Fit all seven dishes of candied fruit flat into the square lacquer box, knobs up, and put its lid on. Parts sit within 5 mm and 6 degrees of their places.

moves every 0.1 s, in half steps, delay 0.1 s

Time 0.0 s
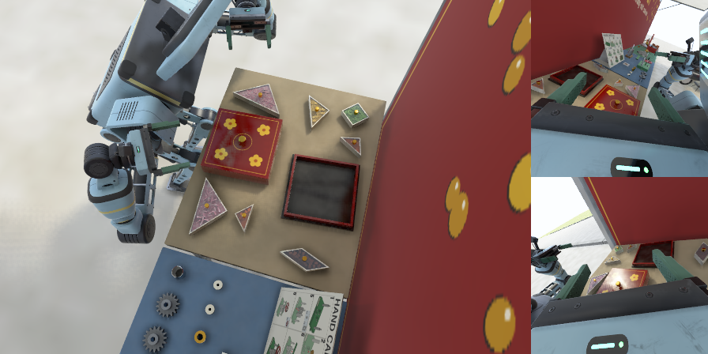C567 R443713366594516529526517405110e393778325 L486718453510511401401492489110e495780538

hold
L518500498
L543500493
L566500488
L579500486
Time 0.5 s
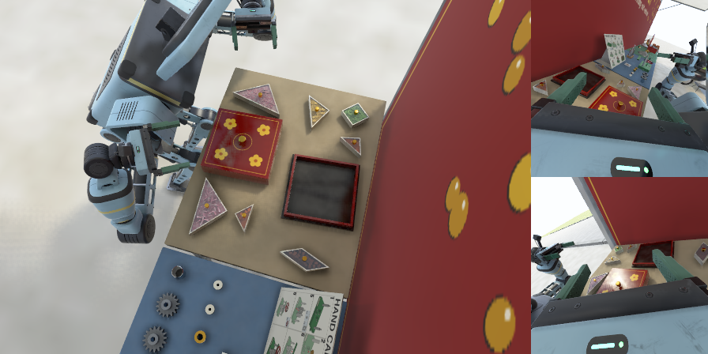C567 R443713366594516529526517405110e393778325 L492718452510511401401492489110e495781538

L582500487
L576500488
L552500492
L522500497
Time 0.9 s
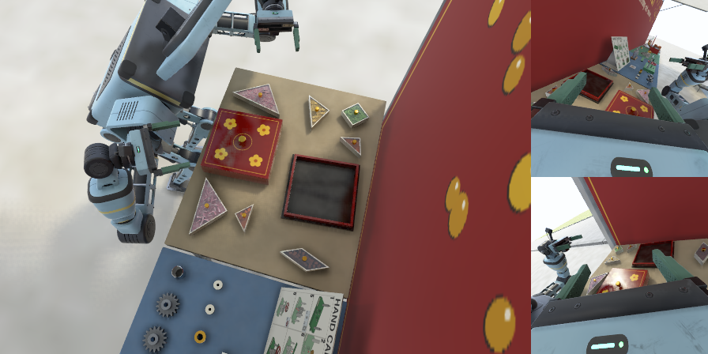C567 R443713366594516529526517405110e393778325 L509718449510511401401491489110e495781537

hold
hold
hold
R500496500 L500496500
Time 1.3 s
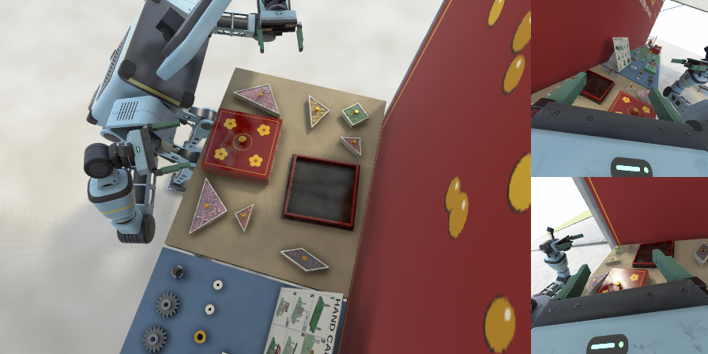C567 R443713366594516529526517405110e393778325 L510718449510511401401492489110e495780536

R498488501e500490500 L500488500e499484506
R496478501e498480501 L497476499e494470513
R497468499e497470502 L497466502e491458515
R498460501e497462502 L497460499e490452514
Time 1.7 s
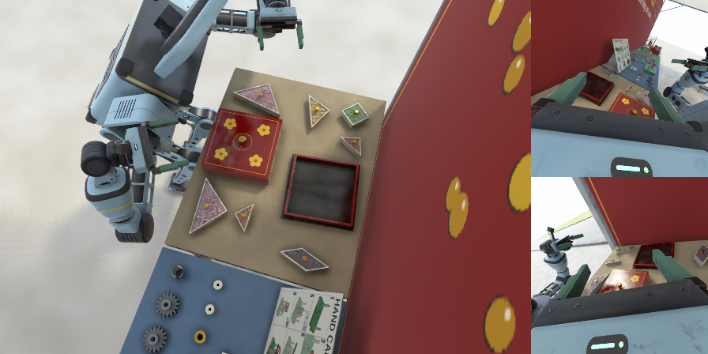C567 R442709366594515529526517405110e392775325 L510713449510511401401492489110e494777537

R500452500e494454502 L500452500e492444513
R500444500499500498500e490448499 L500444500499500498500e493438512
R500446500e490448499 L500446500e494442509
R500456500e493458500 L500456500e494450506
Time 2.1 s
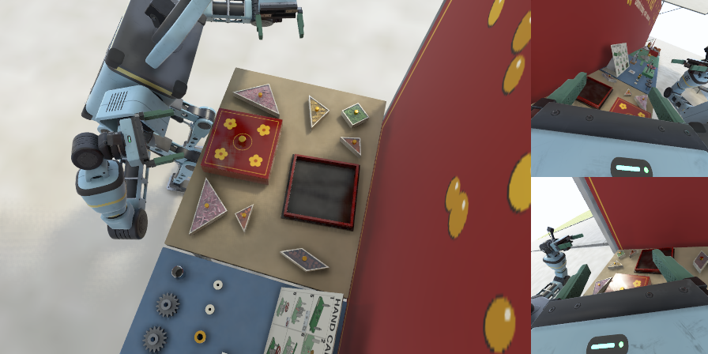C567 R442697366595515529527516405110e391765325 L510702449510510401401492489110e493764540

R500464500e496464501 L500464500e493458504
R500466500e498466501 L500466500e493460504
R500462500e496462501 L500462500e493456504
R500458500e496458501 L500458500e493454504
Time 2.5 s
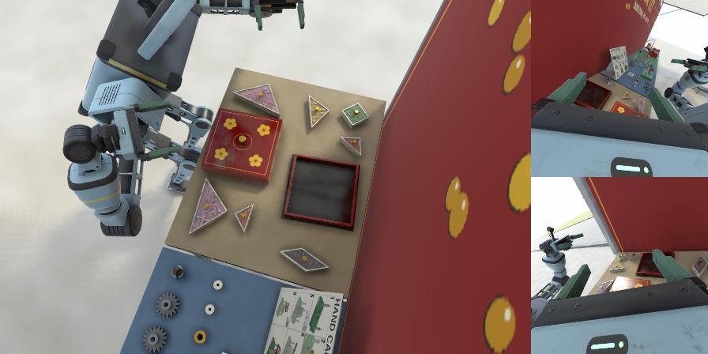C567 R442689366595515529527516405110e389756325 L510693449510510401401492489110e491754541

R500456500e496458501 L500458500e493452504
R500456500e496458501 L500458500e494452506
R500458500e496458501 L501458502e494452506
R500458500e497460499 L500458500e495454503
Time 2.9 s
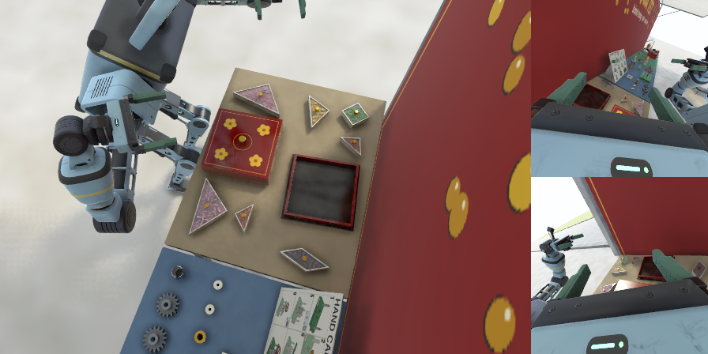C567 R442679366595515529527516405110e388746325 L510684449510510401401492489110e490744543

R500460500e497460499 L500458500e495454503
R500462500e496462501 L500462500e495456503
R500458500e496460501 L500460500e493454504
R500458500e498460501 L500460500e493452504
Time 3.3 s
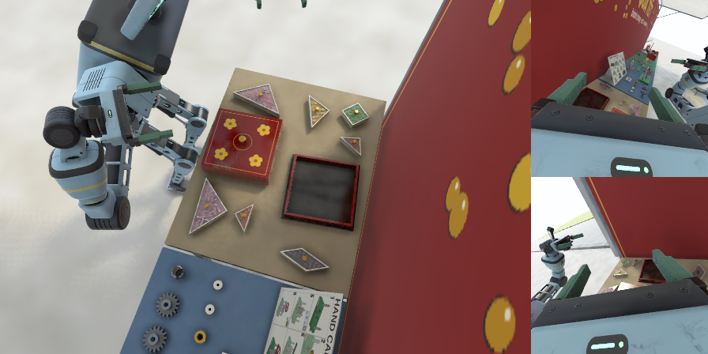C567 R442670366595515529527516405110e387737325 L510675449510510401401492489110e489734544

R500460500e498462501 L503460501e493452507
R501462502e497462502 L503462501e493454507
R501466502e499466503 L500468500e490458507
R503476501e503478505 L502478499501500502500e489466509
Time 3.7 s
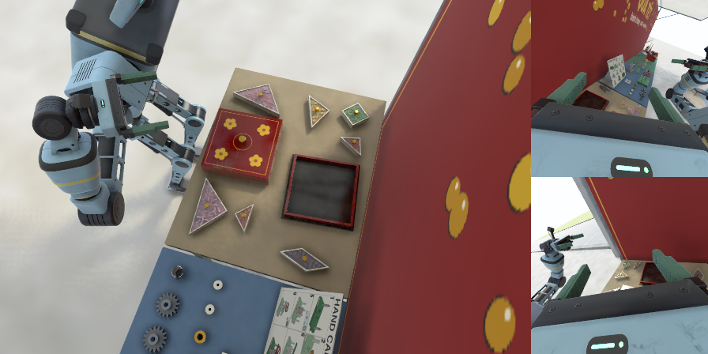C567 R442661366595515529526516405110e387728326 L510666449510510401401492489110e487724545

R503488498501500502500e505488504 L504490499e491478508
R503498498 L504500499e496492505
hold
hold
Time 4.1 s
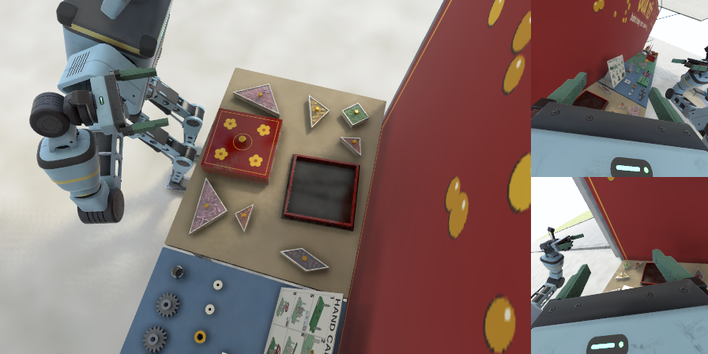C567 R443660365594516529526517405110e388725327 L511665449510511401401491489110e485719547

R498496501
hold
hold
B501497499
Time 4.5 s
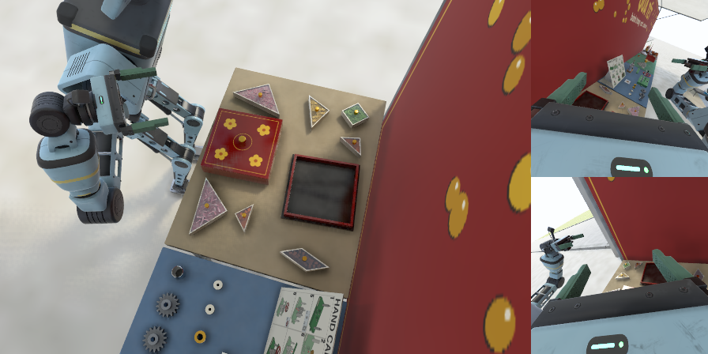C567 R443659366594516529526517405110e387725326 L511664449510511401401492489110e485719547

B502493498
B504488497
B505484496
B506480494
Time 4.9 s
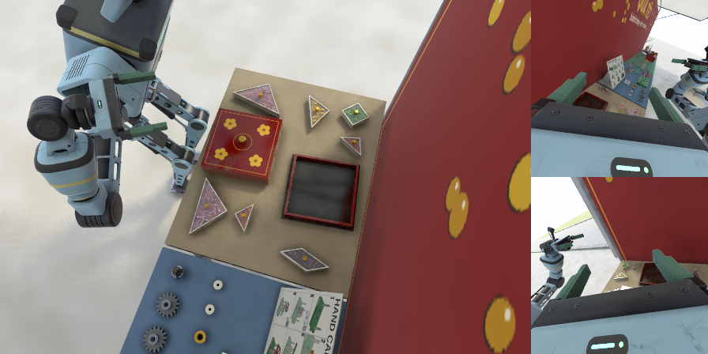C567 R442659362595516528526517405110e387725323 L511664445509510401401492490110e486719543

B507477493
B508474493
B509471492
B510468491
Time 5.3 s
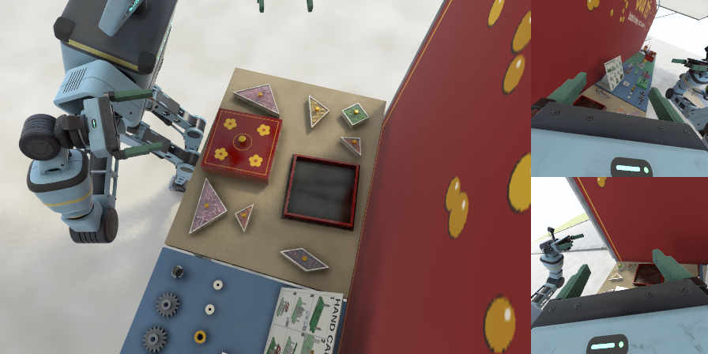C567 R442659349595516526524517404110e386725313 L512664431507511401401492492110e489719531

B511465490
B511464490
B511464490
B511463490
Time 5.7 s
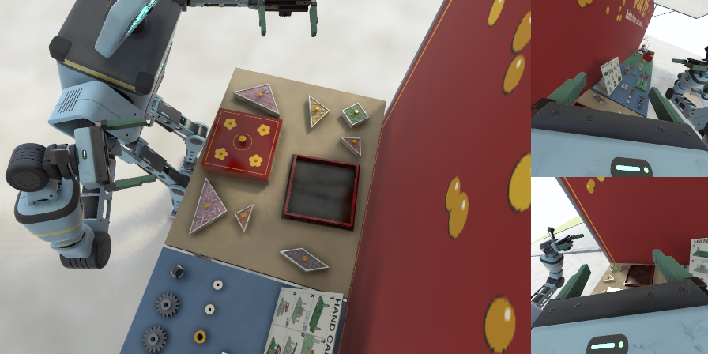C567 R440659331596516523521517404110e383725297 L513664411504511401400492495110e493719512

B512463490
B512464490
B511464490
B510465490
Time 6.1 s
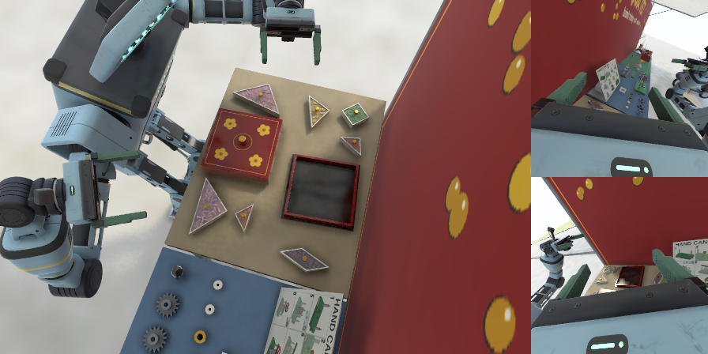C567 R439659312597516520518517403110e380725280 L514664390501511401400492498110e497719491

B510468491
B509471491
B508473492
B507476494
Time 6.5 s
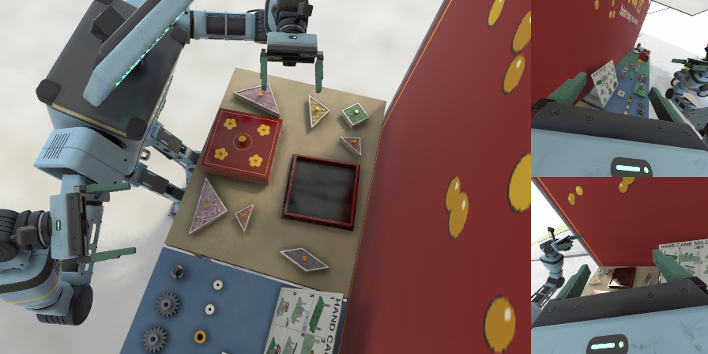C567 R436659296597516518515517403110e377725266 L513664371498511401400492501110e499719473

B506480495
B505484495
B504488496
B503492498
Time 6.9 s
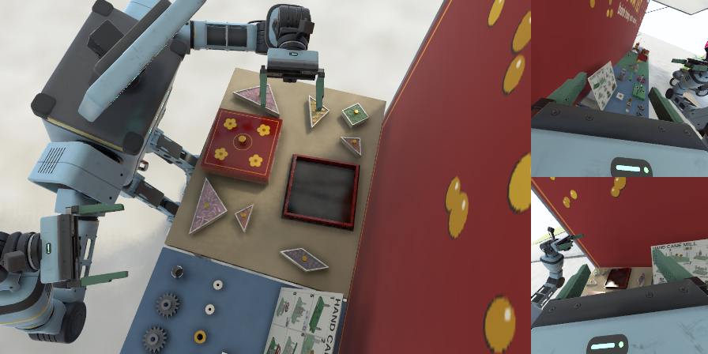C567 R434659287597516516513517402110e375725256 L513664360497511401400492502110e501719461

hold
hold
hold
L495522522504502499460
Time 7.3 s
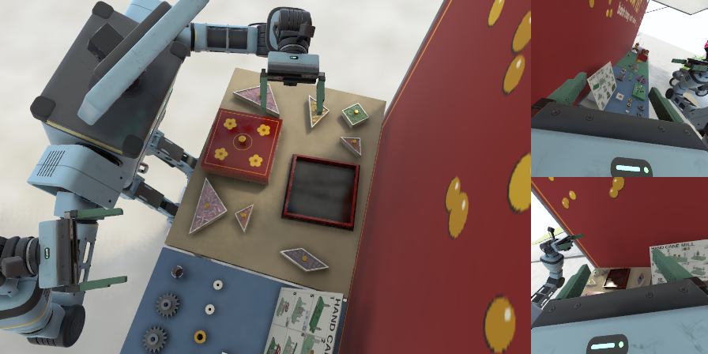C567 R434659285597516516513517402110e374725254 L513664359497511401400492503110e501719459

L493548543509502499460
L490568564511504498460
L485582579515506497460
L484588585518506498464
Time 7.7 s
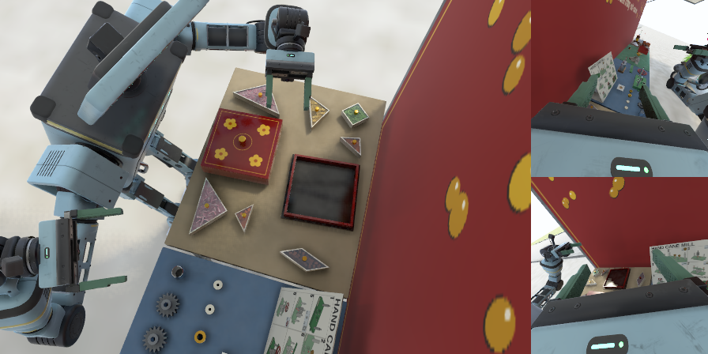C567 R434659285597516516513517402110e374725254 L511673368495516401400492504075e499724468

L484590585519506497500
L483592583521506496500
L483592583521506496500
L484592585522508497500
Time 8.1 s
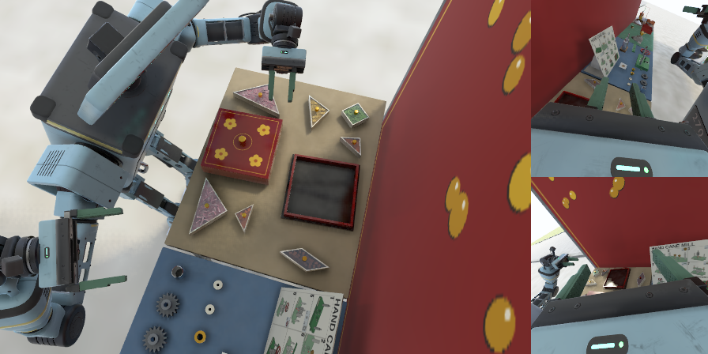C567 R434659285597516516513517402110e374725254 L507696388492532406400494507039e492733486

L485592586522508497500
L483594588523508495500
L482594586523508495500
L484594585523508495500
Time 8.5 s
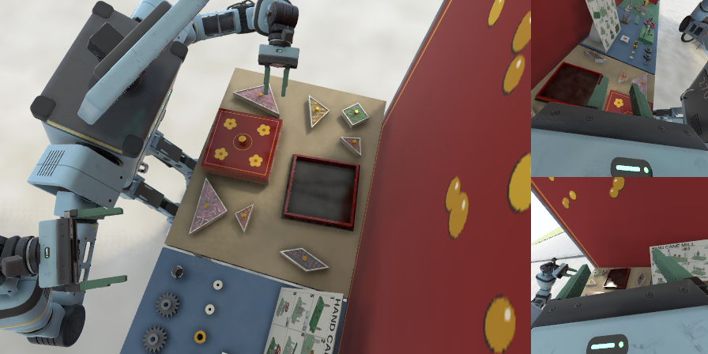C567 R434659285597516516513517402110e374725254 L504713405489545412401495510039e480738504

L484594585523506495500
L483594588523506495500
L484590585521506496500
L486584576518506495500
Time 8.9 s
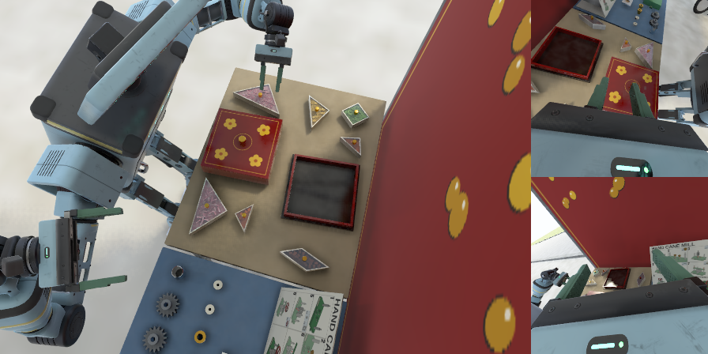C567 R434659285597516516513517402110e374725254 L499736426487561422401498515039e464736520

L486576569517506496500
L487568564517504496500
L488562558514504496500e456482524
L489560555512504497500e458532506
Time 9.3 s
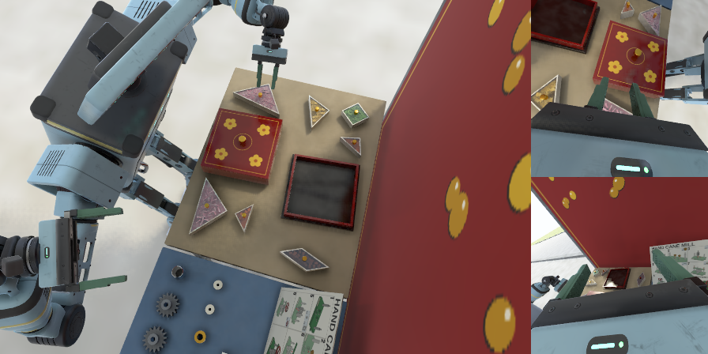C567 R434659285597516516513517402110e374725254 L496751439486570430402498518039e450728531

L489564560512504497500e454554499
L487574568514504496500e448546501
L486576569514502496500
L487562557511502498500
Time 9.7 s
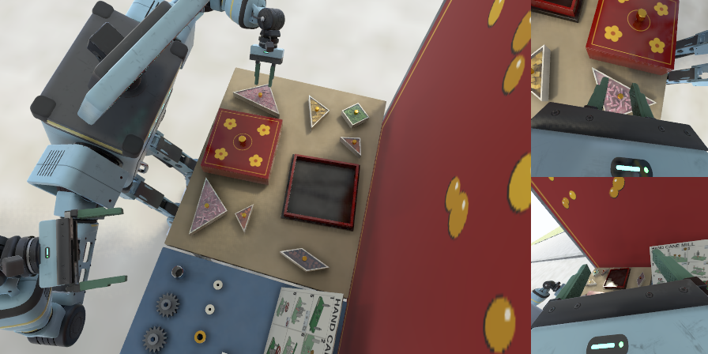C567 R434659285597516516513517402110e374725254 L493767455486577438402500522039e439736532

L492542539507502500500
L498520518
hold
hold
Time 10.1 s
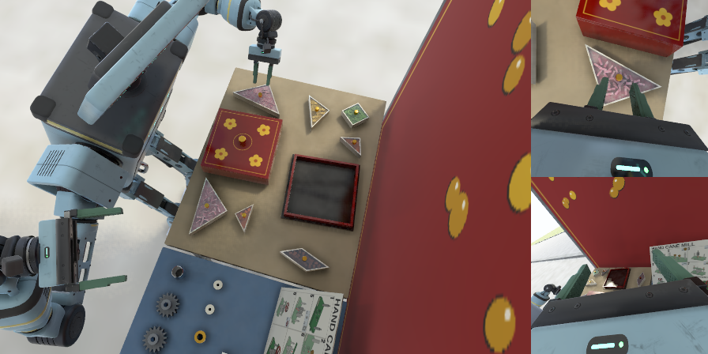C567 R434659285597516516513517402110e374725254 L492775462486580441403500523039e433740532

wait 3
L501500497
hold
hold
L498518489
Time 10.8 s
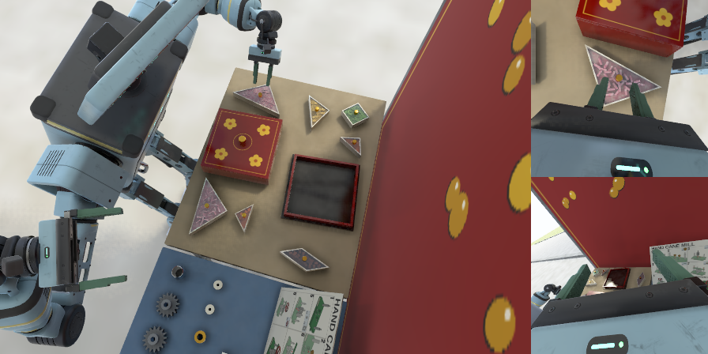C567 R434659285597516516513517402110e374725254 L492775461486580442403499523039e433740532

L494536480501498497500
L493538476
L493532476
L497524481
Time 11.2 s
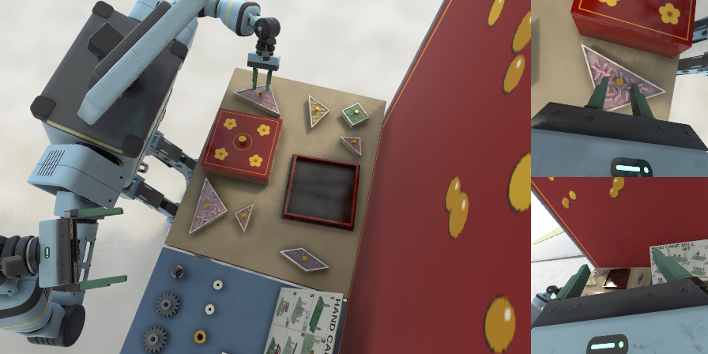C567 R434659285597516516513517402110e374725254 L491781458487580442403500522039e433742531

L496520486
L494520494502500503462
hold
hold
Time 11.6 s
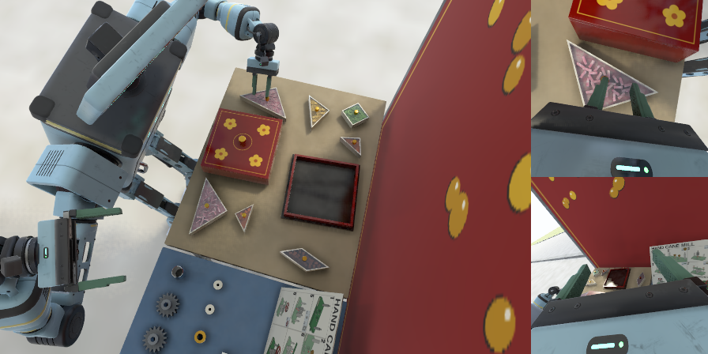C567 R434659285598515516513517402110e374725254 L491782455489580441403503522039e433743530

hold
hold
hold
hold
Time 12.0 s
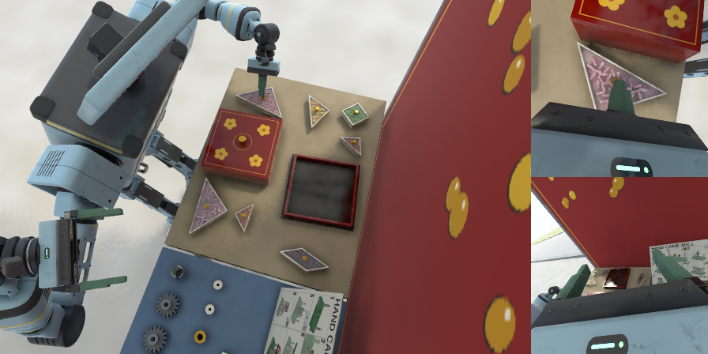C567 R434659285597516516513517402110e374725254 L492782454489579440402503522000e433743530

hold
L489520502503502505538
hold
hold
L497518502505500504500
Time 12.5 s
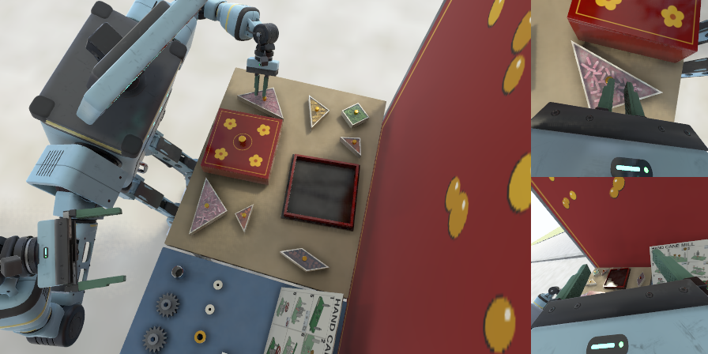C567 R434659285598515516513517402110e374725254 L490783455488579440403502523026e433743530

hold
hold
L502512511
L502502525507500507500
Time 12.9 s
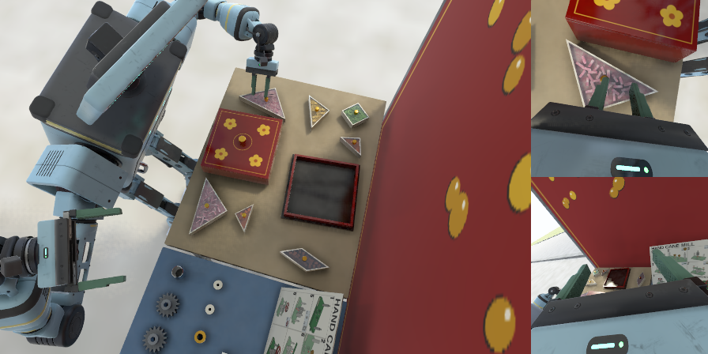C567 R434659285598515516513517402110e374725254 L490783455488579440403502523038e433743530

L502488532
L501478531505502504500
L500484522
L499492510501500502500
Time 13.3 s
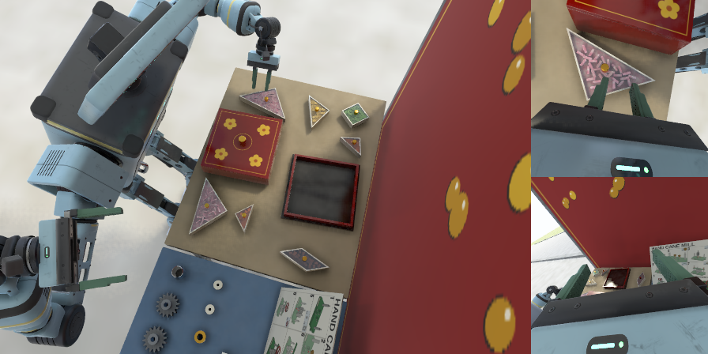C567 R434659285598516516513517402110e374725254 L490780461485581443403498524038e433740531

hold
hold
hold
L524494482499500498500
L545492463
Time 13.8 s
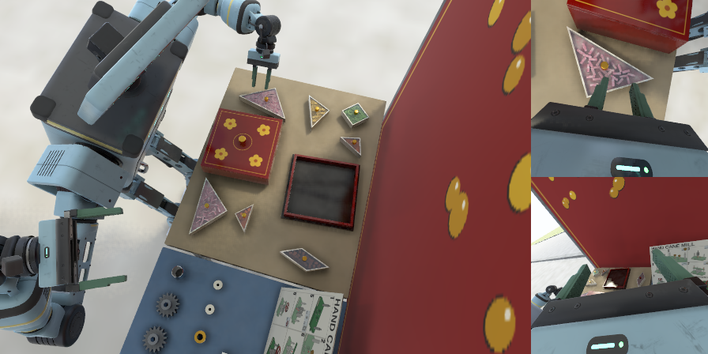C567 R434659285597516516513517402110e374725254 L490780461484581443403498523038e432740532

L534508456499500498500
L510528457
L497532466497500499500
L496524479
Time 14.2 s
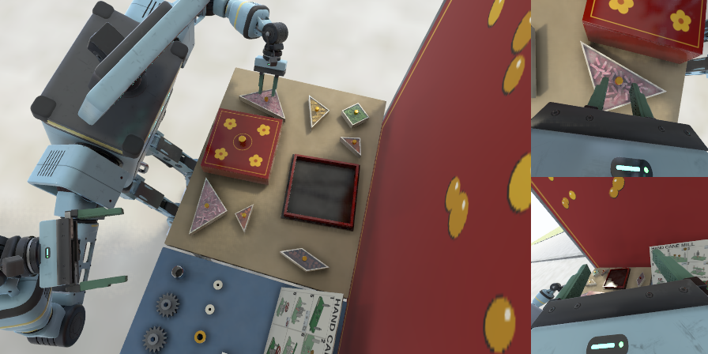C567 R435659285597516516513517402110e374725254 L497781454485581443403499523038e442739529

L498514489499500498500
hold
hold
L500500500500500500462
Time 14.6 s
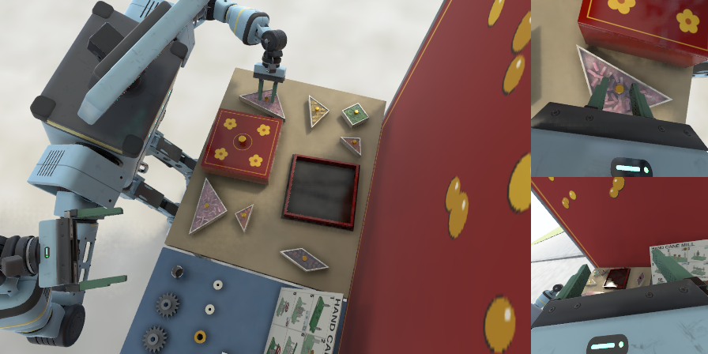C567 R434659285597516516513517402110e374725254 L496785450486580442403500523038e442742528

hold
hold
hold
hold
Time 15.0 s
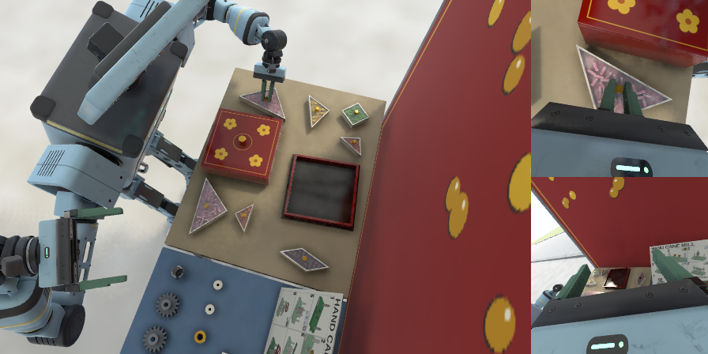C567 R434659285597516516513517402110e374725254 L496785450486580442403499524015e442742528

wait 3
L500474500
L502446496500498500500
L516424480500488500500
L529418457500474500500e534496490
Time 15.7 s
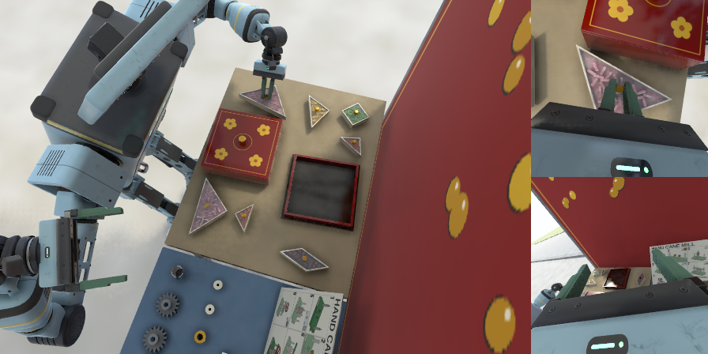C567 R434659285597516516513517402110e374725254 L496781450486580442403500523014e443739529

L547436433500462500500e547526469
L559464415498454501500e559548447
L567482408500450500500e565552435
L565494409500446500500e563552425
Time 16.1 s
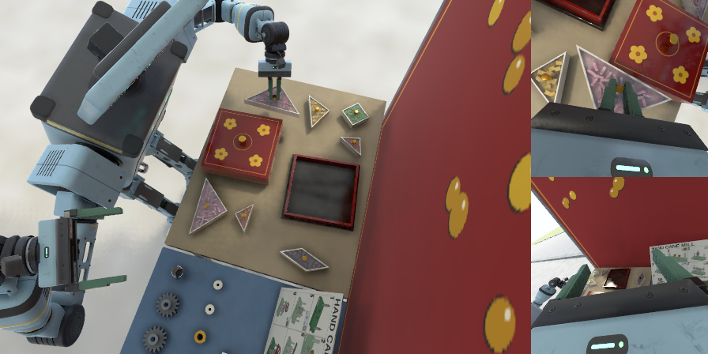C567 R434659285598516516513517402110e374725254 L506766437502581441400499496014e454743522

L562498412499446498500
L561498414499446498500
L560498417500446500500
L558498417500446500500
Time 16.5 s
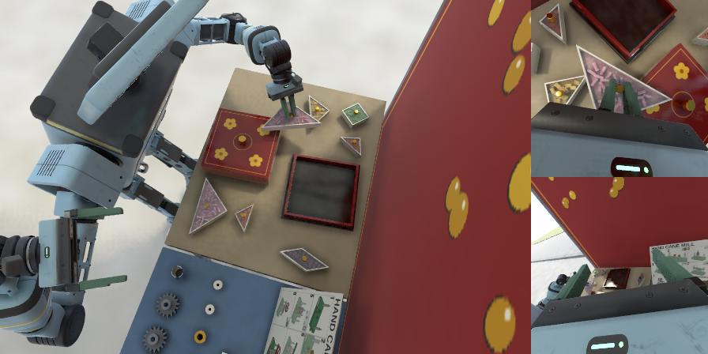C567 R434659285597516516513517402110e374725254 L520766417525581447410500457014e467754505

L556500418499446498500
L557500419499446498500
L557500419500446500500
L559500418500446500500e543484388
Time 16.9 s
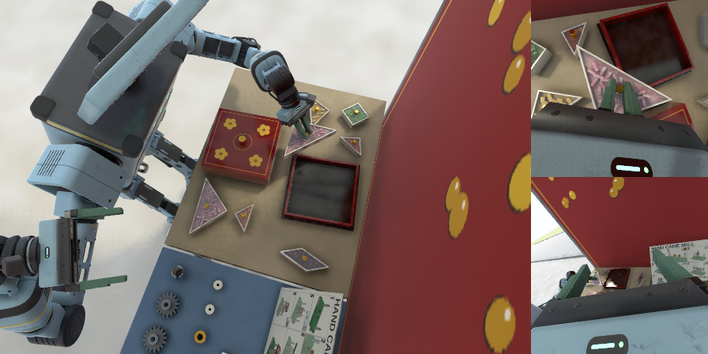C567 R434659285597516516513517402110e374725254 L533765400545580461435500424014e479759481

L558502417500448500500e551456399
L559502415500448500500e551438399
L556502418500450500500e544428399
L554500422500454500500e530428396
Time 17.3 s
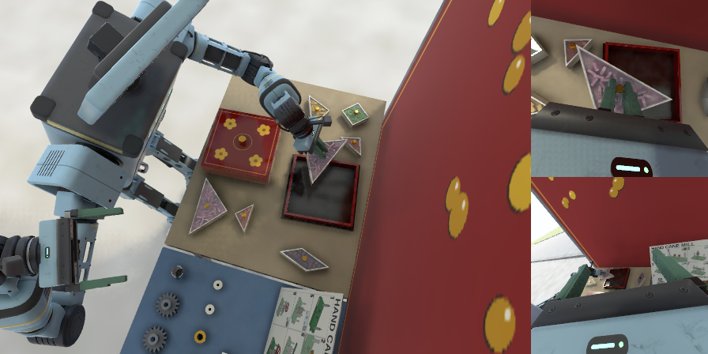C567 R434659285597516516513517402110e374725254 L547766382557581482470499405014e489751457

L549504429500460500500e516432396
L543510438502466499500e504436401
L539514443502472499500e495436405
L531522456500480500500e487452422
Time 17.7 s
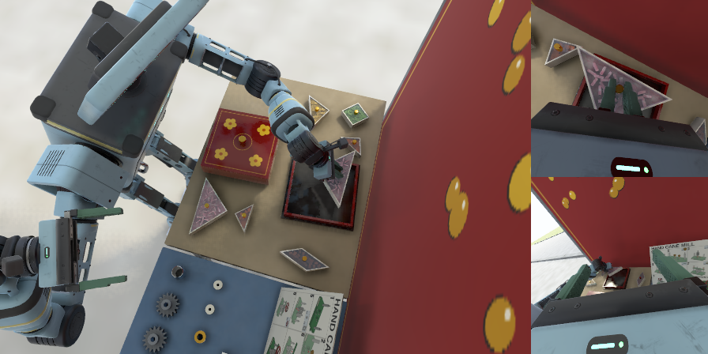C567 R434659285598516516513517402110e374725254 L557766367559580499498500400014e494735434

L522526469500488500500e483470442
L511522483500496500500e489486469
L502510496
hold
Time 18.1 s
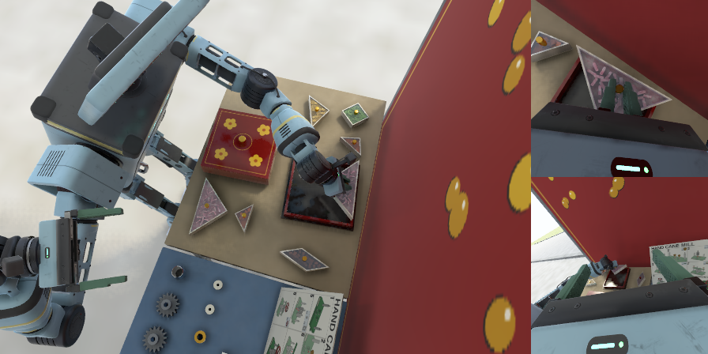C567 R434659285597516516513517402110e374725254 L563771358560580507512500401014e491728421

hold
L500502500
hold
L500502500
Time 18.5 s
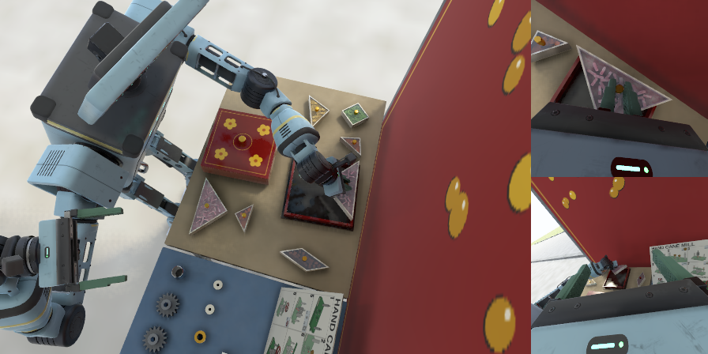C567 R434659285597516516513517402110e374725254 L563771359559580507511500401014e491728421

L499506503500498500500
L501514504e501498502
L501522502e503494501
L501526502e502496499
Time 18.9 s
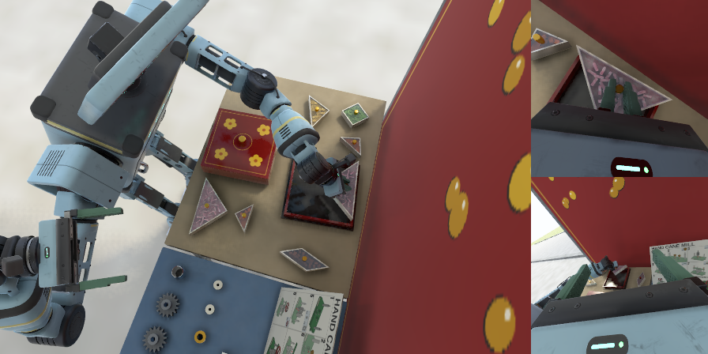C567 R434659285597516516513517402110e374725254 L563773359559580507512500401014e491728421

L500526500e499500498
L500522500e498502497
L499522498
L499518498
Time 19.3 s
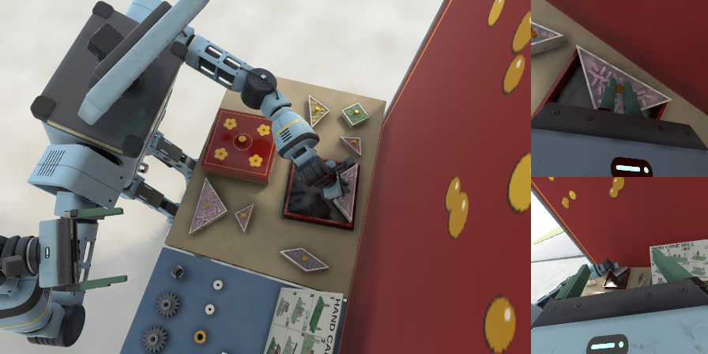C567 R434659285597516516513517402110e374725254 L564779359559580507512500401014e491728420

L497516499
L500510500499500498524
L500506500
hold
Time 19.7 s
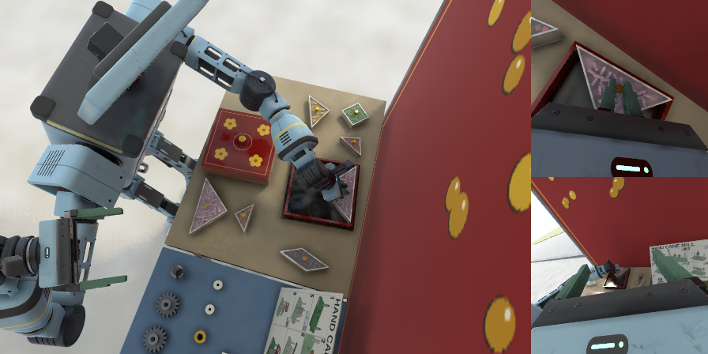C567 R434659285597516516513517402110e374725254 L563783359560580507512499401015e490729420

hold
hold
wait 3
L494478513
L487458528500502500500
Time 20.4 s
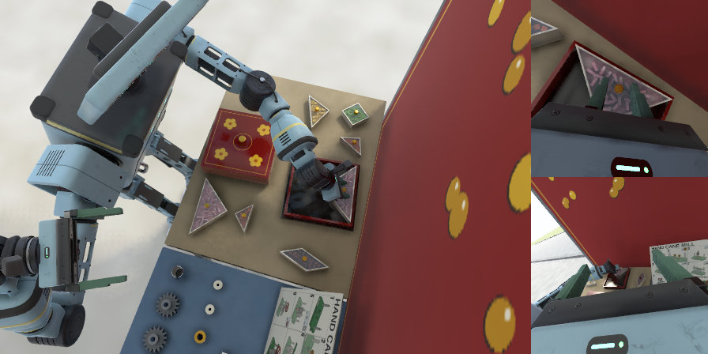C567 R434659285597516516513517402110e374725254 L563783359560580507512499401038e490729420

L491458549501510494500
L497472569502518492500
L503482584501526487500
L506492597498536482500
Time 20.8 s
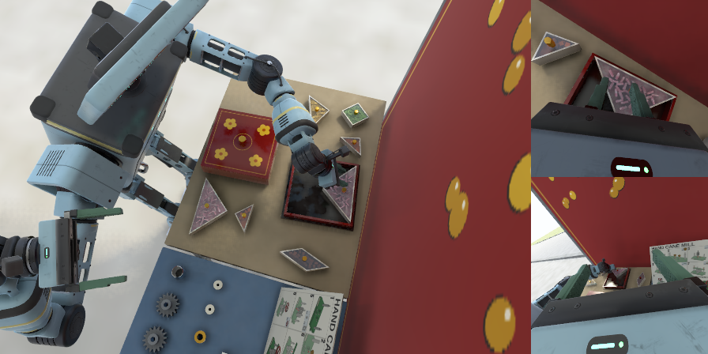C567 R434659285597516516513517402110e374725254 L561775367562578504507500400038e497729438

L509500604496542479500
L510504606496544479500
L512508602496542479500
L518508596492538481500e462492631
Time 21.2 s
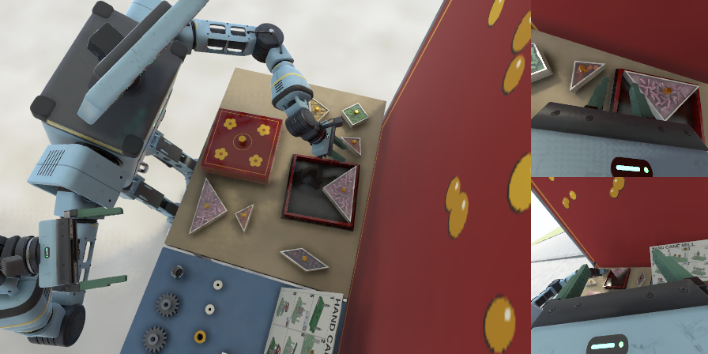C567 R434659285597515516513517402110e374725254 L563774391572567481476499403038e497731472

L522512577493530486500e466488594
L527518552496520491500
L525518527498510497500
L514510510
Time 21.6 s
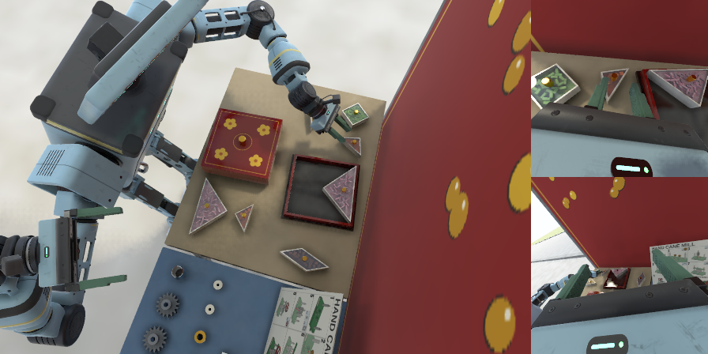C567 R434659286597515516513517402110e374725254 L567777408573557462454500411038e490730493

hold
L500500500500500500500
L500498500
L507504496
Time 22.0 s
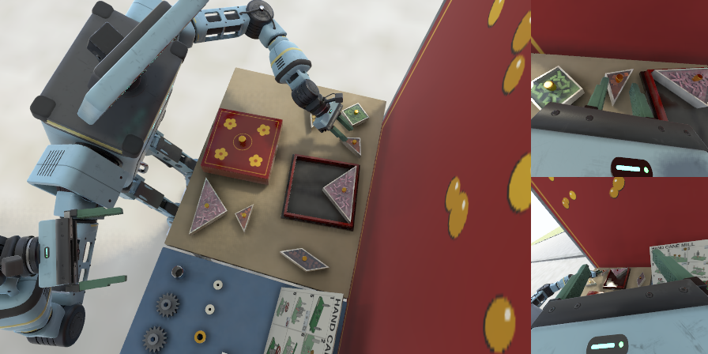C567 R434659285597516516513517402110e374725254 L569778409572557461453500412038e489730494

L520514487501500497500
L528522481
L527522482
L522520486
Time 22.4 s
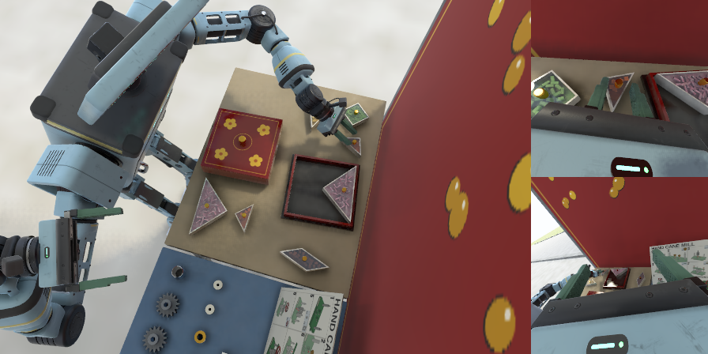C567 R434659285597516516513517402110e374725254 L574781406573556461453500412038e491732490

L517516489
L511510495
hold
hold
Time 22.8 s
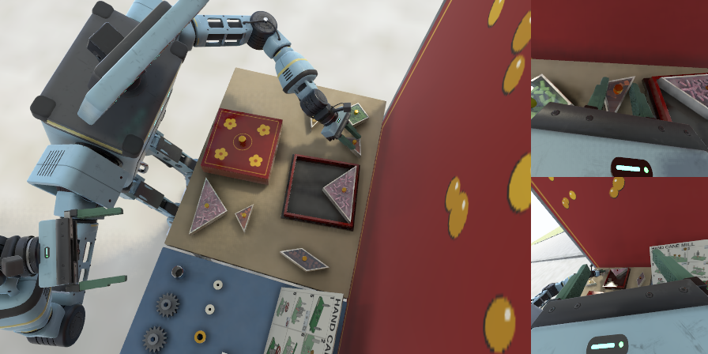C567 R434659285597516516513517402110e374725254 L577784404573556461453500412038e492734485

L500500500500500500462
hold
hold
hold
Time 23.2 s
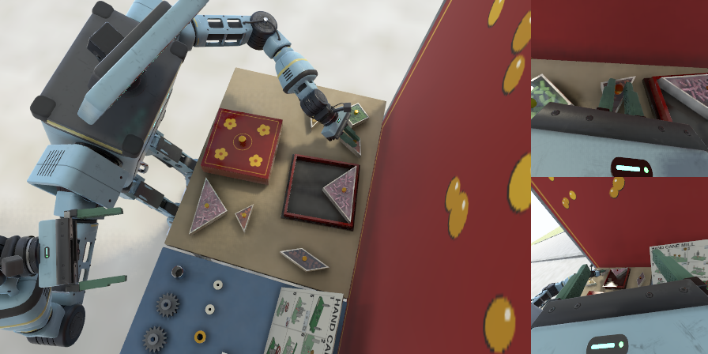C567 R434659285597516516513517402110e374725254 L577784404573556461453500412015e492734485

hold
hold
L500478500
L500452500
L498424497500504500500e508454516
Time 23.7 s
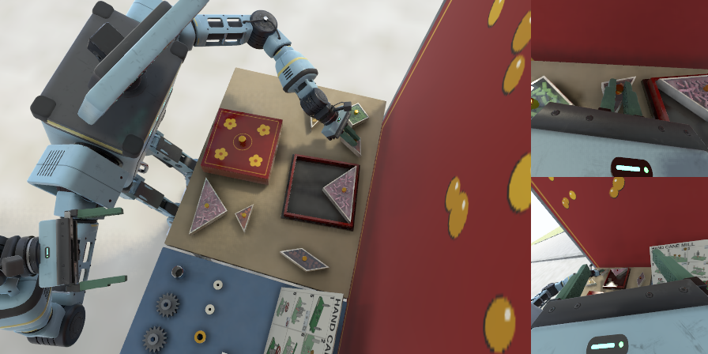C567 R434659285597516516513517402110e374725254 L577781404573556461453500412014e492733485

L488412489500508500500e508444516
L464420464500522500500e505448516
L440440439500540500500
L427466426500548500500
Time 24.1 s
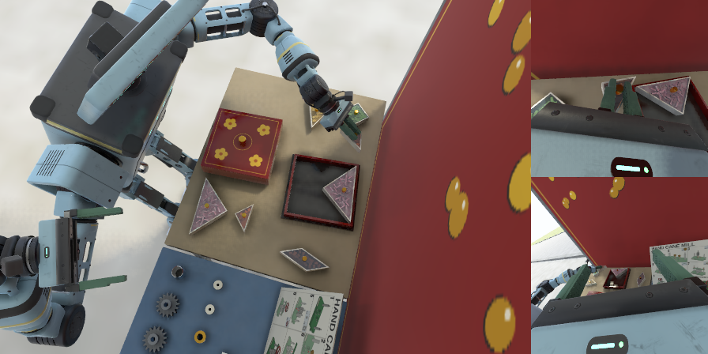C567 R434659285597516516513517402110e374725254 L571764399568556452442500419014e494722489

L425482422500550500500
L425496422500550500500e511470481
L426498424500550500500e514466474
L425504422500548500500e516474463
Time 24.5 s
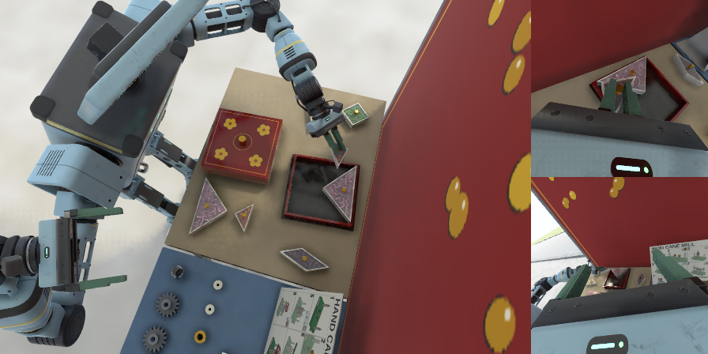C567 R434659285598516516513517402110e374725254 L555760382545556431416501446014e495716487

L423512424500548500500e514494460
L432522430500544500500e511518459
L444536444498534501500
L462538465498520501500
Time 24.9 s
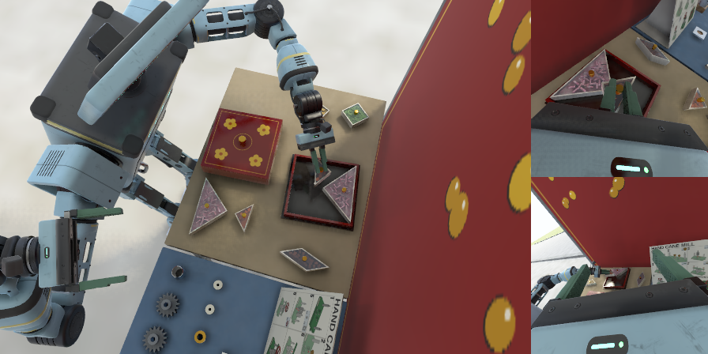C567 R434659285597516516513517402110e374725254 L540764366519556420403500477014e499714479

L482534483500510500500
L494522494
hold
L500500500
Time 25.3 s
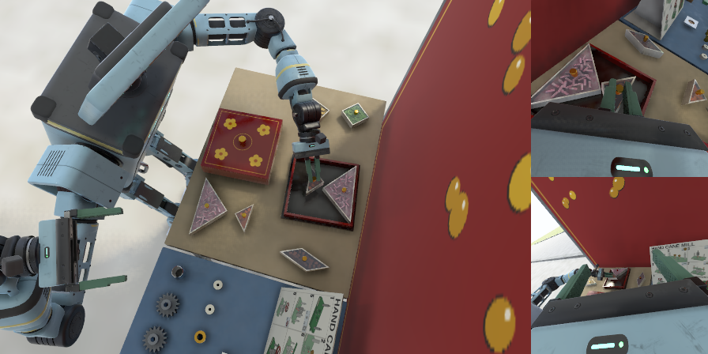C567 R434659285597516516513517402110e374725254 L536770362514556418401500484014e499721475

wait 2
L499506498
L499512496
L501520497
L500522500
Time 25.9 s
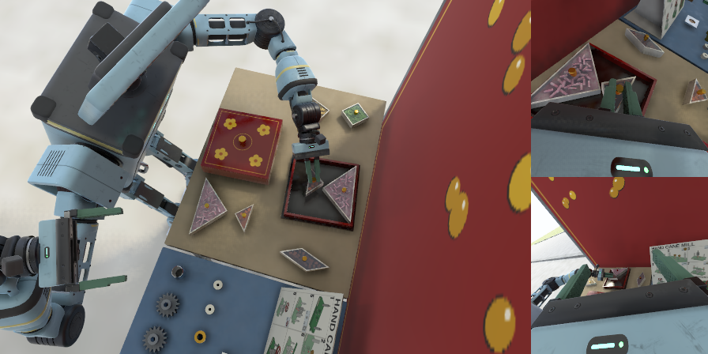C567 R434659285597516516513517402110e374725254 L536772362514556418401500484014e499722474

L501524502
L501524502
L500524500
L500520500
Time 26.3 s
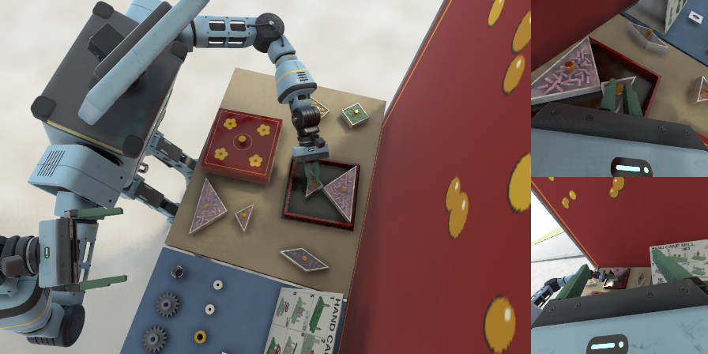C567 R434659285597516516513517402110e374725254 L536777362514556419401500484014e498726474

L500516500
L499514498500498500524
hold
L500502500500500500500
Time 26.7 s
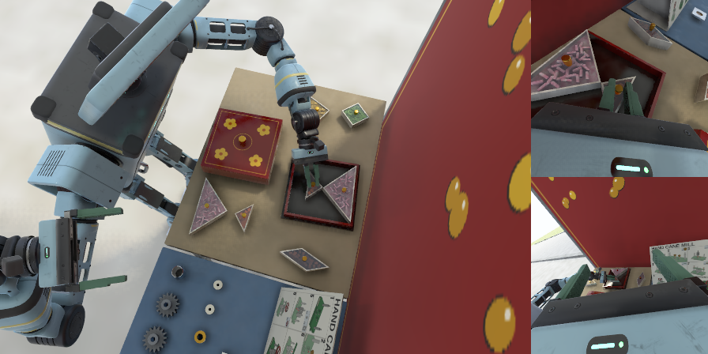C567 R434659285597516516513517402110e374725254 L536781362514556419401500483024e498728473

hold
hold
hold
L503478519
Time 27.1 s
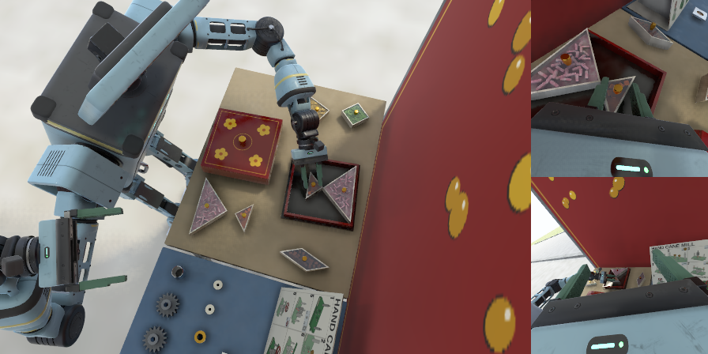C567 R434659285597516516513517402110e374725254 L536781362514556419401500483038e498728473

L509456542
L524454573500494500500
L537470596500488500500
L548484610500484500500e473486575
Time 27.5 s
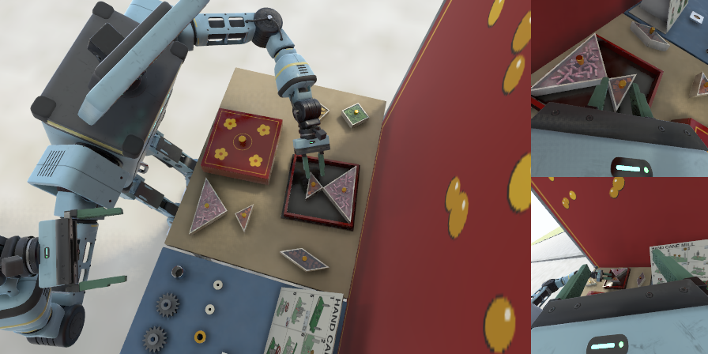C567 R434659285597516516513517402110e374725254 L539774371516556419402500481038e496724481

L551496610500484500500e470492568
L554502611500482500500
L554506611499480503500
L555504612500480500500
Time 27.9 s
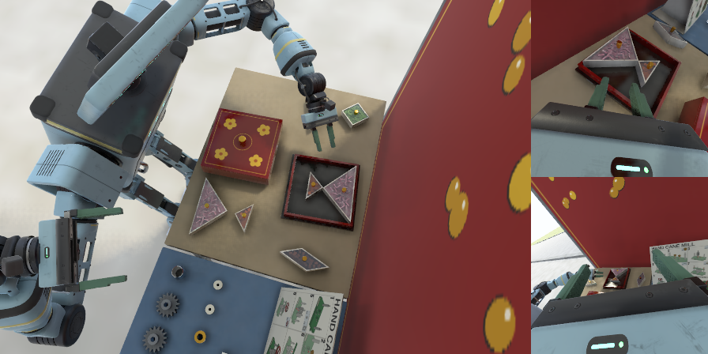C567 R434659285597516516513517402110e374725254 L549772395526556422405500468038e490722497

L555506612500480500500
L556504614500480500500
L555506612500480500500
L555508605500482500500
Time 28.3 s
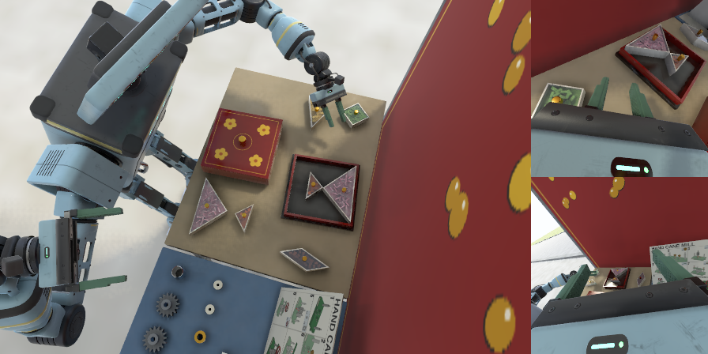C567 R434659285597516516513517402110e374725254 L561773420538556426411500454038e482724507

L555512595500484500500
L552518564500488500500
L543522532
L525514510
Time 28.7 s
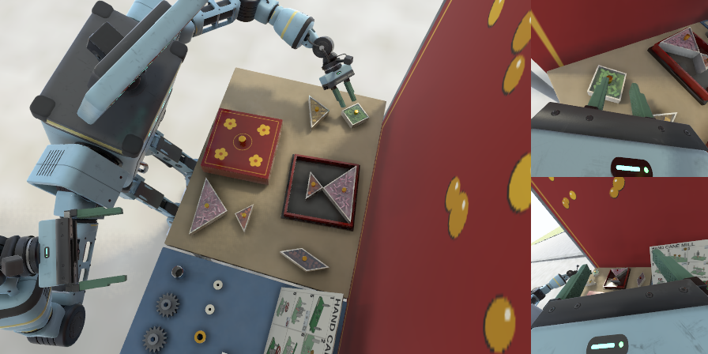C567 R434659285597516516513517402110e374725254 L573776441546556431417499444038e480727509

L508504502500498500500e505494497
L500500500
hold
L501502497
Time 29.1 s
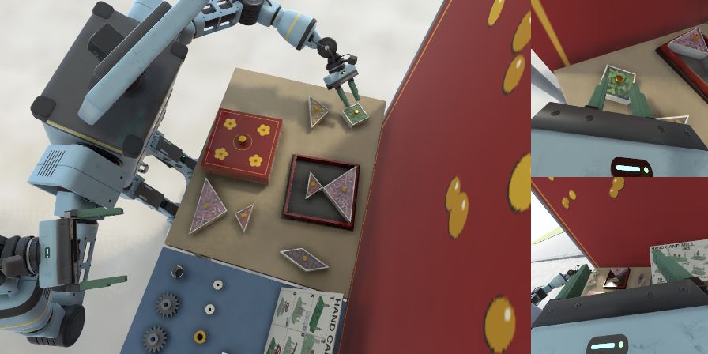C567 R434659285597516516513517402110e374725254 L576778442547556432418499443038e482727507

L508512487502500499500
L515522476
L516524473
L515522478500498500500
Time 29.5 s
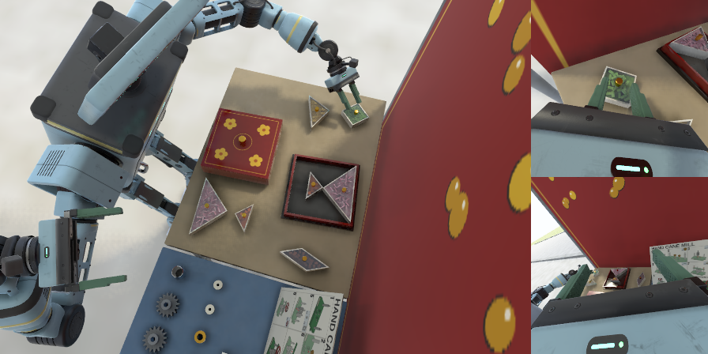C567 R434659285597516516513517402110e374725254 L578780439547556432418500443038e483729504

L512516485
L508512487
L504506492
hold
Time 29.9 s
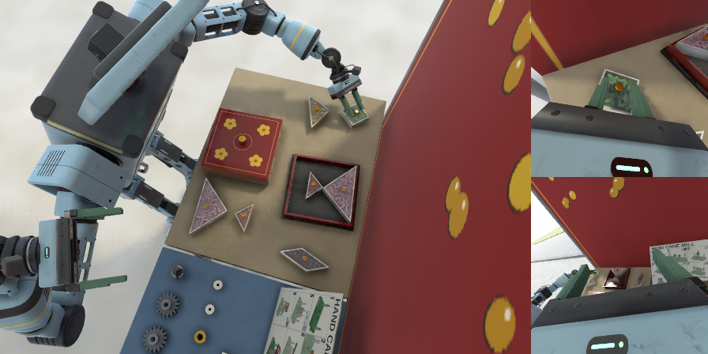C567 R434659285597516516513517402110e374725254 L580784436547556432418500443038e486731499

hold
L500500500500500500462
hold
hold
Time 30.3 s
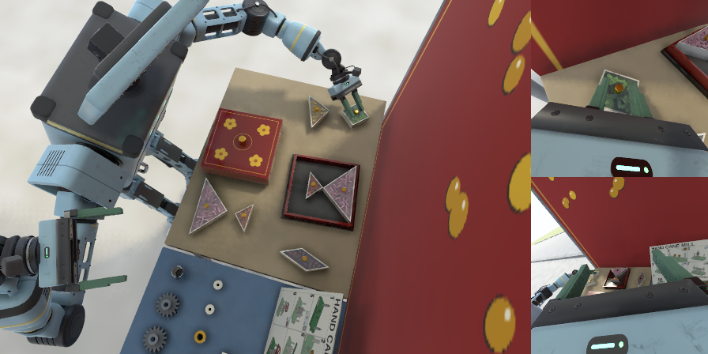C567 R434659285597516516513517402110e374725254 L580784435547556432418500443028e486731499

hold
hold
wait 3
L500474500
L499446498
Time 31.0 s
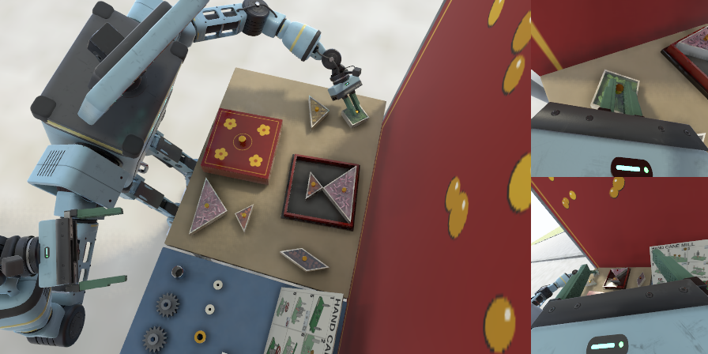C567 R434659285597516516513517402110e374725254 L580784435547556432418500443014e486731499

L496420491
L487412473
L472428439502498499500
L459456409
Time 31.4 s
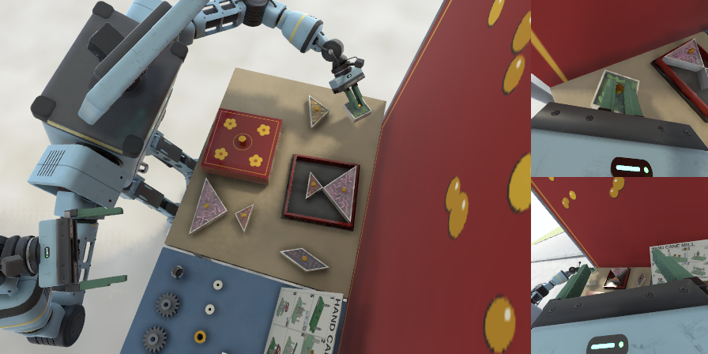C567 R434659285597516516513517402110e374725254 L579769432548556432418500442014e486723503

L455480395500498500500
L456492400498496501500
L454498401498496501500
L458498408
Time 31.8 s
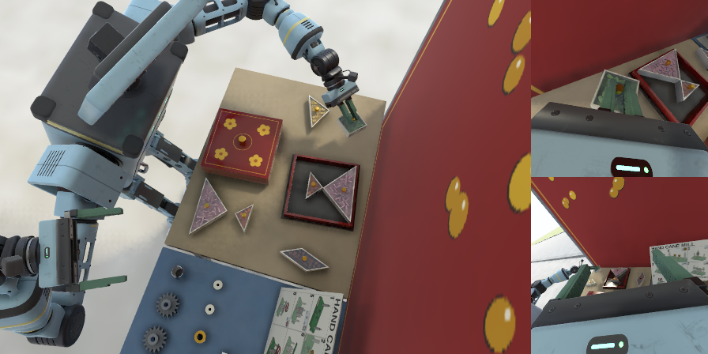C567 R434659285597516516513517402110e374725254 L571763414549557434419501441014e490714499

L456500404498496501500
L455502398e522522447
L452500390500496500500e523530437
L451498389500494500500e522530428
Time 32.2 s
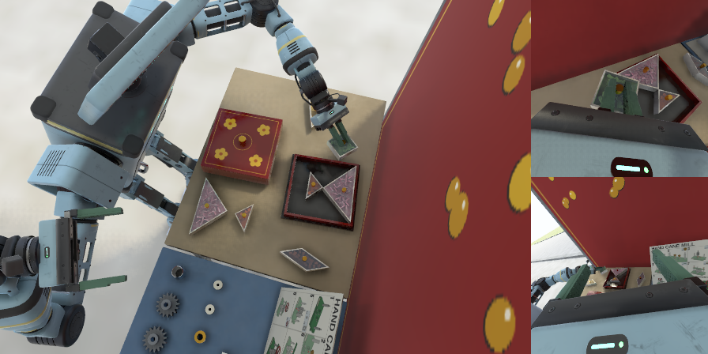C567 R434659285597516516513517402110e374725254 L561763389550557435421500439014e495714489

L450500392500494500500
L452500390
L453508397500496500500e510530414
L458516408e504528418
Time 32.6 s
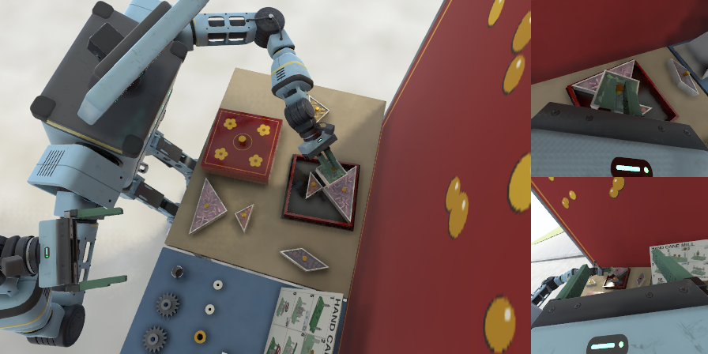C567 R434659285597516516513517402110e374725254 L550764365553557437423500436014e499721472

L468526430499498498500e499528436
L480532456
L488530479
L496514493
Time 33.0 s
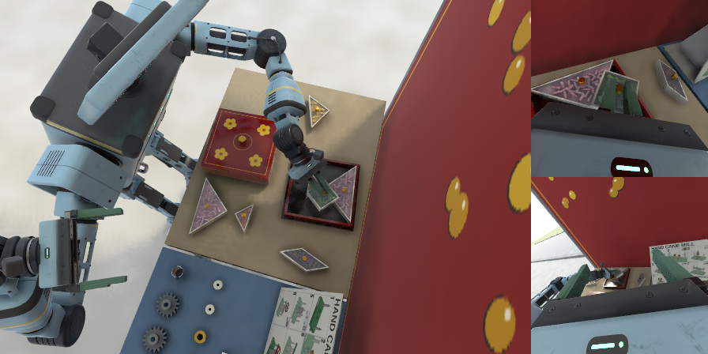C567 R434659285597516516513517402110e374725254 L543769349554557438424501435014e499727457

hold
hold
L503504501498498501500
L504510499
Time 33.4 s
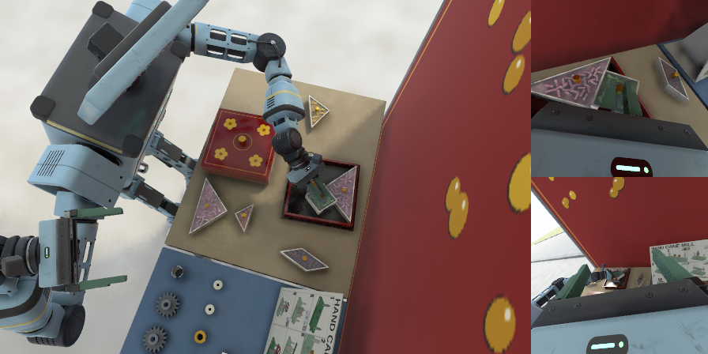C567 R434659285597516516513517402110e374725254 L543771348554556438424500435014e499729456

L502516499
L502520499
L500522500
L500522500
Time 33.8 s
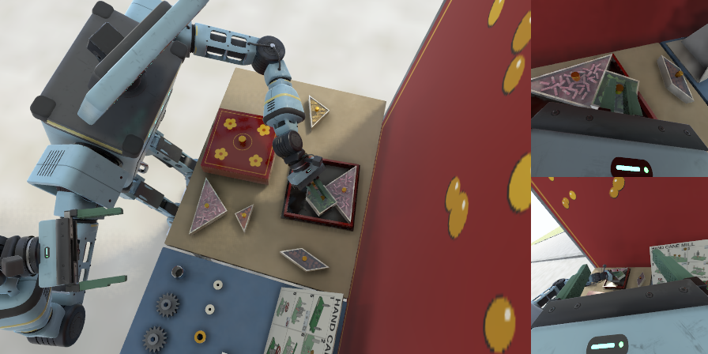C567 R434659285597516516513517402110e374725254 L544775347554556438425500434014e498731456

L500522500
L500522500
L498518501
L498514501501500502524
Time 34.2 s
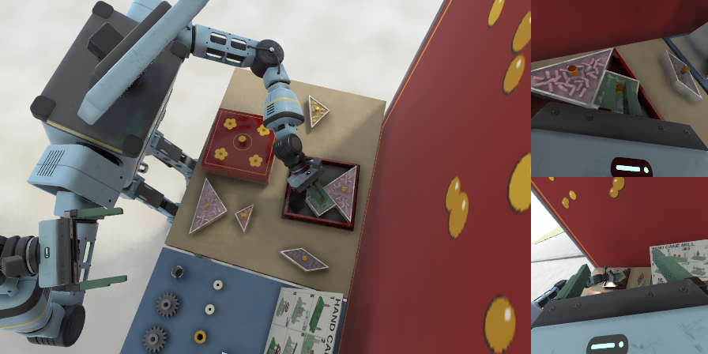C567 R434659285597516516513517402110e374725254 L544780348554556438425500434014e497735455

L500506500
L500502500500500500500
L500500500e502494499
hold
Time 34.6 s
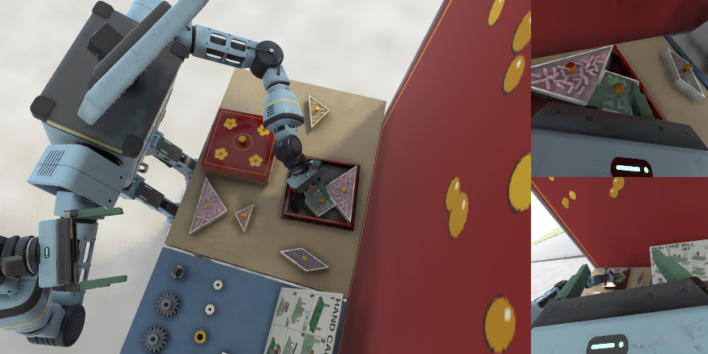C567 R434659285597516516513517402110e374725254 L543781348554557438425499434038e497735455

hold
hold
hold
L494480516
L488460537500496500500
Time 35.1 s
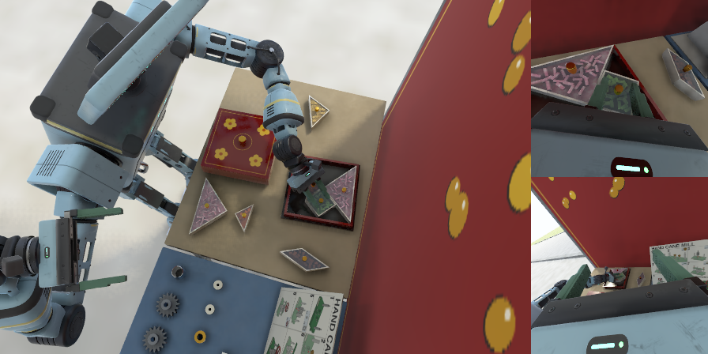C567 R434659285597516516513517402110e374725254 L543781347554557438425499434038e497735455

L488456565500482500500
L488470587501466502500e497498557
L492484596501454502500e494504549
L494492593501450502500
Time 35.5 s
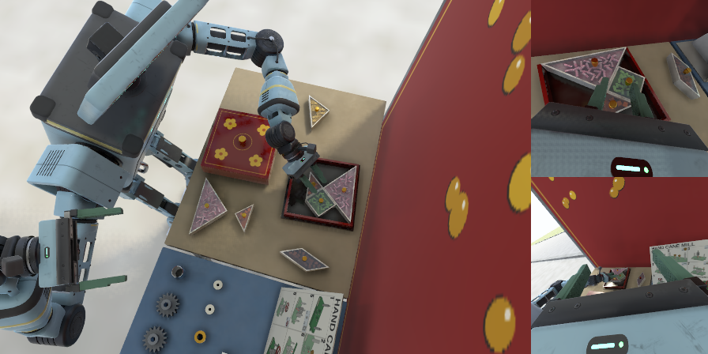C567 R434659285597516516513517402110e374725254 L541773361562557446434499424038e497733466

L494500590502450503500e493510522
L498504588502450503500e499492513
L498506585501448502500e502488506
L497506583501448502500e501494502
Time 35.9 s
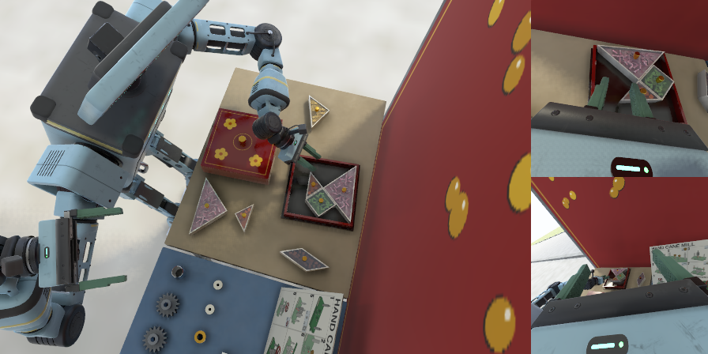C567 R434659285597515516513517402110e374725254 L539772381576559472466499406038e496734472

L496506582502448503500e504490499
L495504583502448503500e508476497
L495504583501448502500e511468498
L496504584499448503500e510466501
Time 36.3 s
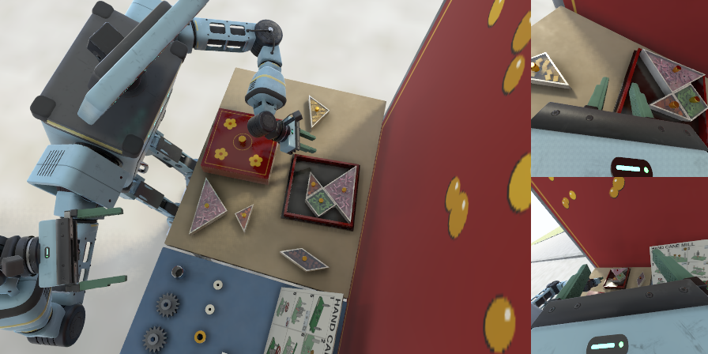C567 R434659285597516516513517402110e374725254 L538773399580560503504499400038e497730473

L496506589501448504500e508468504
L497506590501448504500e505466508
L501510595499448503500e503464512
L504512593501452502500e502460518
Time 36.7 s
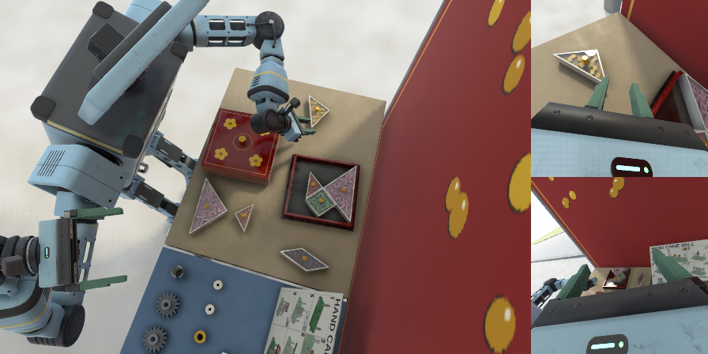C567 R434659285597516516513517402110e374725254 L536774418571562532542499409038e498723475

L510516577501464502500e501466516
L515518555499478503500e500476514
L510512529e499484510
L504502509500498500500e499494503
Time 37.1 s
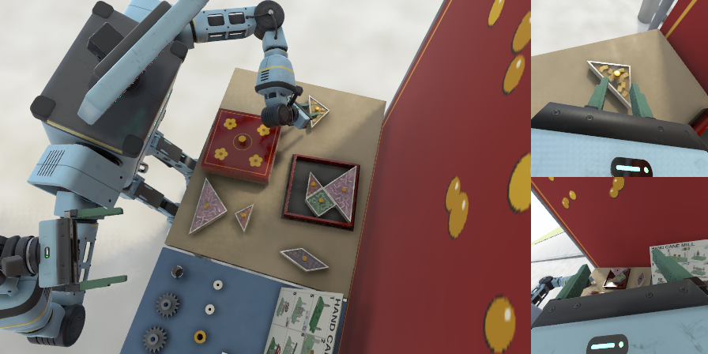C567 R434659285597516516513517402110e374725254 L538778435559563550565500424038e498716479

hold
hold
L513512508e502494499
L524522518e502488499
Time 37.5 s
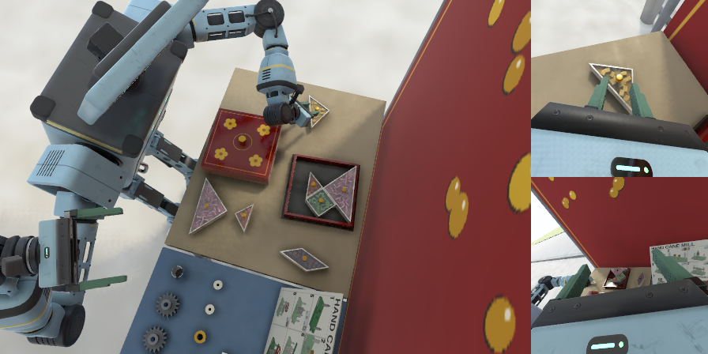C567 R434659285597516516513517402110e374725254 L539778436559563551565500424038e498715479

L525524520e499494503
L520522516
L513520513
L511512509
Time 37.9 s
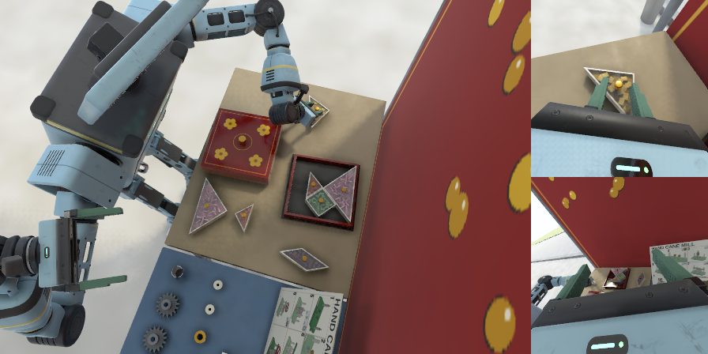C567 R434659285597516516513517402110e374725254 L543783440559563551565500424038e498714479

L506506506
hold
hold
L500500500500500500462
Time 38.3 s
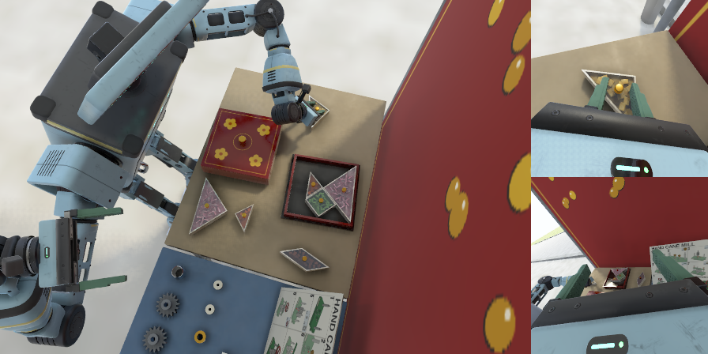C567 R434659285597516516513517402110e374725254 L545785441559563551565500424038e498715480

hold
hold
hold
hold
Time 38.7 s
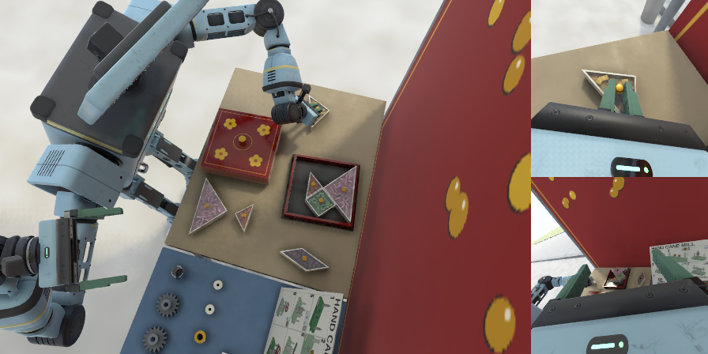C567 R434659285597516516513517402110e374725254 L545785441559563551565500424014e498715480

hold
L500474500
L500444500
L501412497
L500394500e495444518
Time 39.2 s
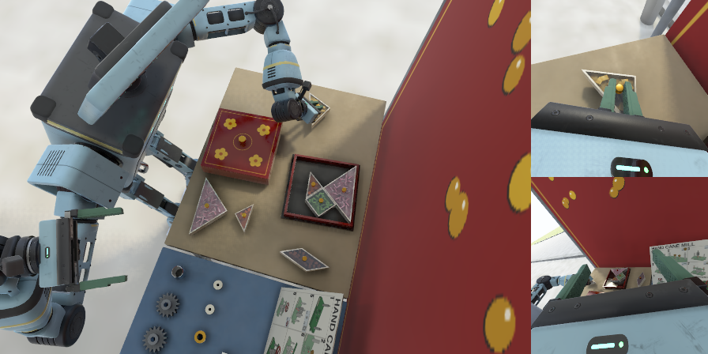C567 R434659285597516516513517402110e374725254 L545779441559563551565500424014e498712482

L500380500e494436516
L502380496502502499500e493442512
L506390477502510499500e494444499
L513408451500520500500e499452484
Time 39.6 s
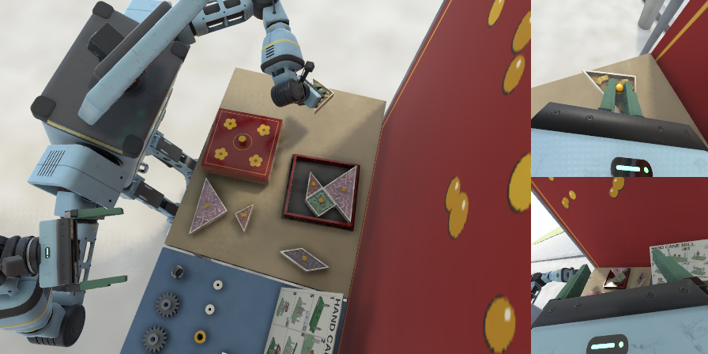C567 R434659285597516516513517402110e374725254 L545754441560563550565500424014e496700486

L520440422500536500500
L523476408503548501500
L527488403502552499500
L527496406499554498500
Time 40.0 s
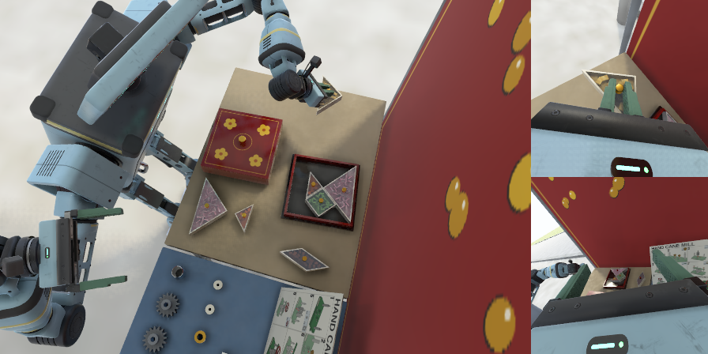C567 R434659285597516516513517402110e374725254 L549740426570563534544501410014e497693481

L522500409497556499500e502496492
L518500411498556501500
L514500412500554500500
L509500412500554500500
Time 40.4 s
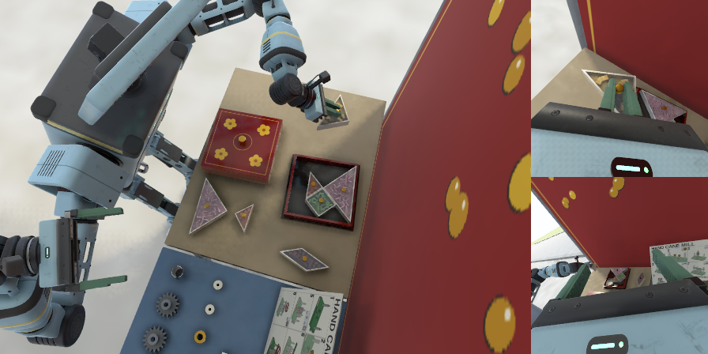C567 R434659285597516516513517402110e374725254 L554740406578563503504500400014e498692478

L503502414500556500500e503506493
L497500418498556501500e501500494
L486500421498554501500e502500492
L479500421497554499500e502500489
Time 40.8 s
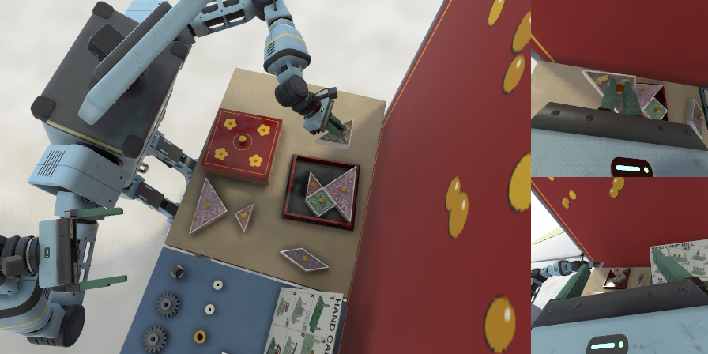C567 R434659285597516516513517402110e374725254 L556740387572563472463501407014e498693476

L468504423500554500500
L460502428500554500500
L450502432500556500500
L442502438498556501500
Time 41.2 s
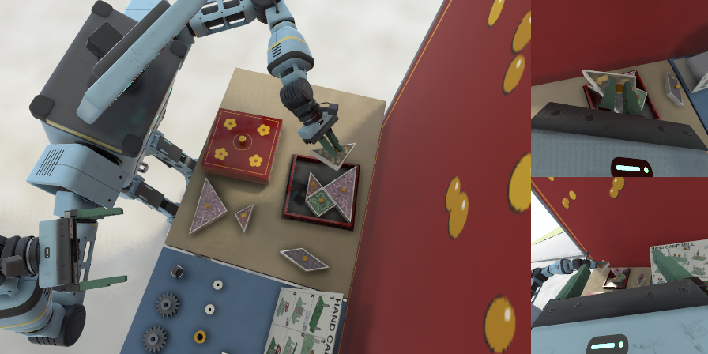C567 R434659285597516516513517402110e375725254 L549740370555563445429501429014e499693473

L438504443498554501500
L436510446500554500500
L437524448500554500500
L438540450500554500500
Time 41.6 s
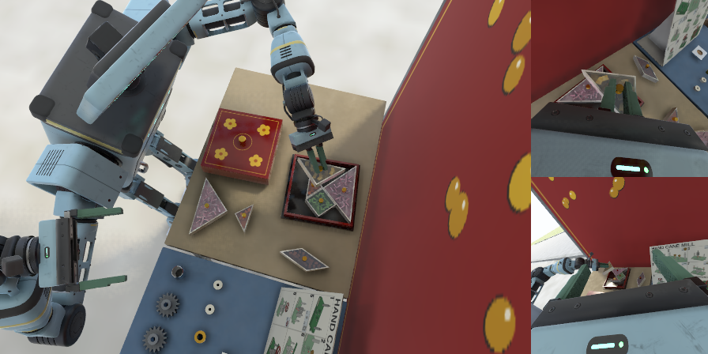C567 R434659285597516516513517402110e375725254 L538741358531563429409500460014e500694469

L449560459500554500500e509598470
L461576470500554500500
L475590483498552501500
L489586491497546499500
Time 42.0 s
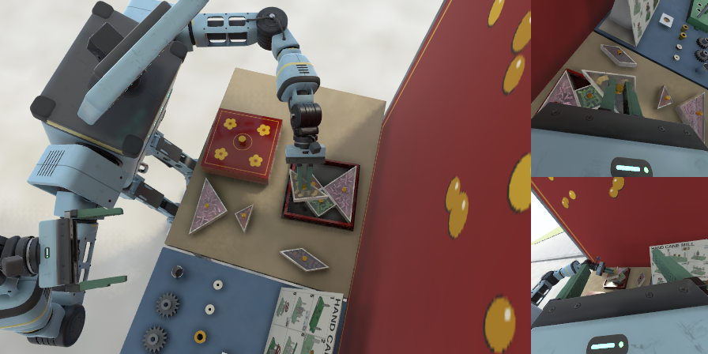C567 R434659285597516516513517402110e374725254 L525754347496564423400499505014e502713461

L494576499499530498500
L498552501499514498500
L500526500
L498508501502502499500
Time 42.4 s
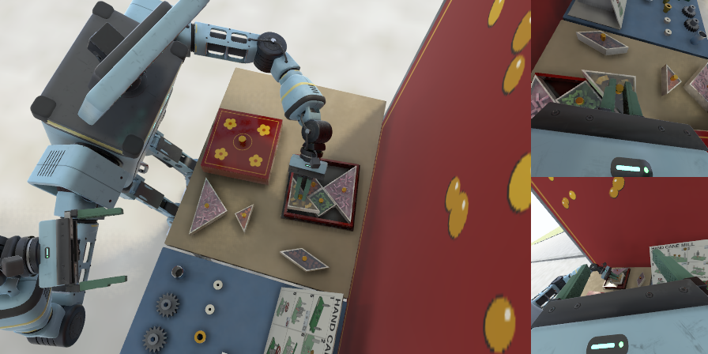C567 R434659285597516516513517402110e374725254 L523770346478563425404500528014e500727454

L500500500
hold
L500500500
L501504502498500501500
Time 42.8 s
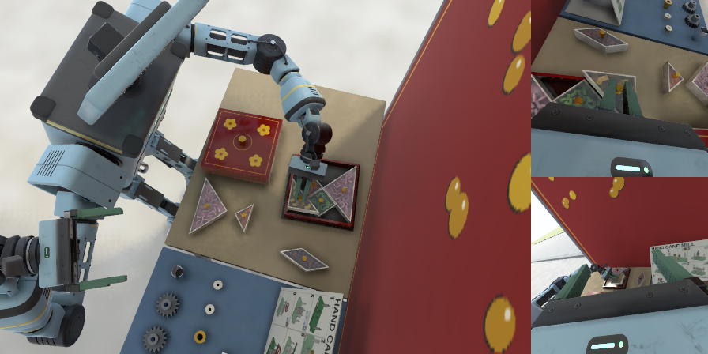C567 R434659285597516516513517402110e374725254 L523771346477563426404500529014e499727454

L503510501
L502516499
L500520500
L500524500
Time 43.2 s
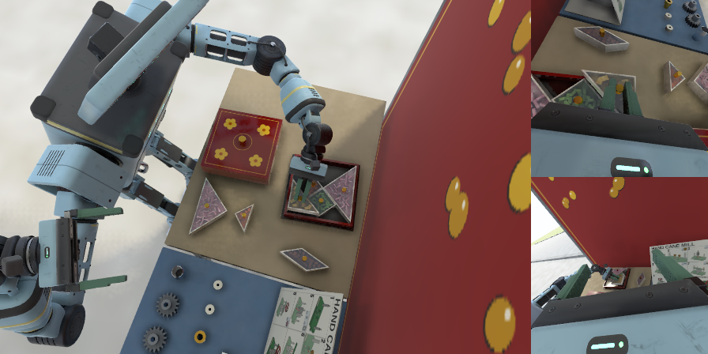C567 R434659285597516516513517402110e374725254 L524773346477563426404500529014e499729453

L500524500
L500522500
L500520500
L499516498
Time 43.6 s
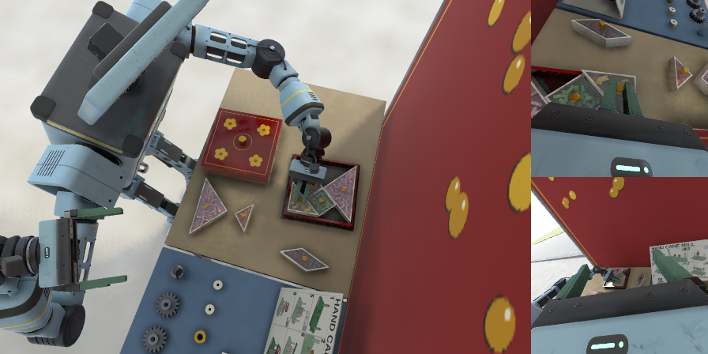C567 R434659285597516516513517402110e374725254 L524779346477563426404500529014e498732452

L499514498500500500524
hold
hold
hold
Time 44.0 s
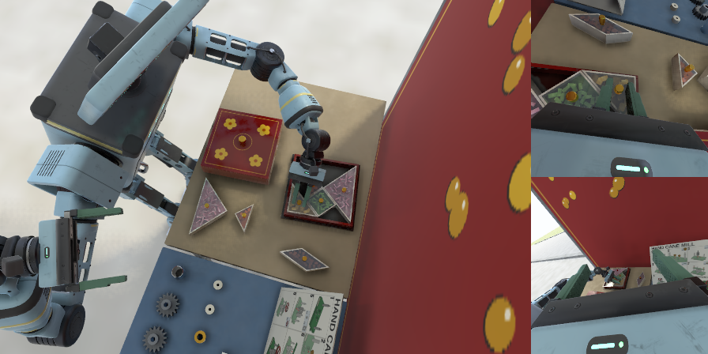C567 R434659285597516516513517402110e374725254 L523782346477563426404500529031e497734452

hold
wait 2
Re522502497
Re537500497
Re539500498
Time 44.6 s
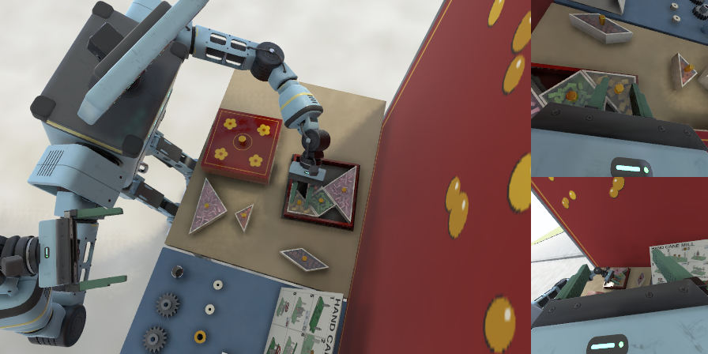C567 R434659285597516516513517402110e376725254 L523782346477563426404500529038e498734452

Re540498500
R501500502e542498499
Re545496499
Re549494501
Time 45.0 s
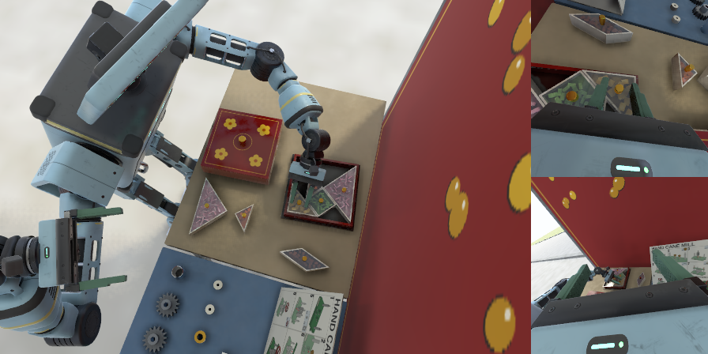C567 R434659285597516516513517402110e385725254 L523782346477563426404500529038e497734452

R500498500e550492503
Re551490505
Re552490506
R501498502497500499500
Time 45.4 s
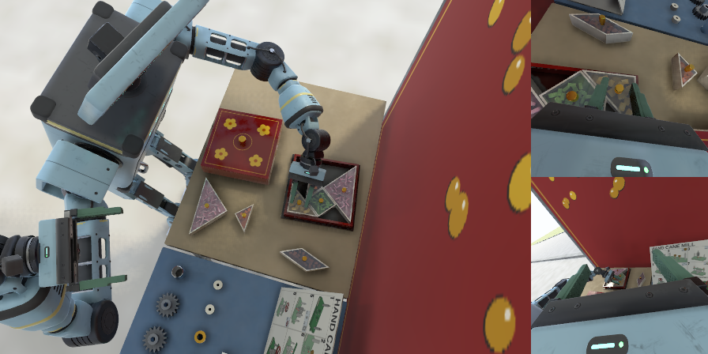C567 R434659285597516516513518402110e396723254 L523782346477563426404500529038e498734452

Re513498501
R500500500500500500500
hold
hold
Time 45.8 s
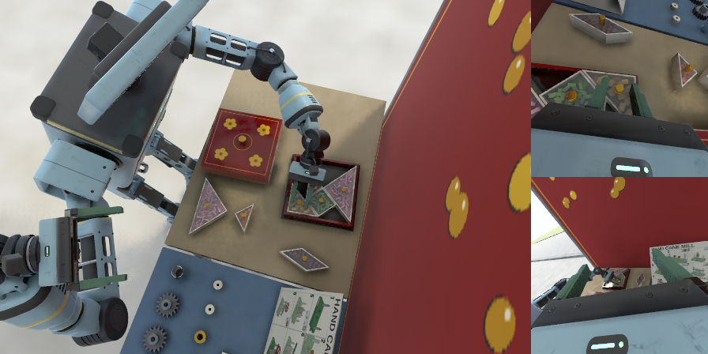C567 R434659285598515516513517402110e401722255 L523782346477563426404500529038e497734452

R503504501500498500460 L501496504
R518524505499492503460e499528506 L505476518
R539548508496484505460e492556513 L508452538500498500500
R557570513496476508460e480580520 L514440565498484501500
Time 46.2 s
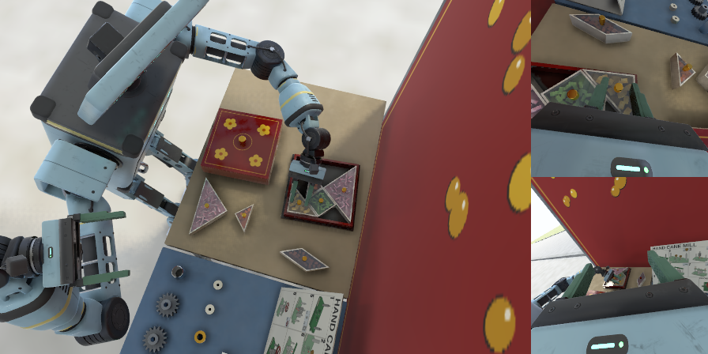C567 R436662286597517518516517403088e401725256 L524780348477563426404500529038e498733454

R564586518494470509465e472588526 L519440591498470501500
R566596524492464510500e491586534 L518448608498460501500
R561598527491462511500e498576537 L518456615497454499500
R555602533491462511500e491566537 L521458615497450499500
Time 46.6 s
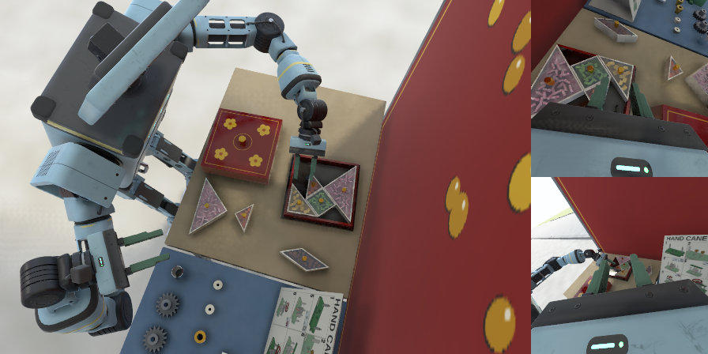C567 R450680289589524538536514408038e398744261 L527767366493562422400500509038e498723477

R548608536488460510500 L518462615497450502500
R538608540487458509500 L517464613497448502500
R530610545487458509500e483542528 L520464614498448501500
R519610550486458507500e475532524 L520464614497448499500
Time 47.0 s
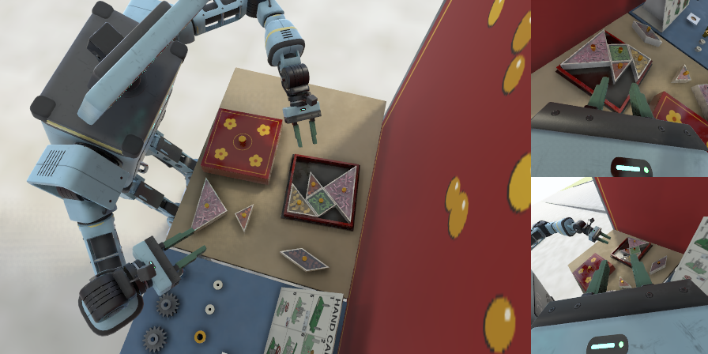C567 R461704297571535561562510422038e397758270 L531758392524560424405500470038e487712503

R509610554484456505500e471524517 L519462617497446499500
R501610557484456505500e470518513 L520462618497446499500
R491610559483458504500 L522462620497448499500
R483606561482458502500e473512510 L523464619499452498500
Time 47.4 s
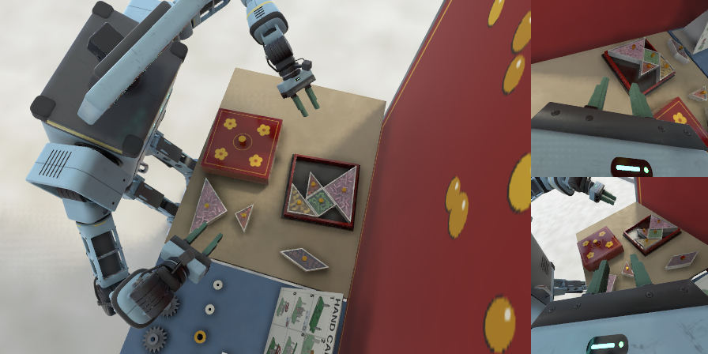C567 R464726308549544575581507442038e391764275 L535751415549559436421500439038e472709520

R475602564484460501500e470506505 L520466614499456498500
R466600565484462501500 L516472593500468500500
R460598567486462500500 L510480566500482500500
R458590564486466497500e470506505 L509488535
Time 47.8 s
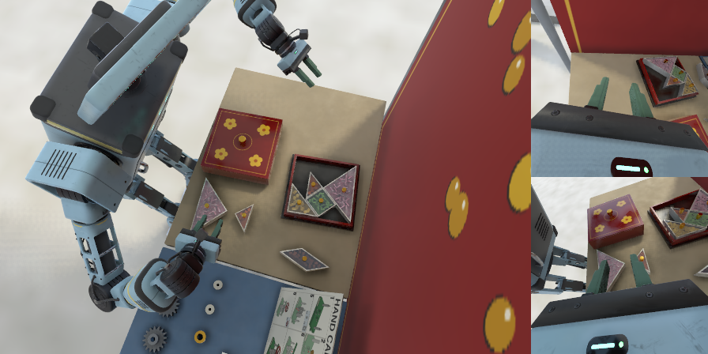C567 R458752324521556580596503473038e385768278 L539742442570557457448499415038e458708530

R456584560489470498500e467500500
R461566547492480498500
R471546536494488499500
R484524520
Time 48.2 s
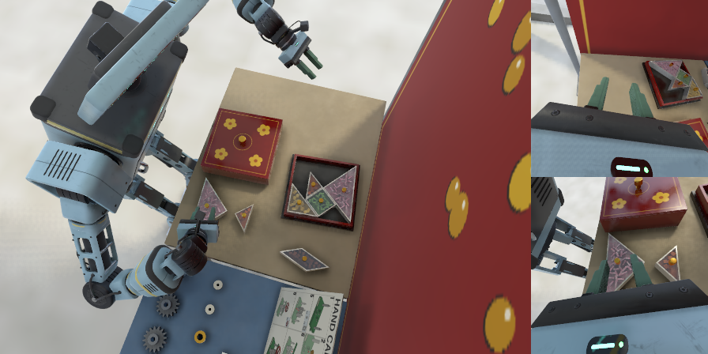C567 R448770337504562578600500495038e379770280 L540741447571557459451499413038e455707531

hold
hold
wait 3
R501500497
hold
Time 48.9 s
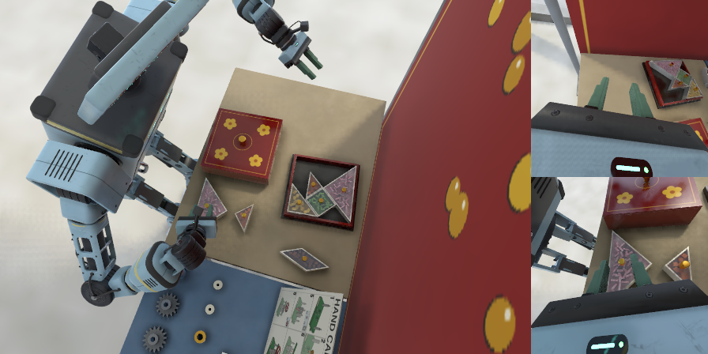C567 R446773339502563578600500498038e378770281 L540741446571557459451499413038e456707531

hold
hold
R499526503498500501500
R500550507498502501500
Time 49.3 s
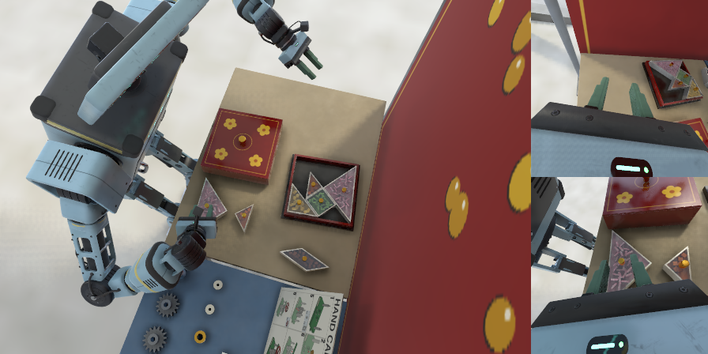C567 R447773339502563578600500498038e377770281 L540741446571557459451499413038e456707531

R502550521499502503500
R502538532
R502526532
R500518522
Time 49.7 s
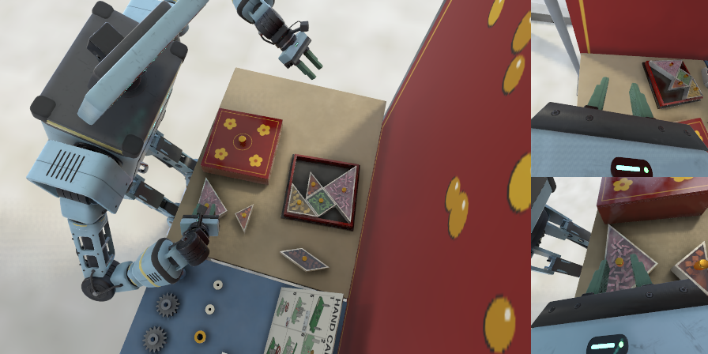C567 R447783343501564577600501497038e375773285 L540741446571557459451499413038e456707531

R500510512
hold
R500500500
R500500500500500500462
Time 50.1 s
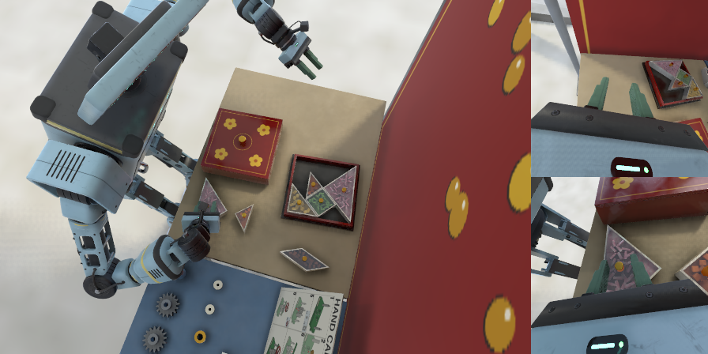C567 R447786346501564577600501497038e375774287 L540741446571557459451499413038e456707531

hold
hold
hold
hold
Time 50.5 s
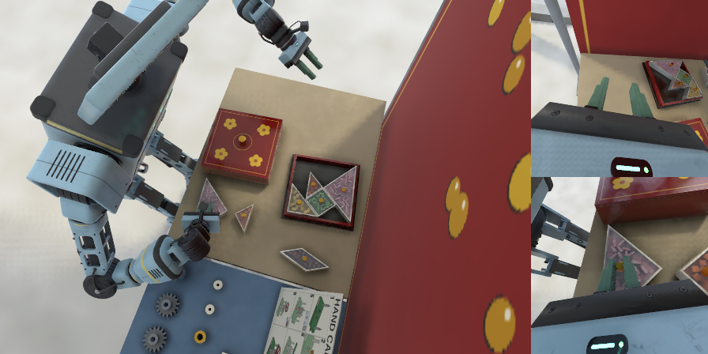C567 R447786346501564577600501497014e375774287 L540741446571557459451499413038e456707531

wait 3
R499474498
R499446498e519496492
R497420499
R497400499
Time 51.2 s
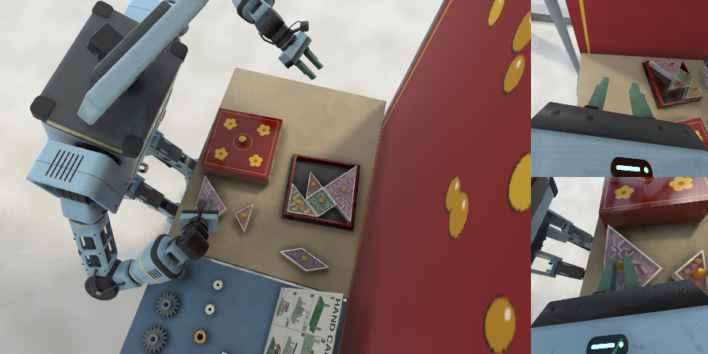C567 R446778346501564577600502497014e377774286 L540741446571557459451499413038e456707531

R497388499
R501386502500500500500
R516390506500502500500
R537402512500508500500e604468491
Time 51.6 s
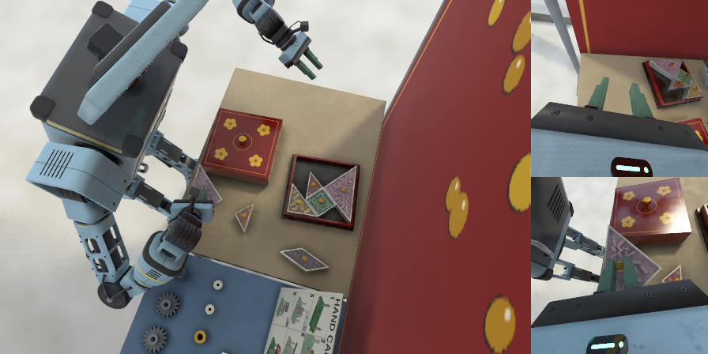C567 R447754346502564577600501496014e391769279 L540741446571557459451499413038e456707531

R573434524500522500500e600478511
R606466533502534499500e589488525
R621484538502540499500
R623492538502544499500
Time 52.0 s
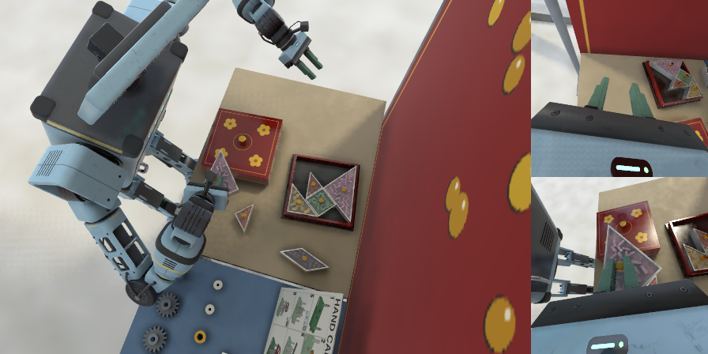C567 R465741352516564575597502478014e413763281 L540741446571557459451499413038e456707531

R623496538502548499500
R622498537502550499500
R624498536502550499500e563496559
R624498536502550499500
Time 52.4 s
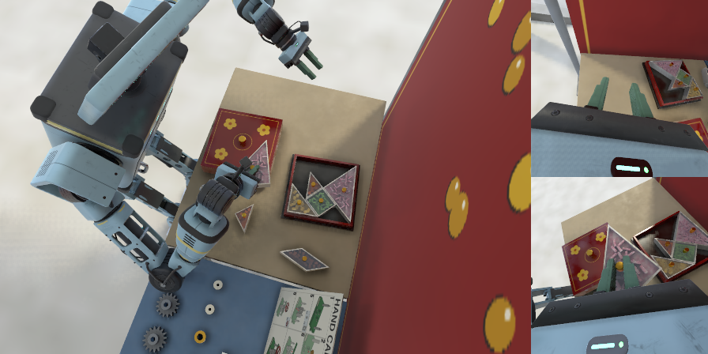C567 R492741360541564565583502445014e428761290 L540741446571557459451500413038e456708531

R622498537502552499500
R621498535501552497500
R619500535499550498500 L498500501
R619502535500548500500
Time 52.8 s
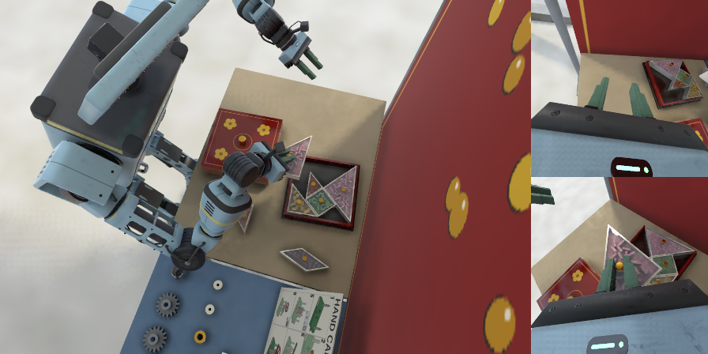C567 R519741368563564545557501418014e442758304 L540741446571557459451500413038e456707531

R614516535502548499500
R606538533502546499500e540462550
R584568526500544500500e533456521
R559590514500540500500e521466510
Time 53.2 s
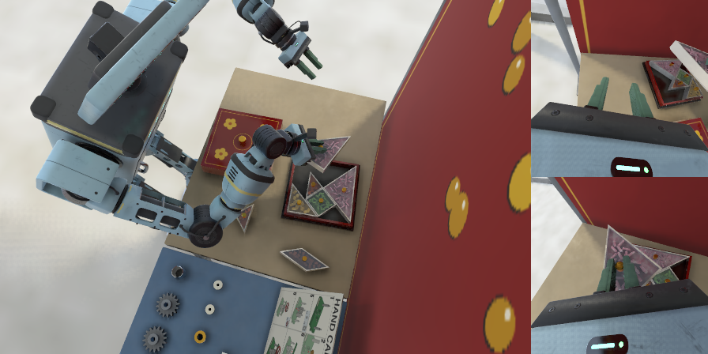C567 R543747375574564520525502403014e453750319 L540741447571557459451499413038e455708531

R535602506500536500500e511480505
R514594500500528500500e505492504
R503578498500516500500e500502500
R499556498500508500500e499502498
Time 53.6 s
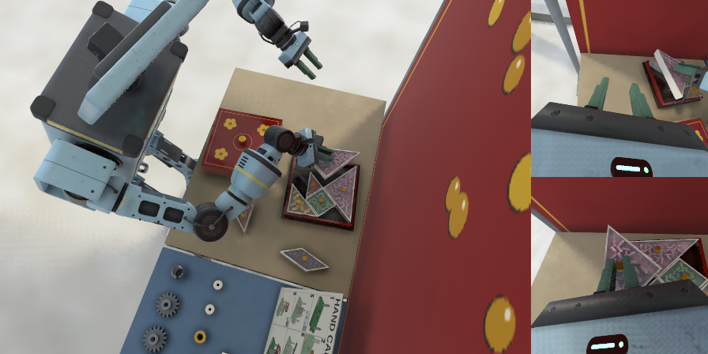C567 R550765377577564503502501400014e456745321 L540741447571557459451499413038e455707531

R499528498e501498497
hold
R497502499
L500500500
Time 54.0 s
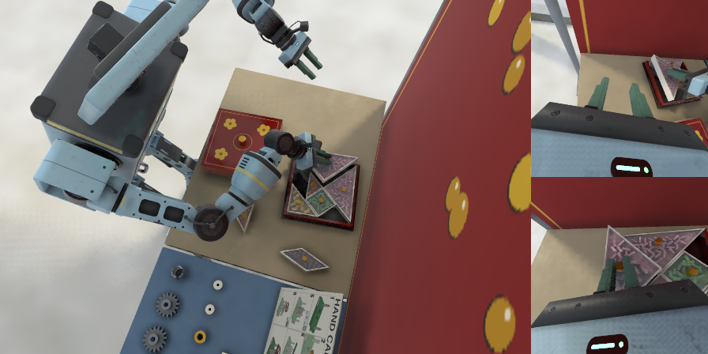C567 R550772376577564500499501400014e456745320 L540741447571557459451499413038e455707531

R499500498
R501498494497500499500
R504500492494502499500
R503506493e503492498
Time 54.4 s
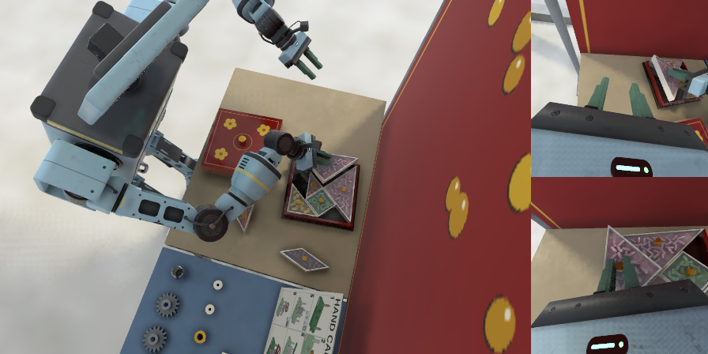C567 R550772376577564499499500400014e456745320 L540741447571557459451499413038e455708531

R499512498499500498500e501494494
R500518500e499498496
R500526500e501500497
R500528500e501500497
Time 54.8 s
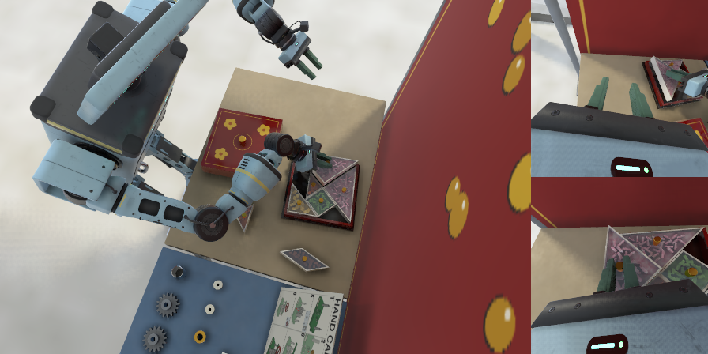C567 R550776375578563498498499400014e456744320 L540741447571557459451499413038e455707531

R500524500
R500522500e500500500
R498522501e502496499
R499516498e502496499
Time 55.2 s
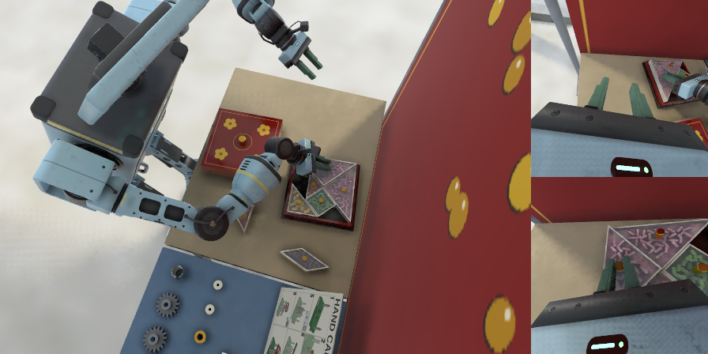C567 R550782375578563498498499400014e456744320 L540741447571557459451499413038e455708531

R500514500500500500524
hold
R498504501
hold
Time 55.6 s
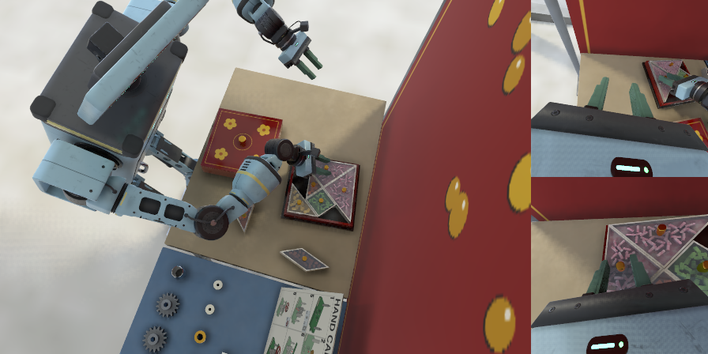C567 R550784375578563498498499400038e456744320 L540741447571557459451499413038e455707531

hold
hold
R492470498e508476487
R481440496498498501500e509464470
R459424481498488501500e497466437
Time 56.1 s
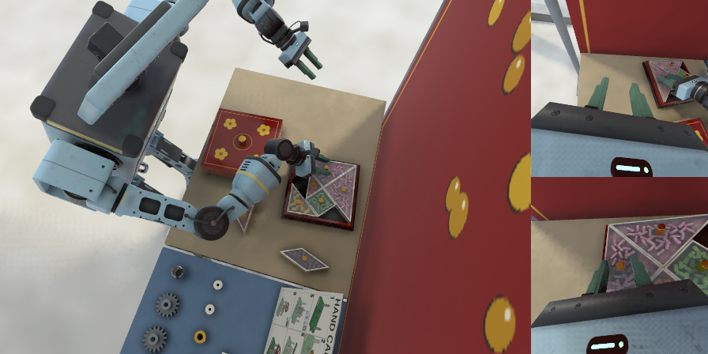C567 R549782375578563498498499400038e457742318 L540741447571557459451499413038e455707531

R434430465499476503500
R414446446501468502500
R405472436501466502500
R400490432499464503500
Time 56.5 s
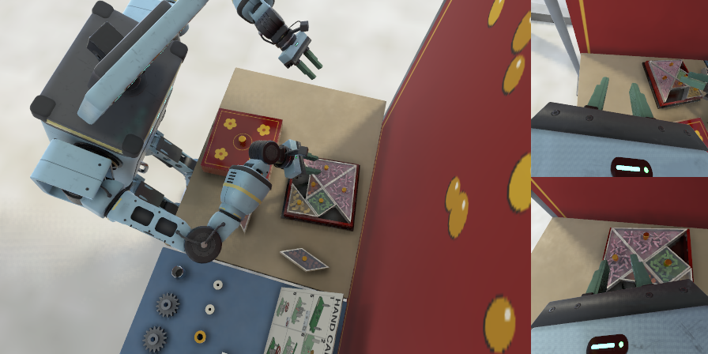C567 R536767368577563510514499401038e453736299 L540741447571557459451499413038e455707531

R397498431499460503500e409476380
R397502431499460503500e399466387
R396502430499460503500e390460398
R396502430499458503500e381454411
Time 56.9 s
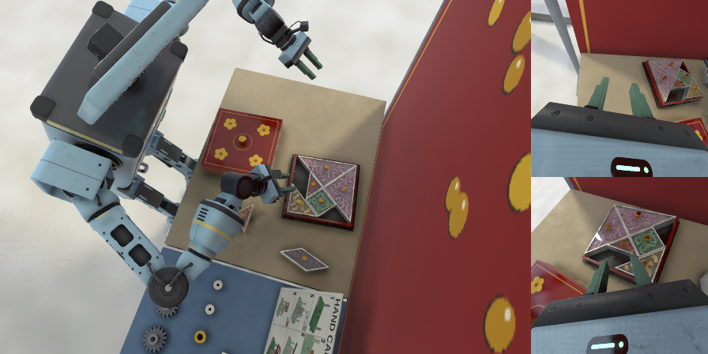C567 R514765353570564530541499409038e433732273 L540741447571557459451499413038e455707531

R397500431499458503500e378446424
R402500435501462502500
R406506437501464502500
R412524443501466502500
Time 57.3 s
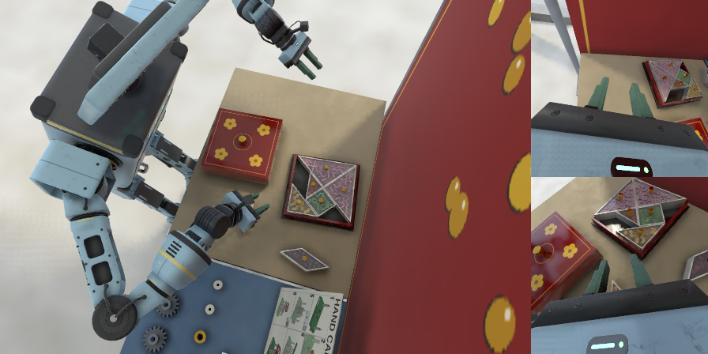C567 R492765338557566549566499425038e407721257 L540741447571557459451499413038e455708531

R420546452501468502500
R445560471500476500500
R478562493500486500500
R498544504498492501500
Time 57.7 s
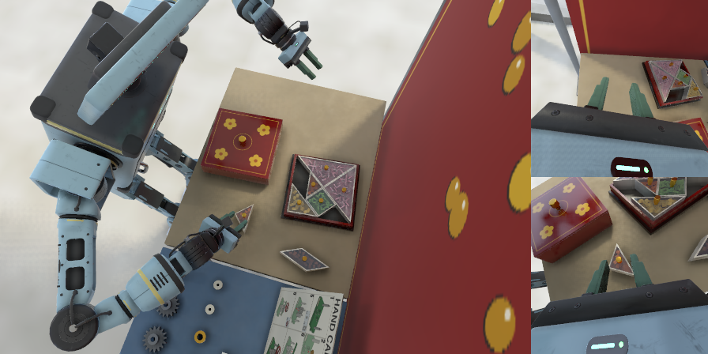C567 R475774328545566560581499441038e390718253 L539741446571557459451499413038e455708531

hold
R500502500
hold
hold
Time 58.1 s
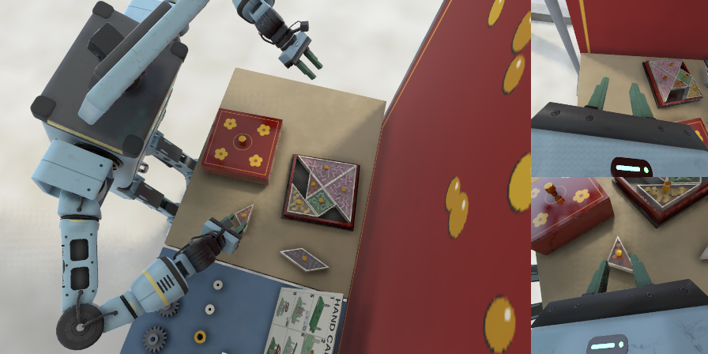C567 R475779329542567562583499444038e391721253 L540741447571557459451499413038e455708531

R507508510
R514518524503502501500
R516522528
R516522525e533510507
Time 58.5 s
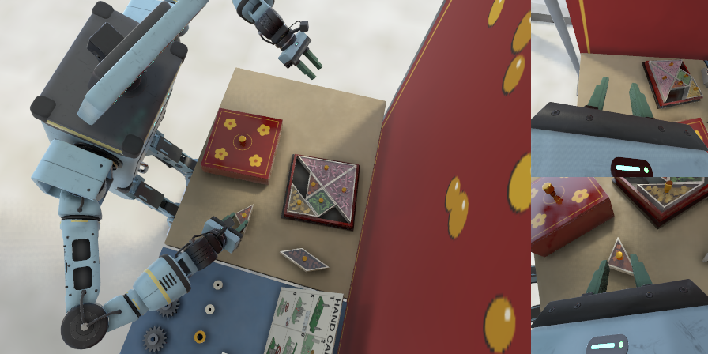C567 R476781331542566562583500444038e394722254 L539741447571557459451499413038e455708531

R513520520
R510514515
R505510508
hold
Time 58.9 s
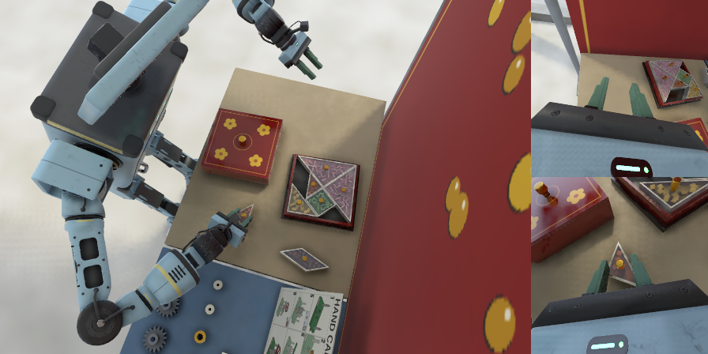C567 R479785336543566562583500444038e400725255 L540741447571557459451499413038e455708531

hold
R499500498500500500462
hold
hold
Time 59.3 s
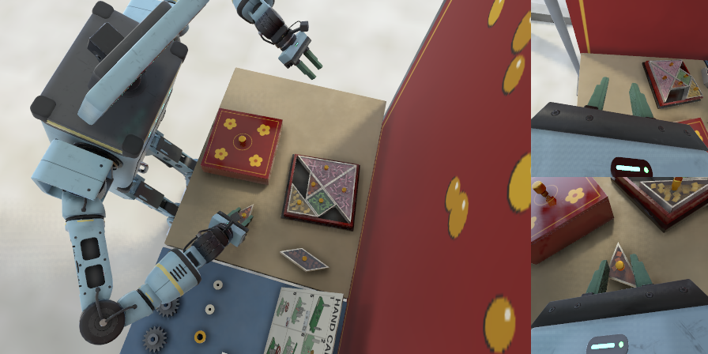C567 R479786336543566562583500444036e401725255 L540741447571557459451499413038e455708531

hold
hold
hold
R500476500
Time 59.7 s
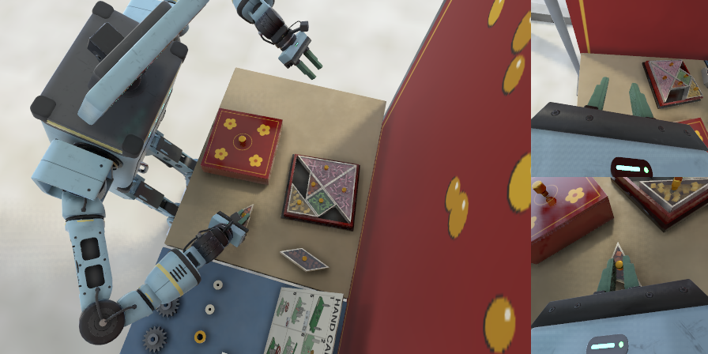C567 R479786336543566562583500444014e400725255 L540741447571557459451499413038e455708531

R503448501500502500500
R519428500498512501500
R538424499498524501500
R562440500500536500500
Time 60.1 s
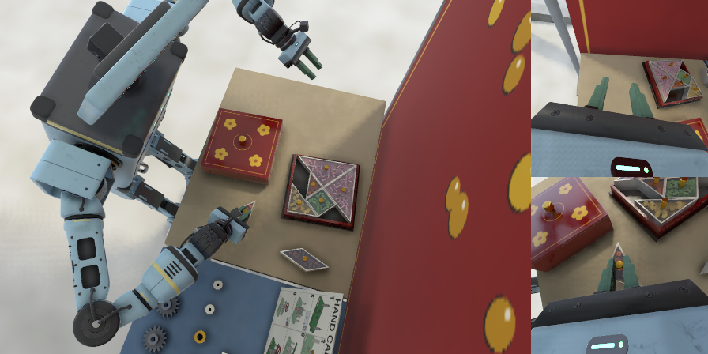C567 R482774336546566559579500438014e400722255 L539741447571557459451499413038e455708531

R581464499500544500500
R590480498499550498500
R592490497499552498500e570528530
R589496497502552499500e573530538
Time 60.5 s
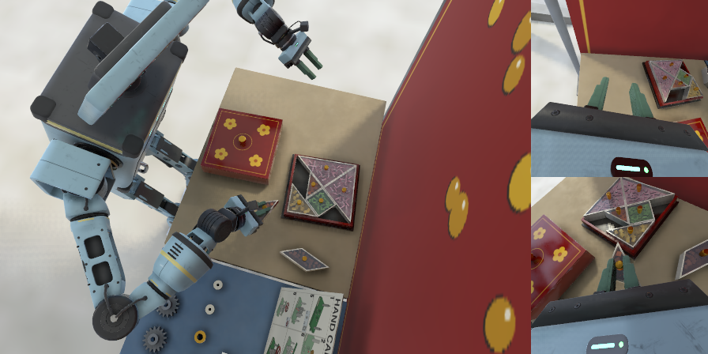C567 R497767336561567543558499419014e410723258 L540741447571557459451500413038e455708531

R586496496502552499500e573532545
R584500497499554498500e578530554
R583502498499552498500
R584500497500552500500
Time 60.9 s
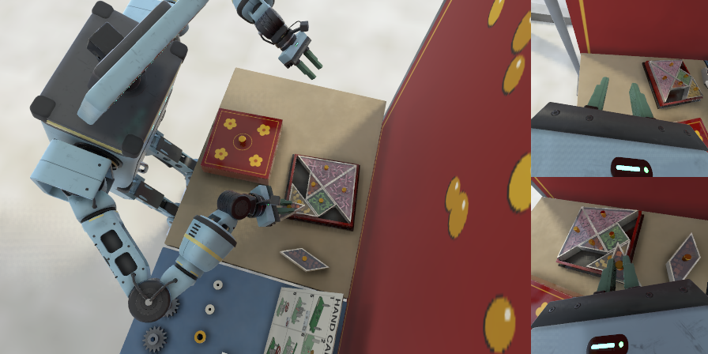C567 R516766335573566516522500402014e427730268 L540741446571557459451500413038e455707531

R584500497500552500500
R587502498500552500500
R590504498500552500500
R588510499498548501500e574484597
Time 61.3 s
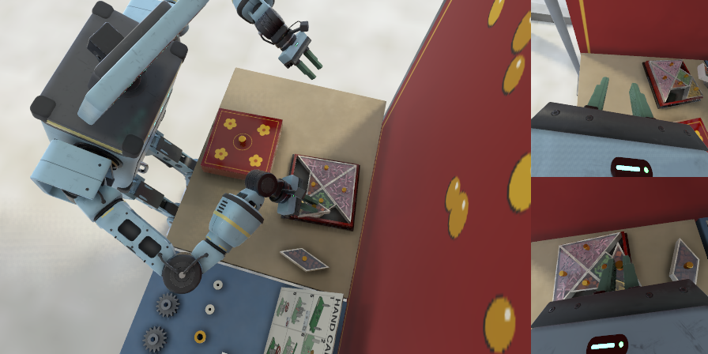C567 R537766334573566484478500402014e444734284 L540741447571557459451500413038e455707531

R581518499498542501500e568462592
R561522498499528498500e547462567
R538528499500512500500e525476541
R518520498e510490519
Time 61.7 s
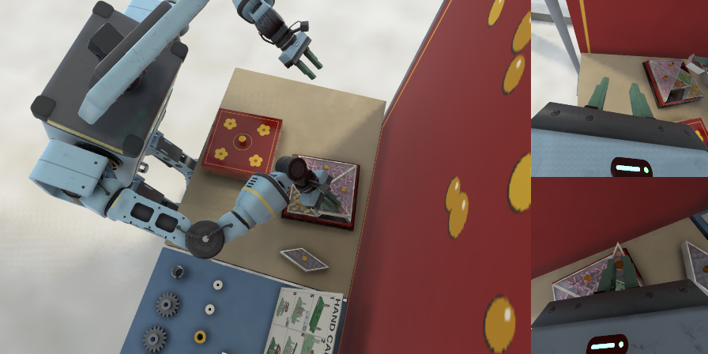C567 R553770334567565464453500412014e457728303 L540741447571557459451499413038e455708531

R504508499500500500500e503498505
hold
hold
R499506496
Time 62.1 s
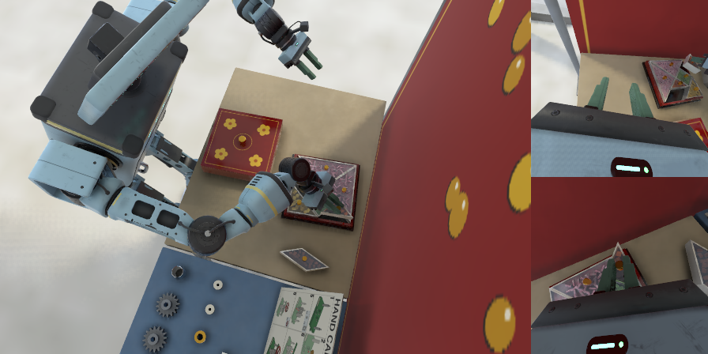C567 R554772334567565464453500412014e459727306 L540741447571557459451499413038e455708531

R498514494e499494496
R498522494e501490497
R501524497e501498502
R500528500
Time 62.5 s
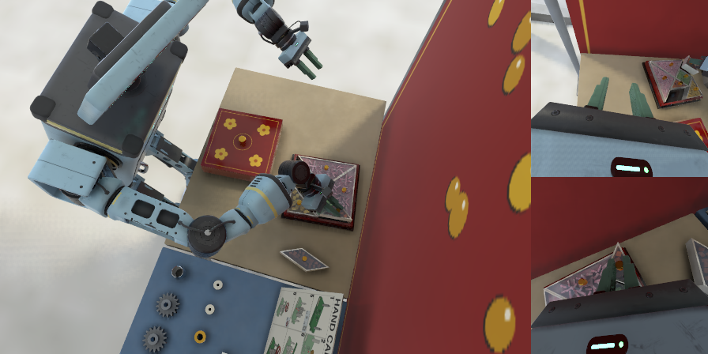C567 R554775333567565464453500412014e459726305 L540741447571557459451499413038e455707531

R498526501
R500522500
R500522500
R500518500
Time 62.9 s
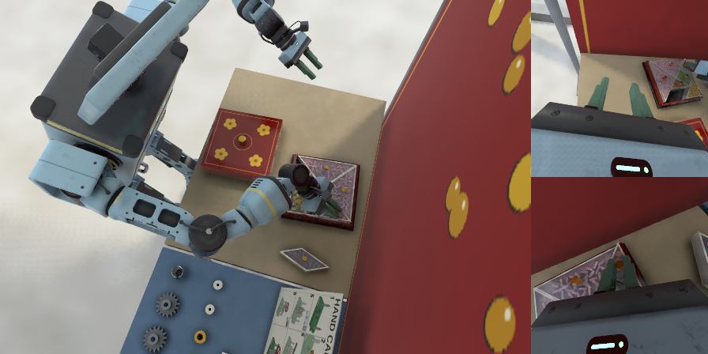C567 R554781333567565464453500412014e459729306 L540741447571557459451499413038e455708531

R501512502500500500524
R501506502
R498502501
hold
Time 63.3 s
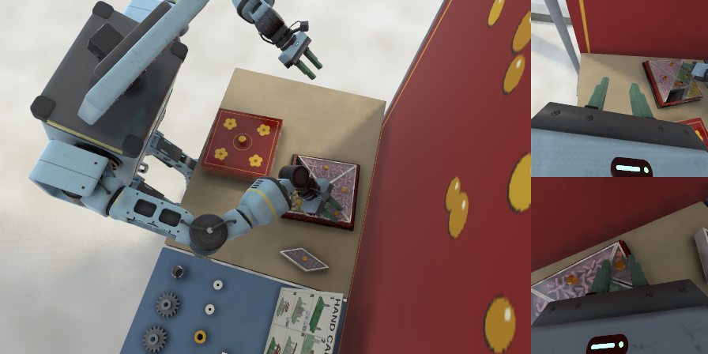C567 R554783333567565464453500412037e458730307 L540741447571557459451499413038e455708531

hold
hold
R484478498
R465458490500502500500
R440456467499518498500e484476451
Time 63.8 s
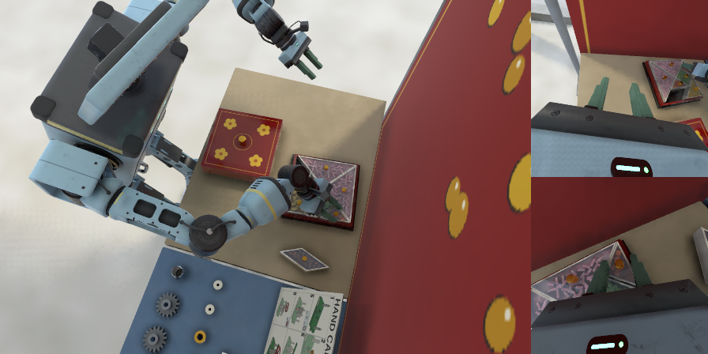C567 R553782333567565464453500412038e458730306 L540741447571557459451499413038e455708531

R420472445496534498500e484470453
R416488434494544494500e485478462
R421500430494548494500e493476476
R426512427493550497500e499468484
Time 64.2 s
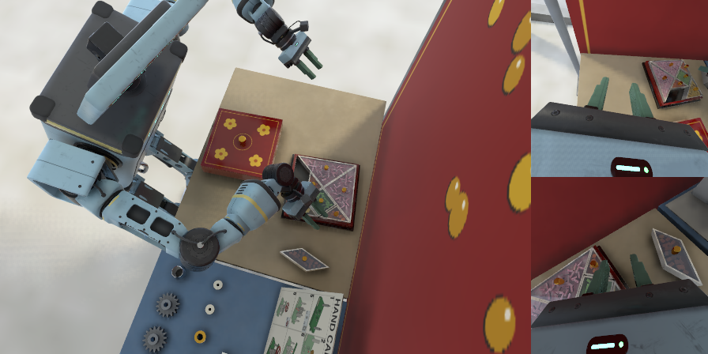C567 R537775323559563450435500424038e455724296 L539741447571557459451499413038e455707531

R431514424493548497500e500464488
R452518431493536497500e499470491
R476520446496522498500e498480494
R492514469e501490497
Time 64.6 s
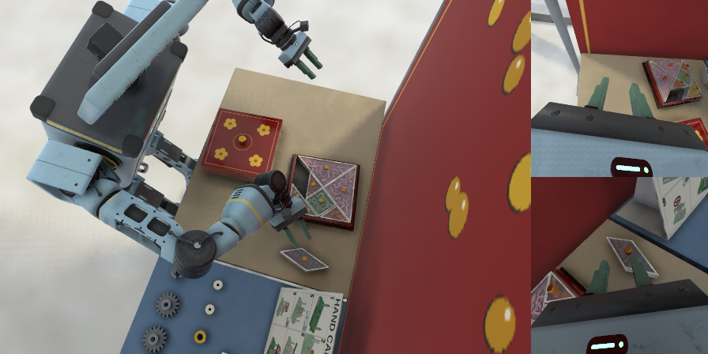C567 R523778308542558431415499448038e454718292 L540741447571557459451499413038e455707531

hold
hold
R500498500
R501502497
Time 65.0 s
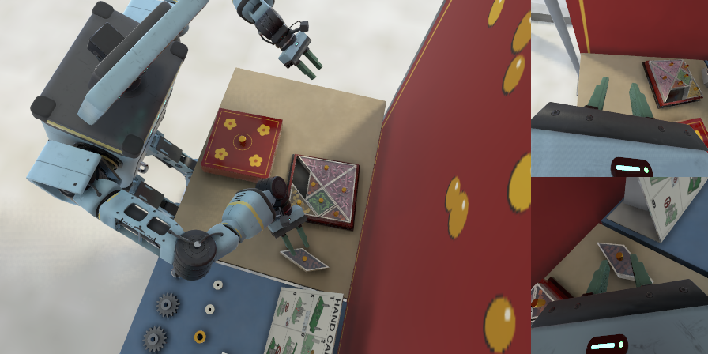C567 R522779304539558429413499451038e454716292 L540741447571557459451499413038e455708531

R508510487
R516518477
R517522475500502500500
R513522477
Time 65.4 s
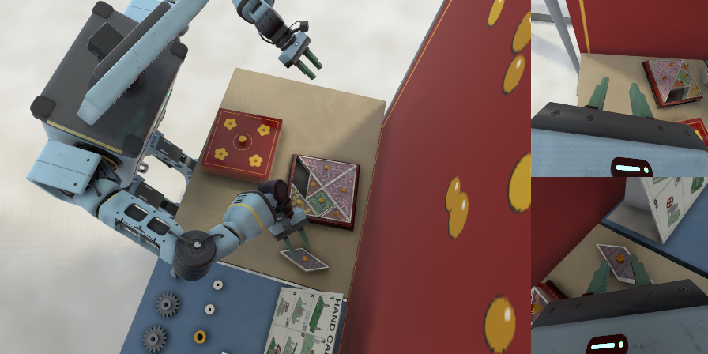C567 R524781302539558428413499451038e454717292 L540741447571557459451499413038e455708531

R511518483
R508512487
hold
hold
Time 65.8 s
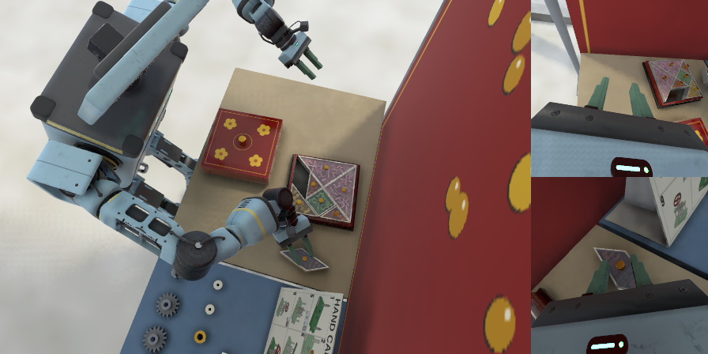C567 R527785297539558428412499452038e454720292 L540741447571557459451499413038e455708531

R500500500500500500462
hold
hold
hold
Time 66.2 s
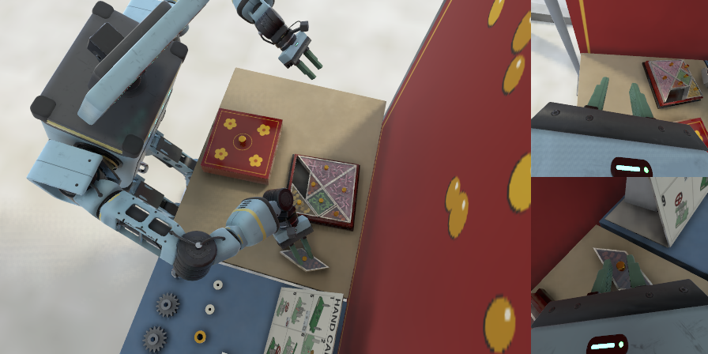C567 R527785297539558428412499452020e453720292 L540741447571557459451499413038e455708531

hold
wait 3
R500476500
R500446500500498500500
R509416503500494500500
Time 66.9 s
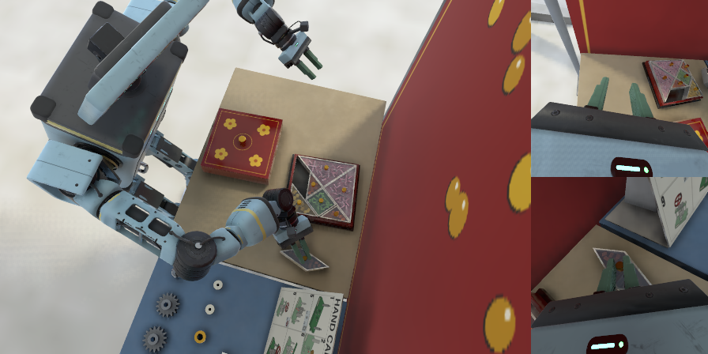C567 R527784297539558428412499452014e453719291 L540741447571557459451499413038e455708531

R522406512500488500500
R559418531500474500500e508450509
R593446547500460500500e518466527
R611472556500450500500e524486537
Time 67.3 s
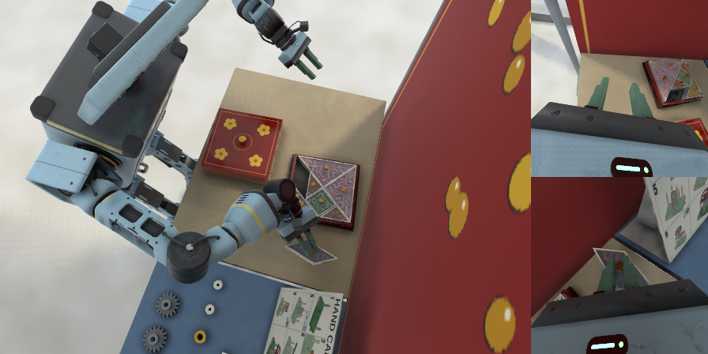C567 R533766301546558433418499442014e453708290 L539741446571557459451500413038e455707531

R614490561500446500500
R609498560499446498500
R607498561501444497500
R602500564502444499500
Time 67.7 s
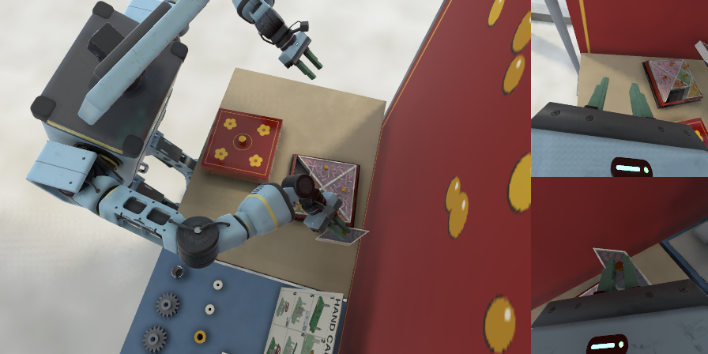C567 R558762313568558455446499416014e458708299 L540741447571557459451499413038e455708531

R593500568502446499500
R573500579501448497500
R548500591499448498500
R504498593499448498500e503498508
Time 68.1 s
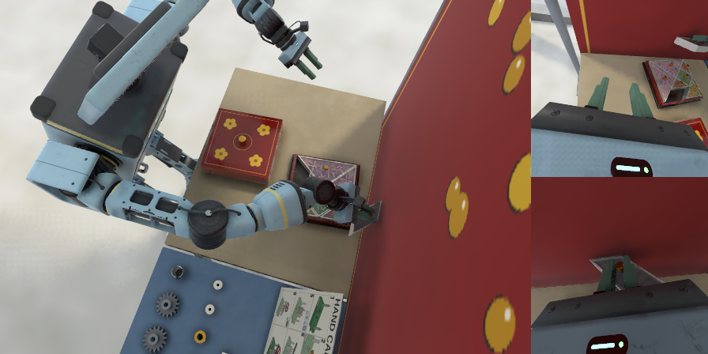C567 R576762325579559483479499402014e463712311 L539741447571557459451500413038e455708531

R458498590501448497500
R422502575502446499500
R404504565501446502500
R393502559501446502500e465474425
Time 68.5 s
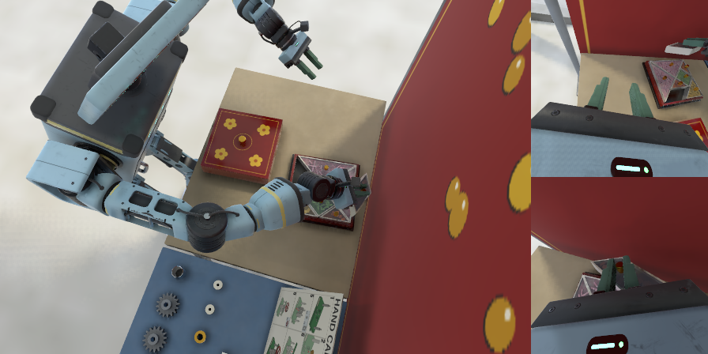C567 R571762347580558518523499403014e461711305 L540741447571557459451499413038e455707531

R386502556501446502500
R380506555501446502500
R379510556501446502500
R388520552501452502500
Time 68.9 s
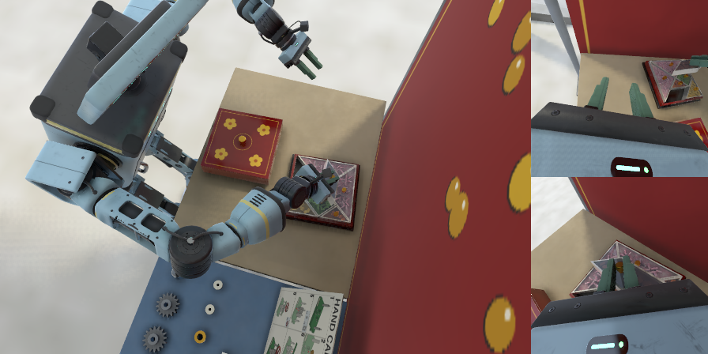C567 R548762360566558548560499420014e453706290 L540741447571557459451499413038e455707531

R407532544501460502500
R436542530501474502500
R465544516501488502500
R486528507
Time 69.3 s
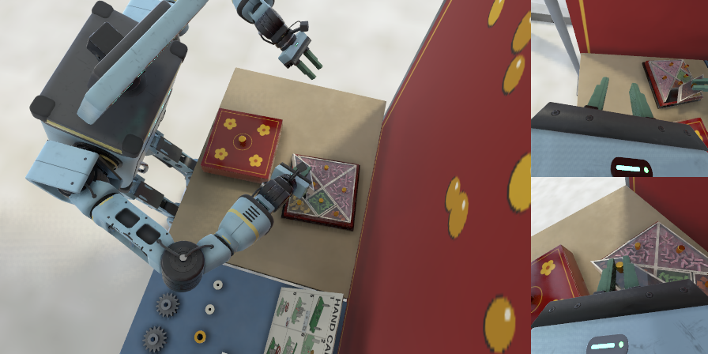C567 R530767369550558564579500439014e449712284 L539741447571557459451499413038e455707531

R495510503500498500500
hold
hold
R501486494505506497500
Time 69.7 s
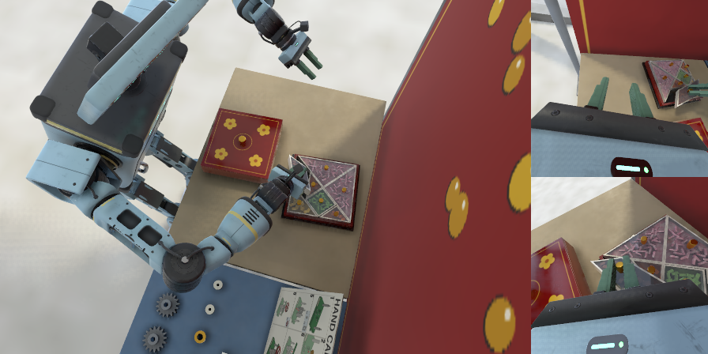C567 R527772370548558566581500442014e449715284 L540741447571557459451499413038e455707531

R500472493512514492500
R499468498517514489500e485504481
R501474504517512489500e474562479
R504480502516514487500e467590483
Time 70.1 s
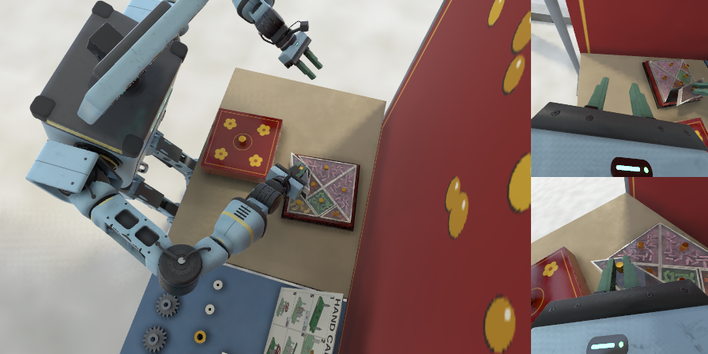C567 R527767370555550567577500436014e447713281 L540741447571557459451499413038e455707531

R506480498516516485500
R506498501518518483500
R507514500520520482500
R506526498515514486500
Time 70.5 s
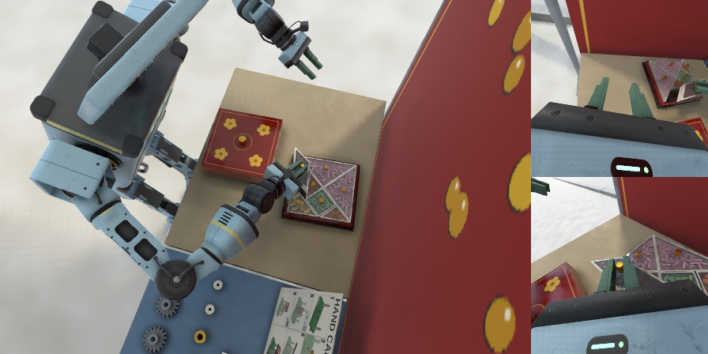C567 R528764370567536564569501427014e439735280 L540741447571557459451499413038e455707531

R503530498e473566520
R501520502501502497500e487534513
R499510503
hold
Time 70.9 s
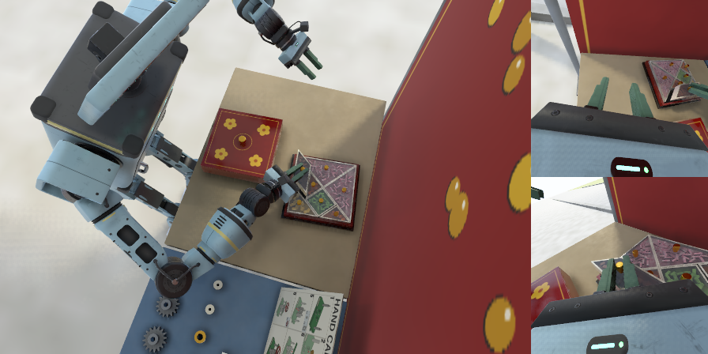C567 R528771370574528562564501423014e433751284 L540741446571557459451499413038e455708531

hold
R499506498
R497512499
R497522499e488520508
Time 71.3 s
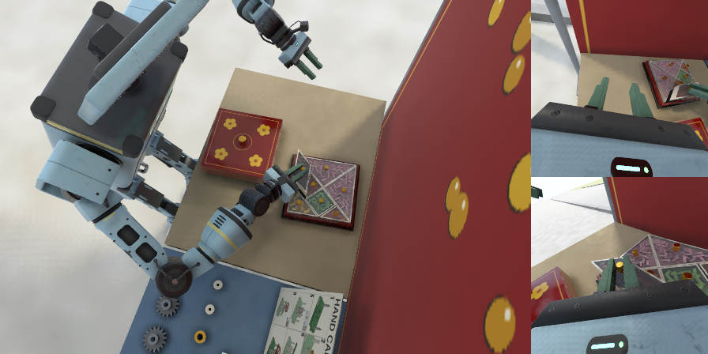C567 R528771370574528561564501423014e432751284 L540741447571557459451499413038e455708531

R500528500502500499500e489524512
R500530500e491520511
R500526500e494516509
R500522500e494514509
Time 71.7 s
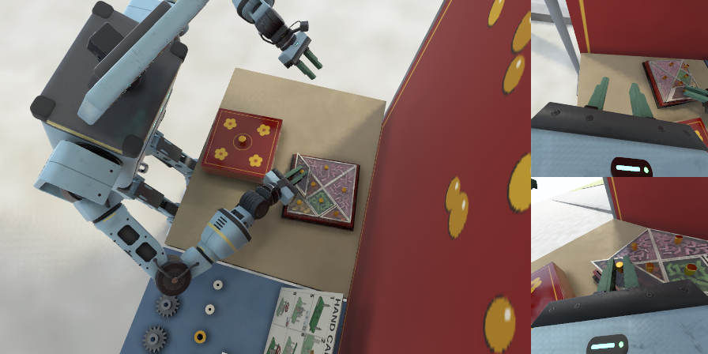C567 R528777370574528562564501423014e430755286 L540741447571557459451499413038e455707531

R500522500e494514509
R500516500e497510507
R500514500500500500524e498506504
Re499502503
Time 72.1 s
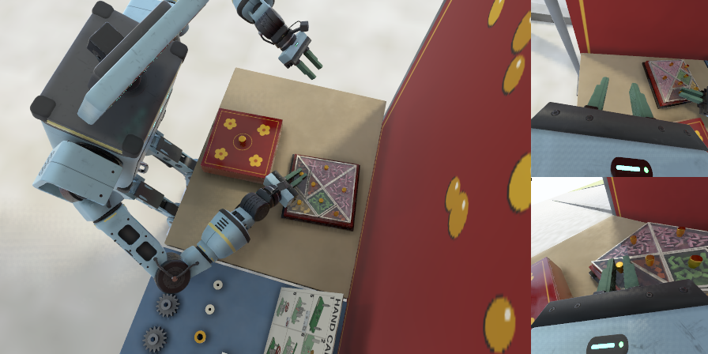C567 R528782370574528562564501423014e429758288 L540741447571557459451499413038e455708531

hold
R500502500
hold
hold
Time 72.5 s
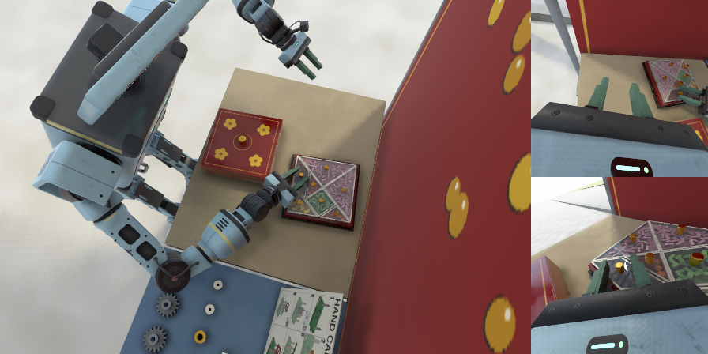C567 R528783370574528562564501423038e429758288 L540741447571557459451499413038e455707531

hold
R487478499
R471456500498500501500
R447452511489498509500
R427460527480498520514
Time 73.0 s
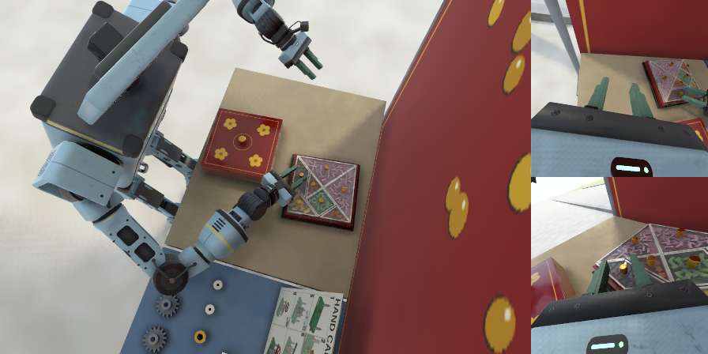C567 R525778370574528561564501423038e427758286 L540741447571557459451499413038e455707531

R415474539473498528500e515484497
R414490544469498533500e534478509
R412500548467496534500e547480524
R407506552470496531500e550486536
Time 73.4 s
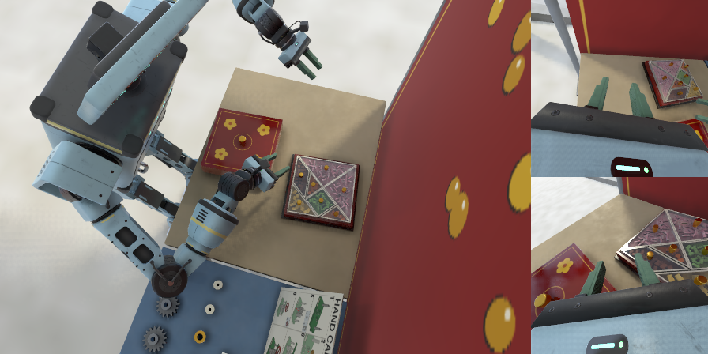C567 R508772377565552555565499424052e429756286 L539741447571557459451499413038e455707531

R404504551482498519500e533504538
R404504551493500507500e509522535
R408504549
R417502545
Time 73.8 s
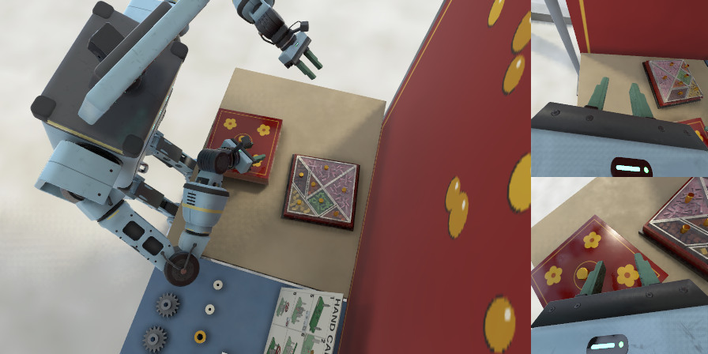C567 R487772389555568547566498425052e435757293 L540741447571557459451499413038e455708531

R435500536
R454500525
R473502513
R492500503
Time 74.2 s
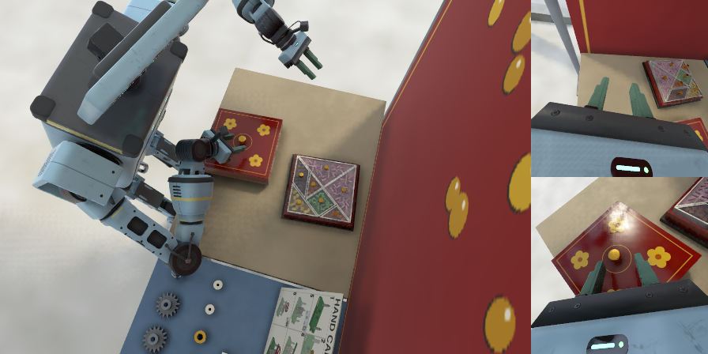C567 R472772397555569547566499425052e435763300 L540741447571557459451499413038e455707531

hold
hold
R512510514501500502500
R524520525
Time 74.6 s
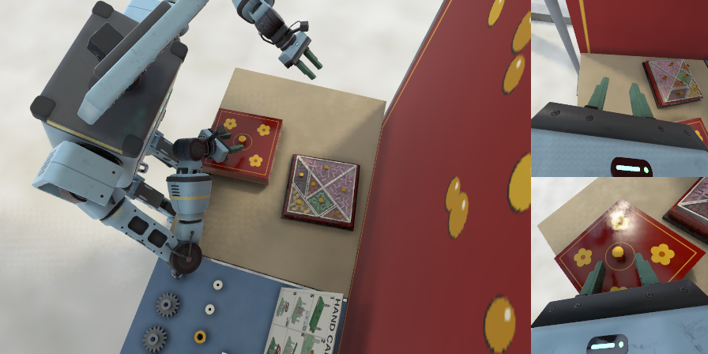C567 R472773397555569547566499425052e434763301 L540741447571557459451499413038e455707531

R528524527
R523522521
R517518515e505500508
R511514509
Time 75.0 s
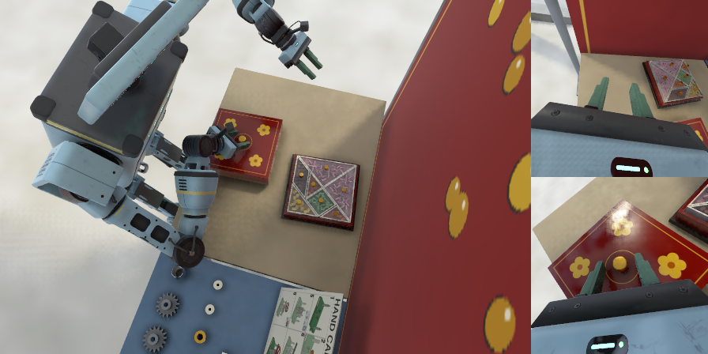C567 R477778403555569547566499425052e436765305 L540741447571557459451499413038e455707531

R506508506
hold
hold
R500500500501500502460
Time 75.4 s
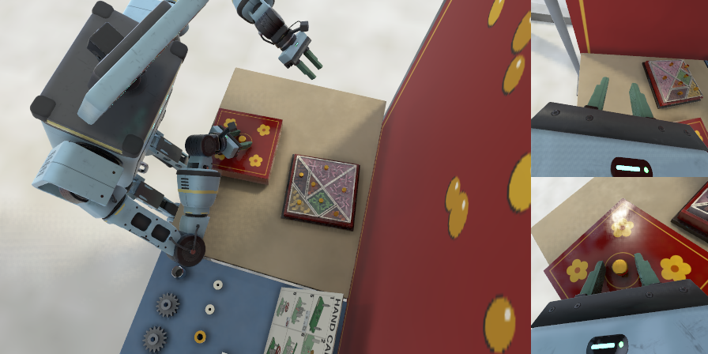C567 R478779404555569547566499425052e436764306 L540741447571557459451499413038e455707531

R500500500501500502460
R500500500500500500460
R500500500499500498471
hold
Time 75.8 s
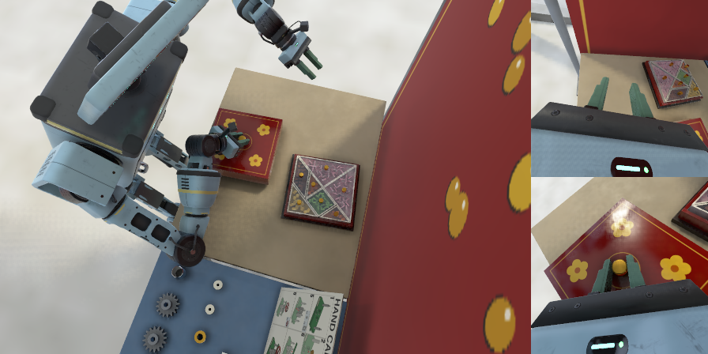C567 R478779404554569548566500425026e436764306 L540741447571557459451499413038e455707531

R500500500500500500500
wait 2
R500474500
R499446498
R499416498
R502398496
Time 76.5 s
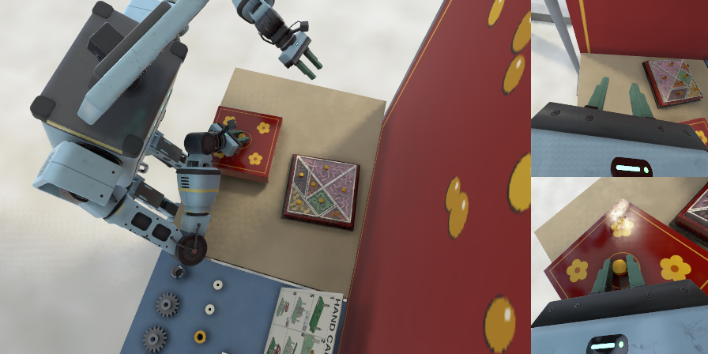C567 R478774404554569548566500425025e438763307 L540741447571557459451499413038e455707531

R522398486499500498500e549444506
R548412471
R577444454
R596470442500498500500
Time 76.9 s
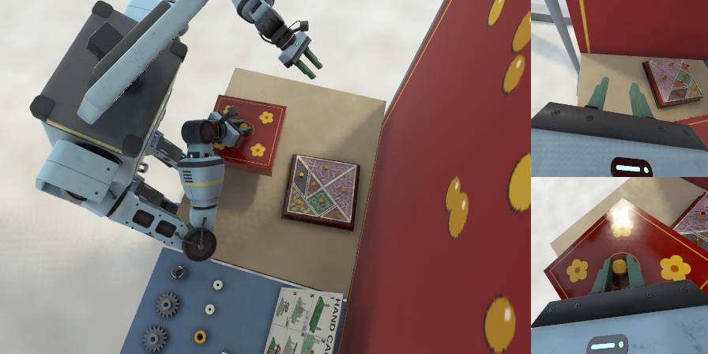C567 R483753400554569547566500425025e448752308 L540741447571557459451499413038e455707531

R601486436
R603494435
R604498436501500497500
R604496436
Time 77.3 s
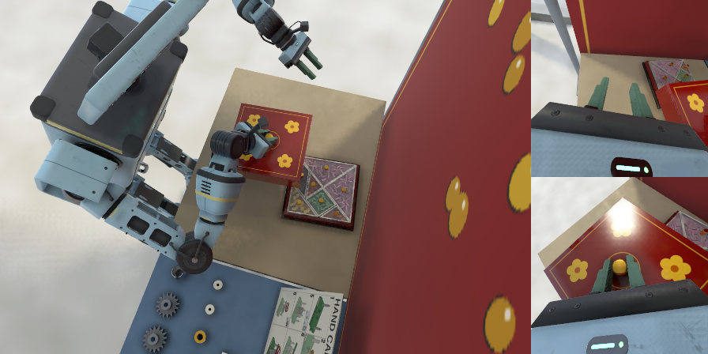C567 R505749387553569548567500426025e447746299 L540741446571557459451499413038e455707531

R604498436
R604500436500500500500
R602512437
R597526441499500498500
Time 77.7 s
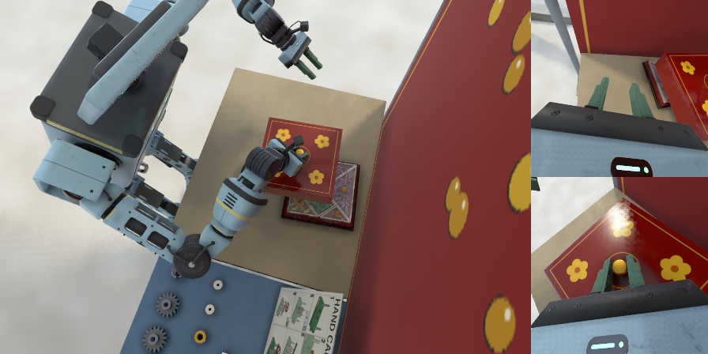C567 R528750372553569549568500427025e449741296 L540741447571557459451499413038e455707531

R576548452
R551562469
R528562484500500500500
R511550495
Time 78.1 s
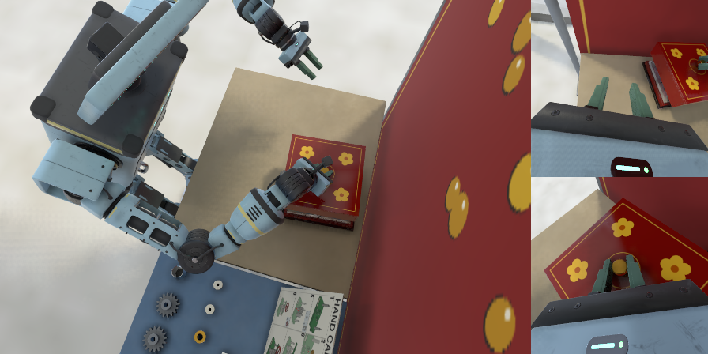C567 R545759361553569549568500427025e451740300 L540741447571557459451499413038e455707531

R501526502
hold
hold
R498500501
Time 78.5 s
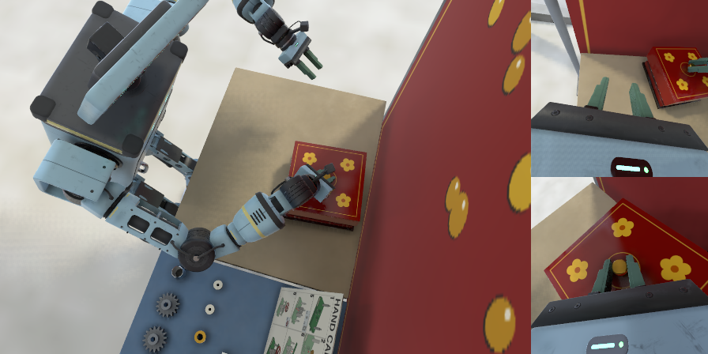C567 R547766360553569549568500427025e450743301 L540741446571557459451499413038e455707531

hold
R498500501
R498500501
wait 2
R498504497502500499500
R496510493
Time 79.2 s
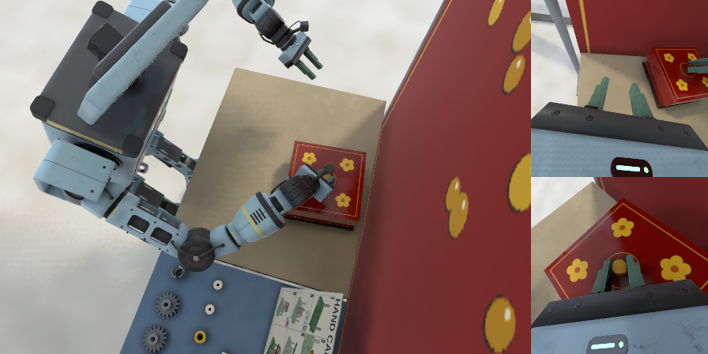C567 R546767361553569549568500427025e450743301 L540741447571557459451499413038e455707531

R497516495
R499520498
R500522500
R500520500
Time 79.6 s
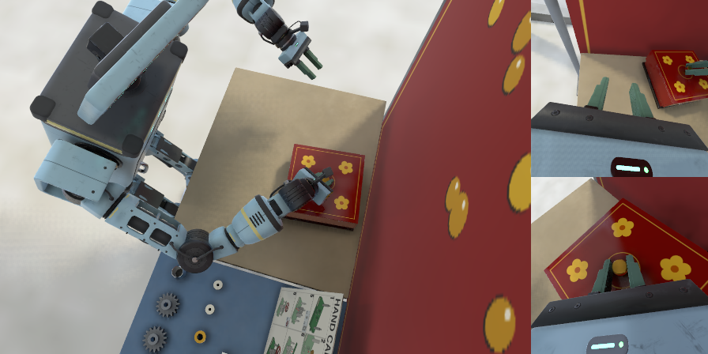C567 R546771360553569550568500427025e449745300 L540741447571557459451499413038e455707531

R500518500
R500516500
R500512500
R500512500500500500527
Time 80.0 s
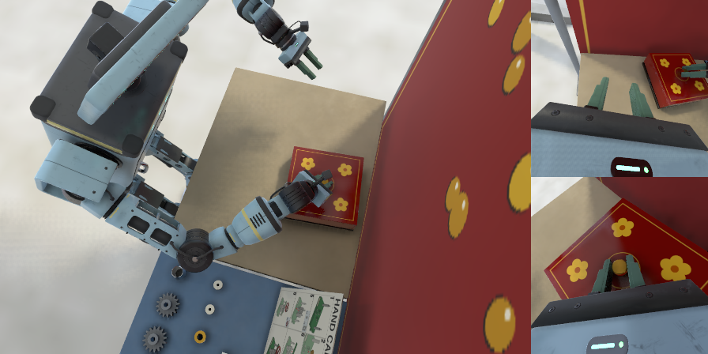C567 R546775360553569550568500427025e448747301 L540741447571557459451499413038e455707531

hold
R500502500
hold
hold
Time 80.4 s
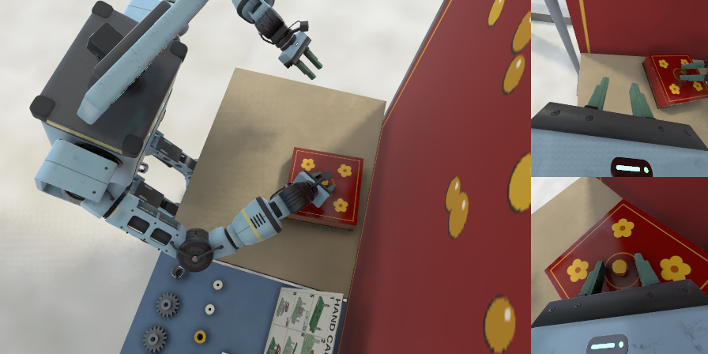C567 R546777360553569550568500427052e448747301 L540741447571557459451499413038e455707531

hold
R490476492
R479448483
R469426468
R459416460
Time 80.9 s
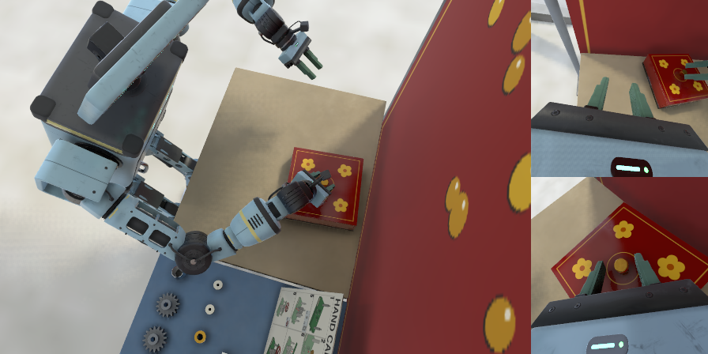C567 R544771358553569550568500427052e447746298 L540741447571557459451499413038e455707531

R454414456
R455420458
R462436465
R472454473
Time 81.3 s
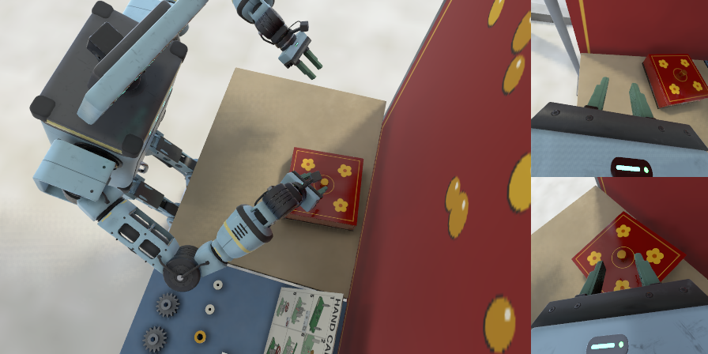C567 R535752349554568549568500427052e443740287 L540741447571557459451499413038e455707531

R486476485
hold
hold
hold
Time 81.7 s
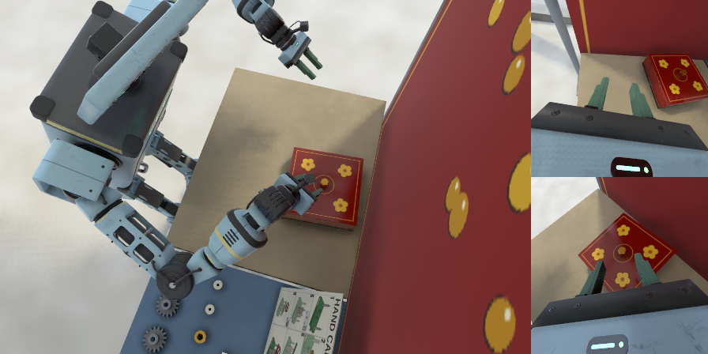C567 R531746345553568550568500427052e441737283 L540741447571557459451499413038e455707531

R500500500500498500500
hold
hold
hold
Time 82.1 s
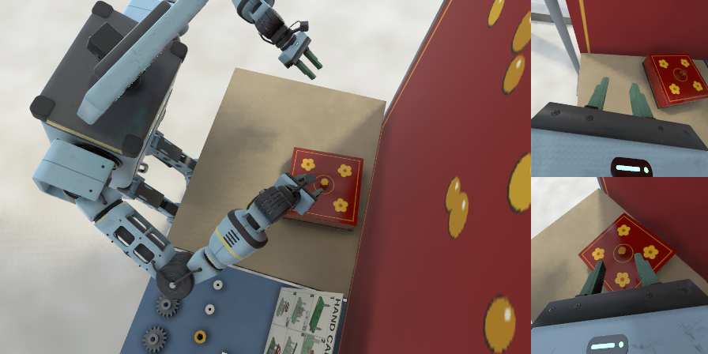C567 R531746345553568550569500427052e441737283 L540741447571557459451499413038e455707531

hold
hold
hold
hold
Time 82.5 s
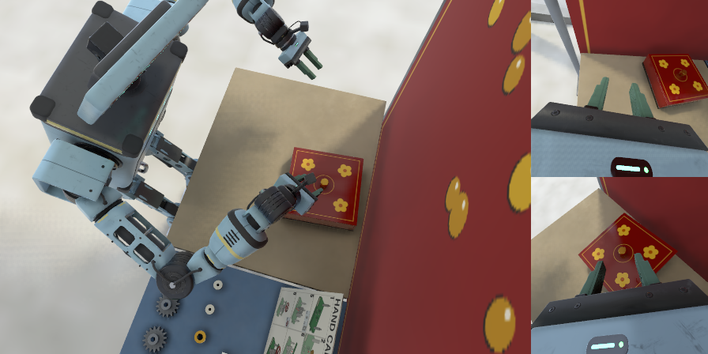C567 R531746345553568550569500427052e441737283 L540741447571557459451499413038e455707531

hold
hold
hold
hold
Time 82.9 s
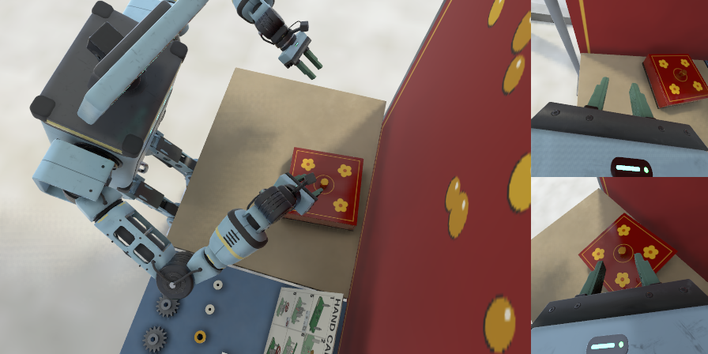C567 R531746345553568550569500427052e441737283 L540741447571557459451499413038e455707531

done
